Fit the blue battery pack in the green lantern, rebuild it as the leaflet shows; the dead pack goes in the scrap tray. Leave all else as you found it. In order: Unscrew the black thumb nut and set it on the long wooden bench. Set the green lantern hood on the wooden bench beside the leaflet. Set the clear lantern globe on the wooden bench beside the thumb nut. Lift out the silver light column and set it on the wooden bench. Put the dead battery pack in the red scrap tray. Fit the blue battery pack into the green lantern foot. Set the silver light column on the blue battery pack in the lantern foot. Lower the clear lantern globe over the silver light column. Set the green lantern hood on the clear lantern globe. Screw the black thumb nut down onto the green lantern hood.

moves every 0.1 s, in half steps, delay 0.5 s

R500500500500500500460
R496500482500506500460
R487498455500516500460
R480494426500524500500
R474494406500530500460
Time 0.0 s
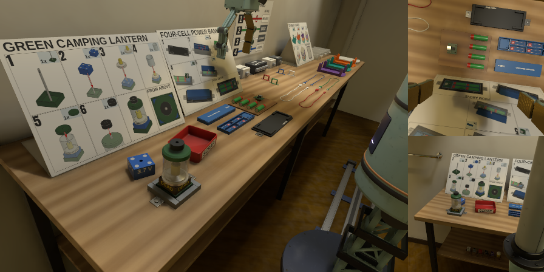C531 R535552496500600500438500421176e579364458

R471494397500534500460
R470494395498536500460
R472494394498536500460
R472494394496536500460
R470494393496536500460
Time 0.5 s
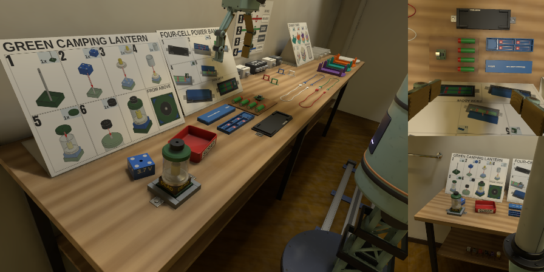C531 R532551485500600500428500430145e577363453

R470492395496536500464
R470494395496536500500
R472494392496536500500
R472494394496536500500
R470494393494536503500
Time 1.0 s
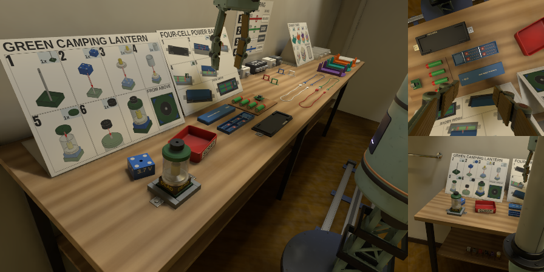C531 R524550457500600502409501458073e571359435

R468494395494536503500
R470494395496536500500
R470494393496534500500
R470494393496536500500
R470494395494536503500
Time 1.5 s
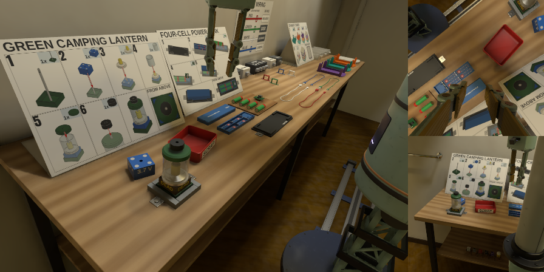C531 R517548430501600502401501490044e566357416

R470494395494536503500
R470494393494536501500
R470494393496536500500
R470494393496536500500
R470496395496536500500
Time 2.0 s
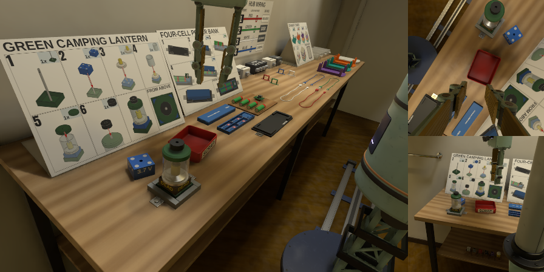C531 R509546402501600502403500523044e563357398

R469502397496536502500
R471510399496534502500
R479526420494530501500
R485546453494526501500
R492544485496516500500
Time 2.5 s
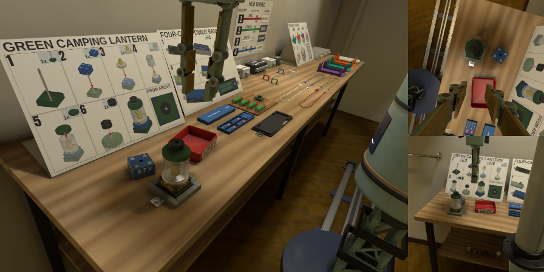C531 R501545374501600502416499554044e561358381

R500522496496506502500
hold
hold
R498504500498496500500
R491522495500480500500
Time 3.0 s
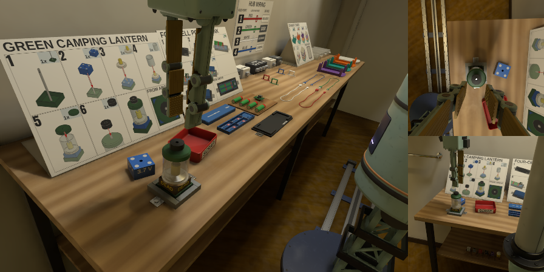C531 R495551355501600502434499575044e555365367

R483544490500466500500
R487558491500470500500
R494554497500484500460
R500530500498496502460
R500510500498500502460
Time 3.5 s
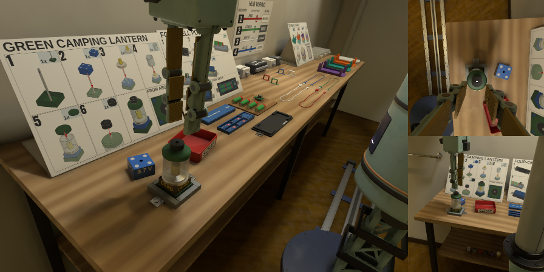C531 R495553355500600500433500574044e553366367

R500500500500500502468
R500500500
R500498500500500500500
hold
R500498500
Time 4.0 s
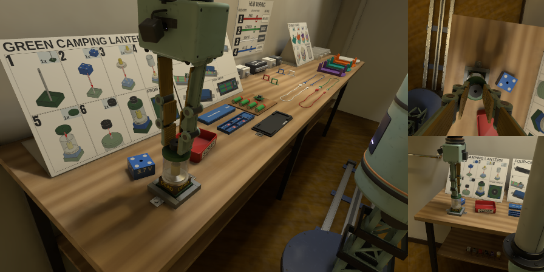C531 R493564353500600500421500561028e545375365

hold
hold
hold
hold
hold
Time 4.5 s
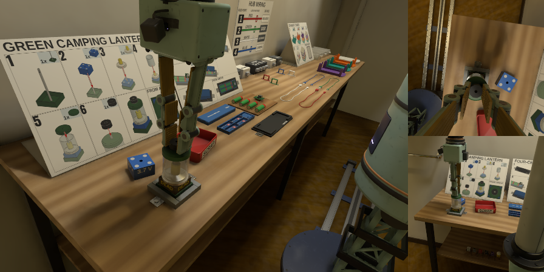C531 R493564353500600500421500561028e545374365

R500496500
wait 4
R500498500500466500500
R500498500500432500500
R500498500500416500500
R500498500500414500500
R500498500500414500500
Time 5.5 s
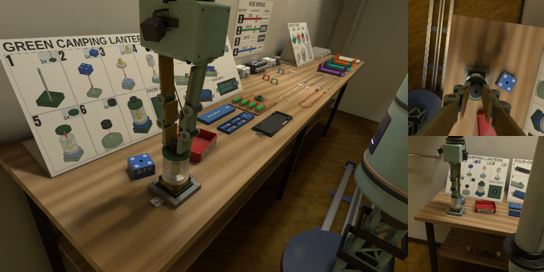C531 R493564353500600500421500561028e545374365

R500500500500414500500
R500500500500416500500
R500498500500416500500
R500498500500416500500
R500498500500418500500
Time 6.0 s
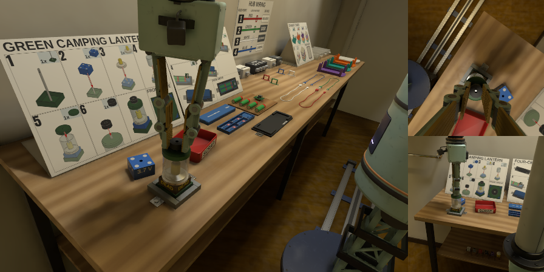C531 R493564353500600500401500512028e545374365

R500498500500416500500
R500498500500416500500
R500498500500416500500
R500498500500416500500
R500498500500418502500
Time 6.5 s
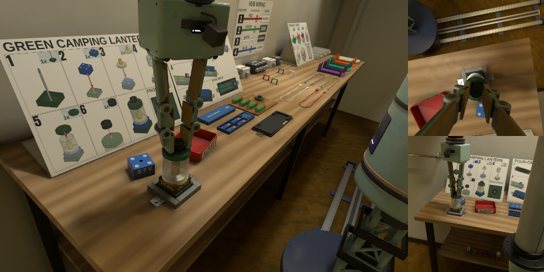C531 R493564353500600500417500445028e545374365

R500498500500416502500
R500498500500416500500
R498498500500416500500
R498498500500418500500
R500498500500416502500
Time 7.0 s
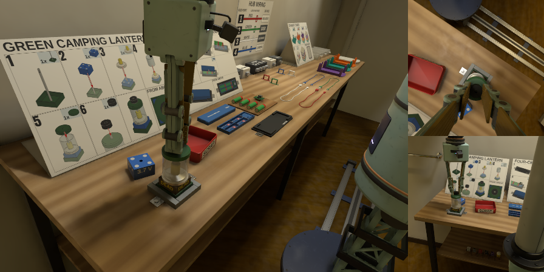C531 R493564353500600500486500401028e545374365

R500498500500416502500
R500498500500416502500
R500498500500416500500
R500498500500416500500
R500498500500416502500
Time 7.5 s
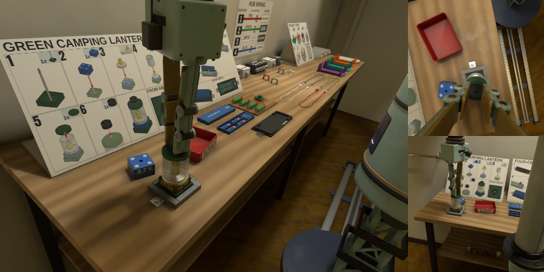C531 R493564353501600500559499419028e545374365

R500498500500416502500
R500498500500418500500
R498498500500418500500
R500498500500416500500
R500498500500416502500
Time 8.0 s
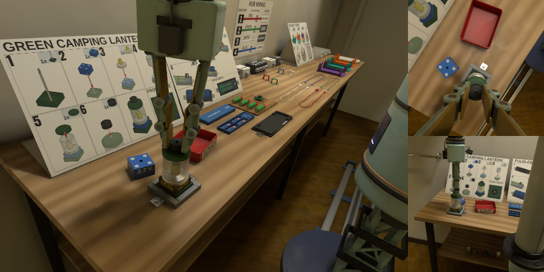C531 R493564353501600500599499483028e545374365

R500498500500416502500
R500498500500416500500
R500498500500416500500
R500498500500416500500
R500498500500422500500
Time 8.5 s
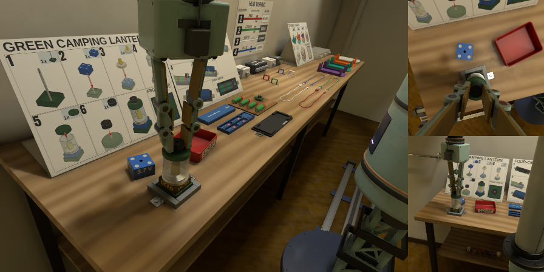C531 R493564353501600500583499556028e545374365

R500498500500450500500
hold
hold
hold
R500498500500500500510
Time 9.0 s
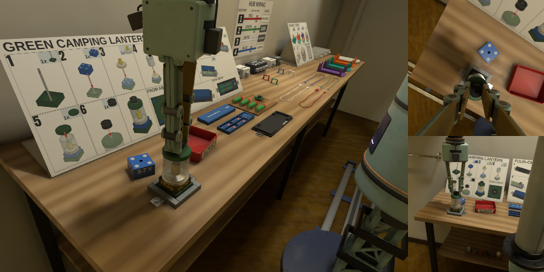C531 R493564353500600500528500596028e545374364

hold
hold
hold
hold
hold
R500500500500518500500
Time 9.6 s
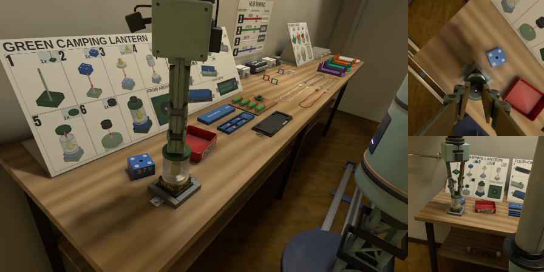C531 R493564353500600500498500600028e545374364

R500500500500552500500
R500500500500576500500
R500500500500584500500
R500500500500586500500
R500500500500586500500
R500500500500584500500
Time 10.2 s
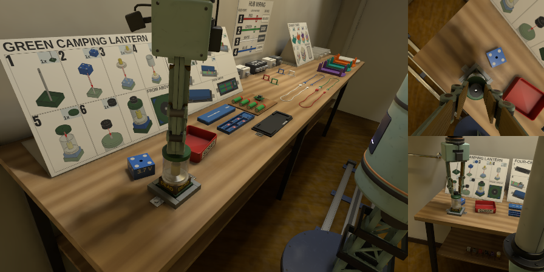C531 R493564353500600500503500600038e545374364

R500500500500584500500
R500500500500584500500
R500500500500584500500
R500500500500584500500
R500500500500584500500
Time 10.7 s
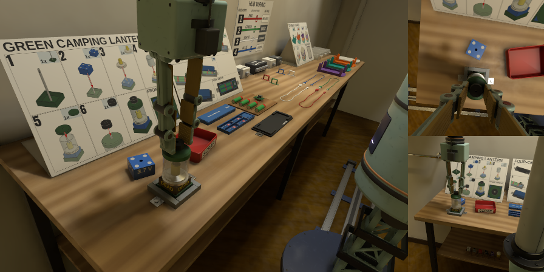C531 R493564353500600500570500572038e545374365

R500500500500584500500
R500500500500584500500
R500500500500584500500
R500500500500584500500
R500500500500586500500
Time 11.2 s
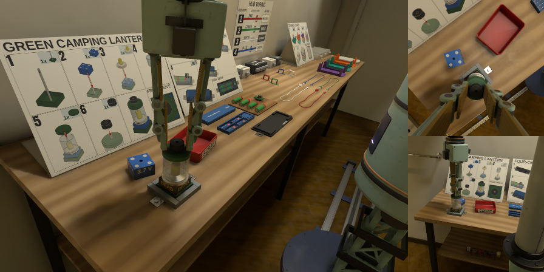C531 R493564353500600500600500503038e545374365

R500500500500584500500
R500500500500584500500
R500500500500584500500
R500500500500584500500
R500500500500584500500
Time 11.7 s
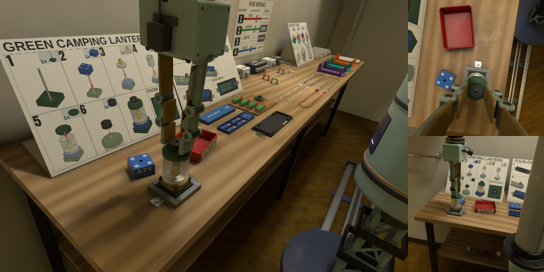C531 R493564353500600500578500438038e545374365

R500500500500584500500
R500500500500584500500
R500500500500586500500
R500500500500584500500
R500500500500584500500
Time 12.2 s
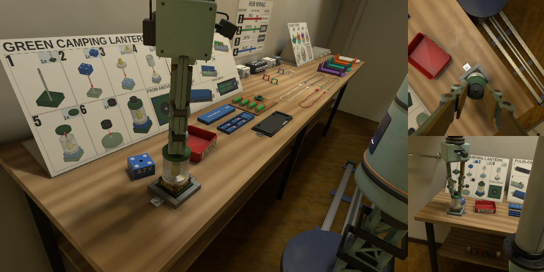C531 R493564353500600500504500400038e545374365

R500500500500584500500
R500500500500584500500
R500500500500584500500
R500500500500584500500
R500500500500584500500
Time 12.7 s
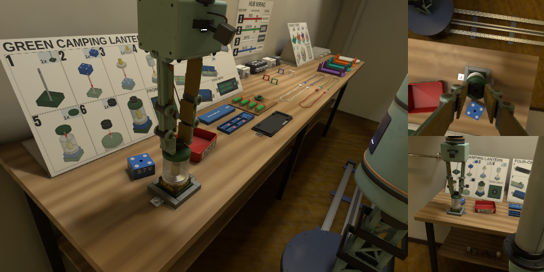C531 R493564353500600500439500421038e545374365

R500500500500584500500
R500500500500584500500
R500500500500584500500
R500500500500584500500
R500500500500578500500
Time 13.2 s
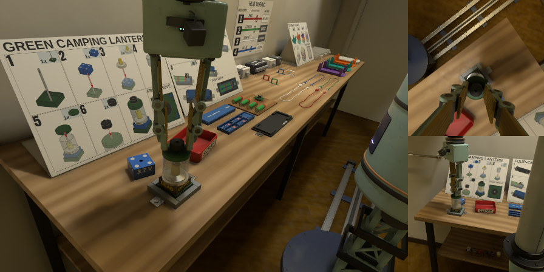C531 R493564353500600500400500494038e545374365

R500500500500546500500
R500500500500516500500
hold
R500500498500498502462
hold
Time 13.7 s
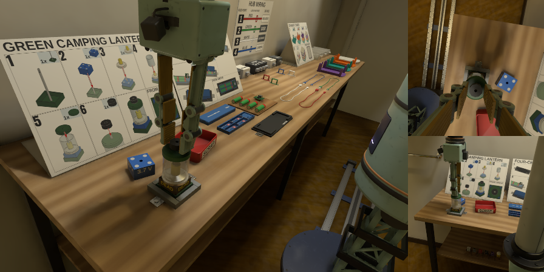C531 R493564353500600500424500566038e545374365

R500500500500500500500
hold
hold
hold
R500500500500492500500
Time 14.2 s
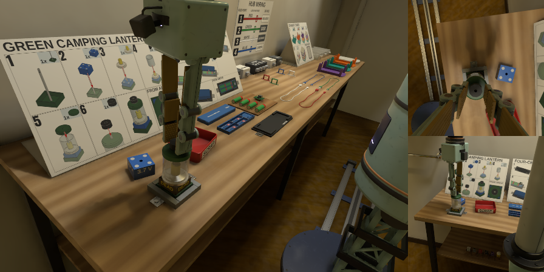C531 R493564354500600500440500580038e545374365

R500500500500462500500
R500500500500432500500
R500500500500418500500
R500500500500416500500
R500500500500416500500
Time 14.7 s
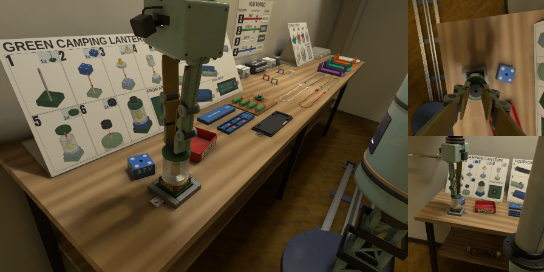C531 R493564353500600500440500580028e545374365

R500500500500416500500
R500500502500416500500
R500500502500414500500
R500500500502414500500
R500500500502416500500
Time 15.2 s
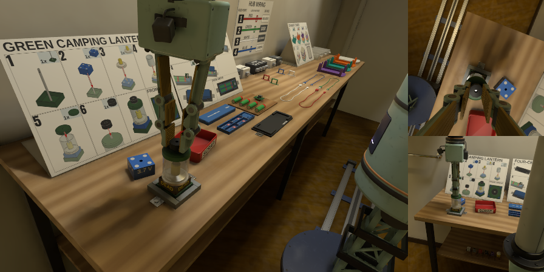C531 R493564353500600500406500535028e546374365

R500500500502416500500
R498500502500416500500
R498500500500416500500
R498500500502416500500
R500500500502414502500
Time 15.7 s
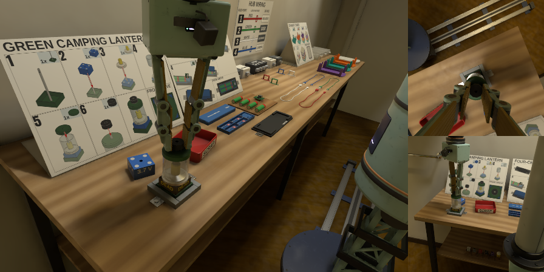C531 R493564353500600499409500459028e545374365

R500500500500414502500
R500500500500416502500
R498500500502416500500
R500500500502416500500
R500500500500416500500
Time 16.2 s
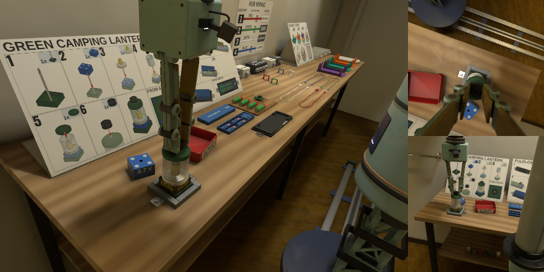C531 R493564353501600499463500407028e545374365

R500500502500416502500
R500500500500416502500
R500500500500416500500
R500500500500416500500
R500500500500416500500
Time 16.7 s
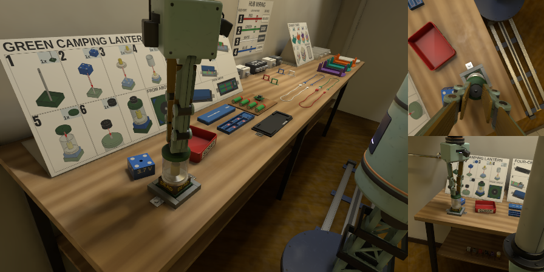C531 R493564353501600500539500408028e545374365

R500500500500416502500
R500500500500416502500
R500500500500416500500
R498500500500414500500
R500500500500416500500
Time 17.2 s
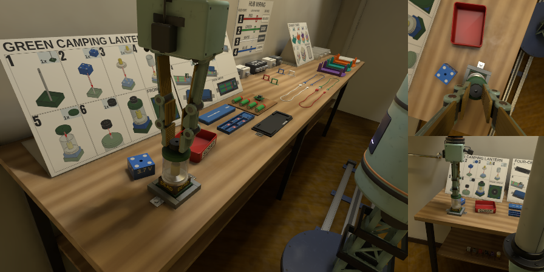C531 R493564353500600500592499462028e545374365

R500500500500416502500
R500500500500416500500
R500500500500414500500
R500500500500416500500
R500500500498416500500
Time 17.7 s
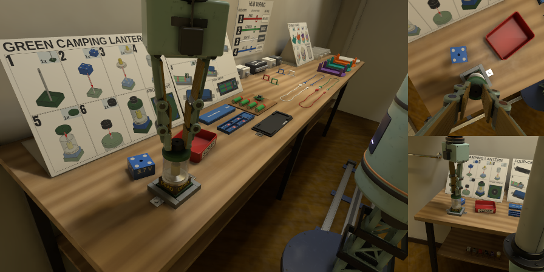C531 R493564353501600500595499530028e545374365

R500500500500416500500
R500500500500440500500
R500500500500474500500
hold
hold
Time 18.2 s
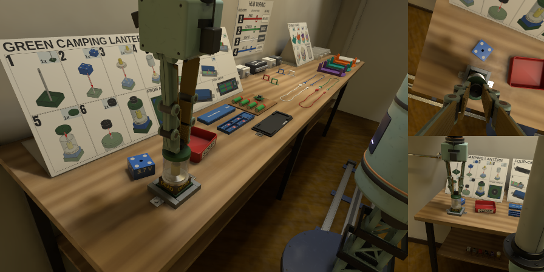C531 R493563353500600500540500592028e546374364

hold
hold
hold
R500502500
hold
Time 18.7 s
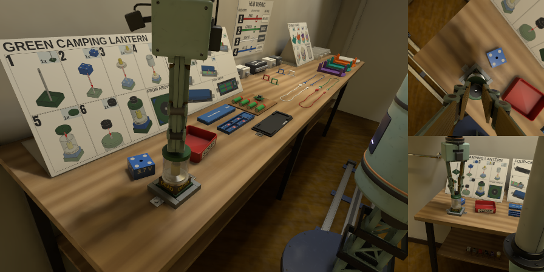C531 R493563353500600500498500600028e546374365

hold
R500502500500500500510
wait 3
R500500500500510500500
R500500500500542500500
R500500500500570500500
R500500500500584500500
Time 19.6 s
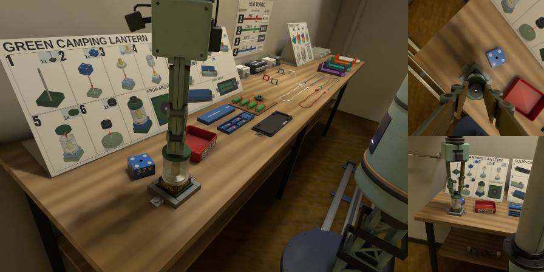C531 R493564353500600500498500600038e545374364

R500500500500584500500
R500500500500584500500
R500500500500584500500
R500500500500586500500
R500500500500584500500
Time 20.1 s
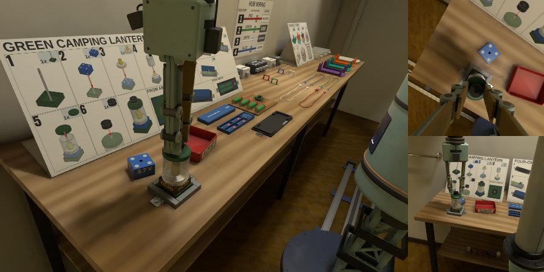C531 R493564353500600500532500595038e545374364

R500500500500584500500
R500500500500584500500
R500500500500584500500
R500500500500584500500
R500500500500584500500
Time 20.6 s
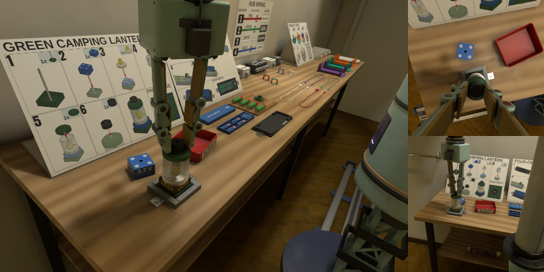C531 R493564353500600500590500544038e545374365

R500500500500586500500
R500500500500584500500
R500500500500584500500
R500500500500584500500
R500500500500584500500
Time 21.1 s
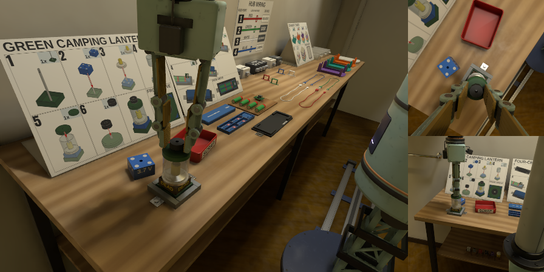C531 R493564353500600500595500469038e545374365

R500500500500584500500
R500500500500584500500
R500500500500584500500
R500500500500584500500
R500500500500584500500
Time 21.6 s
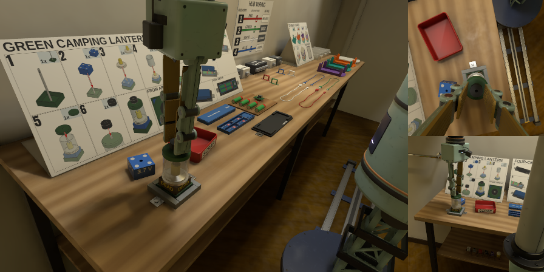C531 R493564353500600500546500411038e545374365

R500500500500584500500
R500500500500584500500
R500500500500584500500
R500500500500586500500
R500500500500584500500
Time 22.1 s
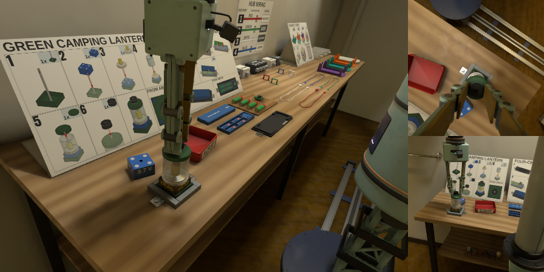C531 R493564353500600500471500404038e545374365

R500500500500584500500
R500500500500584500500
R500500500500584500500
R500500500500584500500
R500500500500584500500
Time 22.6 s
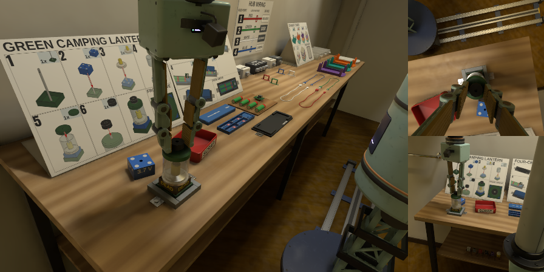C531 R493564354500600500412500453038e545374365

R500500500500584500500
R500500500500586500500
R500500500500582500500
R500500500500556500500
hold
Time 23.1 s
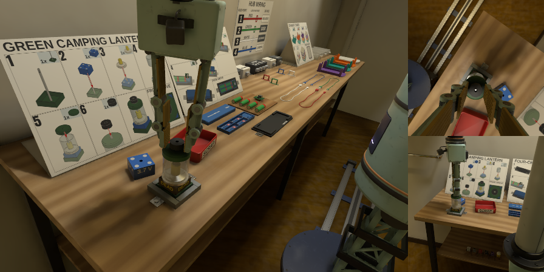C531 R493564354500600500402500520038e545374365

R500500500500504502500
R500500500500500502462
hold
hold
R500500500
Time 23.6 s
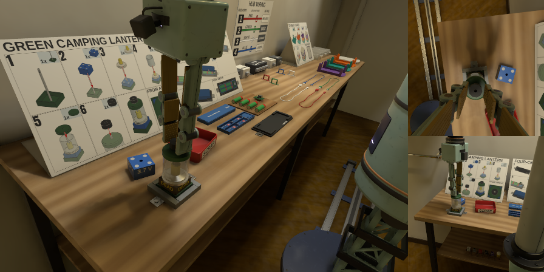C531 R493564354501600500438500579038e545374365

R500500500500496500500
R500500500500472498500
R500500500500440498500
R500500500500420500500
R500500500500416500500
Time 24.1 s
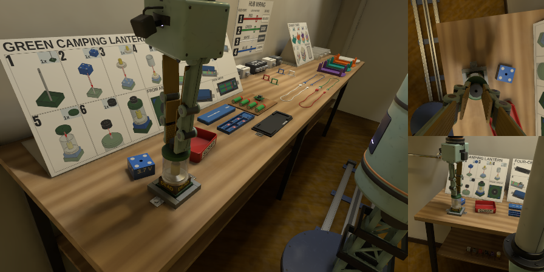C531 R493564354500600500440500580028e546374365

R500500500500416500500
R500500500500414498500
R500500500500414500500
R500500500500416500500
R500500500502416500500
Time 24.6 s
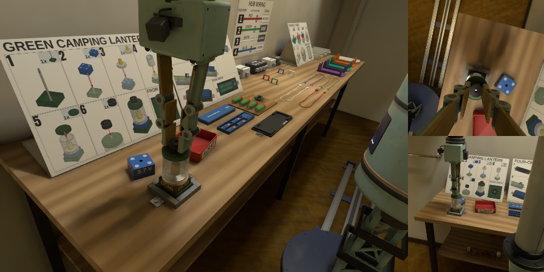C531 R493564353499600500411499546028e545374365

R500500500502416500500
R500500500502416500500
R500500502502416500500
R500500500502416500500
R500500500502414500500
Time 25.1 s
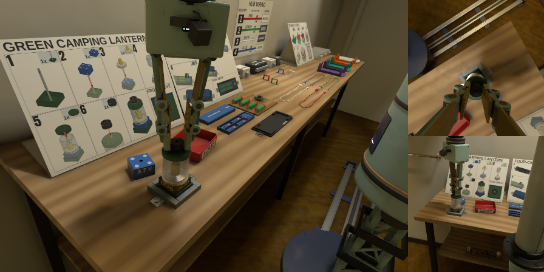C531 R493564353499600499404499471028e546374365

R500500500502414500500
R500500502502416500500
R500500502502416500500
R500500502502416500500
R500500502502416500500
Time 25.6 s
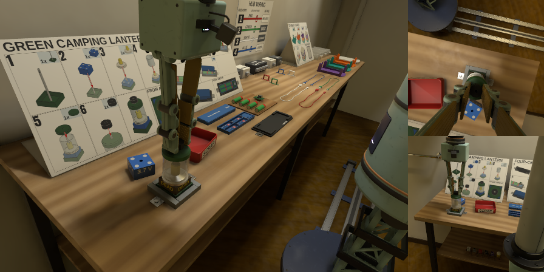C531 R493564353499600500452499412028e546374365

R500500500502414500500
R500500500502414500500
R500500500502416502500
R498500502502416502500
R498500500502416502500
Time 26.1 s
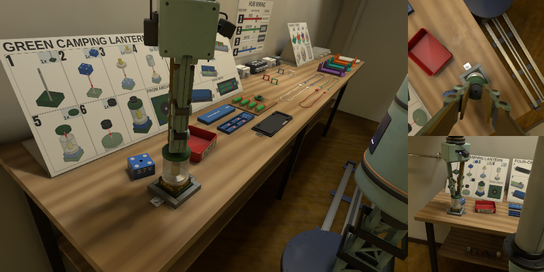C531 R493564353500600499527499404028e545374365

R498500500502416500500
R500500500500416502500
R500500500500416502500
R500500500500416502500
R498500500500416502500
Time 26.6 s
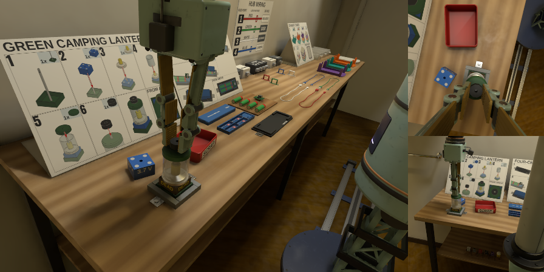C531 R493564353500600499587499451028e545374365

R498500500500416502500
R498500500500416502500
R500500500500416502500
R500500500500416502500
R500500500500416500500
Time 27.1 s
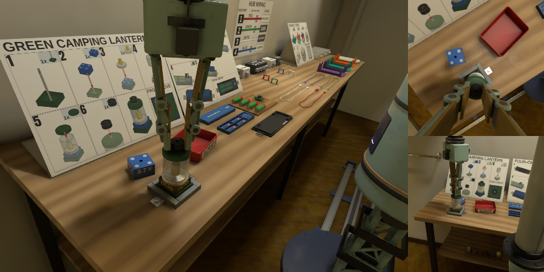C531 R493564353501600500597499526028e545374365

R498500500500416500500
R500500500498416500500
R500500500498432500500
R500500500498464500500
R500500500500490500500
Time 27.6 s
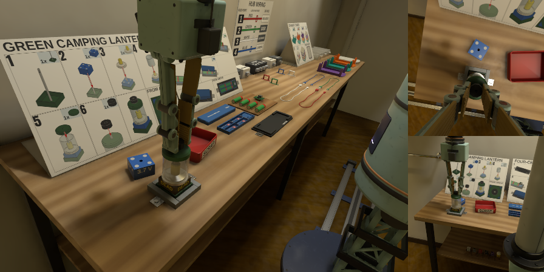C531 R493564353500600500551500586028e545374364

hold
hold
hold
R500500500498500500510
hold
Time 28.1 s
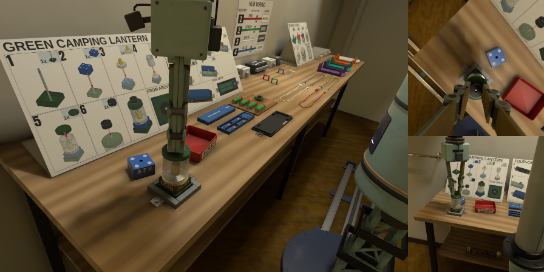C531 R493564353501600500498500600028e545374365

hold
hold
R500500500500516500500
R500500500500548500500
R500500500500574500500
R500500500500584500500
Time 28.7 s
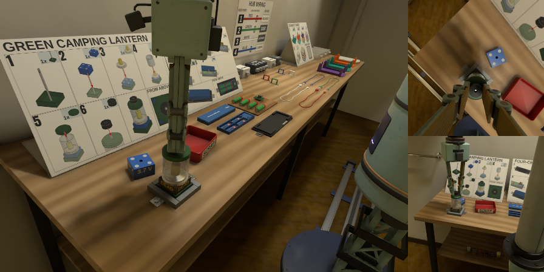C531 R493564353500600500498500600037e545374365

R500500500500584500500
R500500500502584500500
R500500500502584500500
R500500500500586500500
R500500500500586500500
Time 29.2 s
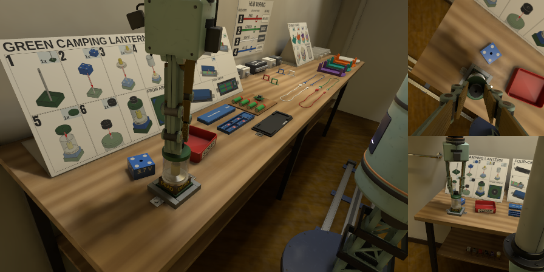C531 R493564353500600500528500596038e545374365

R500500500500584500500
R500500500500584500500
R500500500500584500500
R500500500500584500500
R500500500500584500500
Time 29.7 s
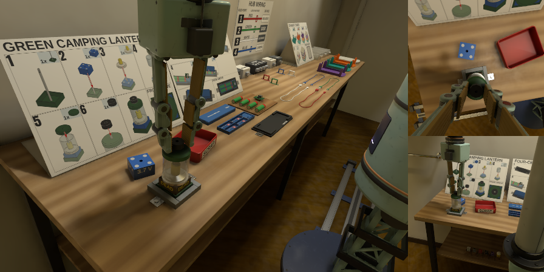C531 R493564353500600500587500548038e545374365

R500500500500584500500
R500500500500584500500
R500500500500584500500
R500500500500584500500
R500500500500584500500
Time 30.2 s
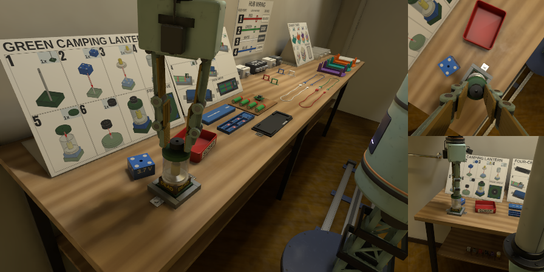C531 R493564353500600500596500473038e545374365

R500500500500584500500
R500500500500584500500
R500500500500584500500
R500500500500584500500
R500500500500584500500
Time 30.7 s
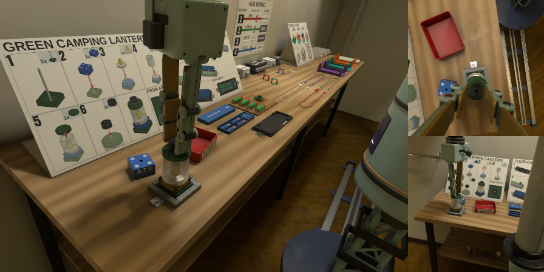C531 R493564354500600500550500413038e545374365

R500500500500584500500
R500500500500584500500
R500500500500584500500
R500500500500584500500
R500500500500584500500
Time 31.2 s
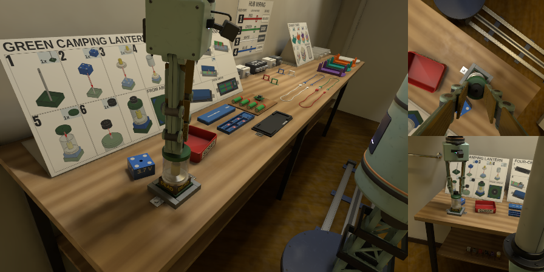C531 R493564354500600500483500402038e546374365

R500500500500584500500
R500500500500584500500
R500500500500584500500
R500500500500584500500
R500500500500584500500
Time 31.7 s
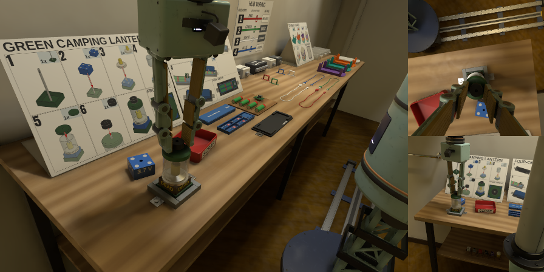C531 R493564354500600500414500448038e545374365

R500500500500584500500
R500500500500584500500
R500500498500578500500
R500500498500550500500
R500500500
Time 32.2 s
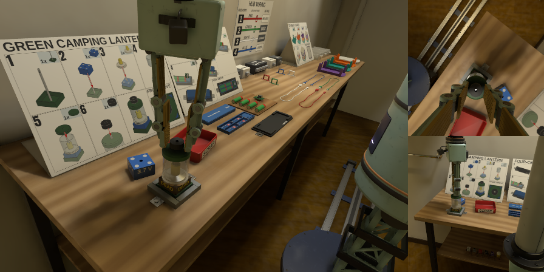C531 R493564354500600500403500523038e545374365

R500500500500502502500
R500500500500500502462
hold
hold
hold
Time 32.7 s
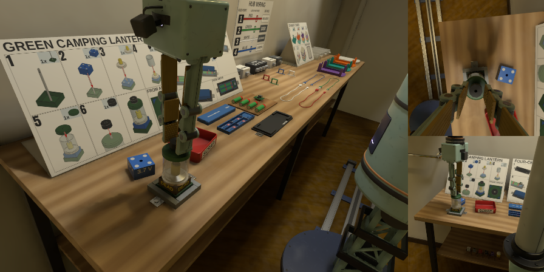C531 R493564353500600500439500579038e545374365

hold
hold
R500500500500494498500
R500500500500464498500
R500500500500434500500
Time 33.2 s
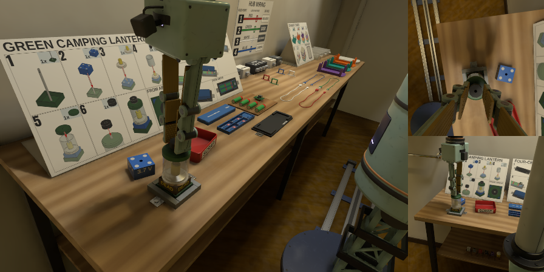C531 R493564353500600500440500580028e546374365

R500500500500418500500
R500500500500416500500
R500500500500416500500
R500500502500416500500
R500500500500416500500
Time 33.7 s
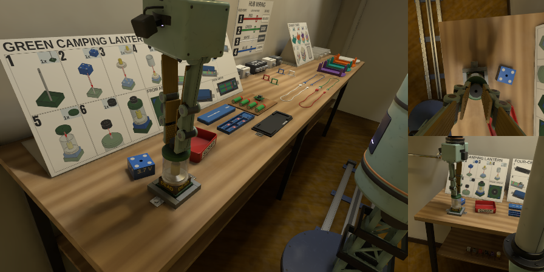C531 R493564353500600500432500573028e546374365

R500500500502416500500
R500500500502414500500
R498498502502414500500
R498498502500416500500
R500500500500416500500
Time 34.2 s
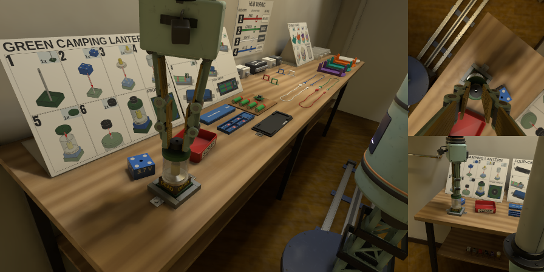C531 R493564353500600500401500514028e546374365

R500500500502416500500
R500500500502416500500
R500500500500416500500
R500500500500416500500
R500500500502416500500
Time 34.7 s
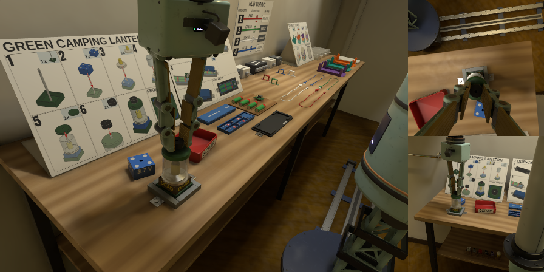C531 R493563353500600500420500440028e546374365

R500500500502416500500
R500500502500414500500
R500500502500414500500
R500500500502416500500
R500500500502416500500
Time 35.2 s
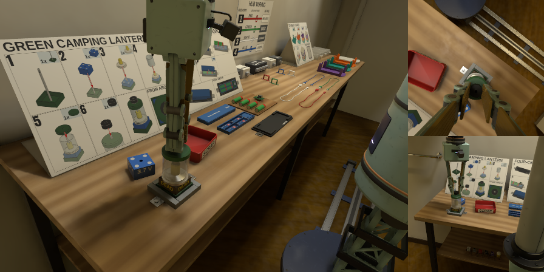C531 R493563353500600499484499401028e546374365

R498498500502416500500
R498500502500416500500
R500500500500416502500
R500500500500416502500
R500500500502416502500
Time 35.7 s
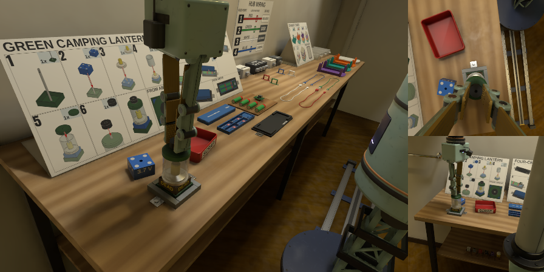C531 R493563353500600499564499424028e545374365

R498500500500416500500
R500498500500416500500
R500498500500416502500
R500500500500416502500
R500498500500416502500
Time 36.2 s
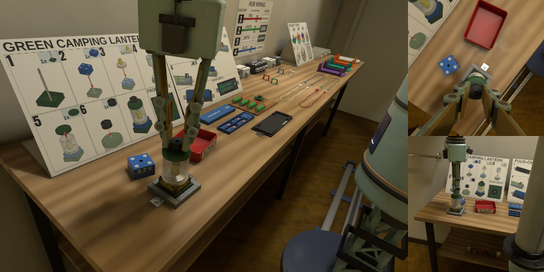C531 R493563353500600499599500483028e546374365

R498500500500416500500
R500500500500414500500
R500500500500416500500
R500498500500416502500
R500500500500438500500
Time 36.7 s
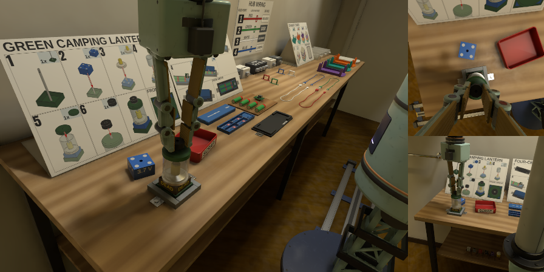C531 R493563353500600500578500563028e546374365

R500500500500470500500
hold
hold
R498500500500500500510
hold
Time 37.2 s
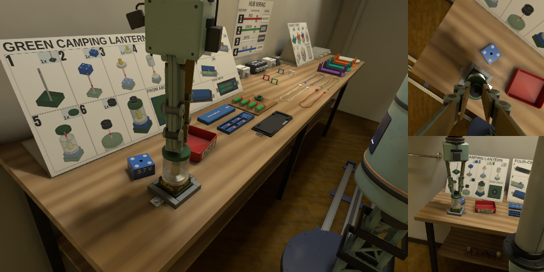C531 R493563353500600500519500598028e546374365

hold
hold
R502500500500508500500
R502500500500538500500
R500498500500568500500
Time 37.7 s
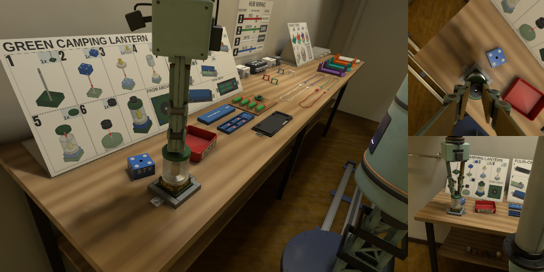C531 R493563353500600500498500600029e546374365

R500500500500582500500
R500500500500584500500
R500500500500584500500
R500500500500584500500
R500500500500584500500
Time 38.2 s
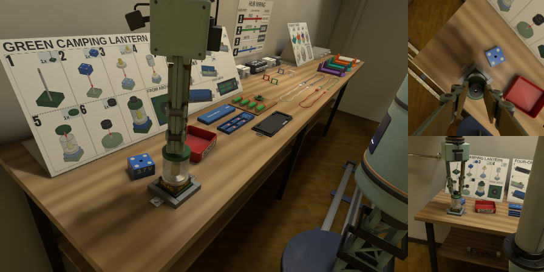C531 R493563353500600500509500600038e546374365

R500500500500584500500
R500500500500584500500
R500500500500584500500
R500500500500582500500
R500500500500582500500
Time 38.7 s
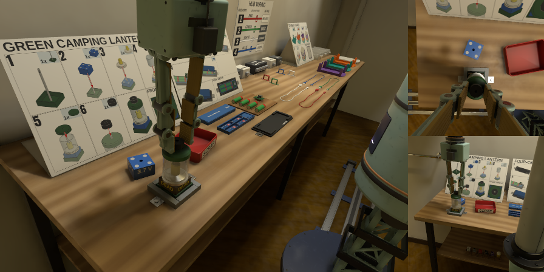C531 R493563353500600500575500566038e546374365

R500500500500584500500
R500500500500584500500
R500500500500582500500
R500500500500582500500
R500500500500584500500
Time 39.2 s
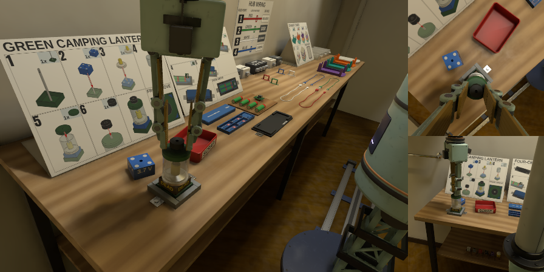C531 R493563353500600500600500495038e546374365

R500500500500584500500
R500500500500584500500
R500500500500582500500
R500500500500582500500
R500500500500584500500
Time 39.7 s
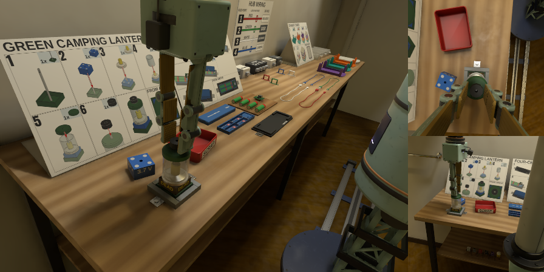C531 R493563353500600500568500427038e546374365

R500500500500584500500
R500500500500584500500
R500500500500582500500
R500500500500582500500
R500500500500584500500
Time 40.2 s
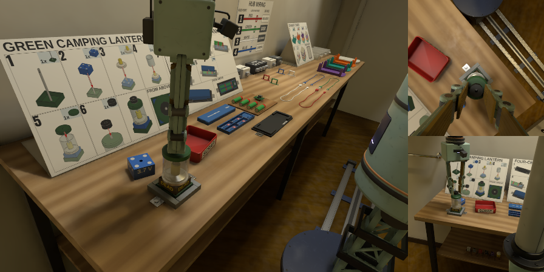C531 R493563353500600500498500400038e546374365

R500500500500584500500
R500500500498564500500
R500500500498532500500
R500500500500508500500
hold
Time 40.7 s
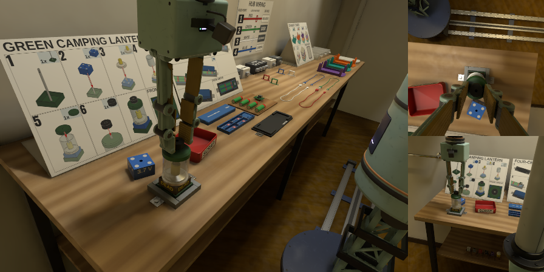C531 R493563353500600500429500429038e546374365

R500500500500498500462
hold
hold
hold
hold
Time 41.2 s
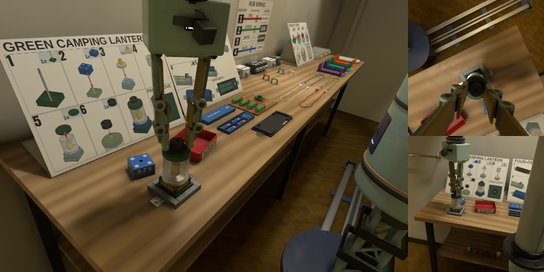C531 R493563354500600500405500468038e546374365

hold
R500500500500482500500
R500500500500448500500
R500500500500424500500
R500500500500416500500
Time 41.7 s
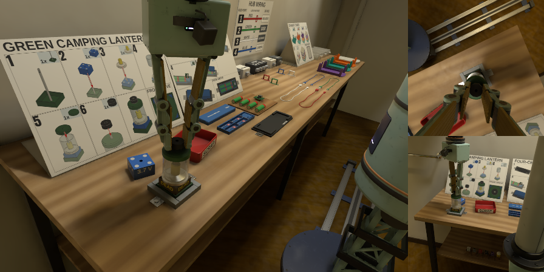C531 R493563354500600500405500467028e546374365

R500500500500416500500
R500500500500416500500
R500500500500418500500
R500500500500418500500
R500500500502416500500
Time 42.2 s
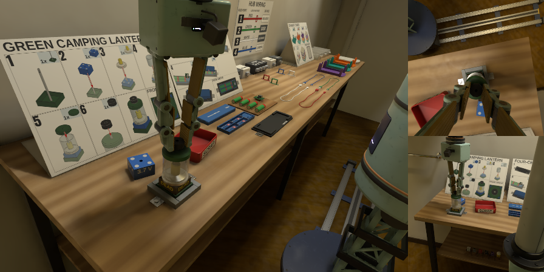C531 R493563354500600500421500439028e546374365

R500500500502416500500
R500500500500416500500
R500500502500416500500
R500500502500416500500
R500500500502416500500
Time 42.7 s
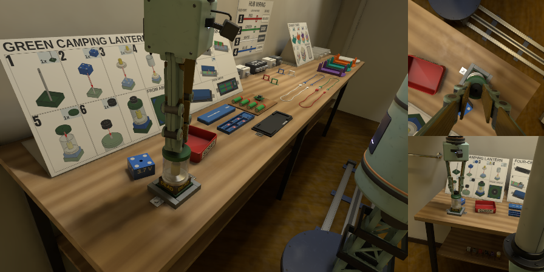C531 R493563353500600499485499401028e546374365

R500500500502418500500
R500500500502418500500
R500500502500416500500
R500500502500416500500
R500500502500416502500
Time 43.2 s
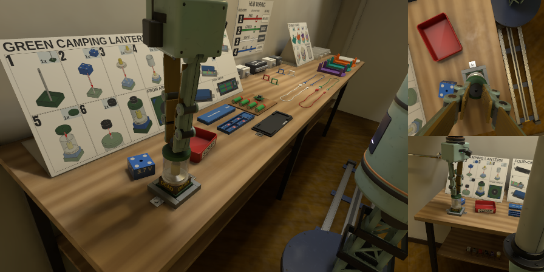C531 R493563353500600499558499419028e546374365

R500500500502416502500
R498500500502416500500
R500500500502416500500
R500500500500418500500
R500500500500418500500
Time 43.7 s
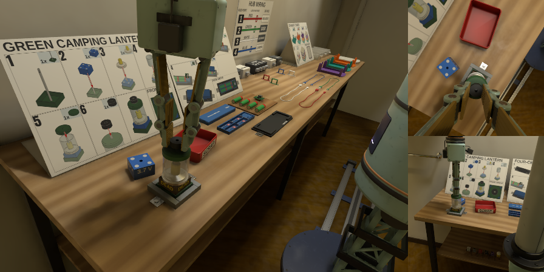C531 R493563353500600499598499482028e546374365

R498500500500416500500
R500500500500416500500
R500500500500436500500
R500500500500468500500
hold
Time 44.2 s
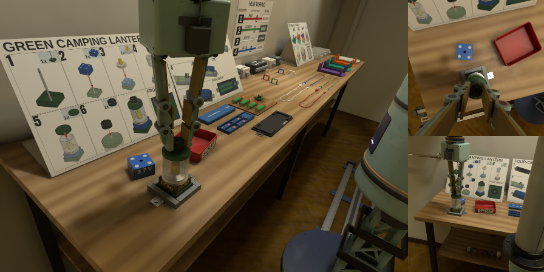C531 R493563353500600500583500555028e546374365

hold
R500496500
R500490500
R500486500
R498488500
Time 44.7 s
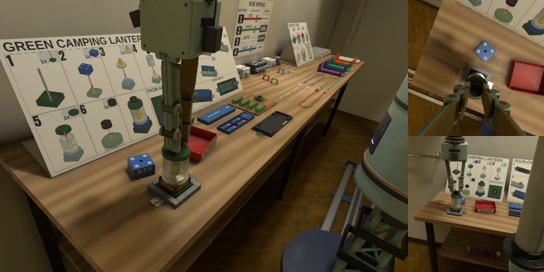C531 R493563353500600500537500593028e546374365

R500494500
hold
hold
hold
R489482489500502500500
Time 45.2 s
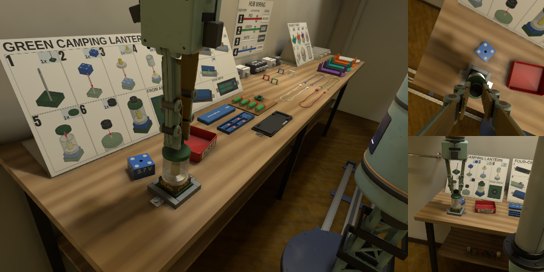C531 R493561353500600500537500593028e547373365

R475466473500506500500
R456470447500510500500
R438492426500512500500
R426506416500512500500
R426512416498512502500
R433532421496514504500
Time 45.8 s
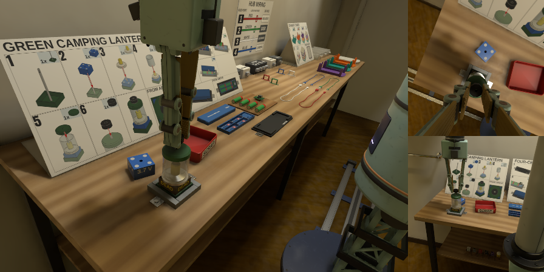C531 R492560353500600500538500593028e548372365

R440556430496514504500
R456584448496512504500
R472600469496512504500
R489606487497514506500
R496600496496512504500
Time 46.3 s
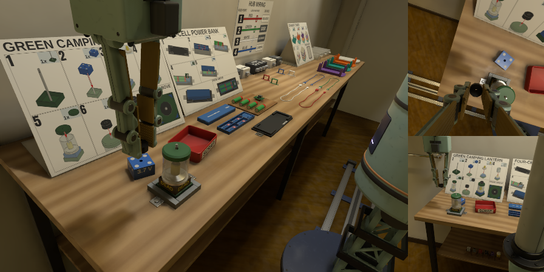C531 R476557335502600501547498588028e544378354

R500578502498508504500
R500556502498506504500
R502536502
R502524502
R502514502500500500500
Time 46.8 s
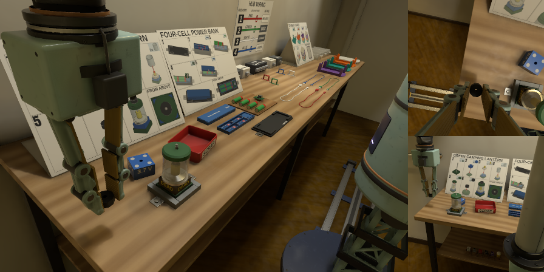C531 R466578323502600501557498582028e531398345

hold
R500502500
hold
R500502500500500500516
hold
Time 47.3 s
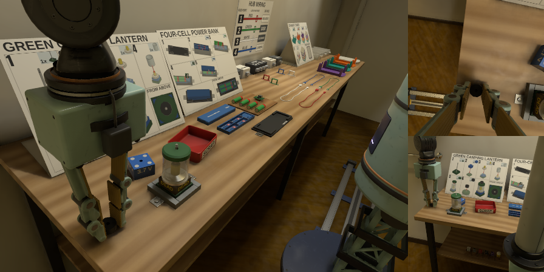C531 R466592323500600500561500579028e526407343

hold
hold
hold
hold
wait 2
R500474500
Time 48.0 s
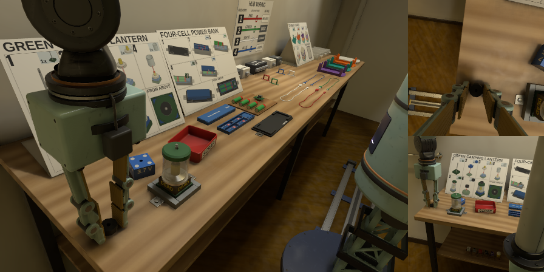C531 R466592323500600500561500579041e525407343

R500444500500500500534
R502414502
R507404507
R514400519
R525404529
R539420546
R551436559
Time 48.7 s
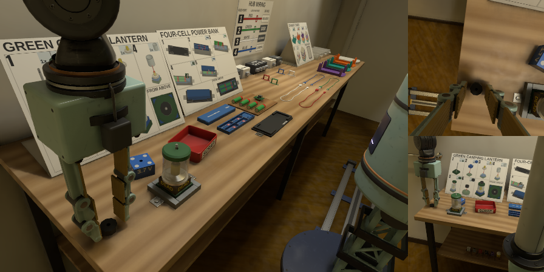C531 R466587323500600500561500579045e528403344

R558458570
R565474575
R567490579
R565498575
R551512561
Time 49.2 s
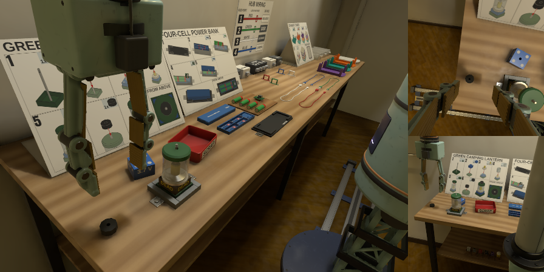C531 R472563329499600500561501579078e540384351

R535522540
R516518518
R505508506
hold
hold
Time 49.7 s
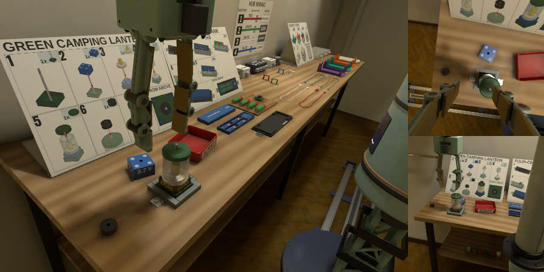C531 R488556348498600499561502579078e549371363

R500518500
R500536500
R500546500
R500538500
R500520500
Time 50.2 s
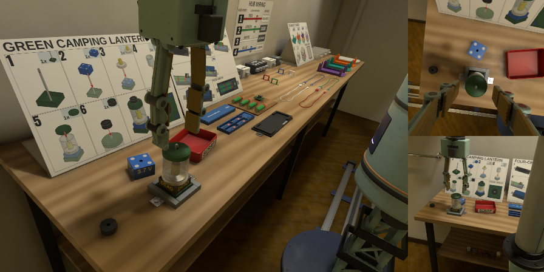C531 R493559354500600500561501579078e548371365

hold
R500498500
R500500500500500500460
R500502500500500500460
R500500500500500500460
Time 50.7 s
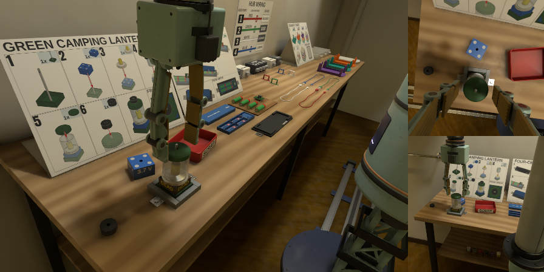C531 R493567354500600500561500579078e543376364

hold
hold
hold
hold
R500500500500500500460
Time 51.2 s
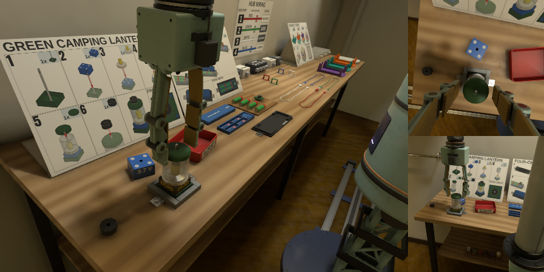C531 R493568354500600500561500579078e543377364

R500500500500500500490
R500500500500500500490
R500500500500500500490
hold
hold
hold
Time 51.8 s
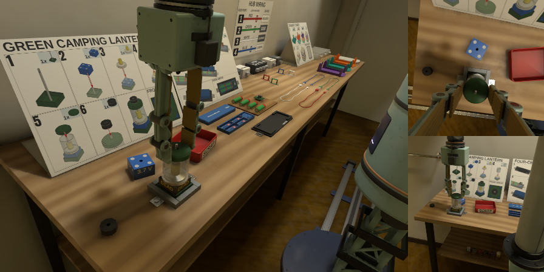C531 R493568354500600500561500579058e543377364

hold
R500484500
R500468500
R502454500
R500456500
R500470500
R500488500
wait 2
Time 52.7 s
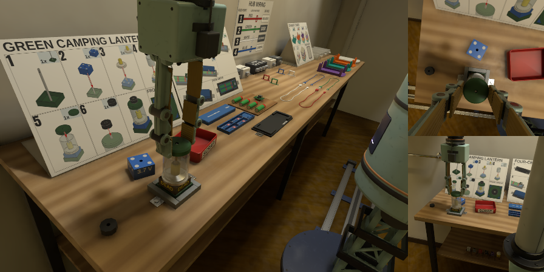C531 R493564354500600500561500579058e545375365

R470500499
R439500499
R411502498
R397502497
R389506498
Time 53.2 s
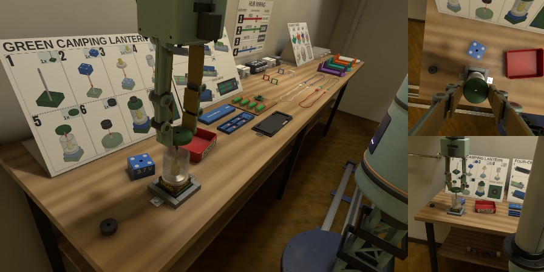C531 R493559354500600500561500579058e549371365

R389516500
R395534499
R403550499
R419572499
R437586499
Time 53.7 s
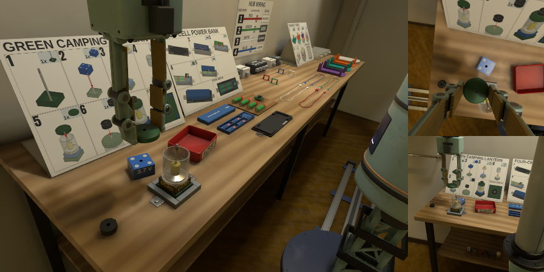C531 R474559353502600500561498579058e542378366

R460596498
R478594498
R490576501
R498552500
R502532500
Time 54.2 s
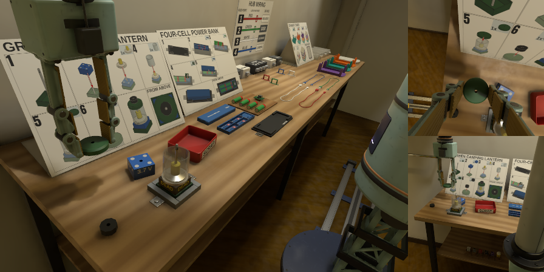C531 R449571353503600500561498579058e526397366

R502526500
hold
R500504500
R500502500
hold
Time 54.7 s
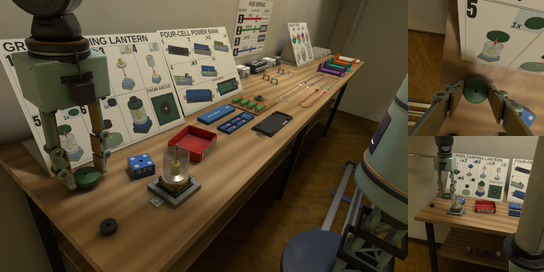C531 R445590353501600500561499579058e517413365

R500502500500500500520
hold
hold
hold
hold
hold
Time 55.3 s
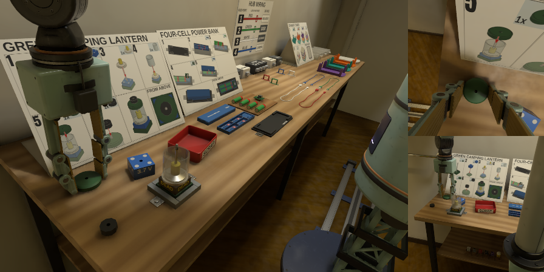C531 R445592353500600500561500579058e516414365

R500470500
R502438500
R508406501
R520400502
R540402502
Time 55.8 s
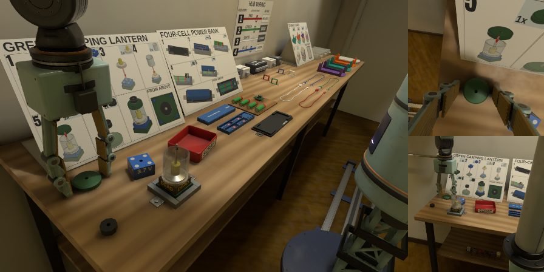C531 R445592353500600500561500579078e516415365

R561410501500500498500
R581432501
R597452501
R607474500
R611488500
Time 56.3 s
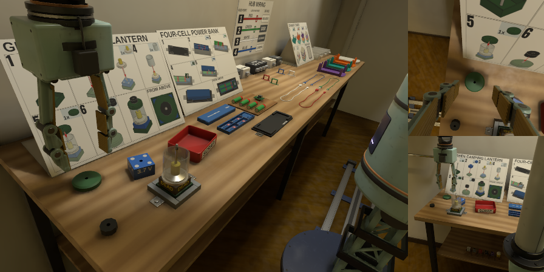C531 R447573353499600500561501579078e523402366

R613498502
R609502502
R587512503
R559520502
R528518501
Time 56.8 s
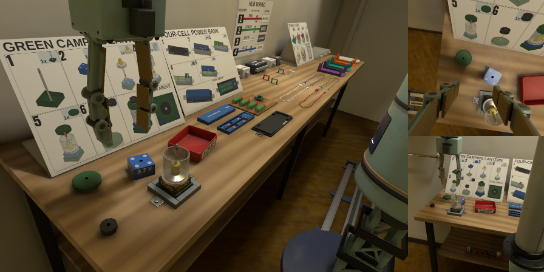C531 R468560353498600500561502579078e539381367

R510508499
hold
hold
R500524500
R500546502
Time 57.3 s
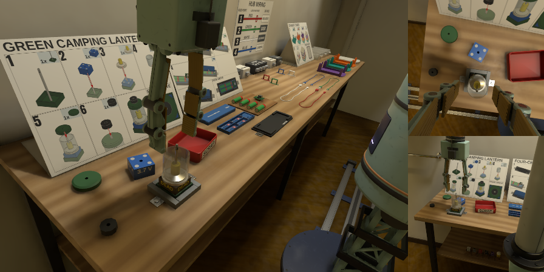C531 R492562354498600500561501579078e547372365

R500560502
R502550500
R500528500
R500512500
hold
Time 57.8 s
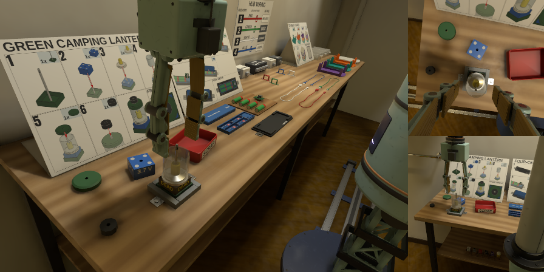C531 R493565353500600500561500579078e545374365

R500498500500500502460
R500500500500500500460
R500500500500500500460
R500500500500500500460
R500500500500500500460
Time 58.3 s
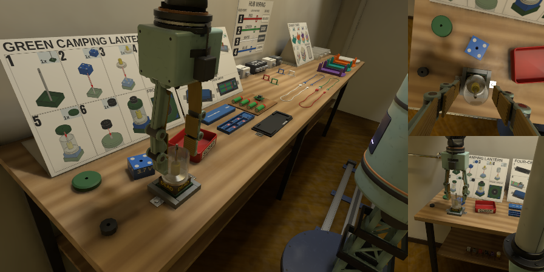C531 R493574354500600500561500579078e539381363

R500500500500500500490
R500500500500500500490
R500500500500500500490
hold
hold
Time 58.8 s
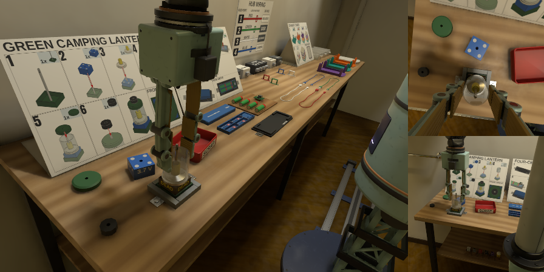C531 R493574354500600500561500579056e539381363

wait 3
R500488500
R500474500
R500454500
R500442500
R502430500
R500424500
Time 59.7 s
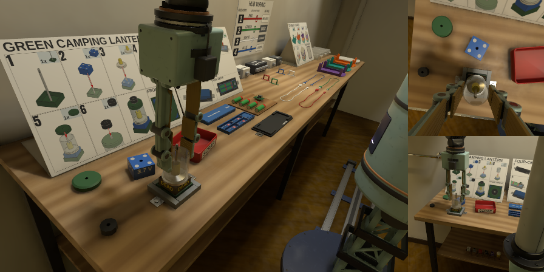C531 R493574354500600500561500579055e539381363

R500434500
R500450500
R498474500
hold
hold
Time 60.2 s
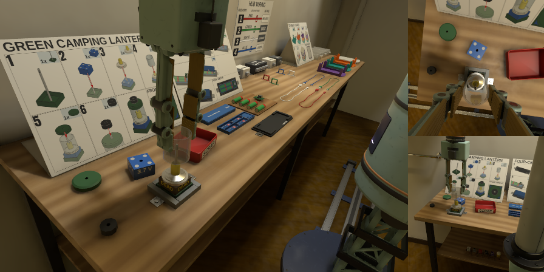C531 R493559354499600500561501579055e547372365

hold
R496488478
R489480453
R482490424
R474514406
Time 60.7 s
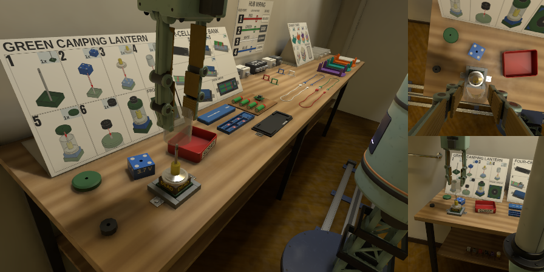C531 R493550354500600500561500579055e554366367

R473542402
R476558410
R480580428
R486594445
R493602469
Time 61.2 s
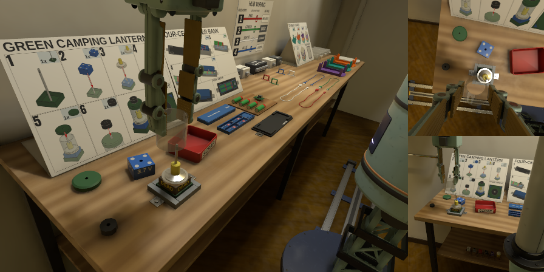C531 R490548343500600501561499579055e555366362

R494596485
R498576496
R500554500
R502534502
R502524502
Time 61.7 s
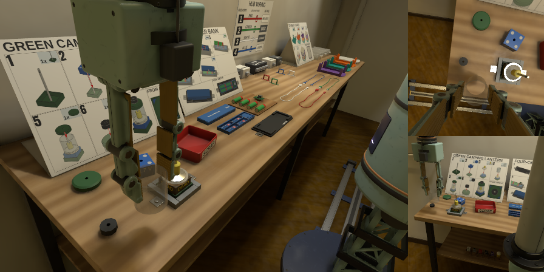C531 R485565324502600502561497579055e544381345

R502514502
hold
hold
R500502500500500500521
hold
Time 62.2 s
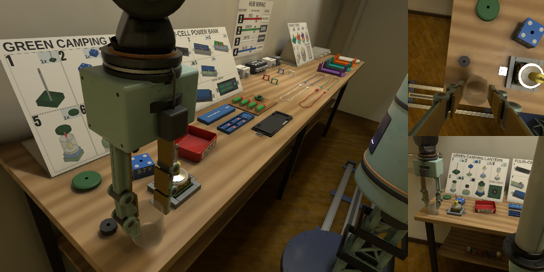C531 R484583322500600500561500579055e535394342

hold
hold
hold
hold
hold
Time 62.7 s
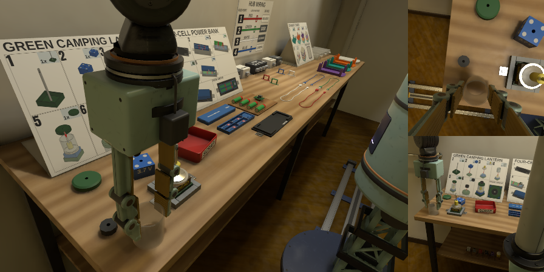C531 R484584322500600500561500579055e535394341

hold
R500470500
R500440500500500500466
R500408502
R501398508
R505396526
R513404547
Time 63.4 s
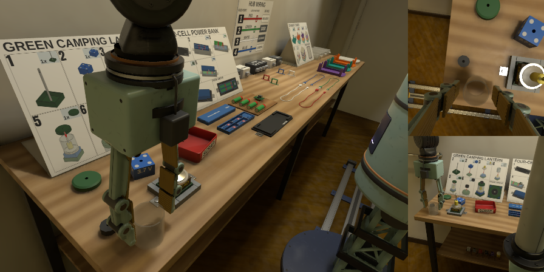C531 R484584322500600500561500579077e535395341

R518428572
R522450590
R527478602
R527506602
R521546580
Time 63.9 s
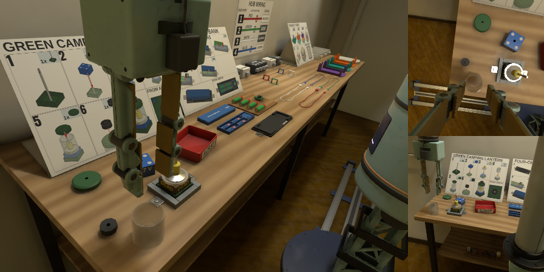C531 R485562324499600500561501579051e546379347

R514578551
R507584523
R503568508
R502536502
hold
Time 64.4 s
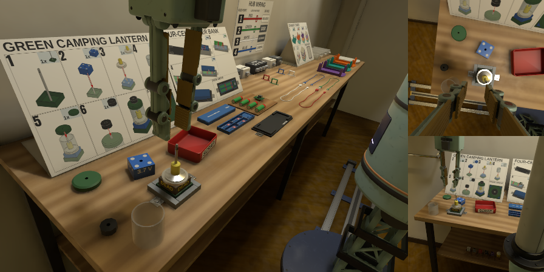C531 R491552347499600499561502579042e553367363

R500498500
hold
R500506500
R500522500
R500542500
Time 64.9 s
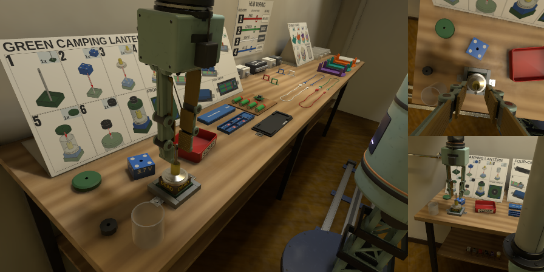C531 R493569353500600499561500579042e542377364

R500554500
R500548500
R500528500
R500510500
hold
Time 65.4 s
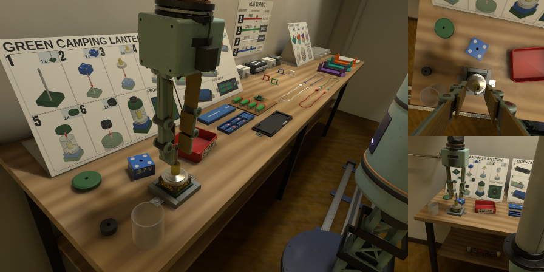C531 R493571354500600500561500579043e541378364

R500500500500500500460
R500500500500500500460
R500500500500500500460
R500500500500500500467
R500500500
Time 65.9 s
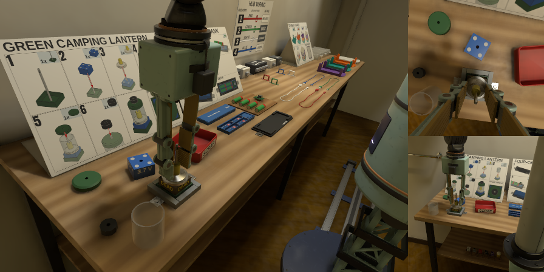C531 R493579354500600500561500579042e536385363

hold
hold
hold
R500486500
R500470500
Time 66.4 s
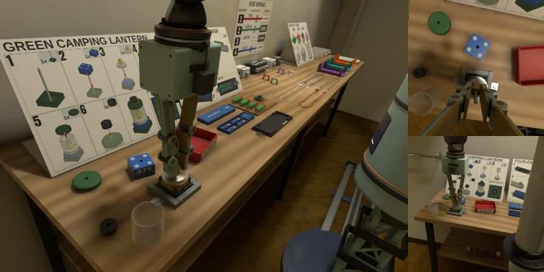C531 R493580354500600500561500579019e536385363

R500448500
R500436500
R500428500
R500428500
R500434500
R500446500
R500470500
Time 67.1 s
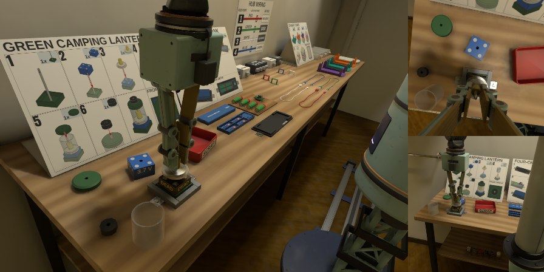C531 R493575354500600500561500579019e539381363

hold
hold
hold
R479488492
R456480481
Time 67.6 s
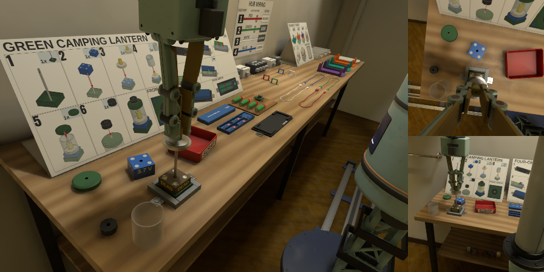C531 R493556354499600500561501579019e550369366

R430492467
R413516459
R409542460
R417560463
R434582471
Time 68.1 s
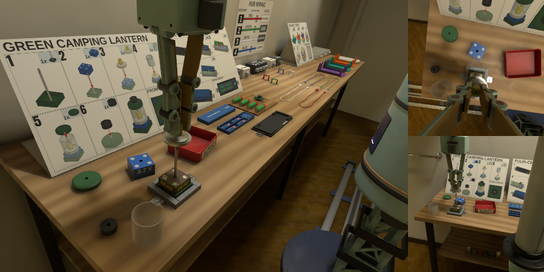C531 R492554353500600500561501579019e551368366

R453594479
R473600489
R487596495
R496576498
R500552500
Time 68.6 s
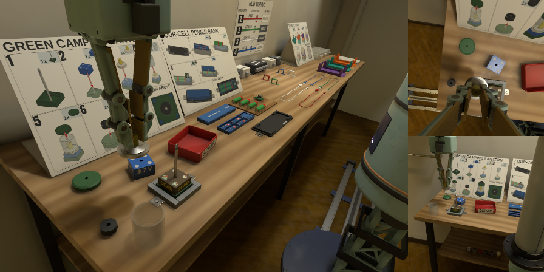C531 R471560344503600501561498579019e539382360

R502532500
R500524500
R500516500
hold
R502502500
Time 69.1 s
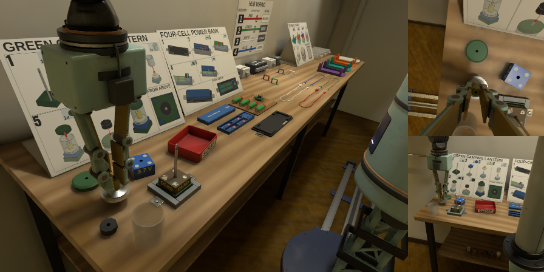C531 R464583341501600500561499579019e526400356

hold
R502502500500500500523
hold
hold
hold
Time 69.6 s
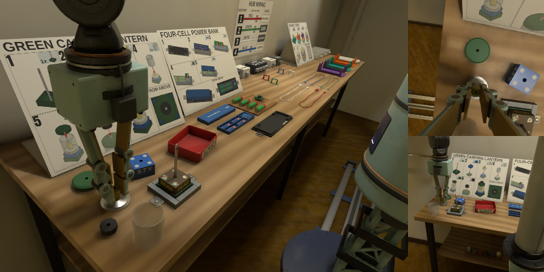C531 R464589341500600500561500579019e524404356

hold
hold
hold
hold
R500470500
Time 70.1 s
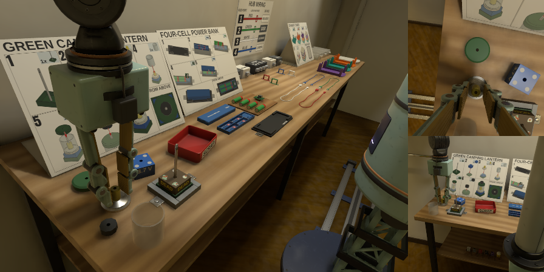C531 R464589341500600500561500579042e524404356

R500440500500500500528
R500408502
R504400504
R521398510
R542406517
R568432531
R587460539
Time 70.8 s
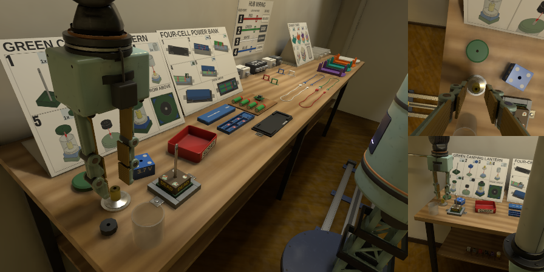C531 R464580341500600500561500579045e527399356

R597484544
R595502544
R570524533
R540540518
R517534506
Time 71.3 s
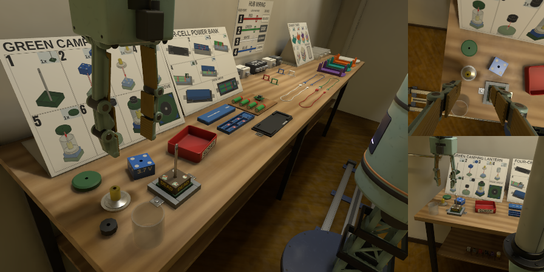C531 R475558346499600500561501579070e541379361

hold
hold
hold
R500532500
R500564500
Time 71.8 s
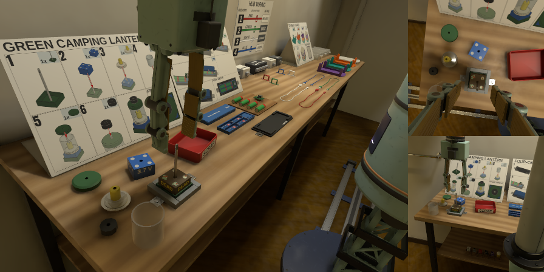C531 R492563353499600499561501579070e547372365

R498592500
R500592500
R500578500
R500560500
R502532500
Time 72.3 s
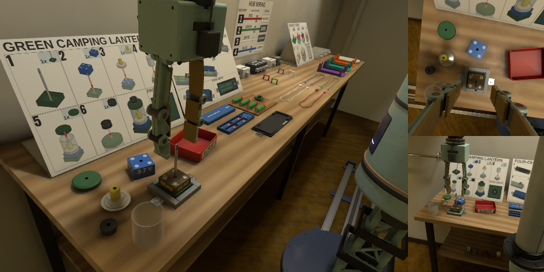C531 R493565353500600500561500579070e545375365

hold
R500500500
R500500500500500502460
R500502500500500500460
R500500500500500500460
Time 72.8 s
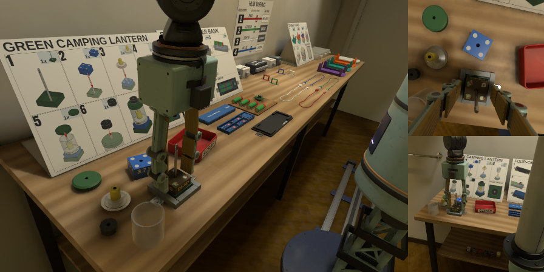C531 R493587353501600500561499579070e532390362

R498498502500500500460
R500500500500500500460
R500500500500500500490
R500500500500500500490
R500500500500500500490
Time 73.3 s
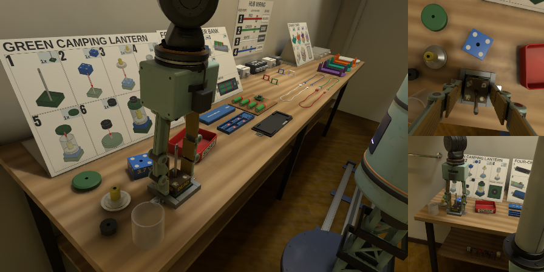C531 R493587353500600500561500579062e531391362

hold
hold
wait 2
R500486500
R500470500
R500448500
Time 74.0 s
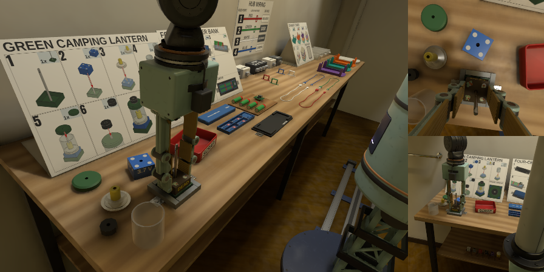C531 R493587353500600500561500579050e531391362

R500436500
R500426500
R500424500
R500424500
R500426500
R500434500
R500446500
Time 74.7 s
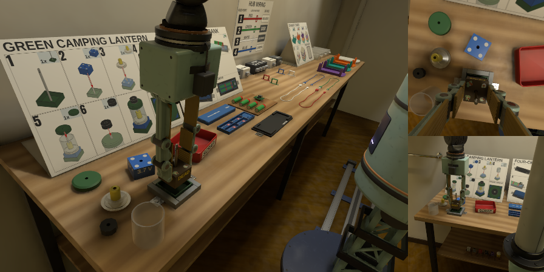C531 R493578353499600500561501579050e537384363

R500470500
hold
hold
hold
R500498500
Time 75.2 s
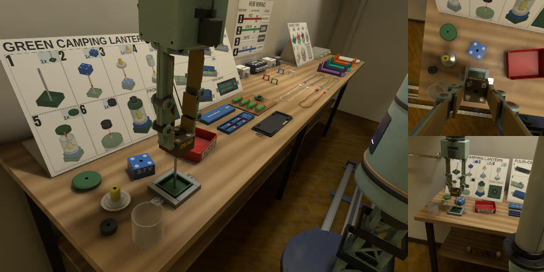C531 R493560353499600500561501579050e549371365

R501492512
R506482534500496500500
R513480561500492500500
R518488589500490500500
R522498604500490500500
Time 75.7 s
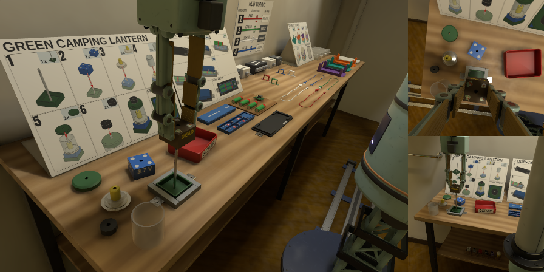C531 R493555353500600500561500579050e551369366

R520504610500490498500
R522518606502490498500
R519536601504490498500
R517560585506490499500
R513580563504490500500
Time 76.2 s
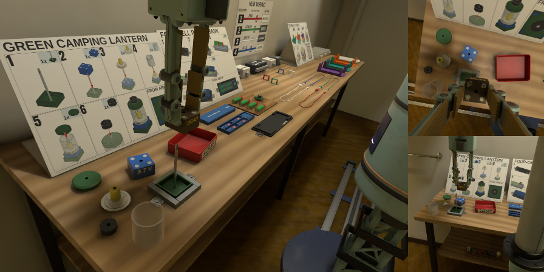C531 R495552362500600500558500582050e554365374

R508586537504490500500
R504578518504492502500
R501552506
R500524502502498502500
hold
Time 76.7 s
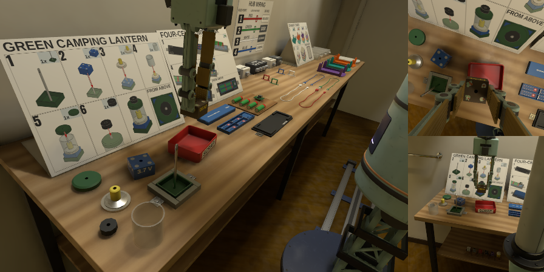C531 R500557389500600498550502587050e550367392

hold
hold
R500524500
R498544500
R498554502500498500500
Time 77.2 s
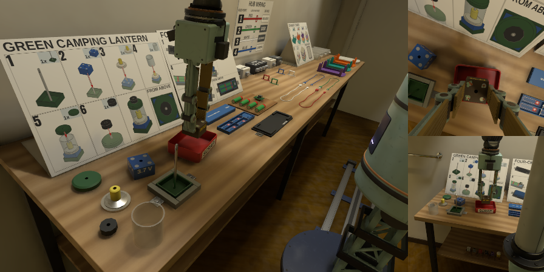C531 R502575397500600500544500590050e539379395

R500542500
R500532500
R500522500
R500510500
R500502500
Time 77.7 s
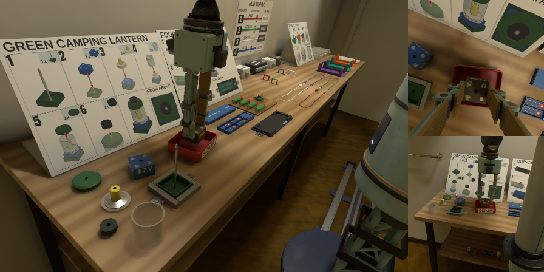C531 R501581397501600500544500590050e536382395

hold
hold
R500502500500500500515
hold
hold
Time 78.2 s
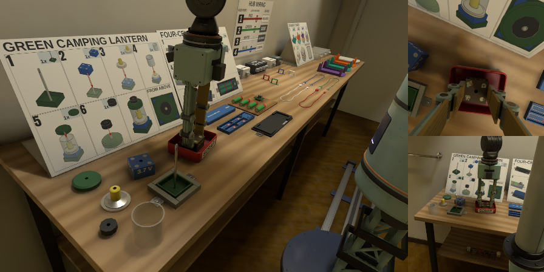C531 R501587397500600500543500590050e531388396

hold
hold
hold
R500474500500504500500
R498448496500508500506
R484434482500516500500
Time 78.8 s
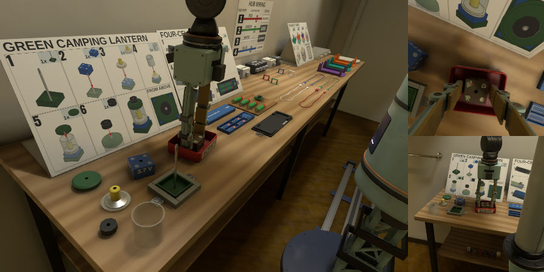C531 R501588397500600500543500590065e530389396

R464446462500526500500
R443470442500532498500
R430488431500534498500
R425502426500532500500
R425502424500532500500
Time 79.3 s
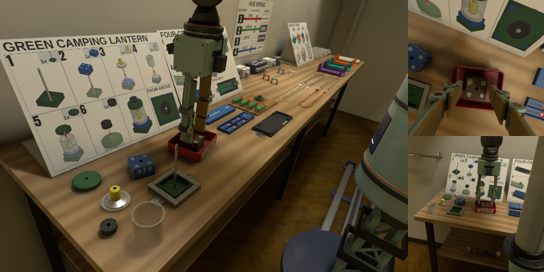C531 R501580397499600500547500588065e534384395

R429500425498532502500
R430504431498532502500
R448516447498526502500
R466528466498520504500
R484526486
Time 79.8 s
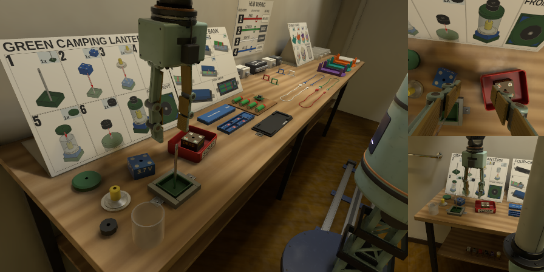C531 R485575381501600501570499571071e535383384

hold
hold
R500500502498500502500
R500504500
R500520500
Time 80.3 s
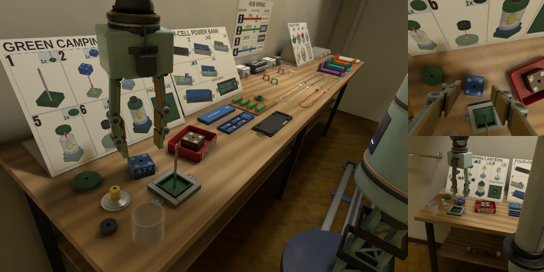C531 R472578368502600501584498554071e529391374

R502536498
R500544498
R500540498
R500524500
hold
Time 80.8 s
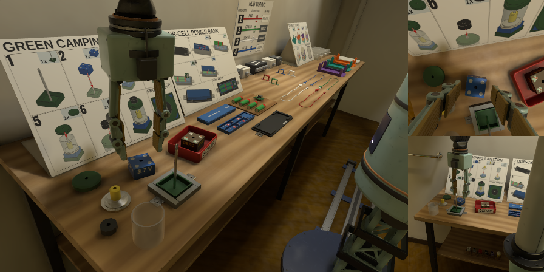C531 R471579367500600500585500552071e529392374

hold
R500500500500500500460
R500502500500500500460
R500500500500500500460
R500500500500500500460
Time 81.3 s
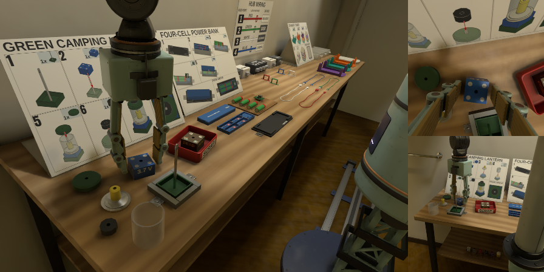C531 R471588367500600500585500553071e524398373

R500500500500500500490
R500500500500500500490
R500500500500500500490
hold
hold
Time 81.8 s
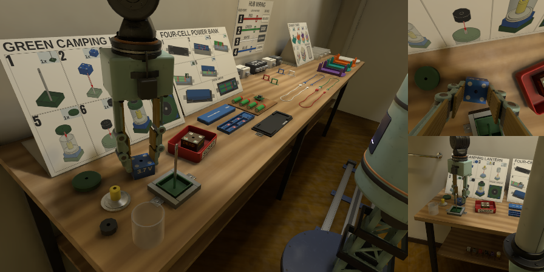C531 R471588367500600500585500553050e524398373

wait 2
R500472500500498500500
R500442500500494500500
R502412500500488500500
R502402500500484498500
R508398495500480498500
R515398490500480498500
R536412476500480498500
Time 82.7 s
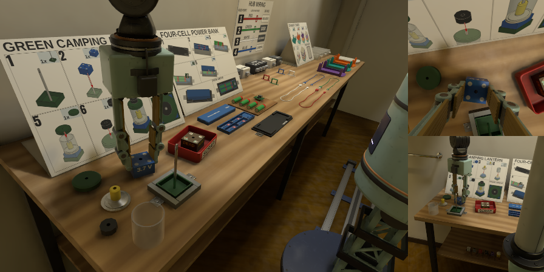C531 R471585367500600500585500553050e525397373

R556430464500480496500
R573458454502480498500
R579482451502480498500
R566506461500482496500
R545520473499488494500
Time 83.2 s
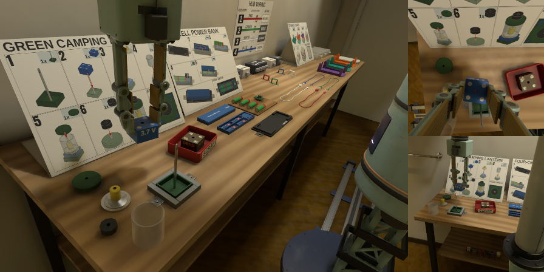C531 R474560365499600500575501566050e539379374

R521518488497494494500
R508508495
hold
hold
R500510500
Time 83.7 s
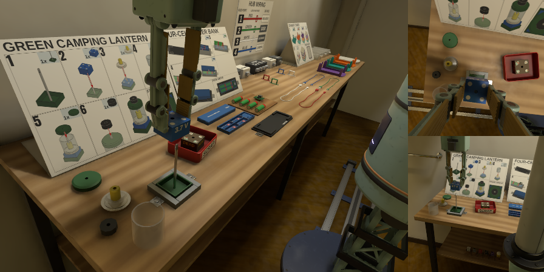C531 R490552355498600501563501577050e552367367

R500522500
R498528500
R500526500
R500530500
R500538500
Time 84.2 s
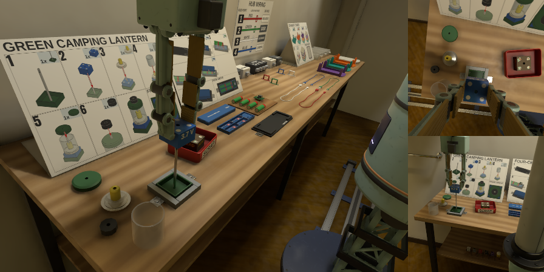C531 R493555353500600500561500579050e551368366

R500550500
R500560500
R500568500
R500564500
R500554500
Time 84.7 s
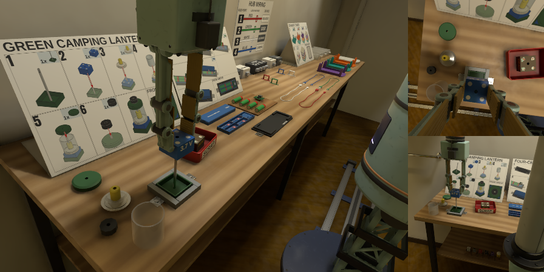C531 R493562353500600500561500579050e547373365

R500544500
R500532500
R500524500
R500522500
R500520500
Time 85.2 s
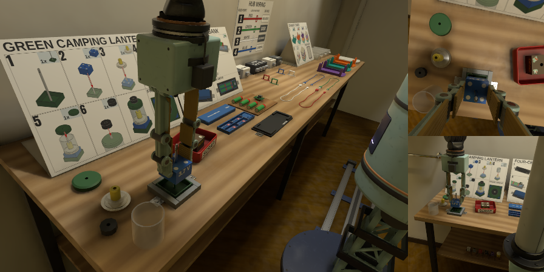C531 R493579353501600500561500579050e537384363

R500514500
hold
hold
R502504500500500500520
hold
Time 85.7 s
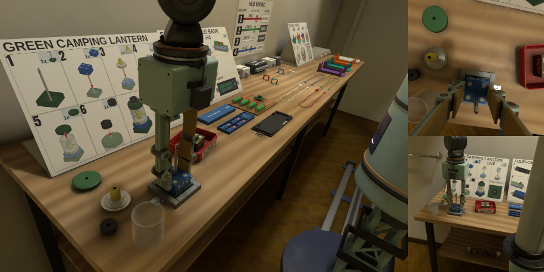C531 R493587353500600500561500579050e532391362

hold
hold
hold
hold
hold
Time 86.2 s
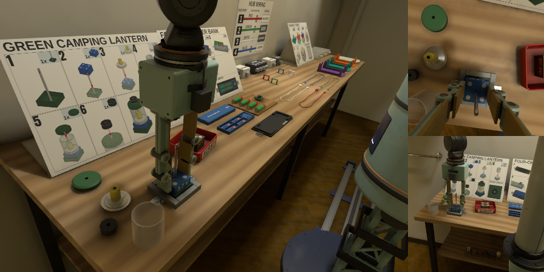C531 R493588353500600500561500579054e531391362

hold
R498474500
R500444500
R500414500
R500404498500500500473
R498398498
R491400495
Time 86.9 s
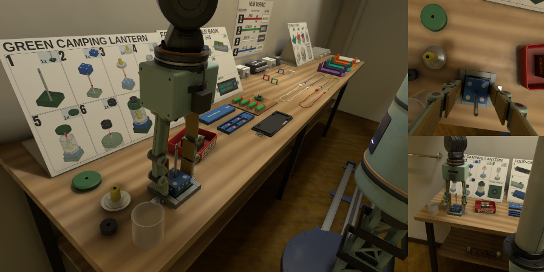C531 R493588353500600500561500579070e531392362

R464416486
R437440473
R417474463
R409502460
R413536461
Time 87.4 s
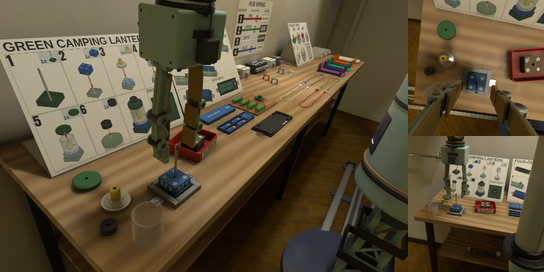C531 R492564353499600500561501579065e543376364

R424558466
R445582476
R466590486
R485584494
R496564496
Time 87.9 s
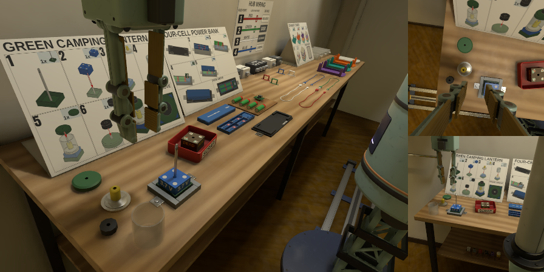C531 R474555345501600500561499579043e545375362

R500536500
hold
hold
hold
R500524500
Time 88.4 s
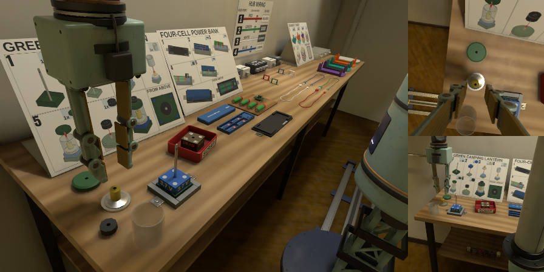C531 R464574341502600500561499579043e531393357

R500546500
R500558500
R500548500
R500528500
hold
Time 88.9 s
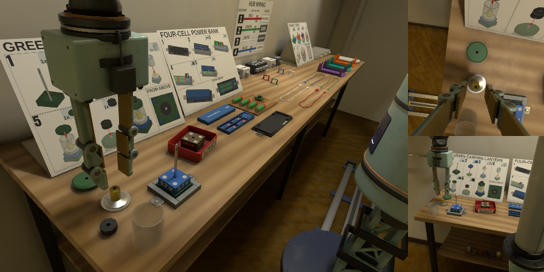C531 R464577341500600500561500579043e529395357

hold
R500500500500500500460
R500502500500500500460
R500500498500500500460
R500500500500500500463
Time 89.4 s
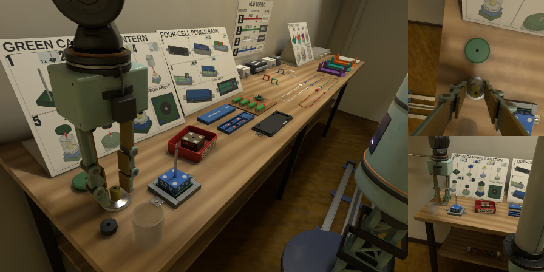C531 R464589341500600500561500579043e524404356

R500500500
hold
hold
hold
R500472500
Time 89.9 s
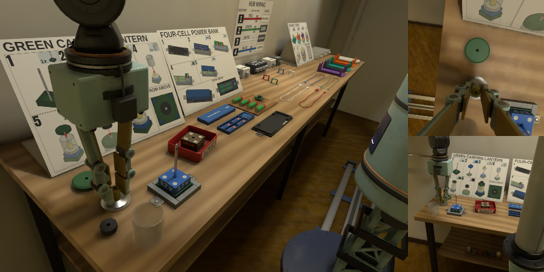C531 R464588341500600500561500579020e524403356

R500440500
R504408502
R508398503
R521396510
R538400516
R559418526
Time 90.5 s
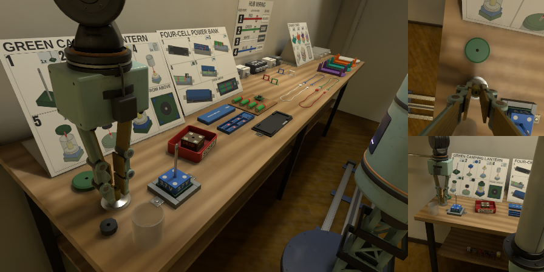C531 R464588341500600500561500579019e525402356

R576436534
R589462541
R593482544
R576504536
R551518525
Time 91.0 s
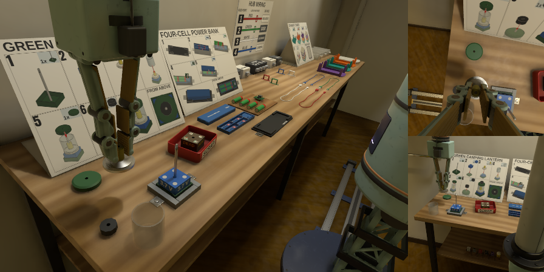C531 R468562343499600500561501579019e538383360

R525518511
hold
hold
hold
R500512500
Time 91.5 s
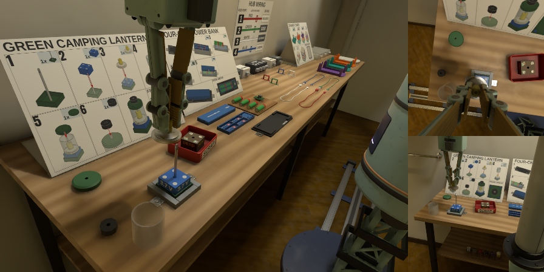C531 R488552351498600499561502579019e552368366

R500520500
R500526500
R500522500
R500520500
R500520500
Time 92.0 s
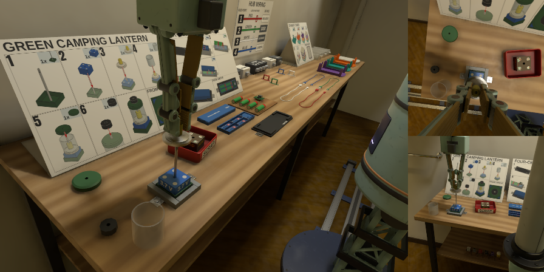C531 R493555353500600500561500579019e551369366

R500512500
hold
hold
hold
hold
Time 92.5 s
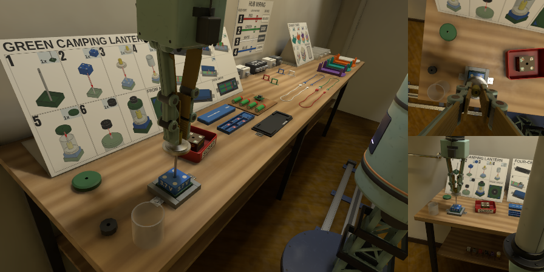C531 R493561353500600500561500579019e547372365

R500522500
R500544500
R500560498
R502558500
R500548500
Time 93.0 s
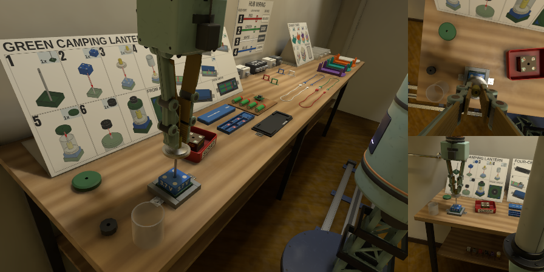C531 R493562353500600500561500579019e546373365

R500540500
R500528500
R500522500
R500510500
R500504500
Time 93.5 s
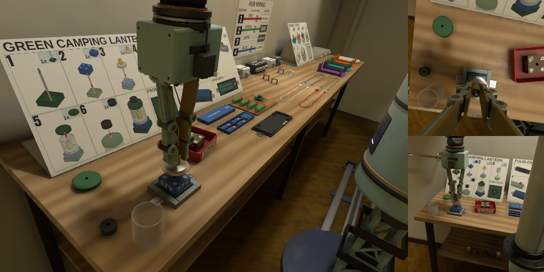C531 R493574353501600500561499579019e540381363

hold
hold
R500504500500500500523
hold
hold
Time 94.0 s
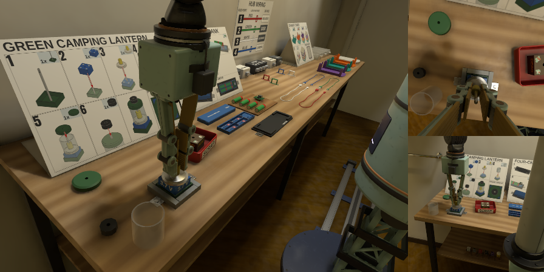C531 R493580353500600500561500579019e536385363

hold
hold
hold
hold
hold
R500468500
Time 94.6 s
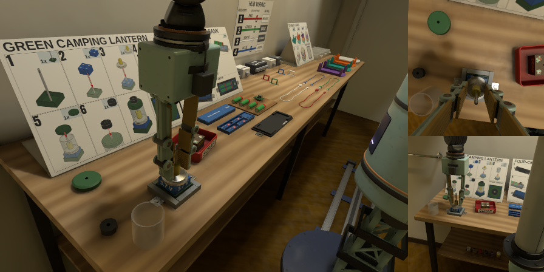C531 R493580353500600500561500579042e535386363

R500436498500500500534
R499404490
R496400478
R486414449
R479438420
R473476396
R472508392
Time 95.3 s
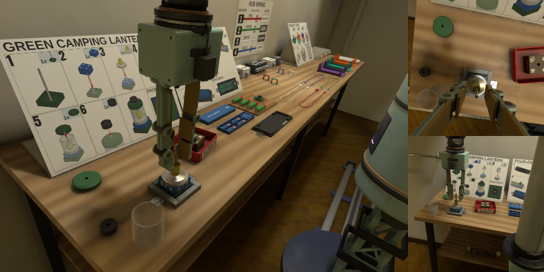C531 R493571353500600500561500579043e539381363

R476546406
R480574428
R489582457
R494570481
R500542496
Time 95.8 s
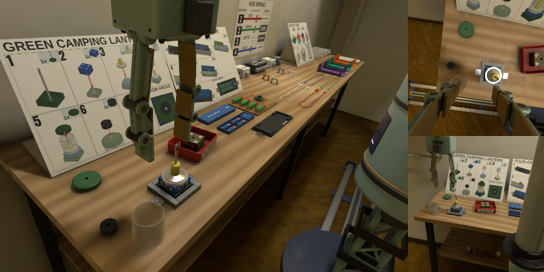C531 R488555335500600500561500579076e550371356

hold
hold
hold
R500524500
R500546500
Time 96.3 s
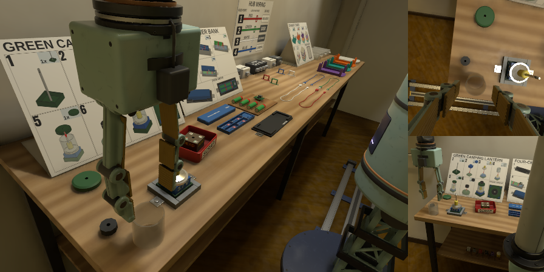C531 R484572322501600501561498579076e541386343

R500560500
R500550500
R502530500
hold
hold
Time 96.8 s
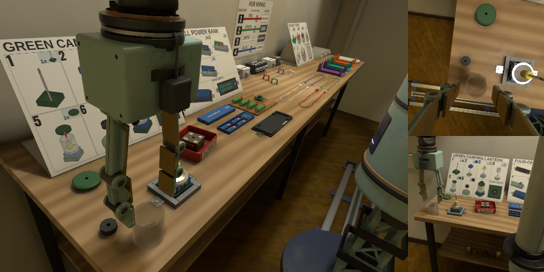C531 R484575322500600500561500579076e540387343

R500500500500500502460
R500500500500500500460
R500500500500500500460
R498500500500500500460
R500500500500500500490
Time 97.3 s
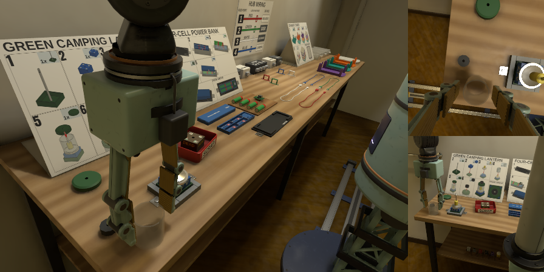C531 R484584322500600500561500579076e535395341

R500500500500500500490
R500500500500500500490
hold
hold
hold
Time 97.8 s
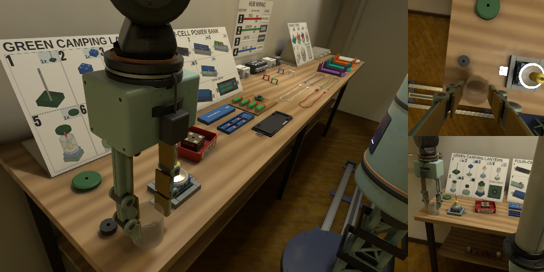C531 R484584322500600500561500579055e535394341

hold
R500472500
R500440502
R502406504
R503396510
R507394525
R511402543
R517420566
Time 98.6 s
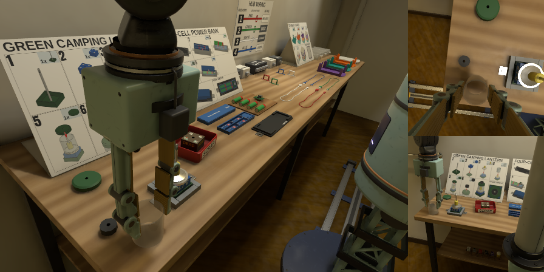C531 R484583322500600500561500579055e536393342

R522438586
R525464600
R525482602
R521506582
R516518557
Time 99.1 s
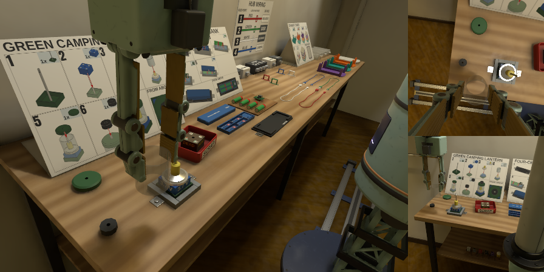C531 R486557327499600499561501579055e549375350

R507520527
hold
hold
R500500500
R502506502
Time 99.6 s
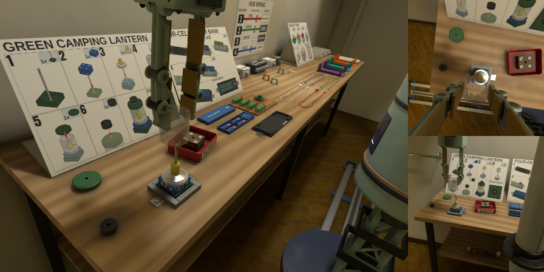C531 R492549351499600498561502579055e555365366

R502530500
R500558500
R498578500
R500582500
R502568500
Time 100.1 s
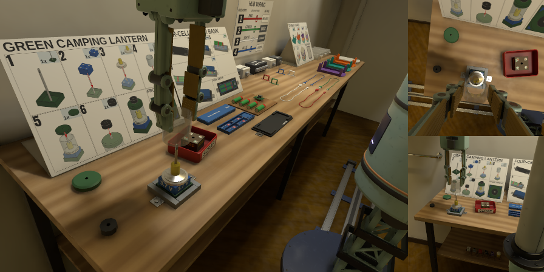C531 R493551353500600500561500579055e554366366

R500552500
R500532500
R500524500
R500512500
R500504500
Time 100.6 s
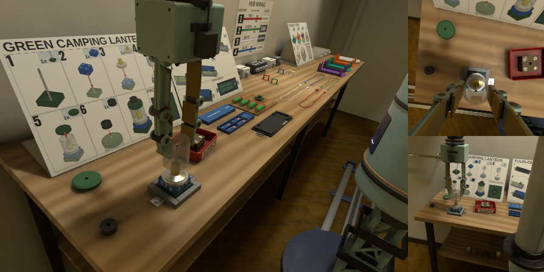C531 R493565353501600500561499579055e544375364

R500504500
hold
R500504500500500500521
hold
hold
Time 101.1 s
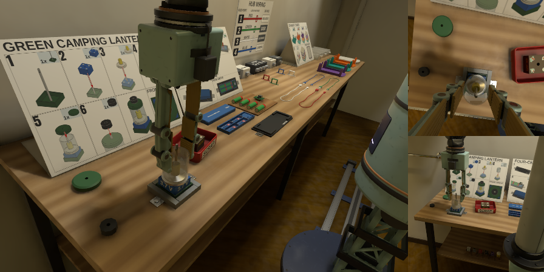C531 R493574353500600500561500579055e539381363

hold
hold
hold
hold
hold
R500470500
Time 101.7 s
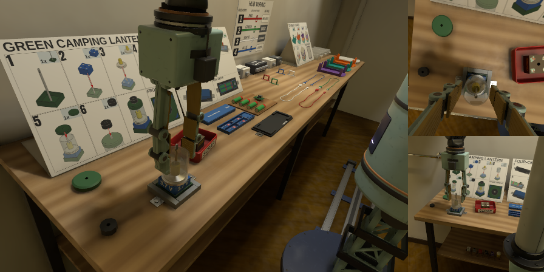C531 R493574353500600500561500579073e539381363

R494440501
R470428499
R439444499
R409470498
R393490500
R385506499
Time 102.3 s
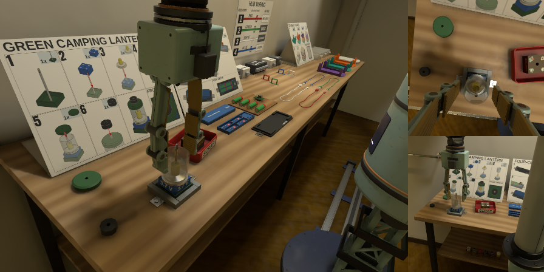C531 R493571353500600500561500579077e540380364

R383510499
R391524498
R397546499
R417574499
R441588498
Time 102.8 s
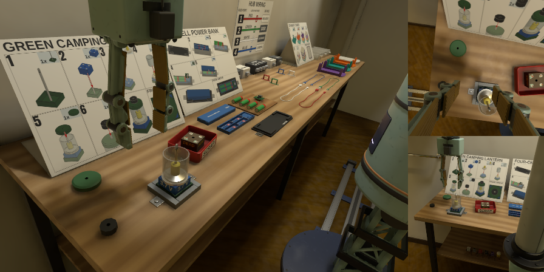C531 R473560353501600500561499579077e541378366

R466588500
R484572502
R496542502
hold
hold
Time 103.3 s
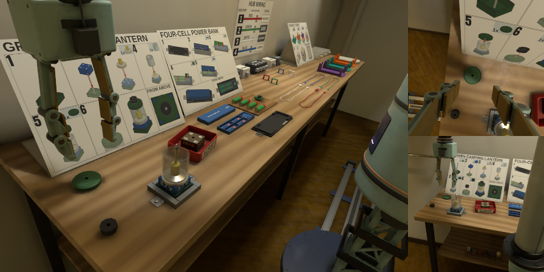C531 R448571353503600500561498579076e526397366

hold
R500520500
R500536498
R500546498
R500538500
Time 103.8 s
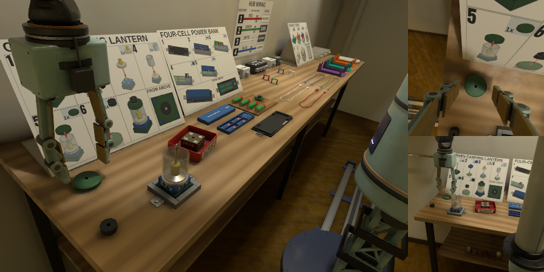C531 R445583353501600500561500579077e519409366

R500522500
hold
R500498500
R500498500500500502460
R500502500500500500460
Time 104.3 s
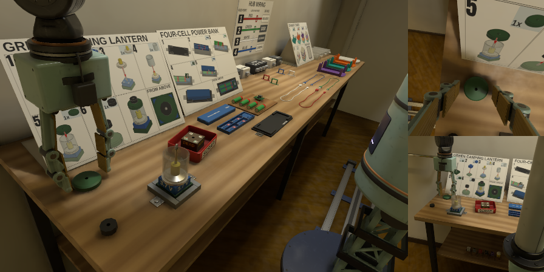C531 R445590353501600500561500579077e517412365

R500500500500500500460
R500500502500500500460
R500500500500500500460
R500500500500500500490
R500500500500500500490
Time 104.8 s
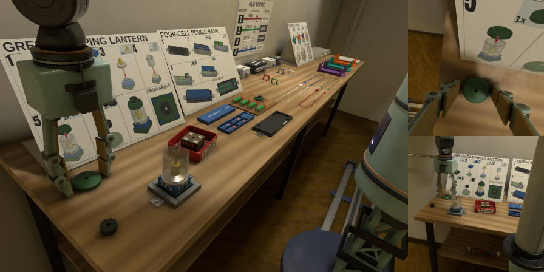C531 R445592353500600500561500579077e516414365

R500498500500500500490
R500500500
hold
hold
hold
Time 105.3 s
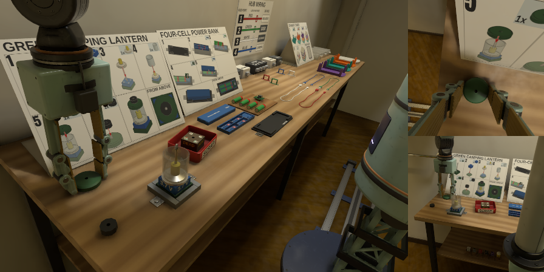C531 R445592353500600500561500579058e516414365

hold
R500468500
R502434500
R506402499
R512394501
R532394500
R554400500
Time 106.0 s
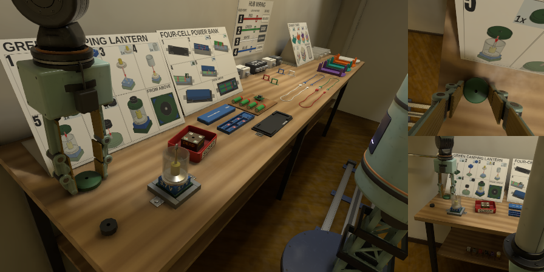C531 R445592353500600500561500579058e516414365

R577422502
R595442502
R609468502
R615484501
R617496501
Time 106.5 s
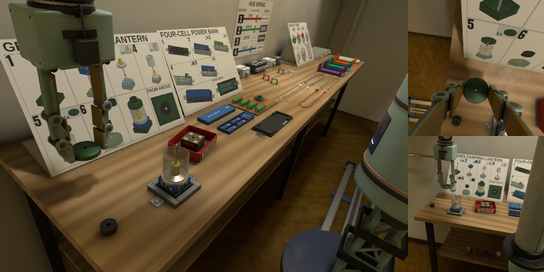C531 R447572353499600500561501579058e527396366

R611500502
R591512502
R563522501
R530520501
hold
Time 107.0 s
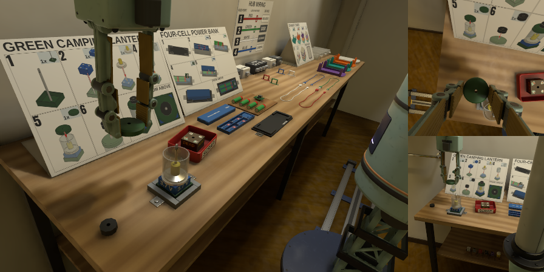C531 R470556353497600500561502579058e543376367

hold
hold
hold
hold
R500510500
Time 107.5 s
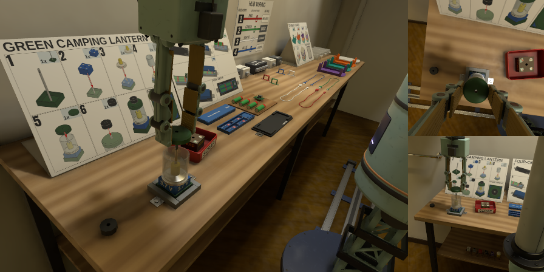C531 R492558353499600500561501579058e549370365

R500520498
R500526498
R500522500
R500520500
R500520500
R500514500
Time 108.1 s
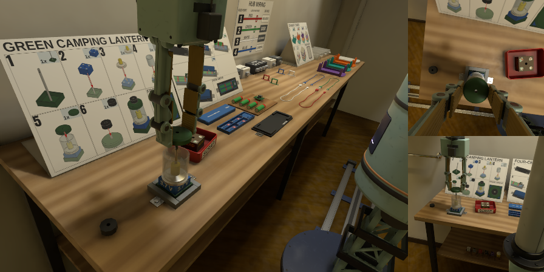C531 R493559354500600500561500579058e548371365

hold
hold
hold
R500506500
R500510500
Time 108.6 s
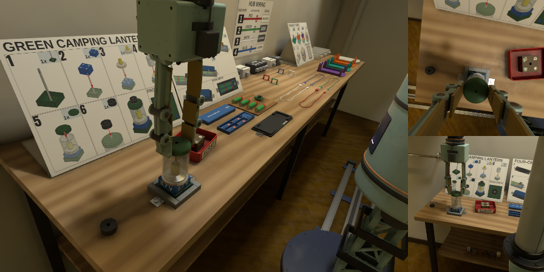C531 R493565353500600500561500579058e544375364

R500514500
R500512500
hold
hold
R500504500500500500520
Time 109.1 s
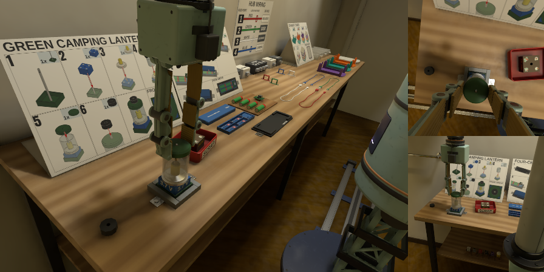C531 R493566353500600500561500579058e544376364

hold
hold
hold
hold
hold
hold
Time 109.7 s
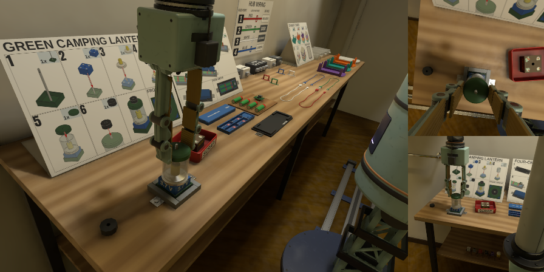C531 R493568353500600500561500579058e542377364

hold
R500468500
R496438496500500500466
R482422480
R463438458
R445464436
R433488421
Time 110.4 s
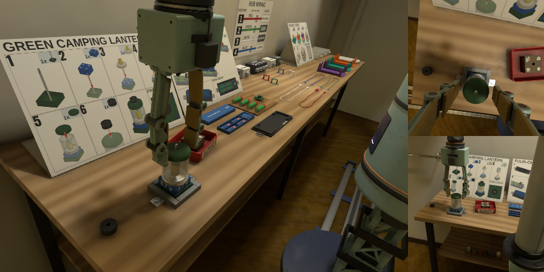C531 R493569353500600500561500579078e542378364

R424510414
R426524414
R435548425
R447574439
R465598460
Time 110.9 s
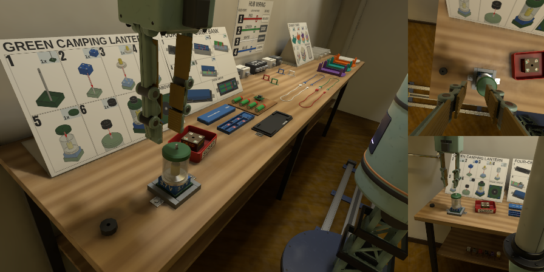C531 R486553346500600500561500579044e549371362

R482606480
R493596495
R498574498
R502540500
hold
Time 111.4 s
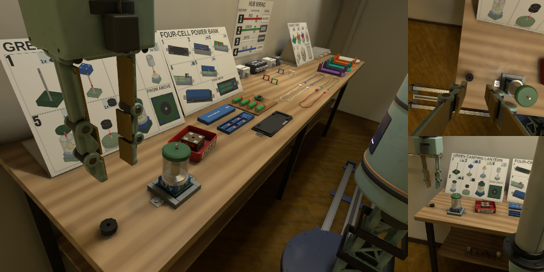C531 R470560327502600501561498579044e538387349

hold
R500500500
hold
hold
R500518500
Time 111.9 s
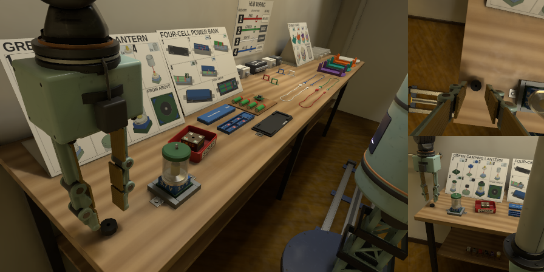C531 R466583323501600501561499579044e529401345

R498536502
R498546502
R500540500
R500522498
R500508500
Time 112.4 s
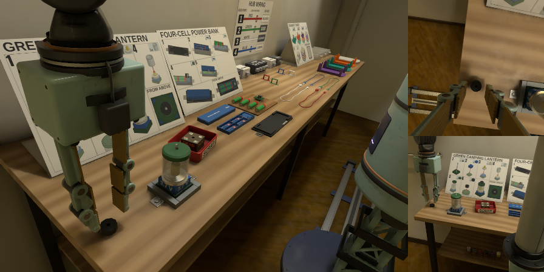C531 R466583323500600500561500579044e529401345

hold
R500500500500500502460
R500500500500500500460
R500500500500500500460
R500500500500500500467
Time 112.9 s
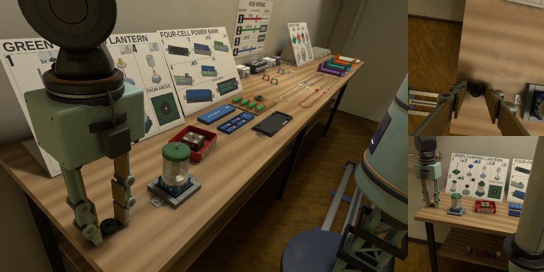C531 R466592323501600500561500579044e525407344

hold
hold
hold
hold
R500474500500496500500
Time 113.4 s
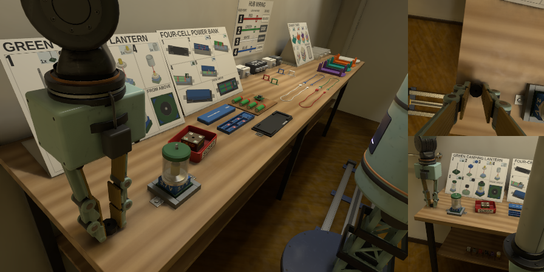C531 R466592324500600500561500579028e525407344

R500444500500490500500
R502414504500482500500
R505404508500474498500
R514400517502470498500
R525402527502468498500
R539418544502468498500
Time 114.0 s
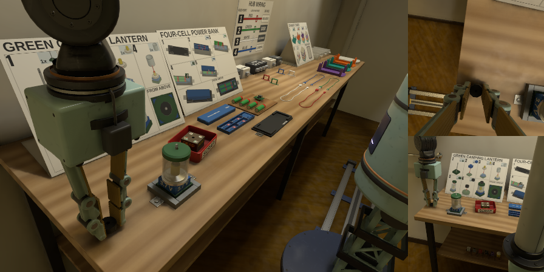C531 R466591323500600500560500580028e526406344

R549434559502468496500
R560456570502468496500
R565472575502468496500
R567488579502470496500
R567498577502470496500
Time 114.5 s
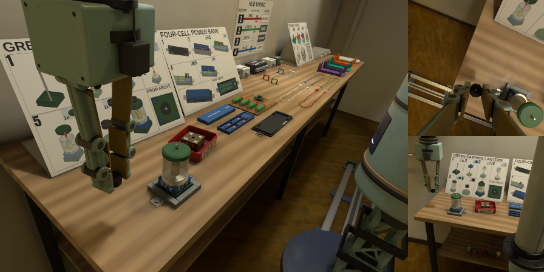C531 R470564328498600500538501593028e538387349

R553512561502474496500
R534522538504482496500
R516518518504490496500
hold
hold
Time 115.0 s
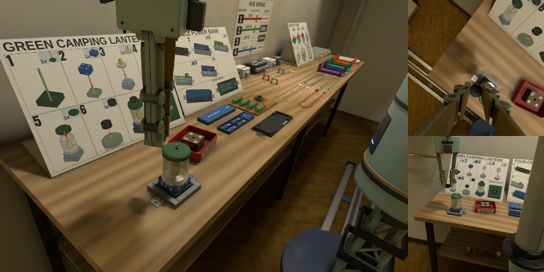C531 R486555346498600499510501599028e548372361

hold
hold
hold
R500510500
R500518500
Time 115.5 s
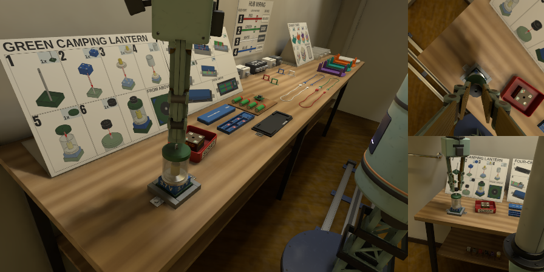C531 R493558353500600500498500600028e549370366

R500520500
R500516500
R500514500500500502500
R500514500
hold
hold
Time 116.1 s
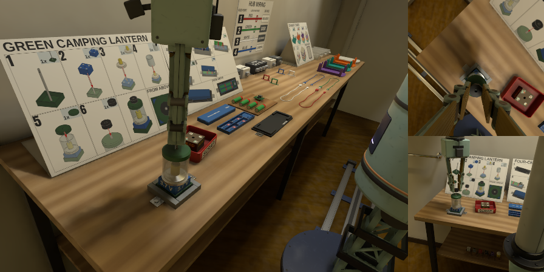C531 R493560353500600500498500600028e548372365

R500504500500534500500
R500504500500568500500
R500504500500582500500
R500504500500582500500
R500504500500584500500
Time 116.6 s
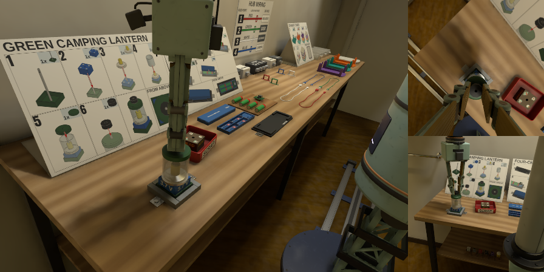C531 R493563353500600500498500600028e546374365

R500504500500584500500
R500504500500584500500
R500504500500584500500
R500504500500584500500
R500504500500582500500
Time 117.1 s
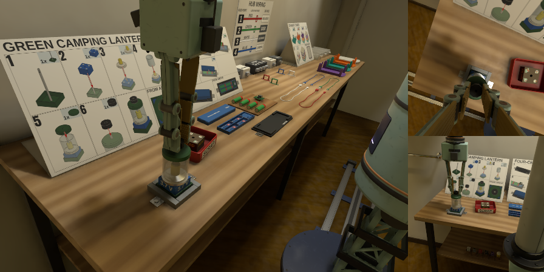C531 R493563353500600500549500587028e546374365

R500504500500582500500
R500504500500584500500
R498504500500584500500
R498504500500584500500
R500504500500584500500
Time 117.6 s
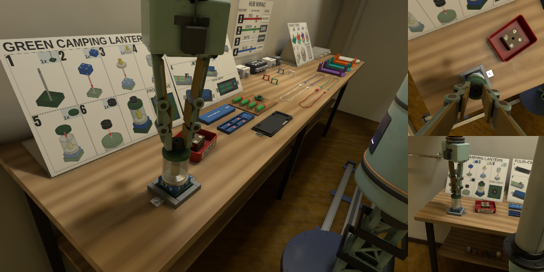C531 R493563353500600500596500529028e546374365

R500504500500584500500
R500504500500584500500
R498504500500584500500
R500504500500584500500
R500504500500582500500
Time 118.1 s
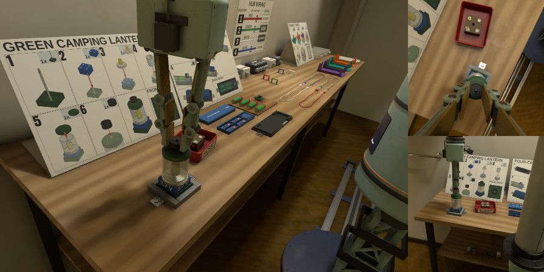C531 R493563353500600500590500456028e546374365

R500504500500584500500
R500504500500584500500
R500504500500584500500
R500504500500584500500
R498504500500582500500
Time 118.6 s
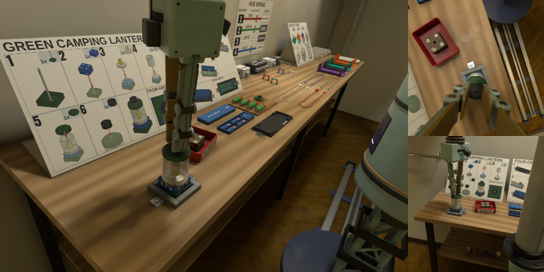C531 R493563353500600500535500406028e546374365

R500504500500582500500
R500504500500584500500
R500504500500584500500
R500504500500584500500
R500504500500584500500
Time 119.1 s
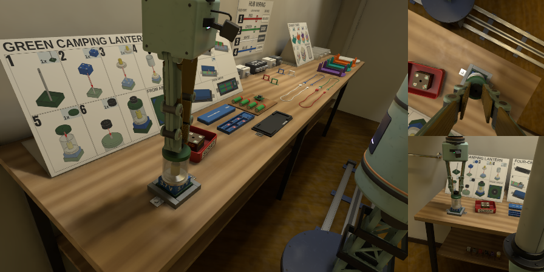C531 R493563353500600500468500405028e546374365

R500504500500584500500
R500504500500584500500
R500504500500584500500
R500504500500584500500
R500504500500582500500
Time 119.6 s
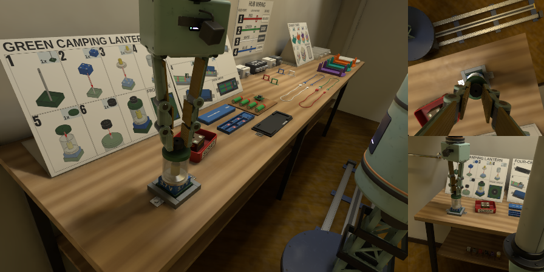C531 R493563353500600500409500459028e546374365

R500504500500584500500
R500504500500584500500
R500504500500584500500
R500504500500578500500
R500504500500550500500
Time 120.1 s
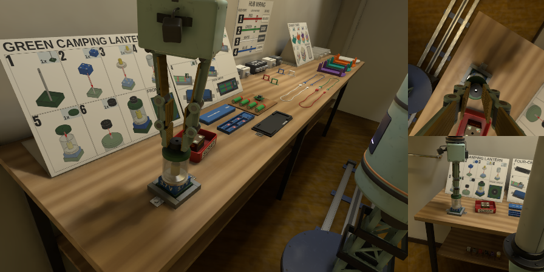C531 R493563353500600500406500534028e546374365

hold
hold
hold
R500504500500500500510
hold
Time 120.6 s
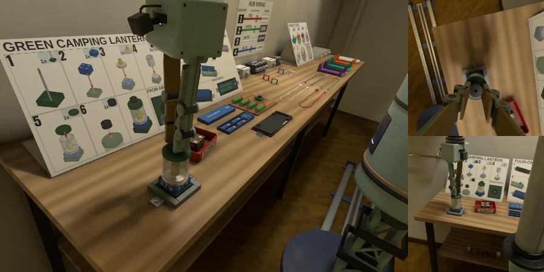C531 R493563353500600500453500588028e546374365

hold
hold
hold
hold
R500500500500482500500
R500500500500450500500
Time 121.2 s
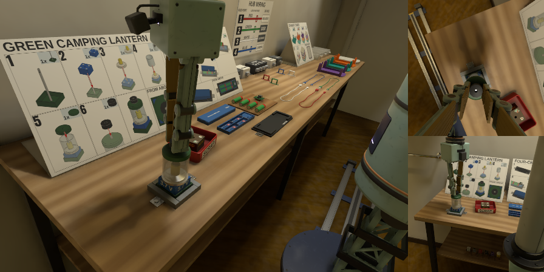C531 R493564353500600500461500592036e546374365

R500500500500424500500
R500500500500416500500
R500500500500416500500
R500500500500416500500
R500500500500414500500
R500500500500416500500
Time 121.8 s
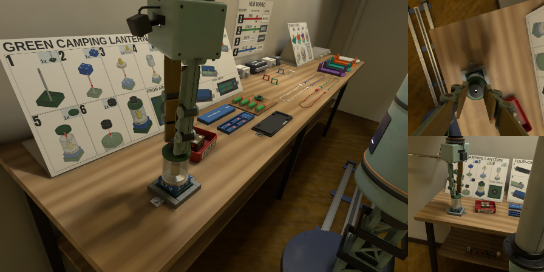C531 R493564353500600500446500584038e545374365

R500500500500416500500
R500500500500416500500
R500500500500416500500
R500500500500416500500
R500500500500416500500
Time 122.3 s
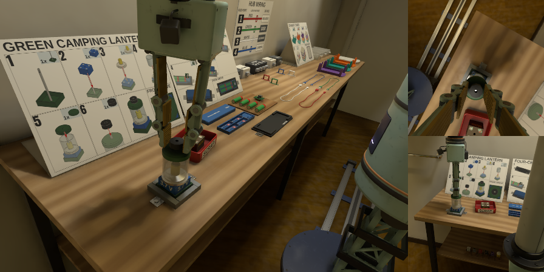C531 R493564353500600500403500522038e545374365

R500498500500416500500
R500498500500414500500
R500500500500416500500
R500502500500416500500
R500500500500416500500
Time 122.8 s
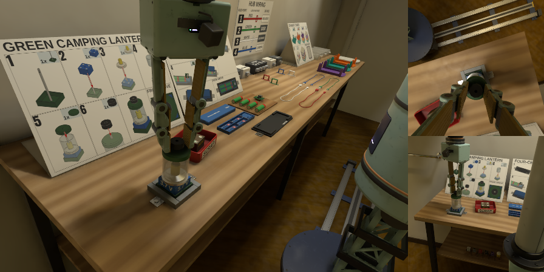C531 R493564353500600500415500448038e545374365

R500500500500416500500
R500500500500416500500
R500500500500416500500
R500498500500416500500
R498500500500416500500
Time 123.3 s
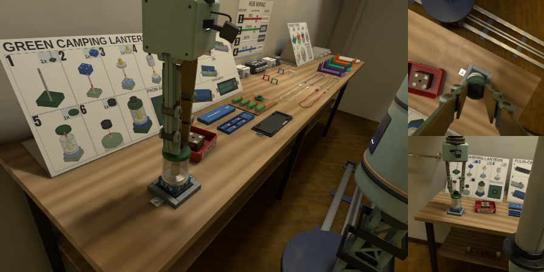C531 R493564353500600500476500403038e545374365

R498500500500416500500
R500500500500416500500
R500500500500416502500
R500500500500416502500
R500500500500416500500
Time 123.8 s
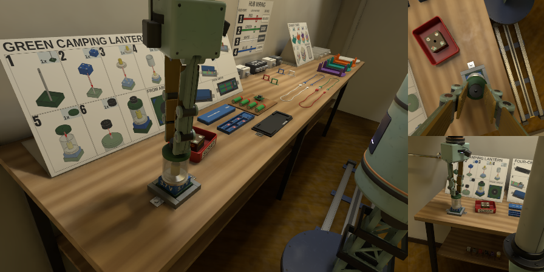C531 R493564353500600500544499410038e545374365

R500500500500416500500
R500500500500416500500
R500500500500416500500
R500500500500416500500
R500500500500416500500
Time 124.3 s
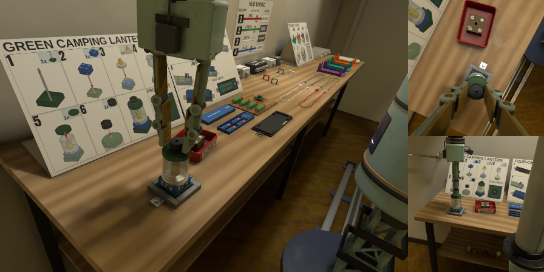C531 R493564353500600500597500474038e545374365

R500500500500416500500
R500500500500416500500
R500500500500416500500
R500500500500422500500
R500498500500452500500
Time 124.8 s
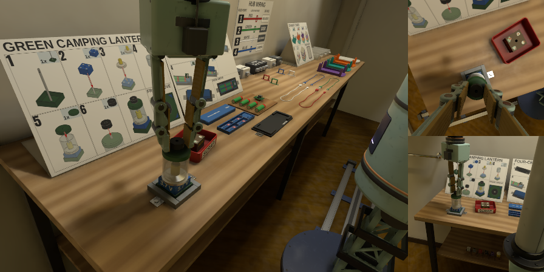C531 R493564353500600500587500549038e545374365

R500500500
hold
R500500500500502500462
hold
hold
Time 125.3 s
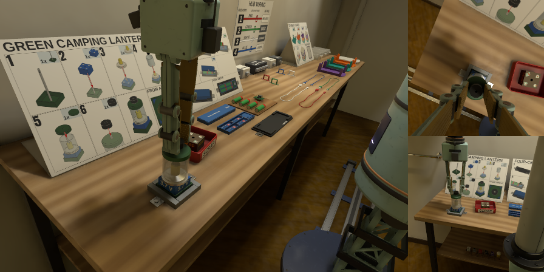C531 R493563353500600500529500596038e545374365

hold
hold
hold
R500500500500508500500
R500500500500538500500
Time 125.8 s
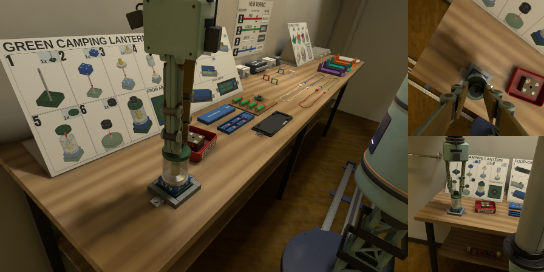C531 R493563353500600500522500597036e545374365

R500500500500568500500
R500500500500582500500
R500500500500584500500
R500500500500584500500
R500500500500584500500
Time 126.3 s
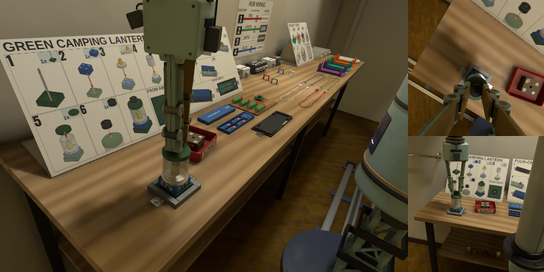C531 R493563353500600500524500597028e545374365

R500500500500584500500
R500500500500584500500
R500500500500584500500
R500500500500584500500
R500500500500584500500
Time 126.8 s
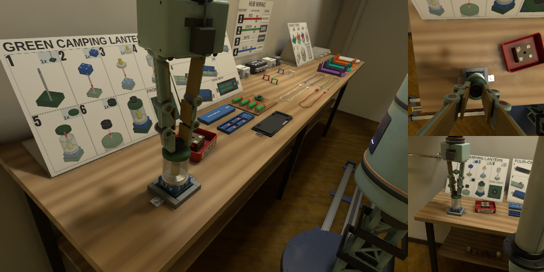C531 R493563353500600500581500558028e545374365

R500500500500586500500
R500500500500586500500
R498500500500584500500
R498500500500584500500
R500500500500584500500
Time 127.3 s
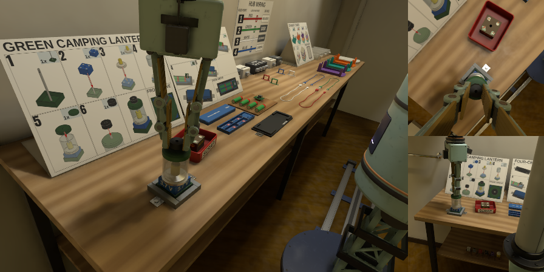C531 R493563353500600500600500492028e546374365

R500500500500584500500
R500500500502584500500
R500500500500584500500
R500500500500584500500
R500500500500584500500
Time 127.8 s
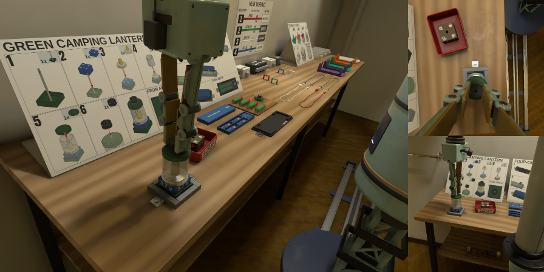C531 R493563353500600500559499420028e545374365

R498500500500586500500
R500502500500584500500
R500500500500584500500
R500500500500584500500
R500500500500586500500
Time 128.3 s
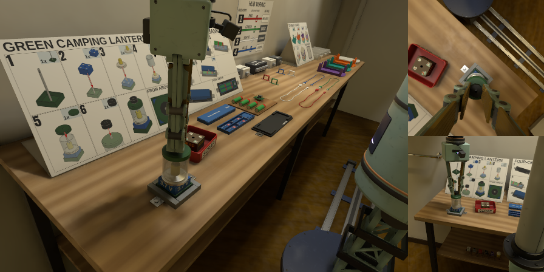C531 R493563353500600500486500401028e546374365

R500500500500586500500
R500500500500584500500
R500502500500584500500
R500500500500584500500
R500500500500584500500
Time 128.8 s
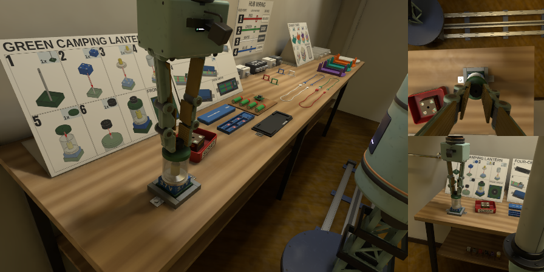C531 R493564353500600500421500439028e545374365

R500500500500584500500
R500500500500586500500
R500500500500586500500
R500500500500584500500
R500500500500582500500
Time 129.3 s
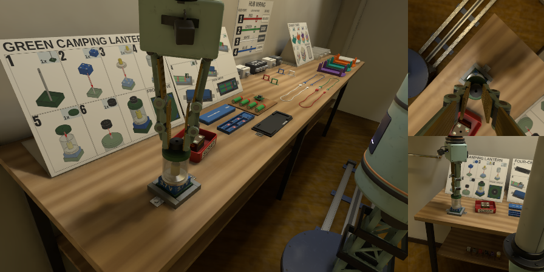C531 R493564353500600500401500512028e545374365

R500500500500560500500
hold
hold
R500500500500500500500
hold
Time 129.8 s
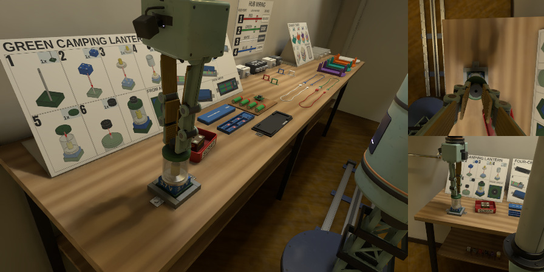C531 R493564353500600500438500578028e545374365

hold
R500500500500500500510
hold
hold
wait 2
R500500500500476500500
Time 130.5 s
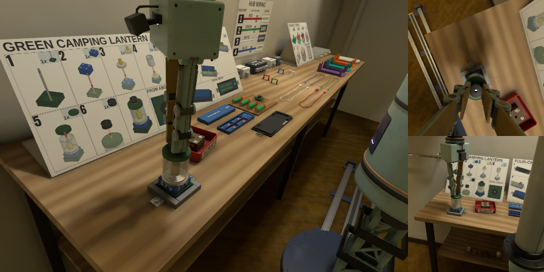C531 R493564353500600500461500592028e545374364

R500500500500442500500
R500500500500420500500
R500500500500414500500
R500500500500414500500
R500500500500416500500
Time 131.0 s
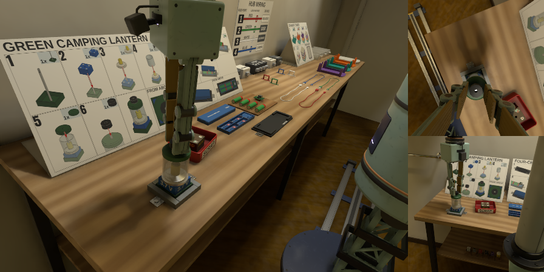C531 R493564353500600500461500592038e545374364

R500500500500416500500
R500500500500416500500
R500500502500416500500
R500500502500416500500
R500500500500416500500
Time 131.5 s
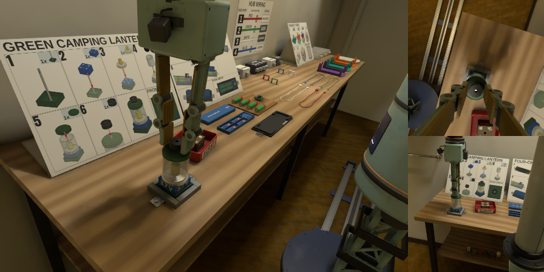C531 R493564353500600500409500541038e545374364

R500500500500416500500
R500500500500416500500
R500500500500416498500
R500500500500416498500
R500500500500416500500
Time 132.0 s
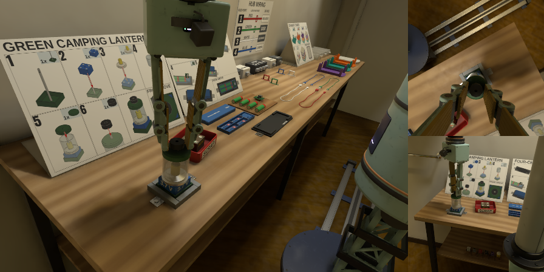C531 R493564354500600500406500466038e546374365

R500500500500416500500
R500500500500416500500
R498502500500416500500
R500500500500416500500
R500500500500416500500
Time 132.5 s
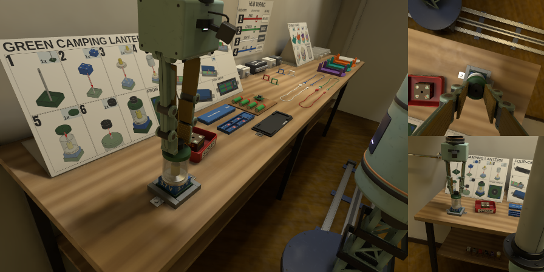C531 R493564353500600500450500413038e545374365

R500500500500414500500
R500500500500416500500
R500500500500416500500
R500500500500416500500
R500500500500416500500
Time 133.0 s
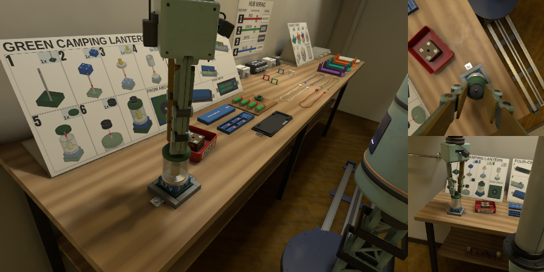C531 R493564353500600500532500405038e545374365

R500500500500416500500
R500500500500416500500
R500500500500416500500
R500500500500416500500
R500500500500416500500
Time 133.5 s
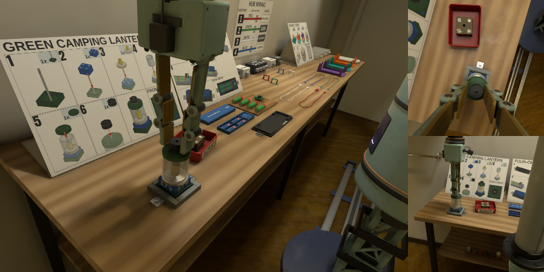C531 R493564354500600500586500449038e545374365

R500500500500416500500
R500500500500416500500
R500500500500416500500
R500500500500416500500
R500500500500416500500
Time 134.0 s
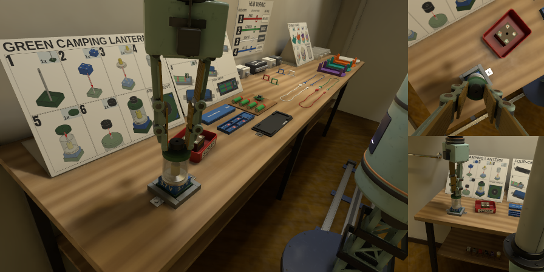C531 R493564354500600500595500531038e545374365

R500500500500428500500
R500500500500460500500
hold
hold
R500500500500502500462
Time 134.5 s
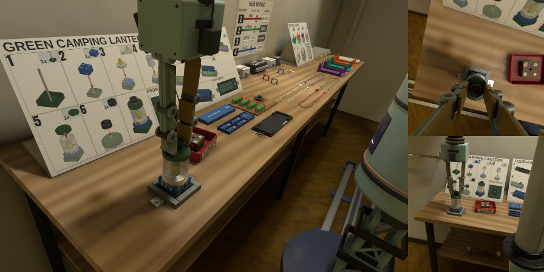C531 R493564353500600500546500589038e545374364

hold
hold
hold
hold
hold
R500500500500512500500
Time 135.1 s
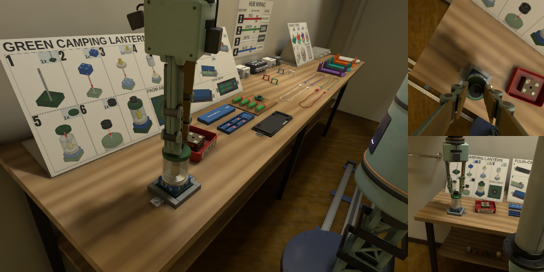C531 R493564353500600500522500597038e545374364

R500500500498544500500
R500500500498572500500
R500500500500584500500
R500500500500584500500
R500500500500584500500
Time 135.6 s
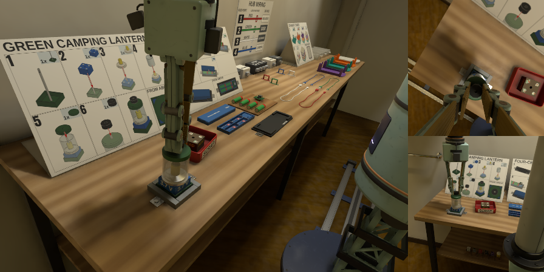C531 R493564353500600500523500597028e545374364

R500500500498584500500
R500500500500586500500
R500500500500586500500
R500500500500584500500
R498500500500584502500
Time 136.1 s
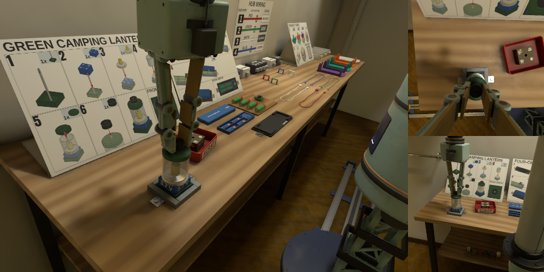C531 R493564353500600501573500568028e545374364

R498500500500584502500
R498500500500584500500
R498500500500584502500
R498500500500584502500
R500500500500584502500
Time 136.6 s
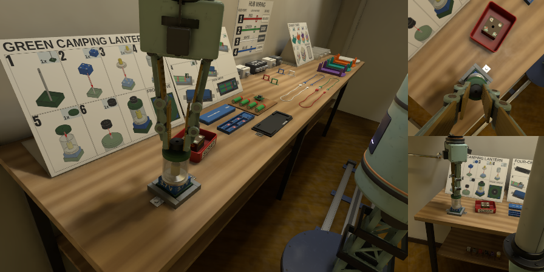C531 R493564354500600500599500489028e545374365

R498500500500584500500
R498500500500584502500
R498500500502584502500
R500500500502584502500
R500500500500586500500
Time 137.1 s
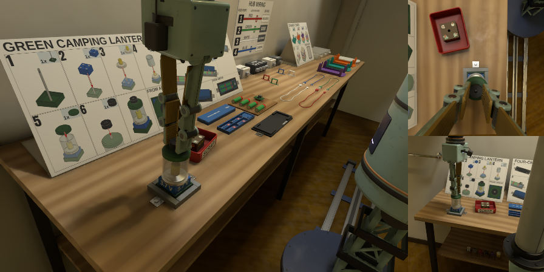C531 R493564353500600500563500423028e545374365

R500500500500584500500
R498500500500584500500
R500500500500584500500
R500500500500584500500
R500500500500584500500
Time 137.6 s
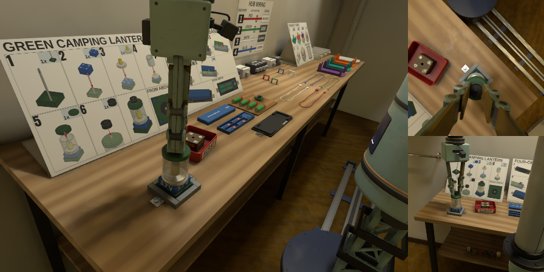C531 R493564353500600500499500400028e545374365

R500500500500586500500
R500500500500584500500
R500500500500584500500
R500500500500584500500
R500500500500586500500
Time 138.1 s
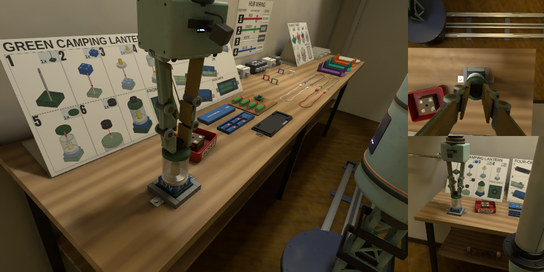C531 R493564353500600500424500435028e545374365

R500500500500584500500
R500500500500584500500
R500500500500584500500
R500500500500586500500
R500500500500584500500
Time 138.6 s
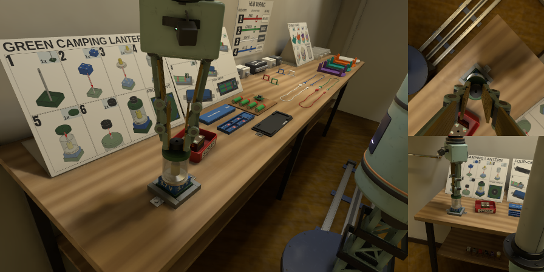C531 R493564353500600500400500507028e545374365

R500500500500580500500
R500500500500554500500
hold
hold
hold
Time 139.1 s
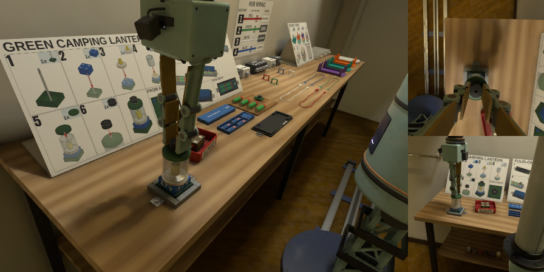C531 R493564353500600500434500575028e545374365

R500500500500500500510
hold
hold
hold
R500500500500484500500
R500500500500452500500
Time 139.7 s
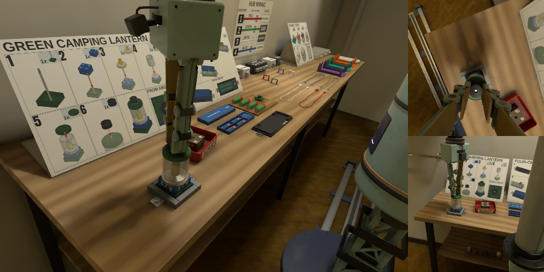C531 R493564353500600500461500592028e545374365

R500500500500426500500
R500500500500416500500
R500500500500414500500
R500500500500416500500
R500500500500416500500
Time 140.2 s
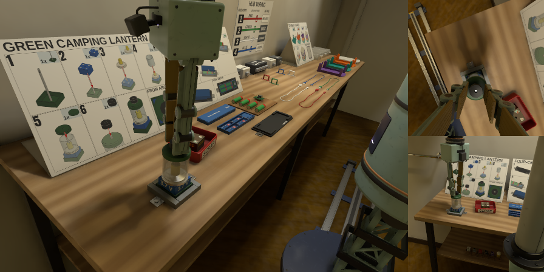C531 R493564353500600500460500592038e545374365

R500500500500416500500
R500500500500416500500
R500500500500416500500
R500500500500416500500
R500500500500416500500
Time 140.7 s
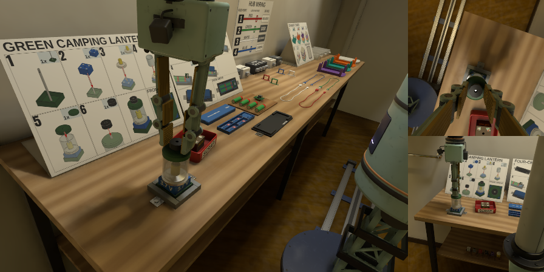C531 R493564353500600500408500539038e545374364

R500500500500416500500
R500500500500416500500
R500500500500416500500
R500500500500416500500
R500500500500416500500
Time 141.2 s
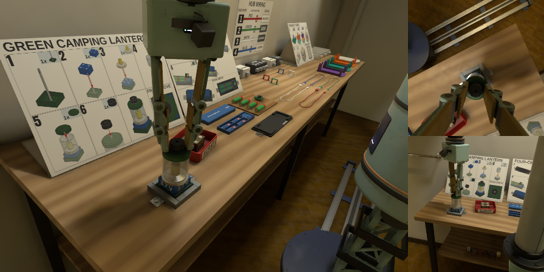C531 R493564353500600500404500470038e545374364

R500500500500416500500
R500500500500414500500
R500500500500416500500
R500500500500416500500
R500500500502416500500
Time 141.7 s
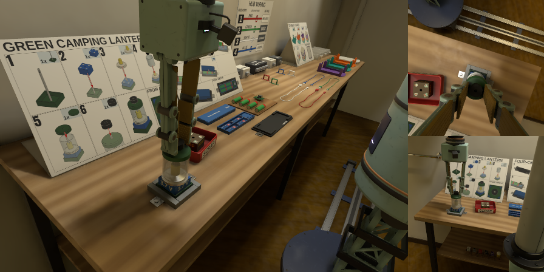C531 R493564353500600500453500412038e545374365

R500500500502416500500
R500500500500416500500
R500500502500416500500
R500500500500416500500
R500500498500416500500
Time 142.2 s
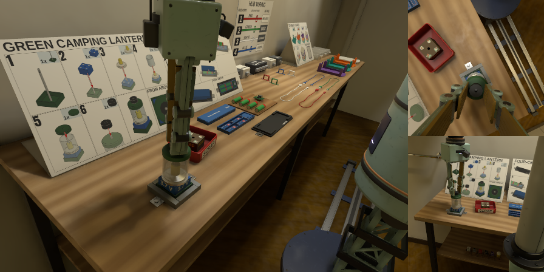C531 R493564353500600500535500406038e545374365

R500500500500416500500
R500500500500416500500
R500500500500416500500
R500500500500416500500
R500500500500416500500
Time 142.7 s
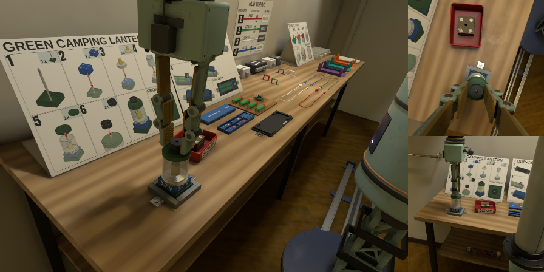C531 R493564353500600500591500458038e545374365

R500500500500416500500
R500500500500414500500
R500500500500416500500
R500500500500416500500
R500500500500422500500
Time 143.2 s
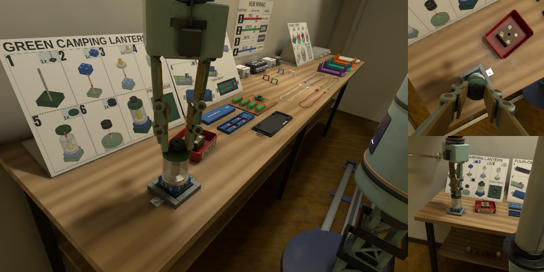C531 R493564353500600500594500534038e545374365

R500500500500450500500
hold
hold
R500500500500502500462
hold
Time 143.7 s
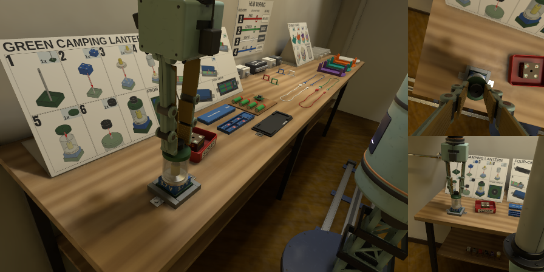C531 R493564353500600500550500586038e545374365

R500500500500500500500
hold
hold
hold
R500500500500506500500
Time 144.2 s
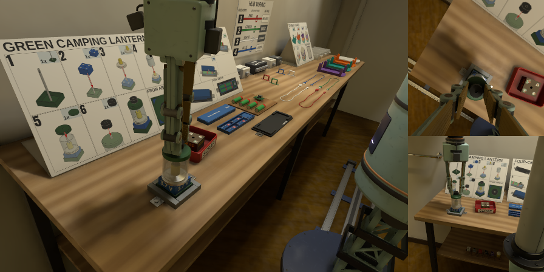C531 R493564353500600500523500597038e545374365

R500500500500534500500
R500500500500566500500
R500500500500582500500
R500500500500584500500
R500500500500584500500
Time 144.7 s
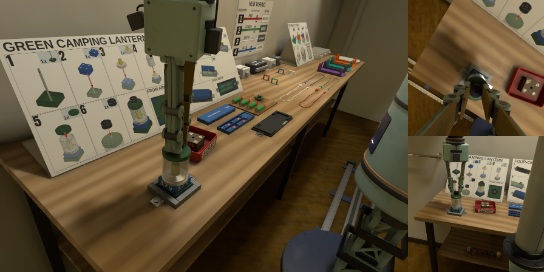C531 R493564353500600500523500597028e545374365

R500500500500584500500
R500500500500584500500
R500500500500584500500
R498500500500584500500
R498500500500586500500
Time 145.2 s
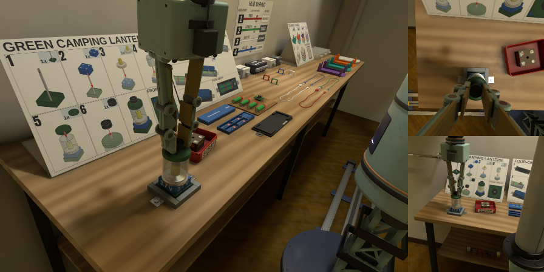C531 R493564353500600500570500571028e545374365

R498500500500586500500
R500500500500584500500
R500500500500584502500
R500500500500584502500
R498500500500584500500
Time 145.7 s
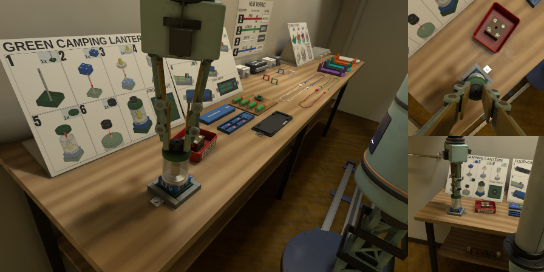C531 R493564353500600500600500494028e545374365

R498500500500584500500
R498500500500584500500
R500500500500584502500
R500500500500584502500
R500500500500586502500
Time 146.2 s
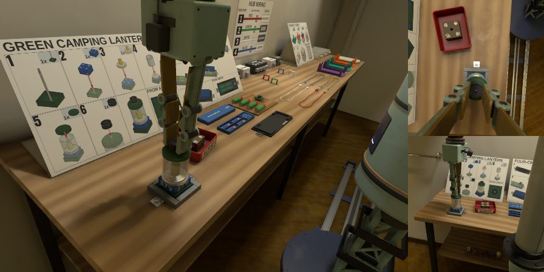C531 R493564353500600500572500431028e545374365

R498500500500584500500
R498500500500584500500
R500500500500584500500
R500500500500584502500
R500500500500584502500
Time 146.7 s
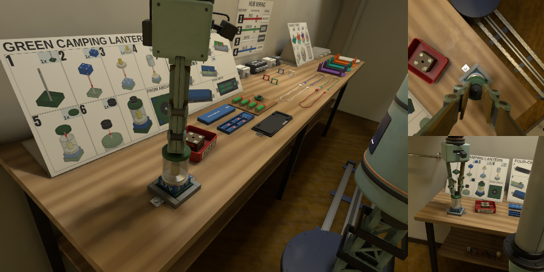C531 R493564353500600500503500400028e545374365

R498500500500586500500
R498500500500586500500
R500500500500584502500
R500500500500584502500
R500500500500584502500
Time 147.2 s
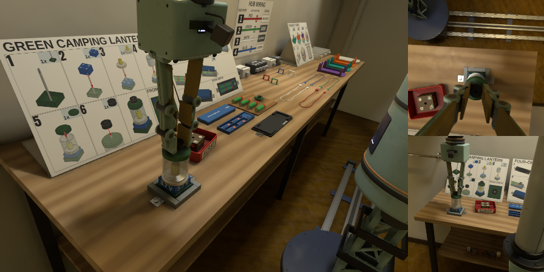C531 R493564353500600500427500432028e545374365

R498500500500584500500
R500500500500584500500
R500500500500584502500
R500500500500584502500
R500500500500584500500
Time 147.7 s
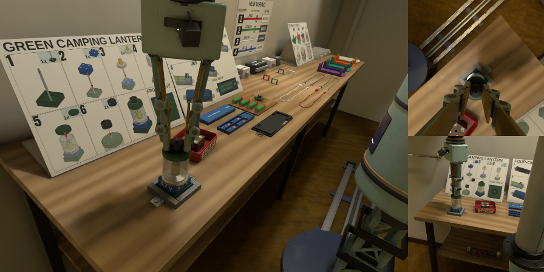C531 R493564353500600500400500503028e545374365

R498500502500584500500
R500500502500564500500
R500500500500530502500
hold
hold
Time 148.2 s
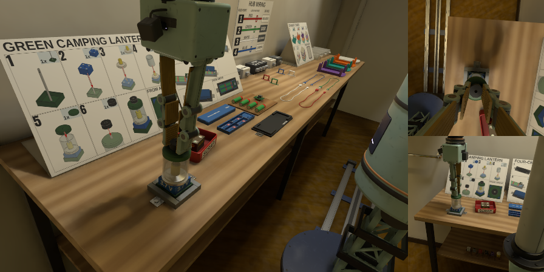C531 R493564353500600500430500572028e545374365

R500500500500500500510
hold
hold
hold
hold
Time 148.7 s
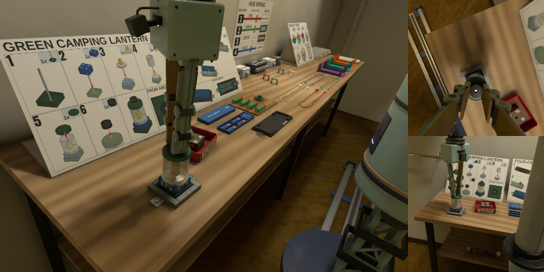C531 R493564353500600500461500592028e545374365

R500500500500478500500
R500500500500446500500
R500500500500424500500
R500500500500418500500
R500500500500418500500
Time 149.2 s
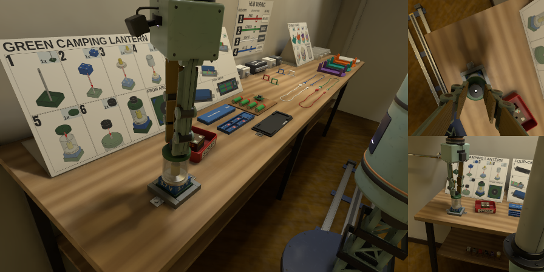C531 R493564353500600500461500592038e545374365

R500500500500418500500
R500500500500418500500
R500500500500418500500
R500500500500418500500
R500500500500418500500
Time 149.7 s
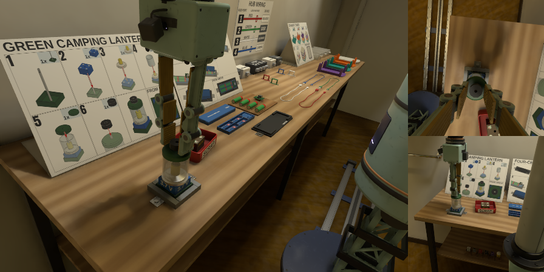C531 R493564353500600500418500558038e545374365

R500500500500418500500
R500500500500418500500
R500500500500418500500
R500500500500420500500
R500500500500420500500
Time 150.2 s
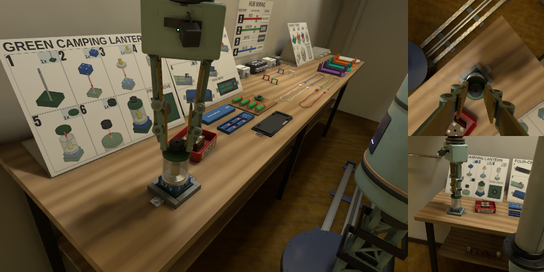C531 R493564353500600500401500486038e545374365

R500500500500418500500
R500500500500418500500
R500500500500418500500
R500500500500418500500
R500500500500418500500
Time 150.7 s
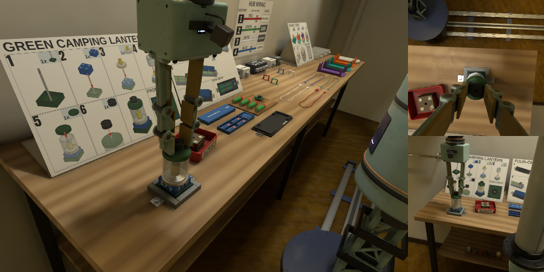C531 R493564353500600500431500427038e545374365

R500500500500418500500
R500500500500420500500
R500500500500418500500
R500500500500418500500
R500500500500418500500
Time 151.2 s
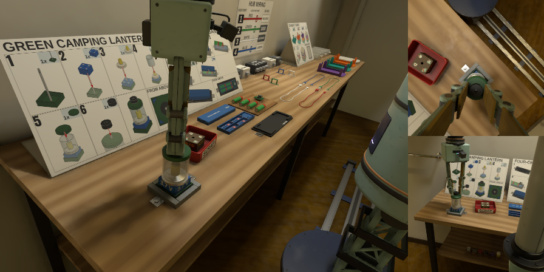C531 R493564353500600500508500400038e545374365

R500500500500440500500
R500500500500472500500
hold
R500500500500500500462
hold
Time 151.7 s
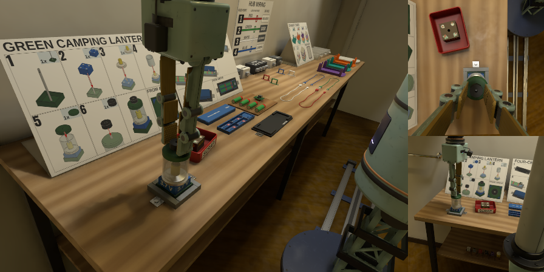C531 R493564353500600500574500433038e545374365

hold
hold
hold
hold
R500500500500502500500
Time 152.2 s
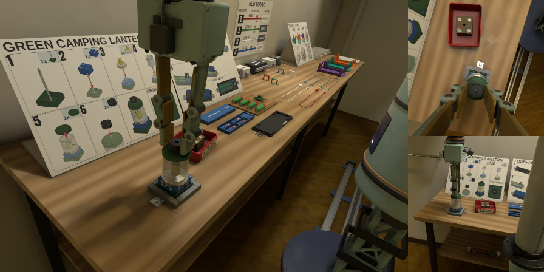C531 R493564353500600500586500449038e545374365

R500500500500522500500
R500500500500554500500
R500500500500578500500
R500500500500584500500
R500500500500584500500
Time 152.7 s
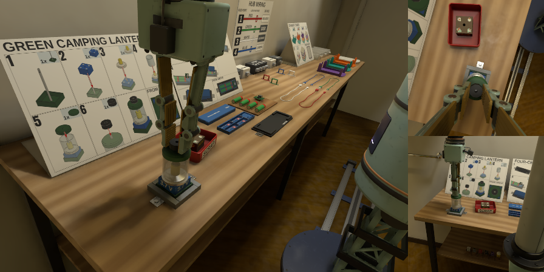C531 R493564353500600500586500449028e545374365

R500500500500584500500
R498500500500584500500
R498500500500584500500
R500500500500584500500
R500500500500584502500
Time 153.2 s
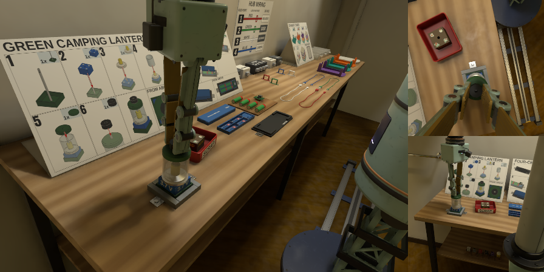C531 R493564353500600500552500414028e545374364

R500500500500584500500
R498500500500584500500
R500500500500586500500
R500500500500586502500
R500500500500584502500
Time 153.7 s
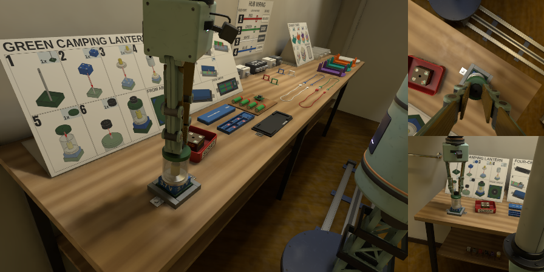C531 R493564353500600500469500405028e545375364

R498500500500584500500
R498500500500584500500
R500500500500586500500
R500500500500586502500
R500500500500586502500
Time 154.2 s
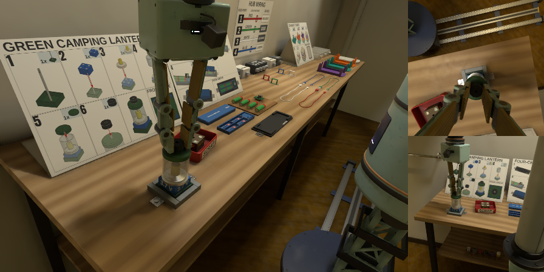C531 R493564353500600500411500454028e545374364

R498500500500584502500
R498500500500586500500
R498500500500578500500
R498500500500550502500
hold
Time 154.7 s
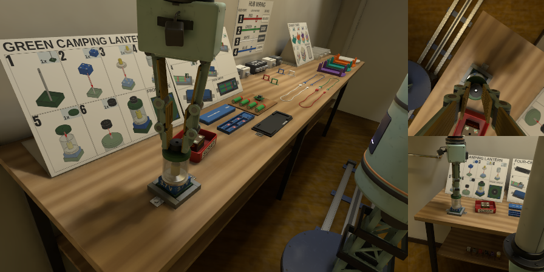C531 R493564353500600500404500529028e545375365

hold
R500500500500502500516
hold
hold
hold
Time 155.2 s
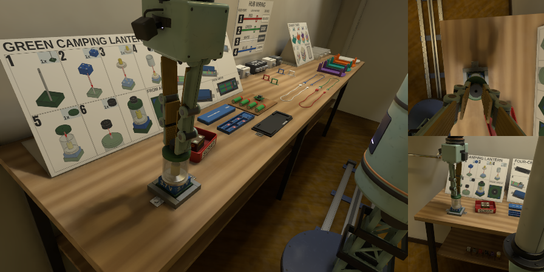C531 R493564353500600500436500577028e545375365

hold
hold
R500480500
R500458500500500500540
R500438500500500500540
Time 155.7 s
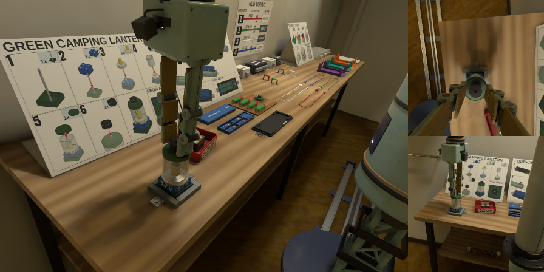C531 R493564353500600500437500577044e545374365

R498432500500500500540
R500424500500500498540
R500422500500500498540
R500434500500500498539
R500452500
R500474500
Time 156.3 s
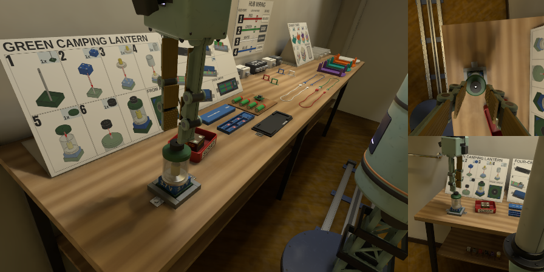C531 R493555353499600500437500577051e550369366

hold
hold
hold
hold
hold
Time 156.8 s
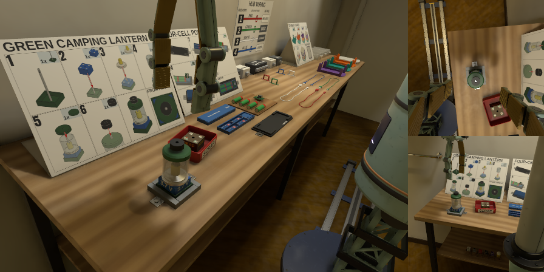C531 R493538353499600499437500577110e561359368

hold
hold
hold
hold
hold
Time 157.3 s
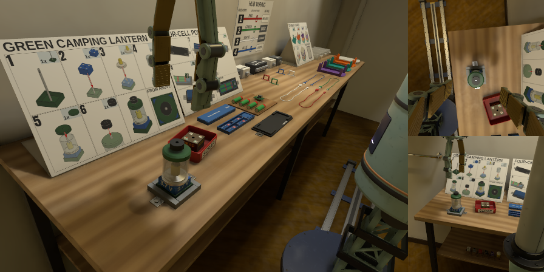C531 R493538353500600500437500577110e562359368

hold
hold
hold
hold
hold
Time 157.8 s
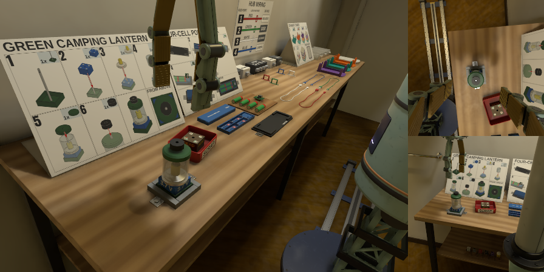C531 R493538353500600500437500577110e562359368

done
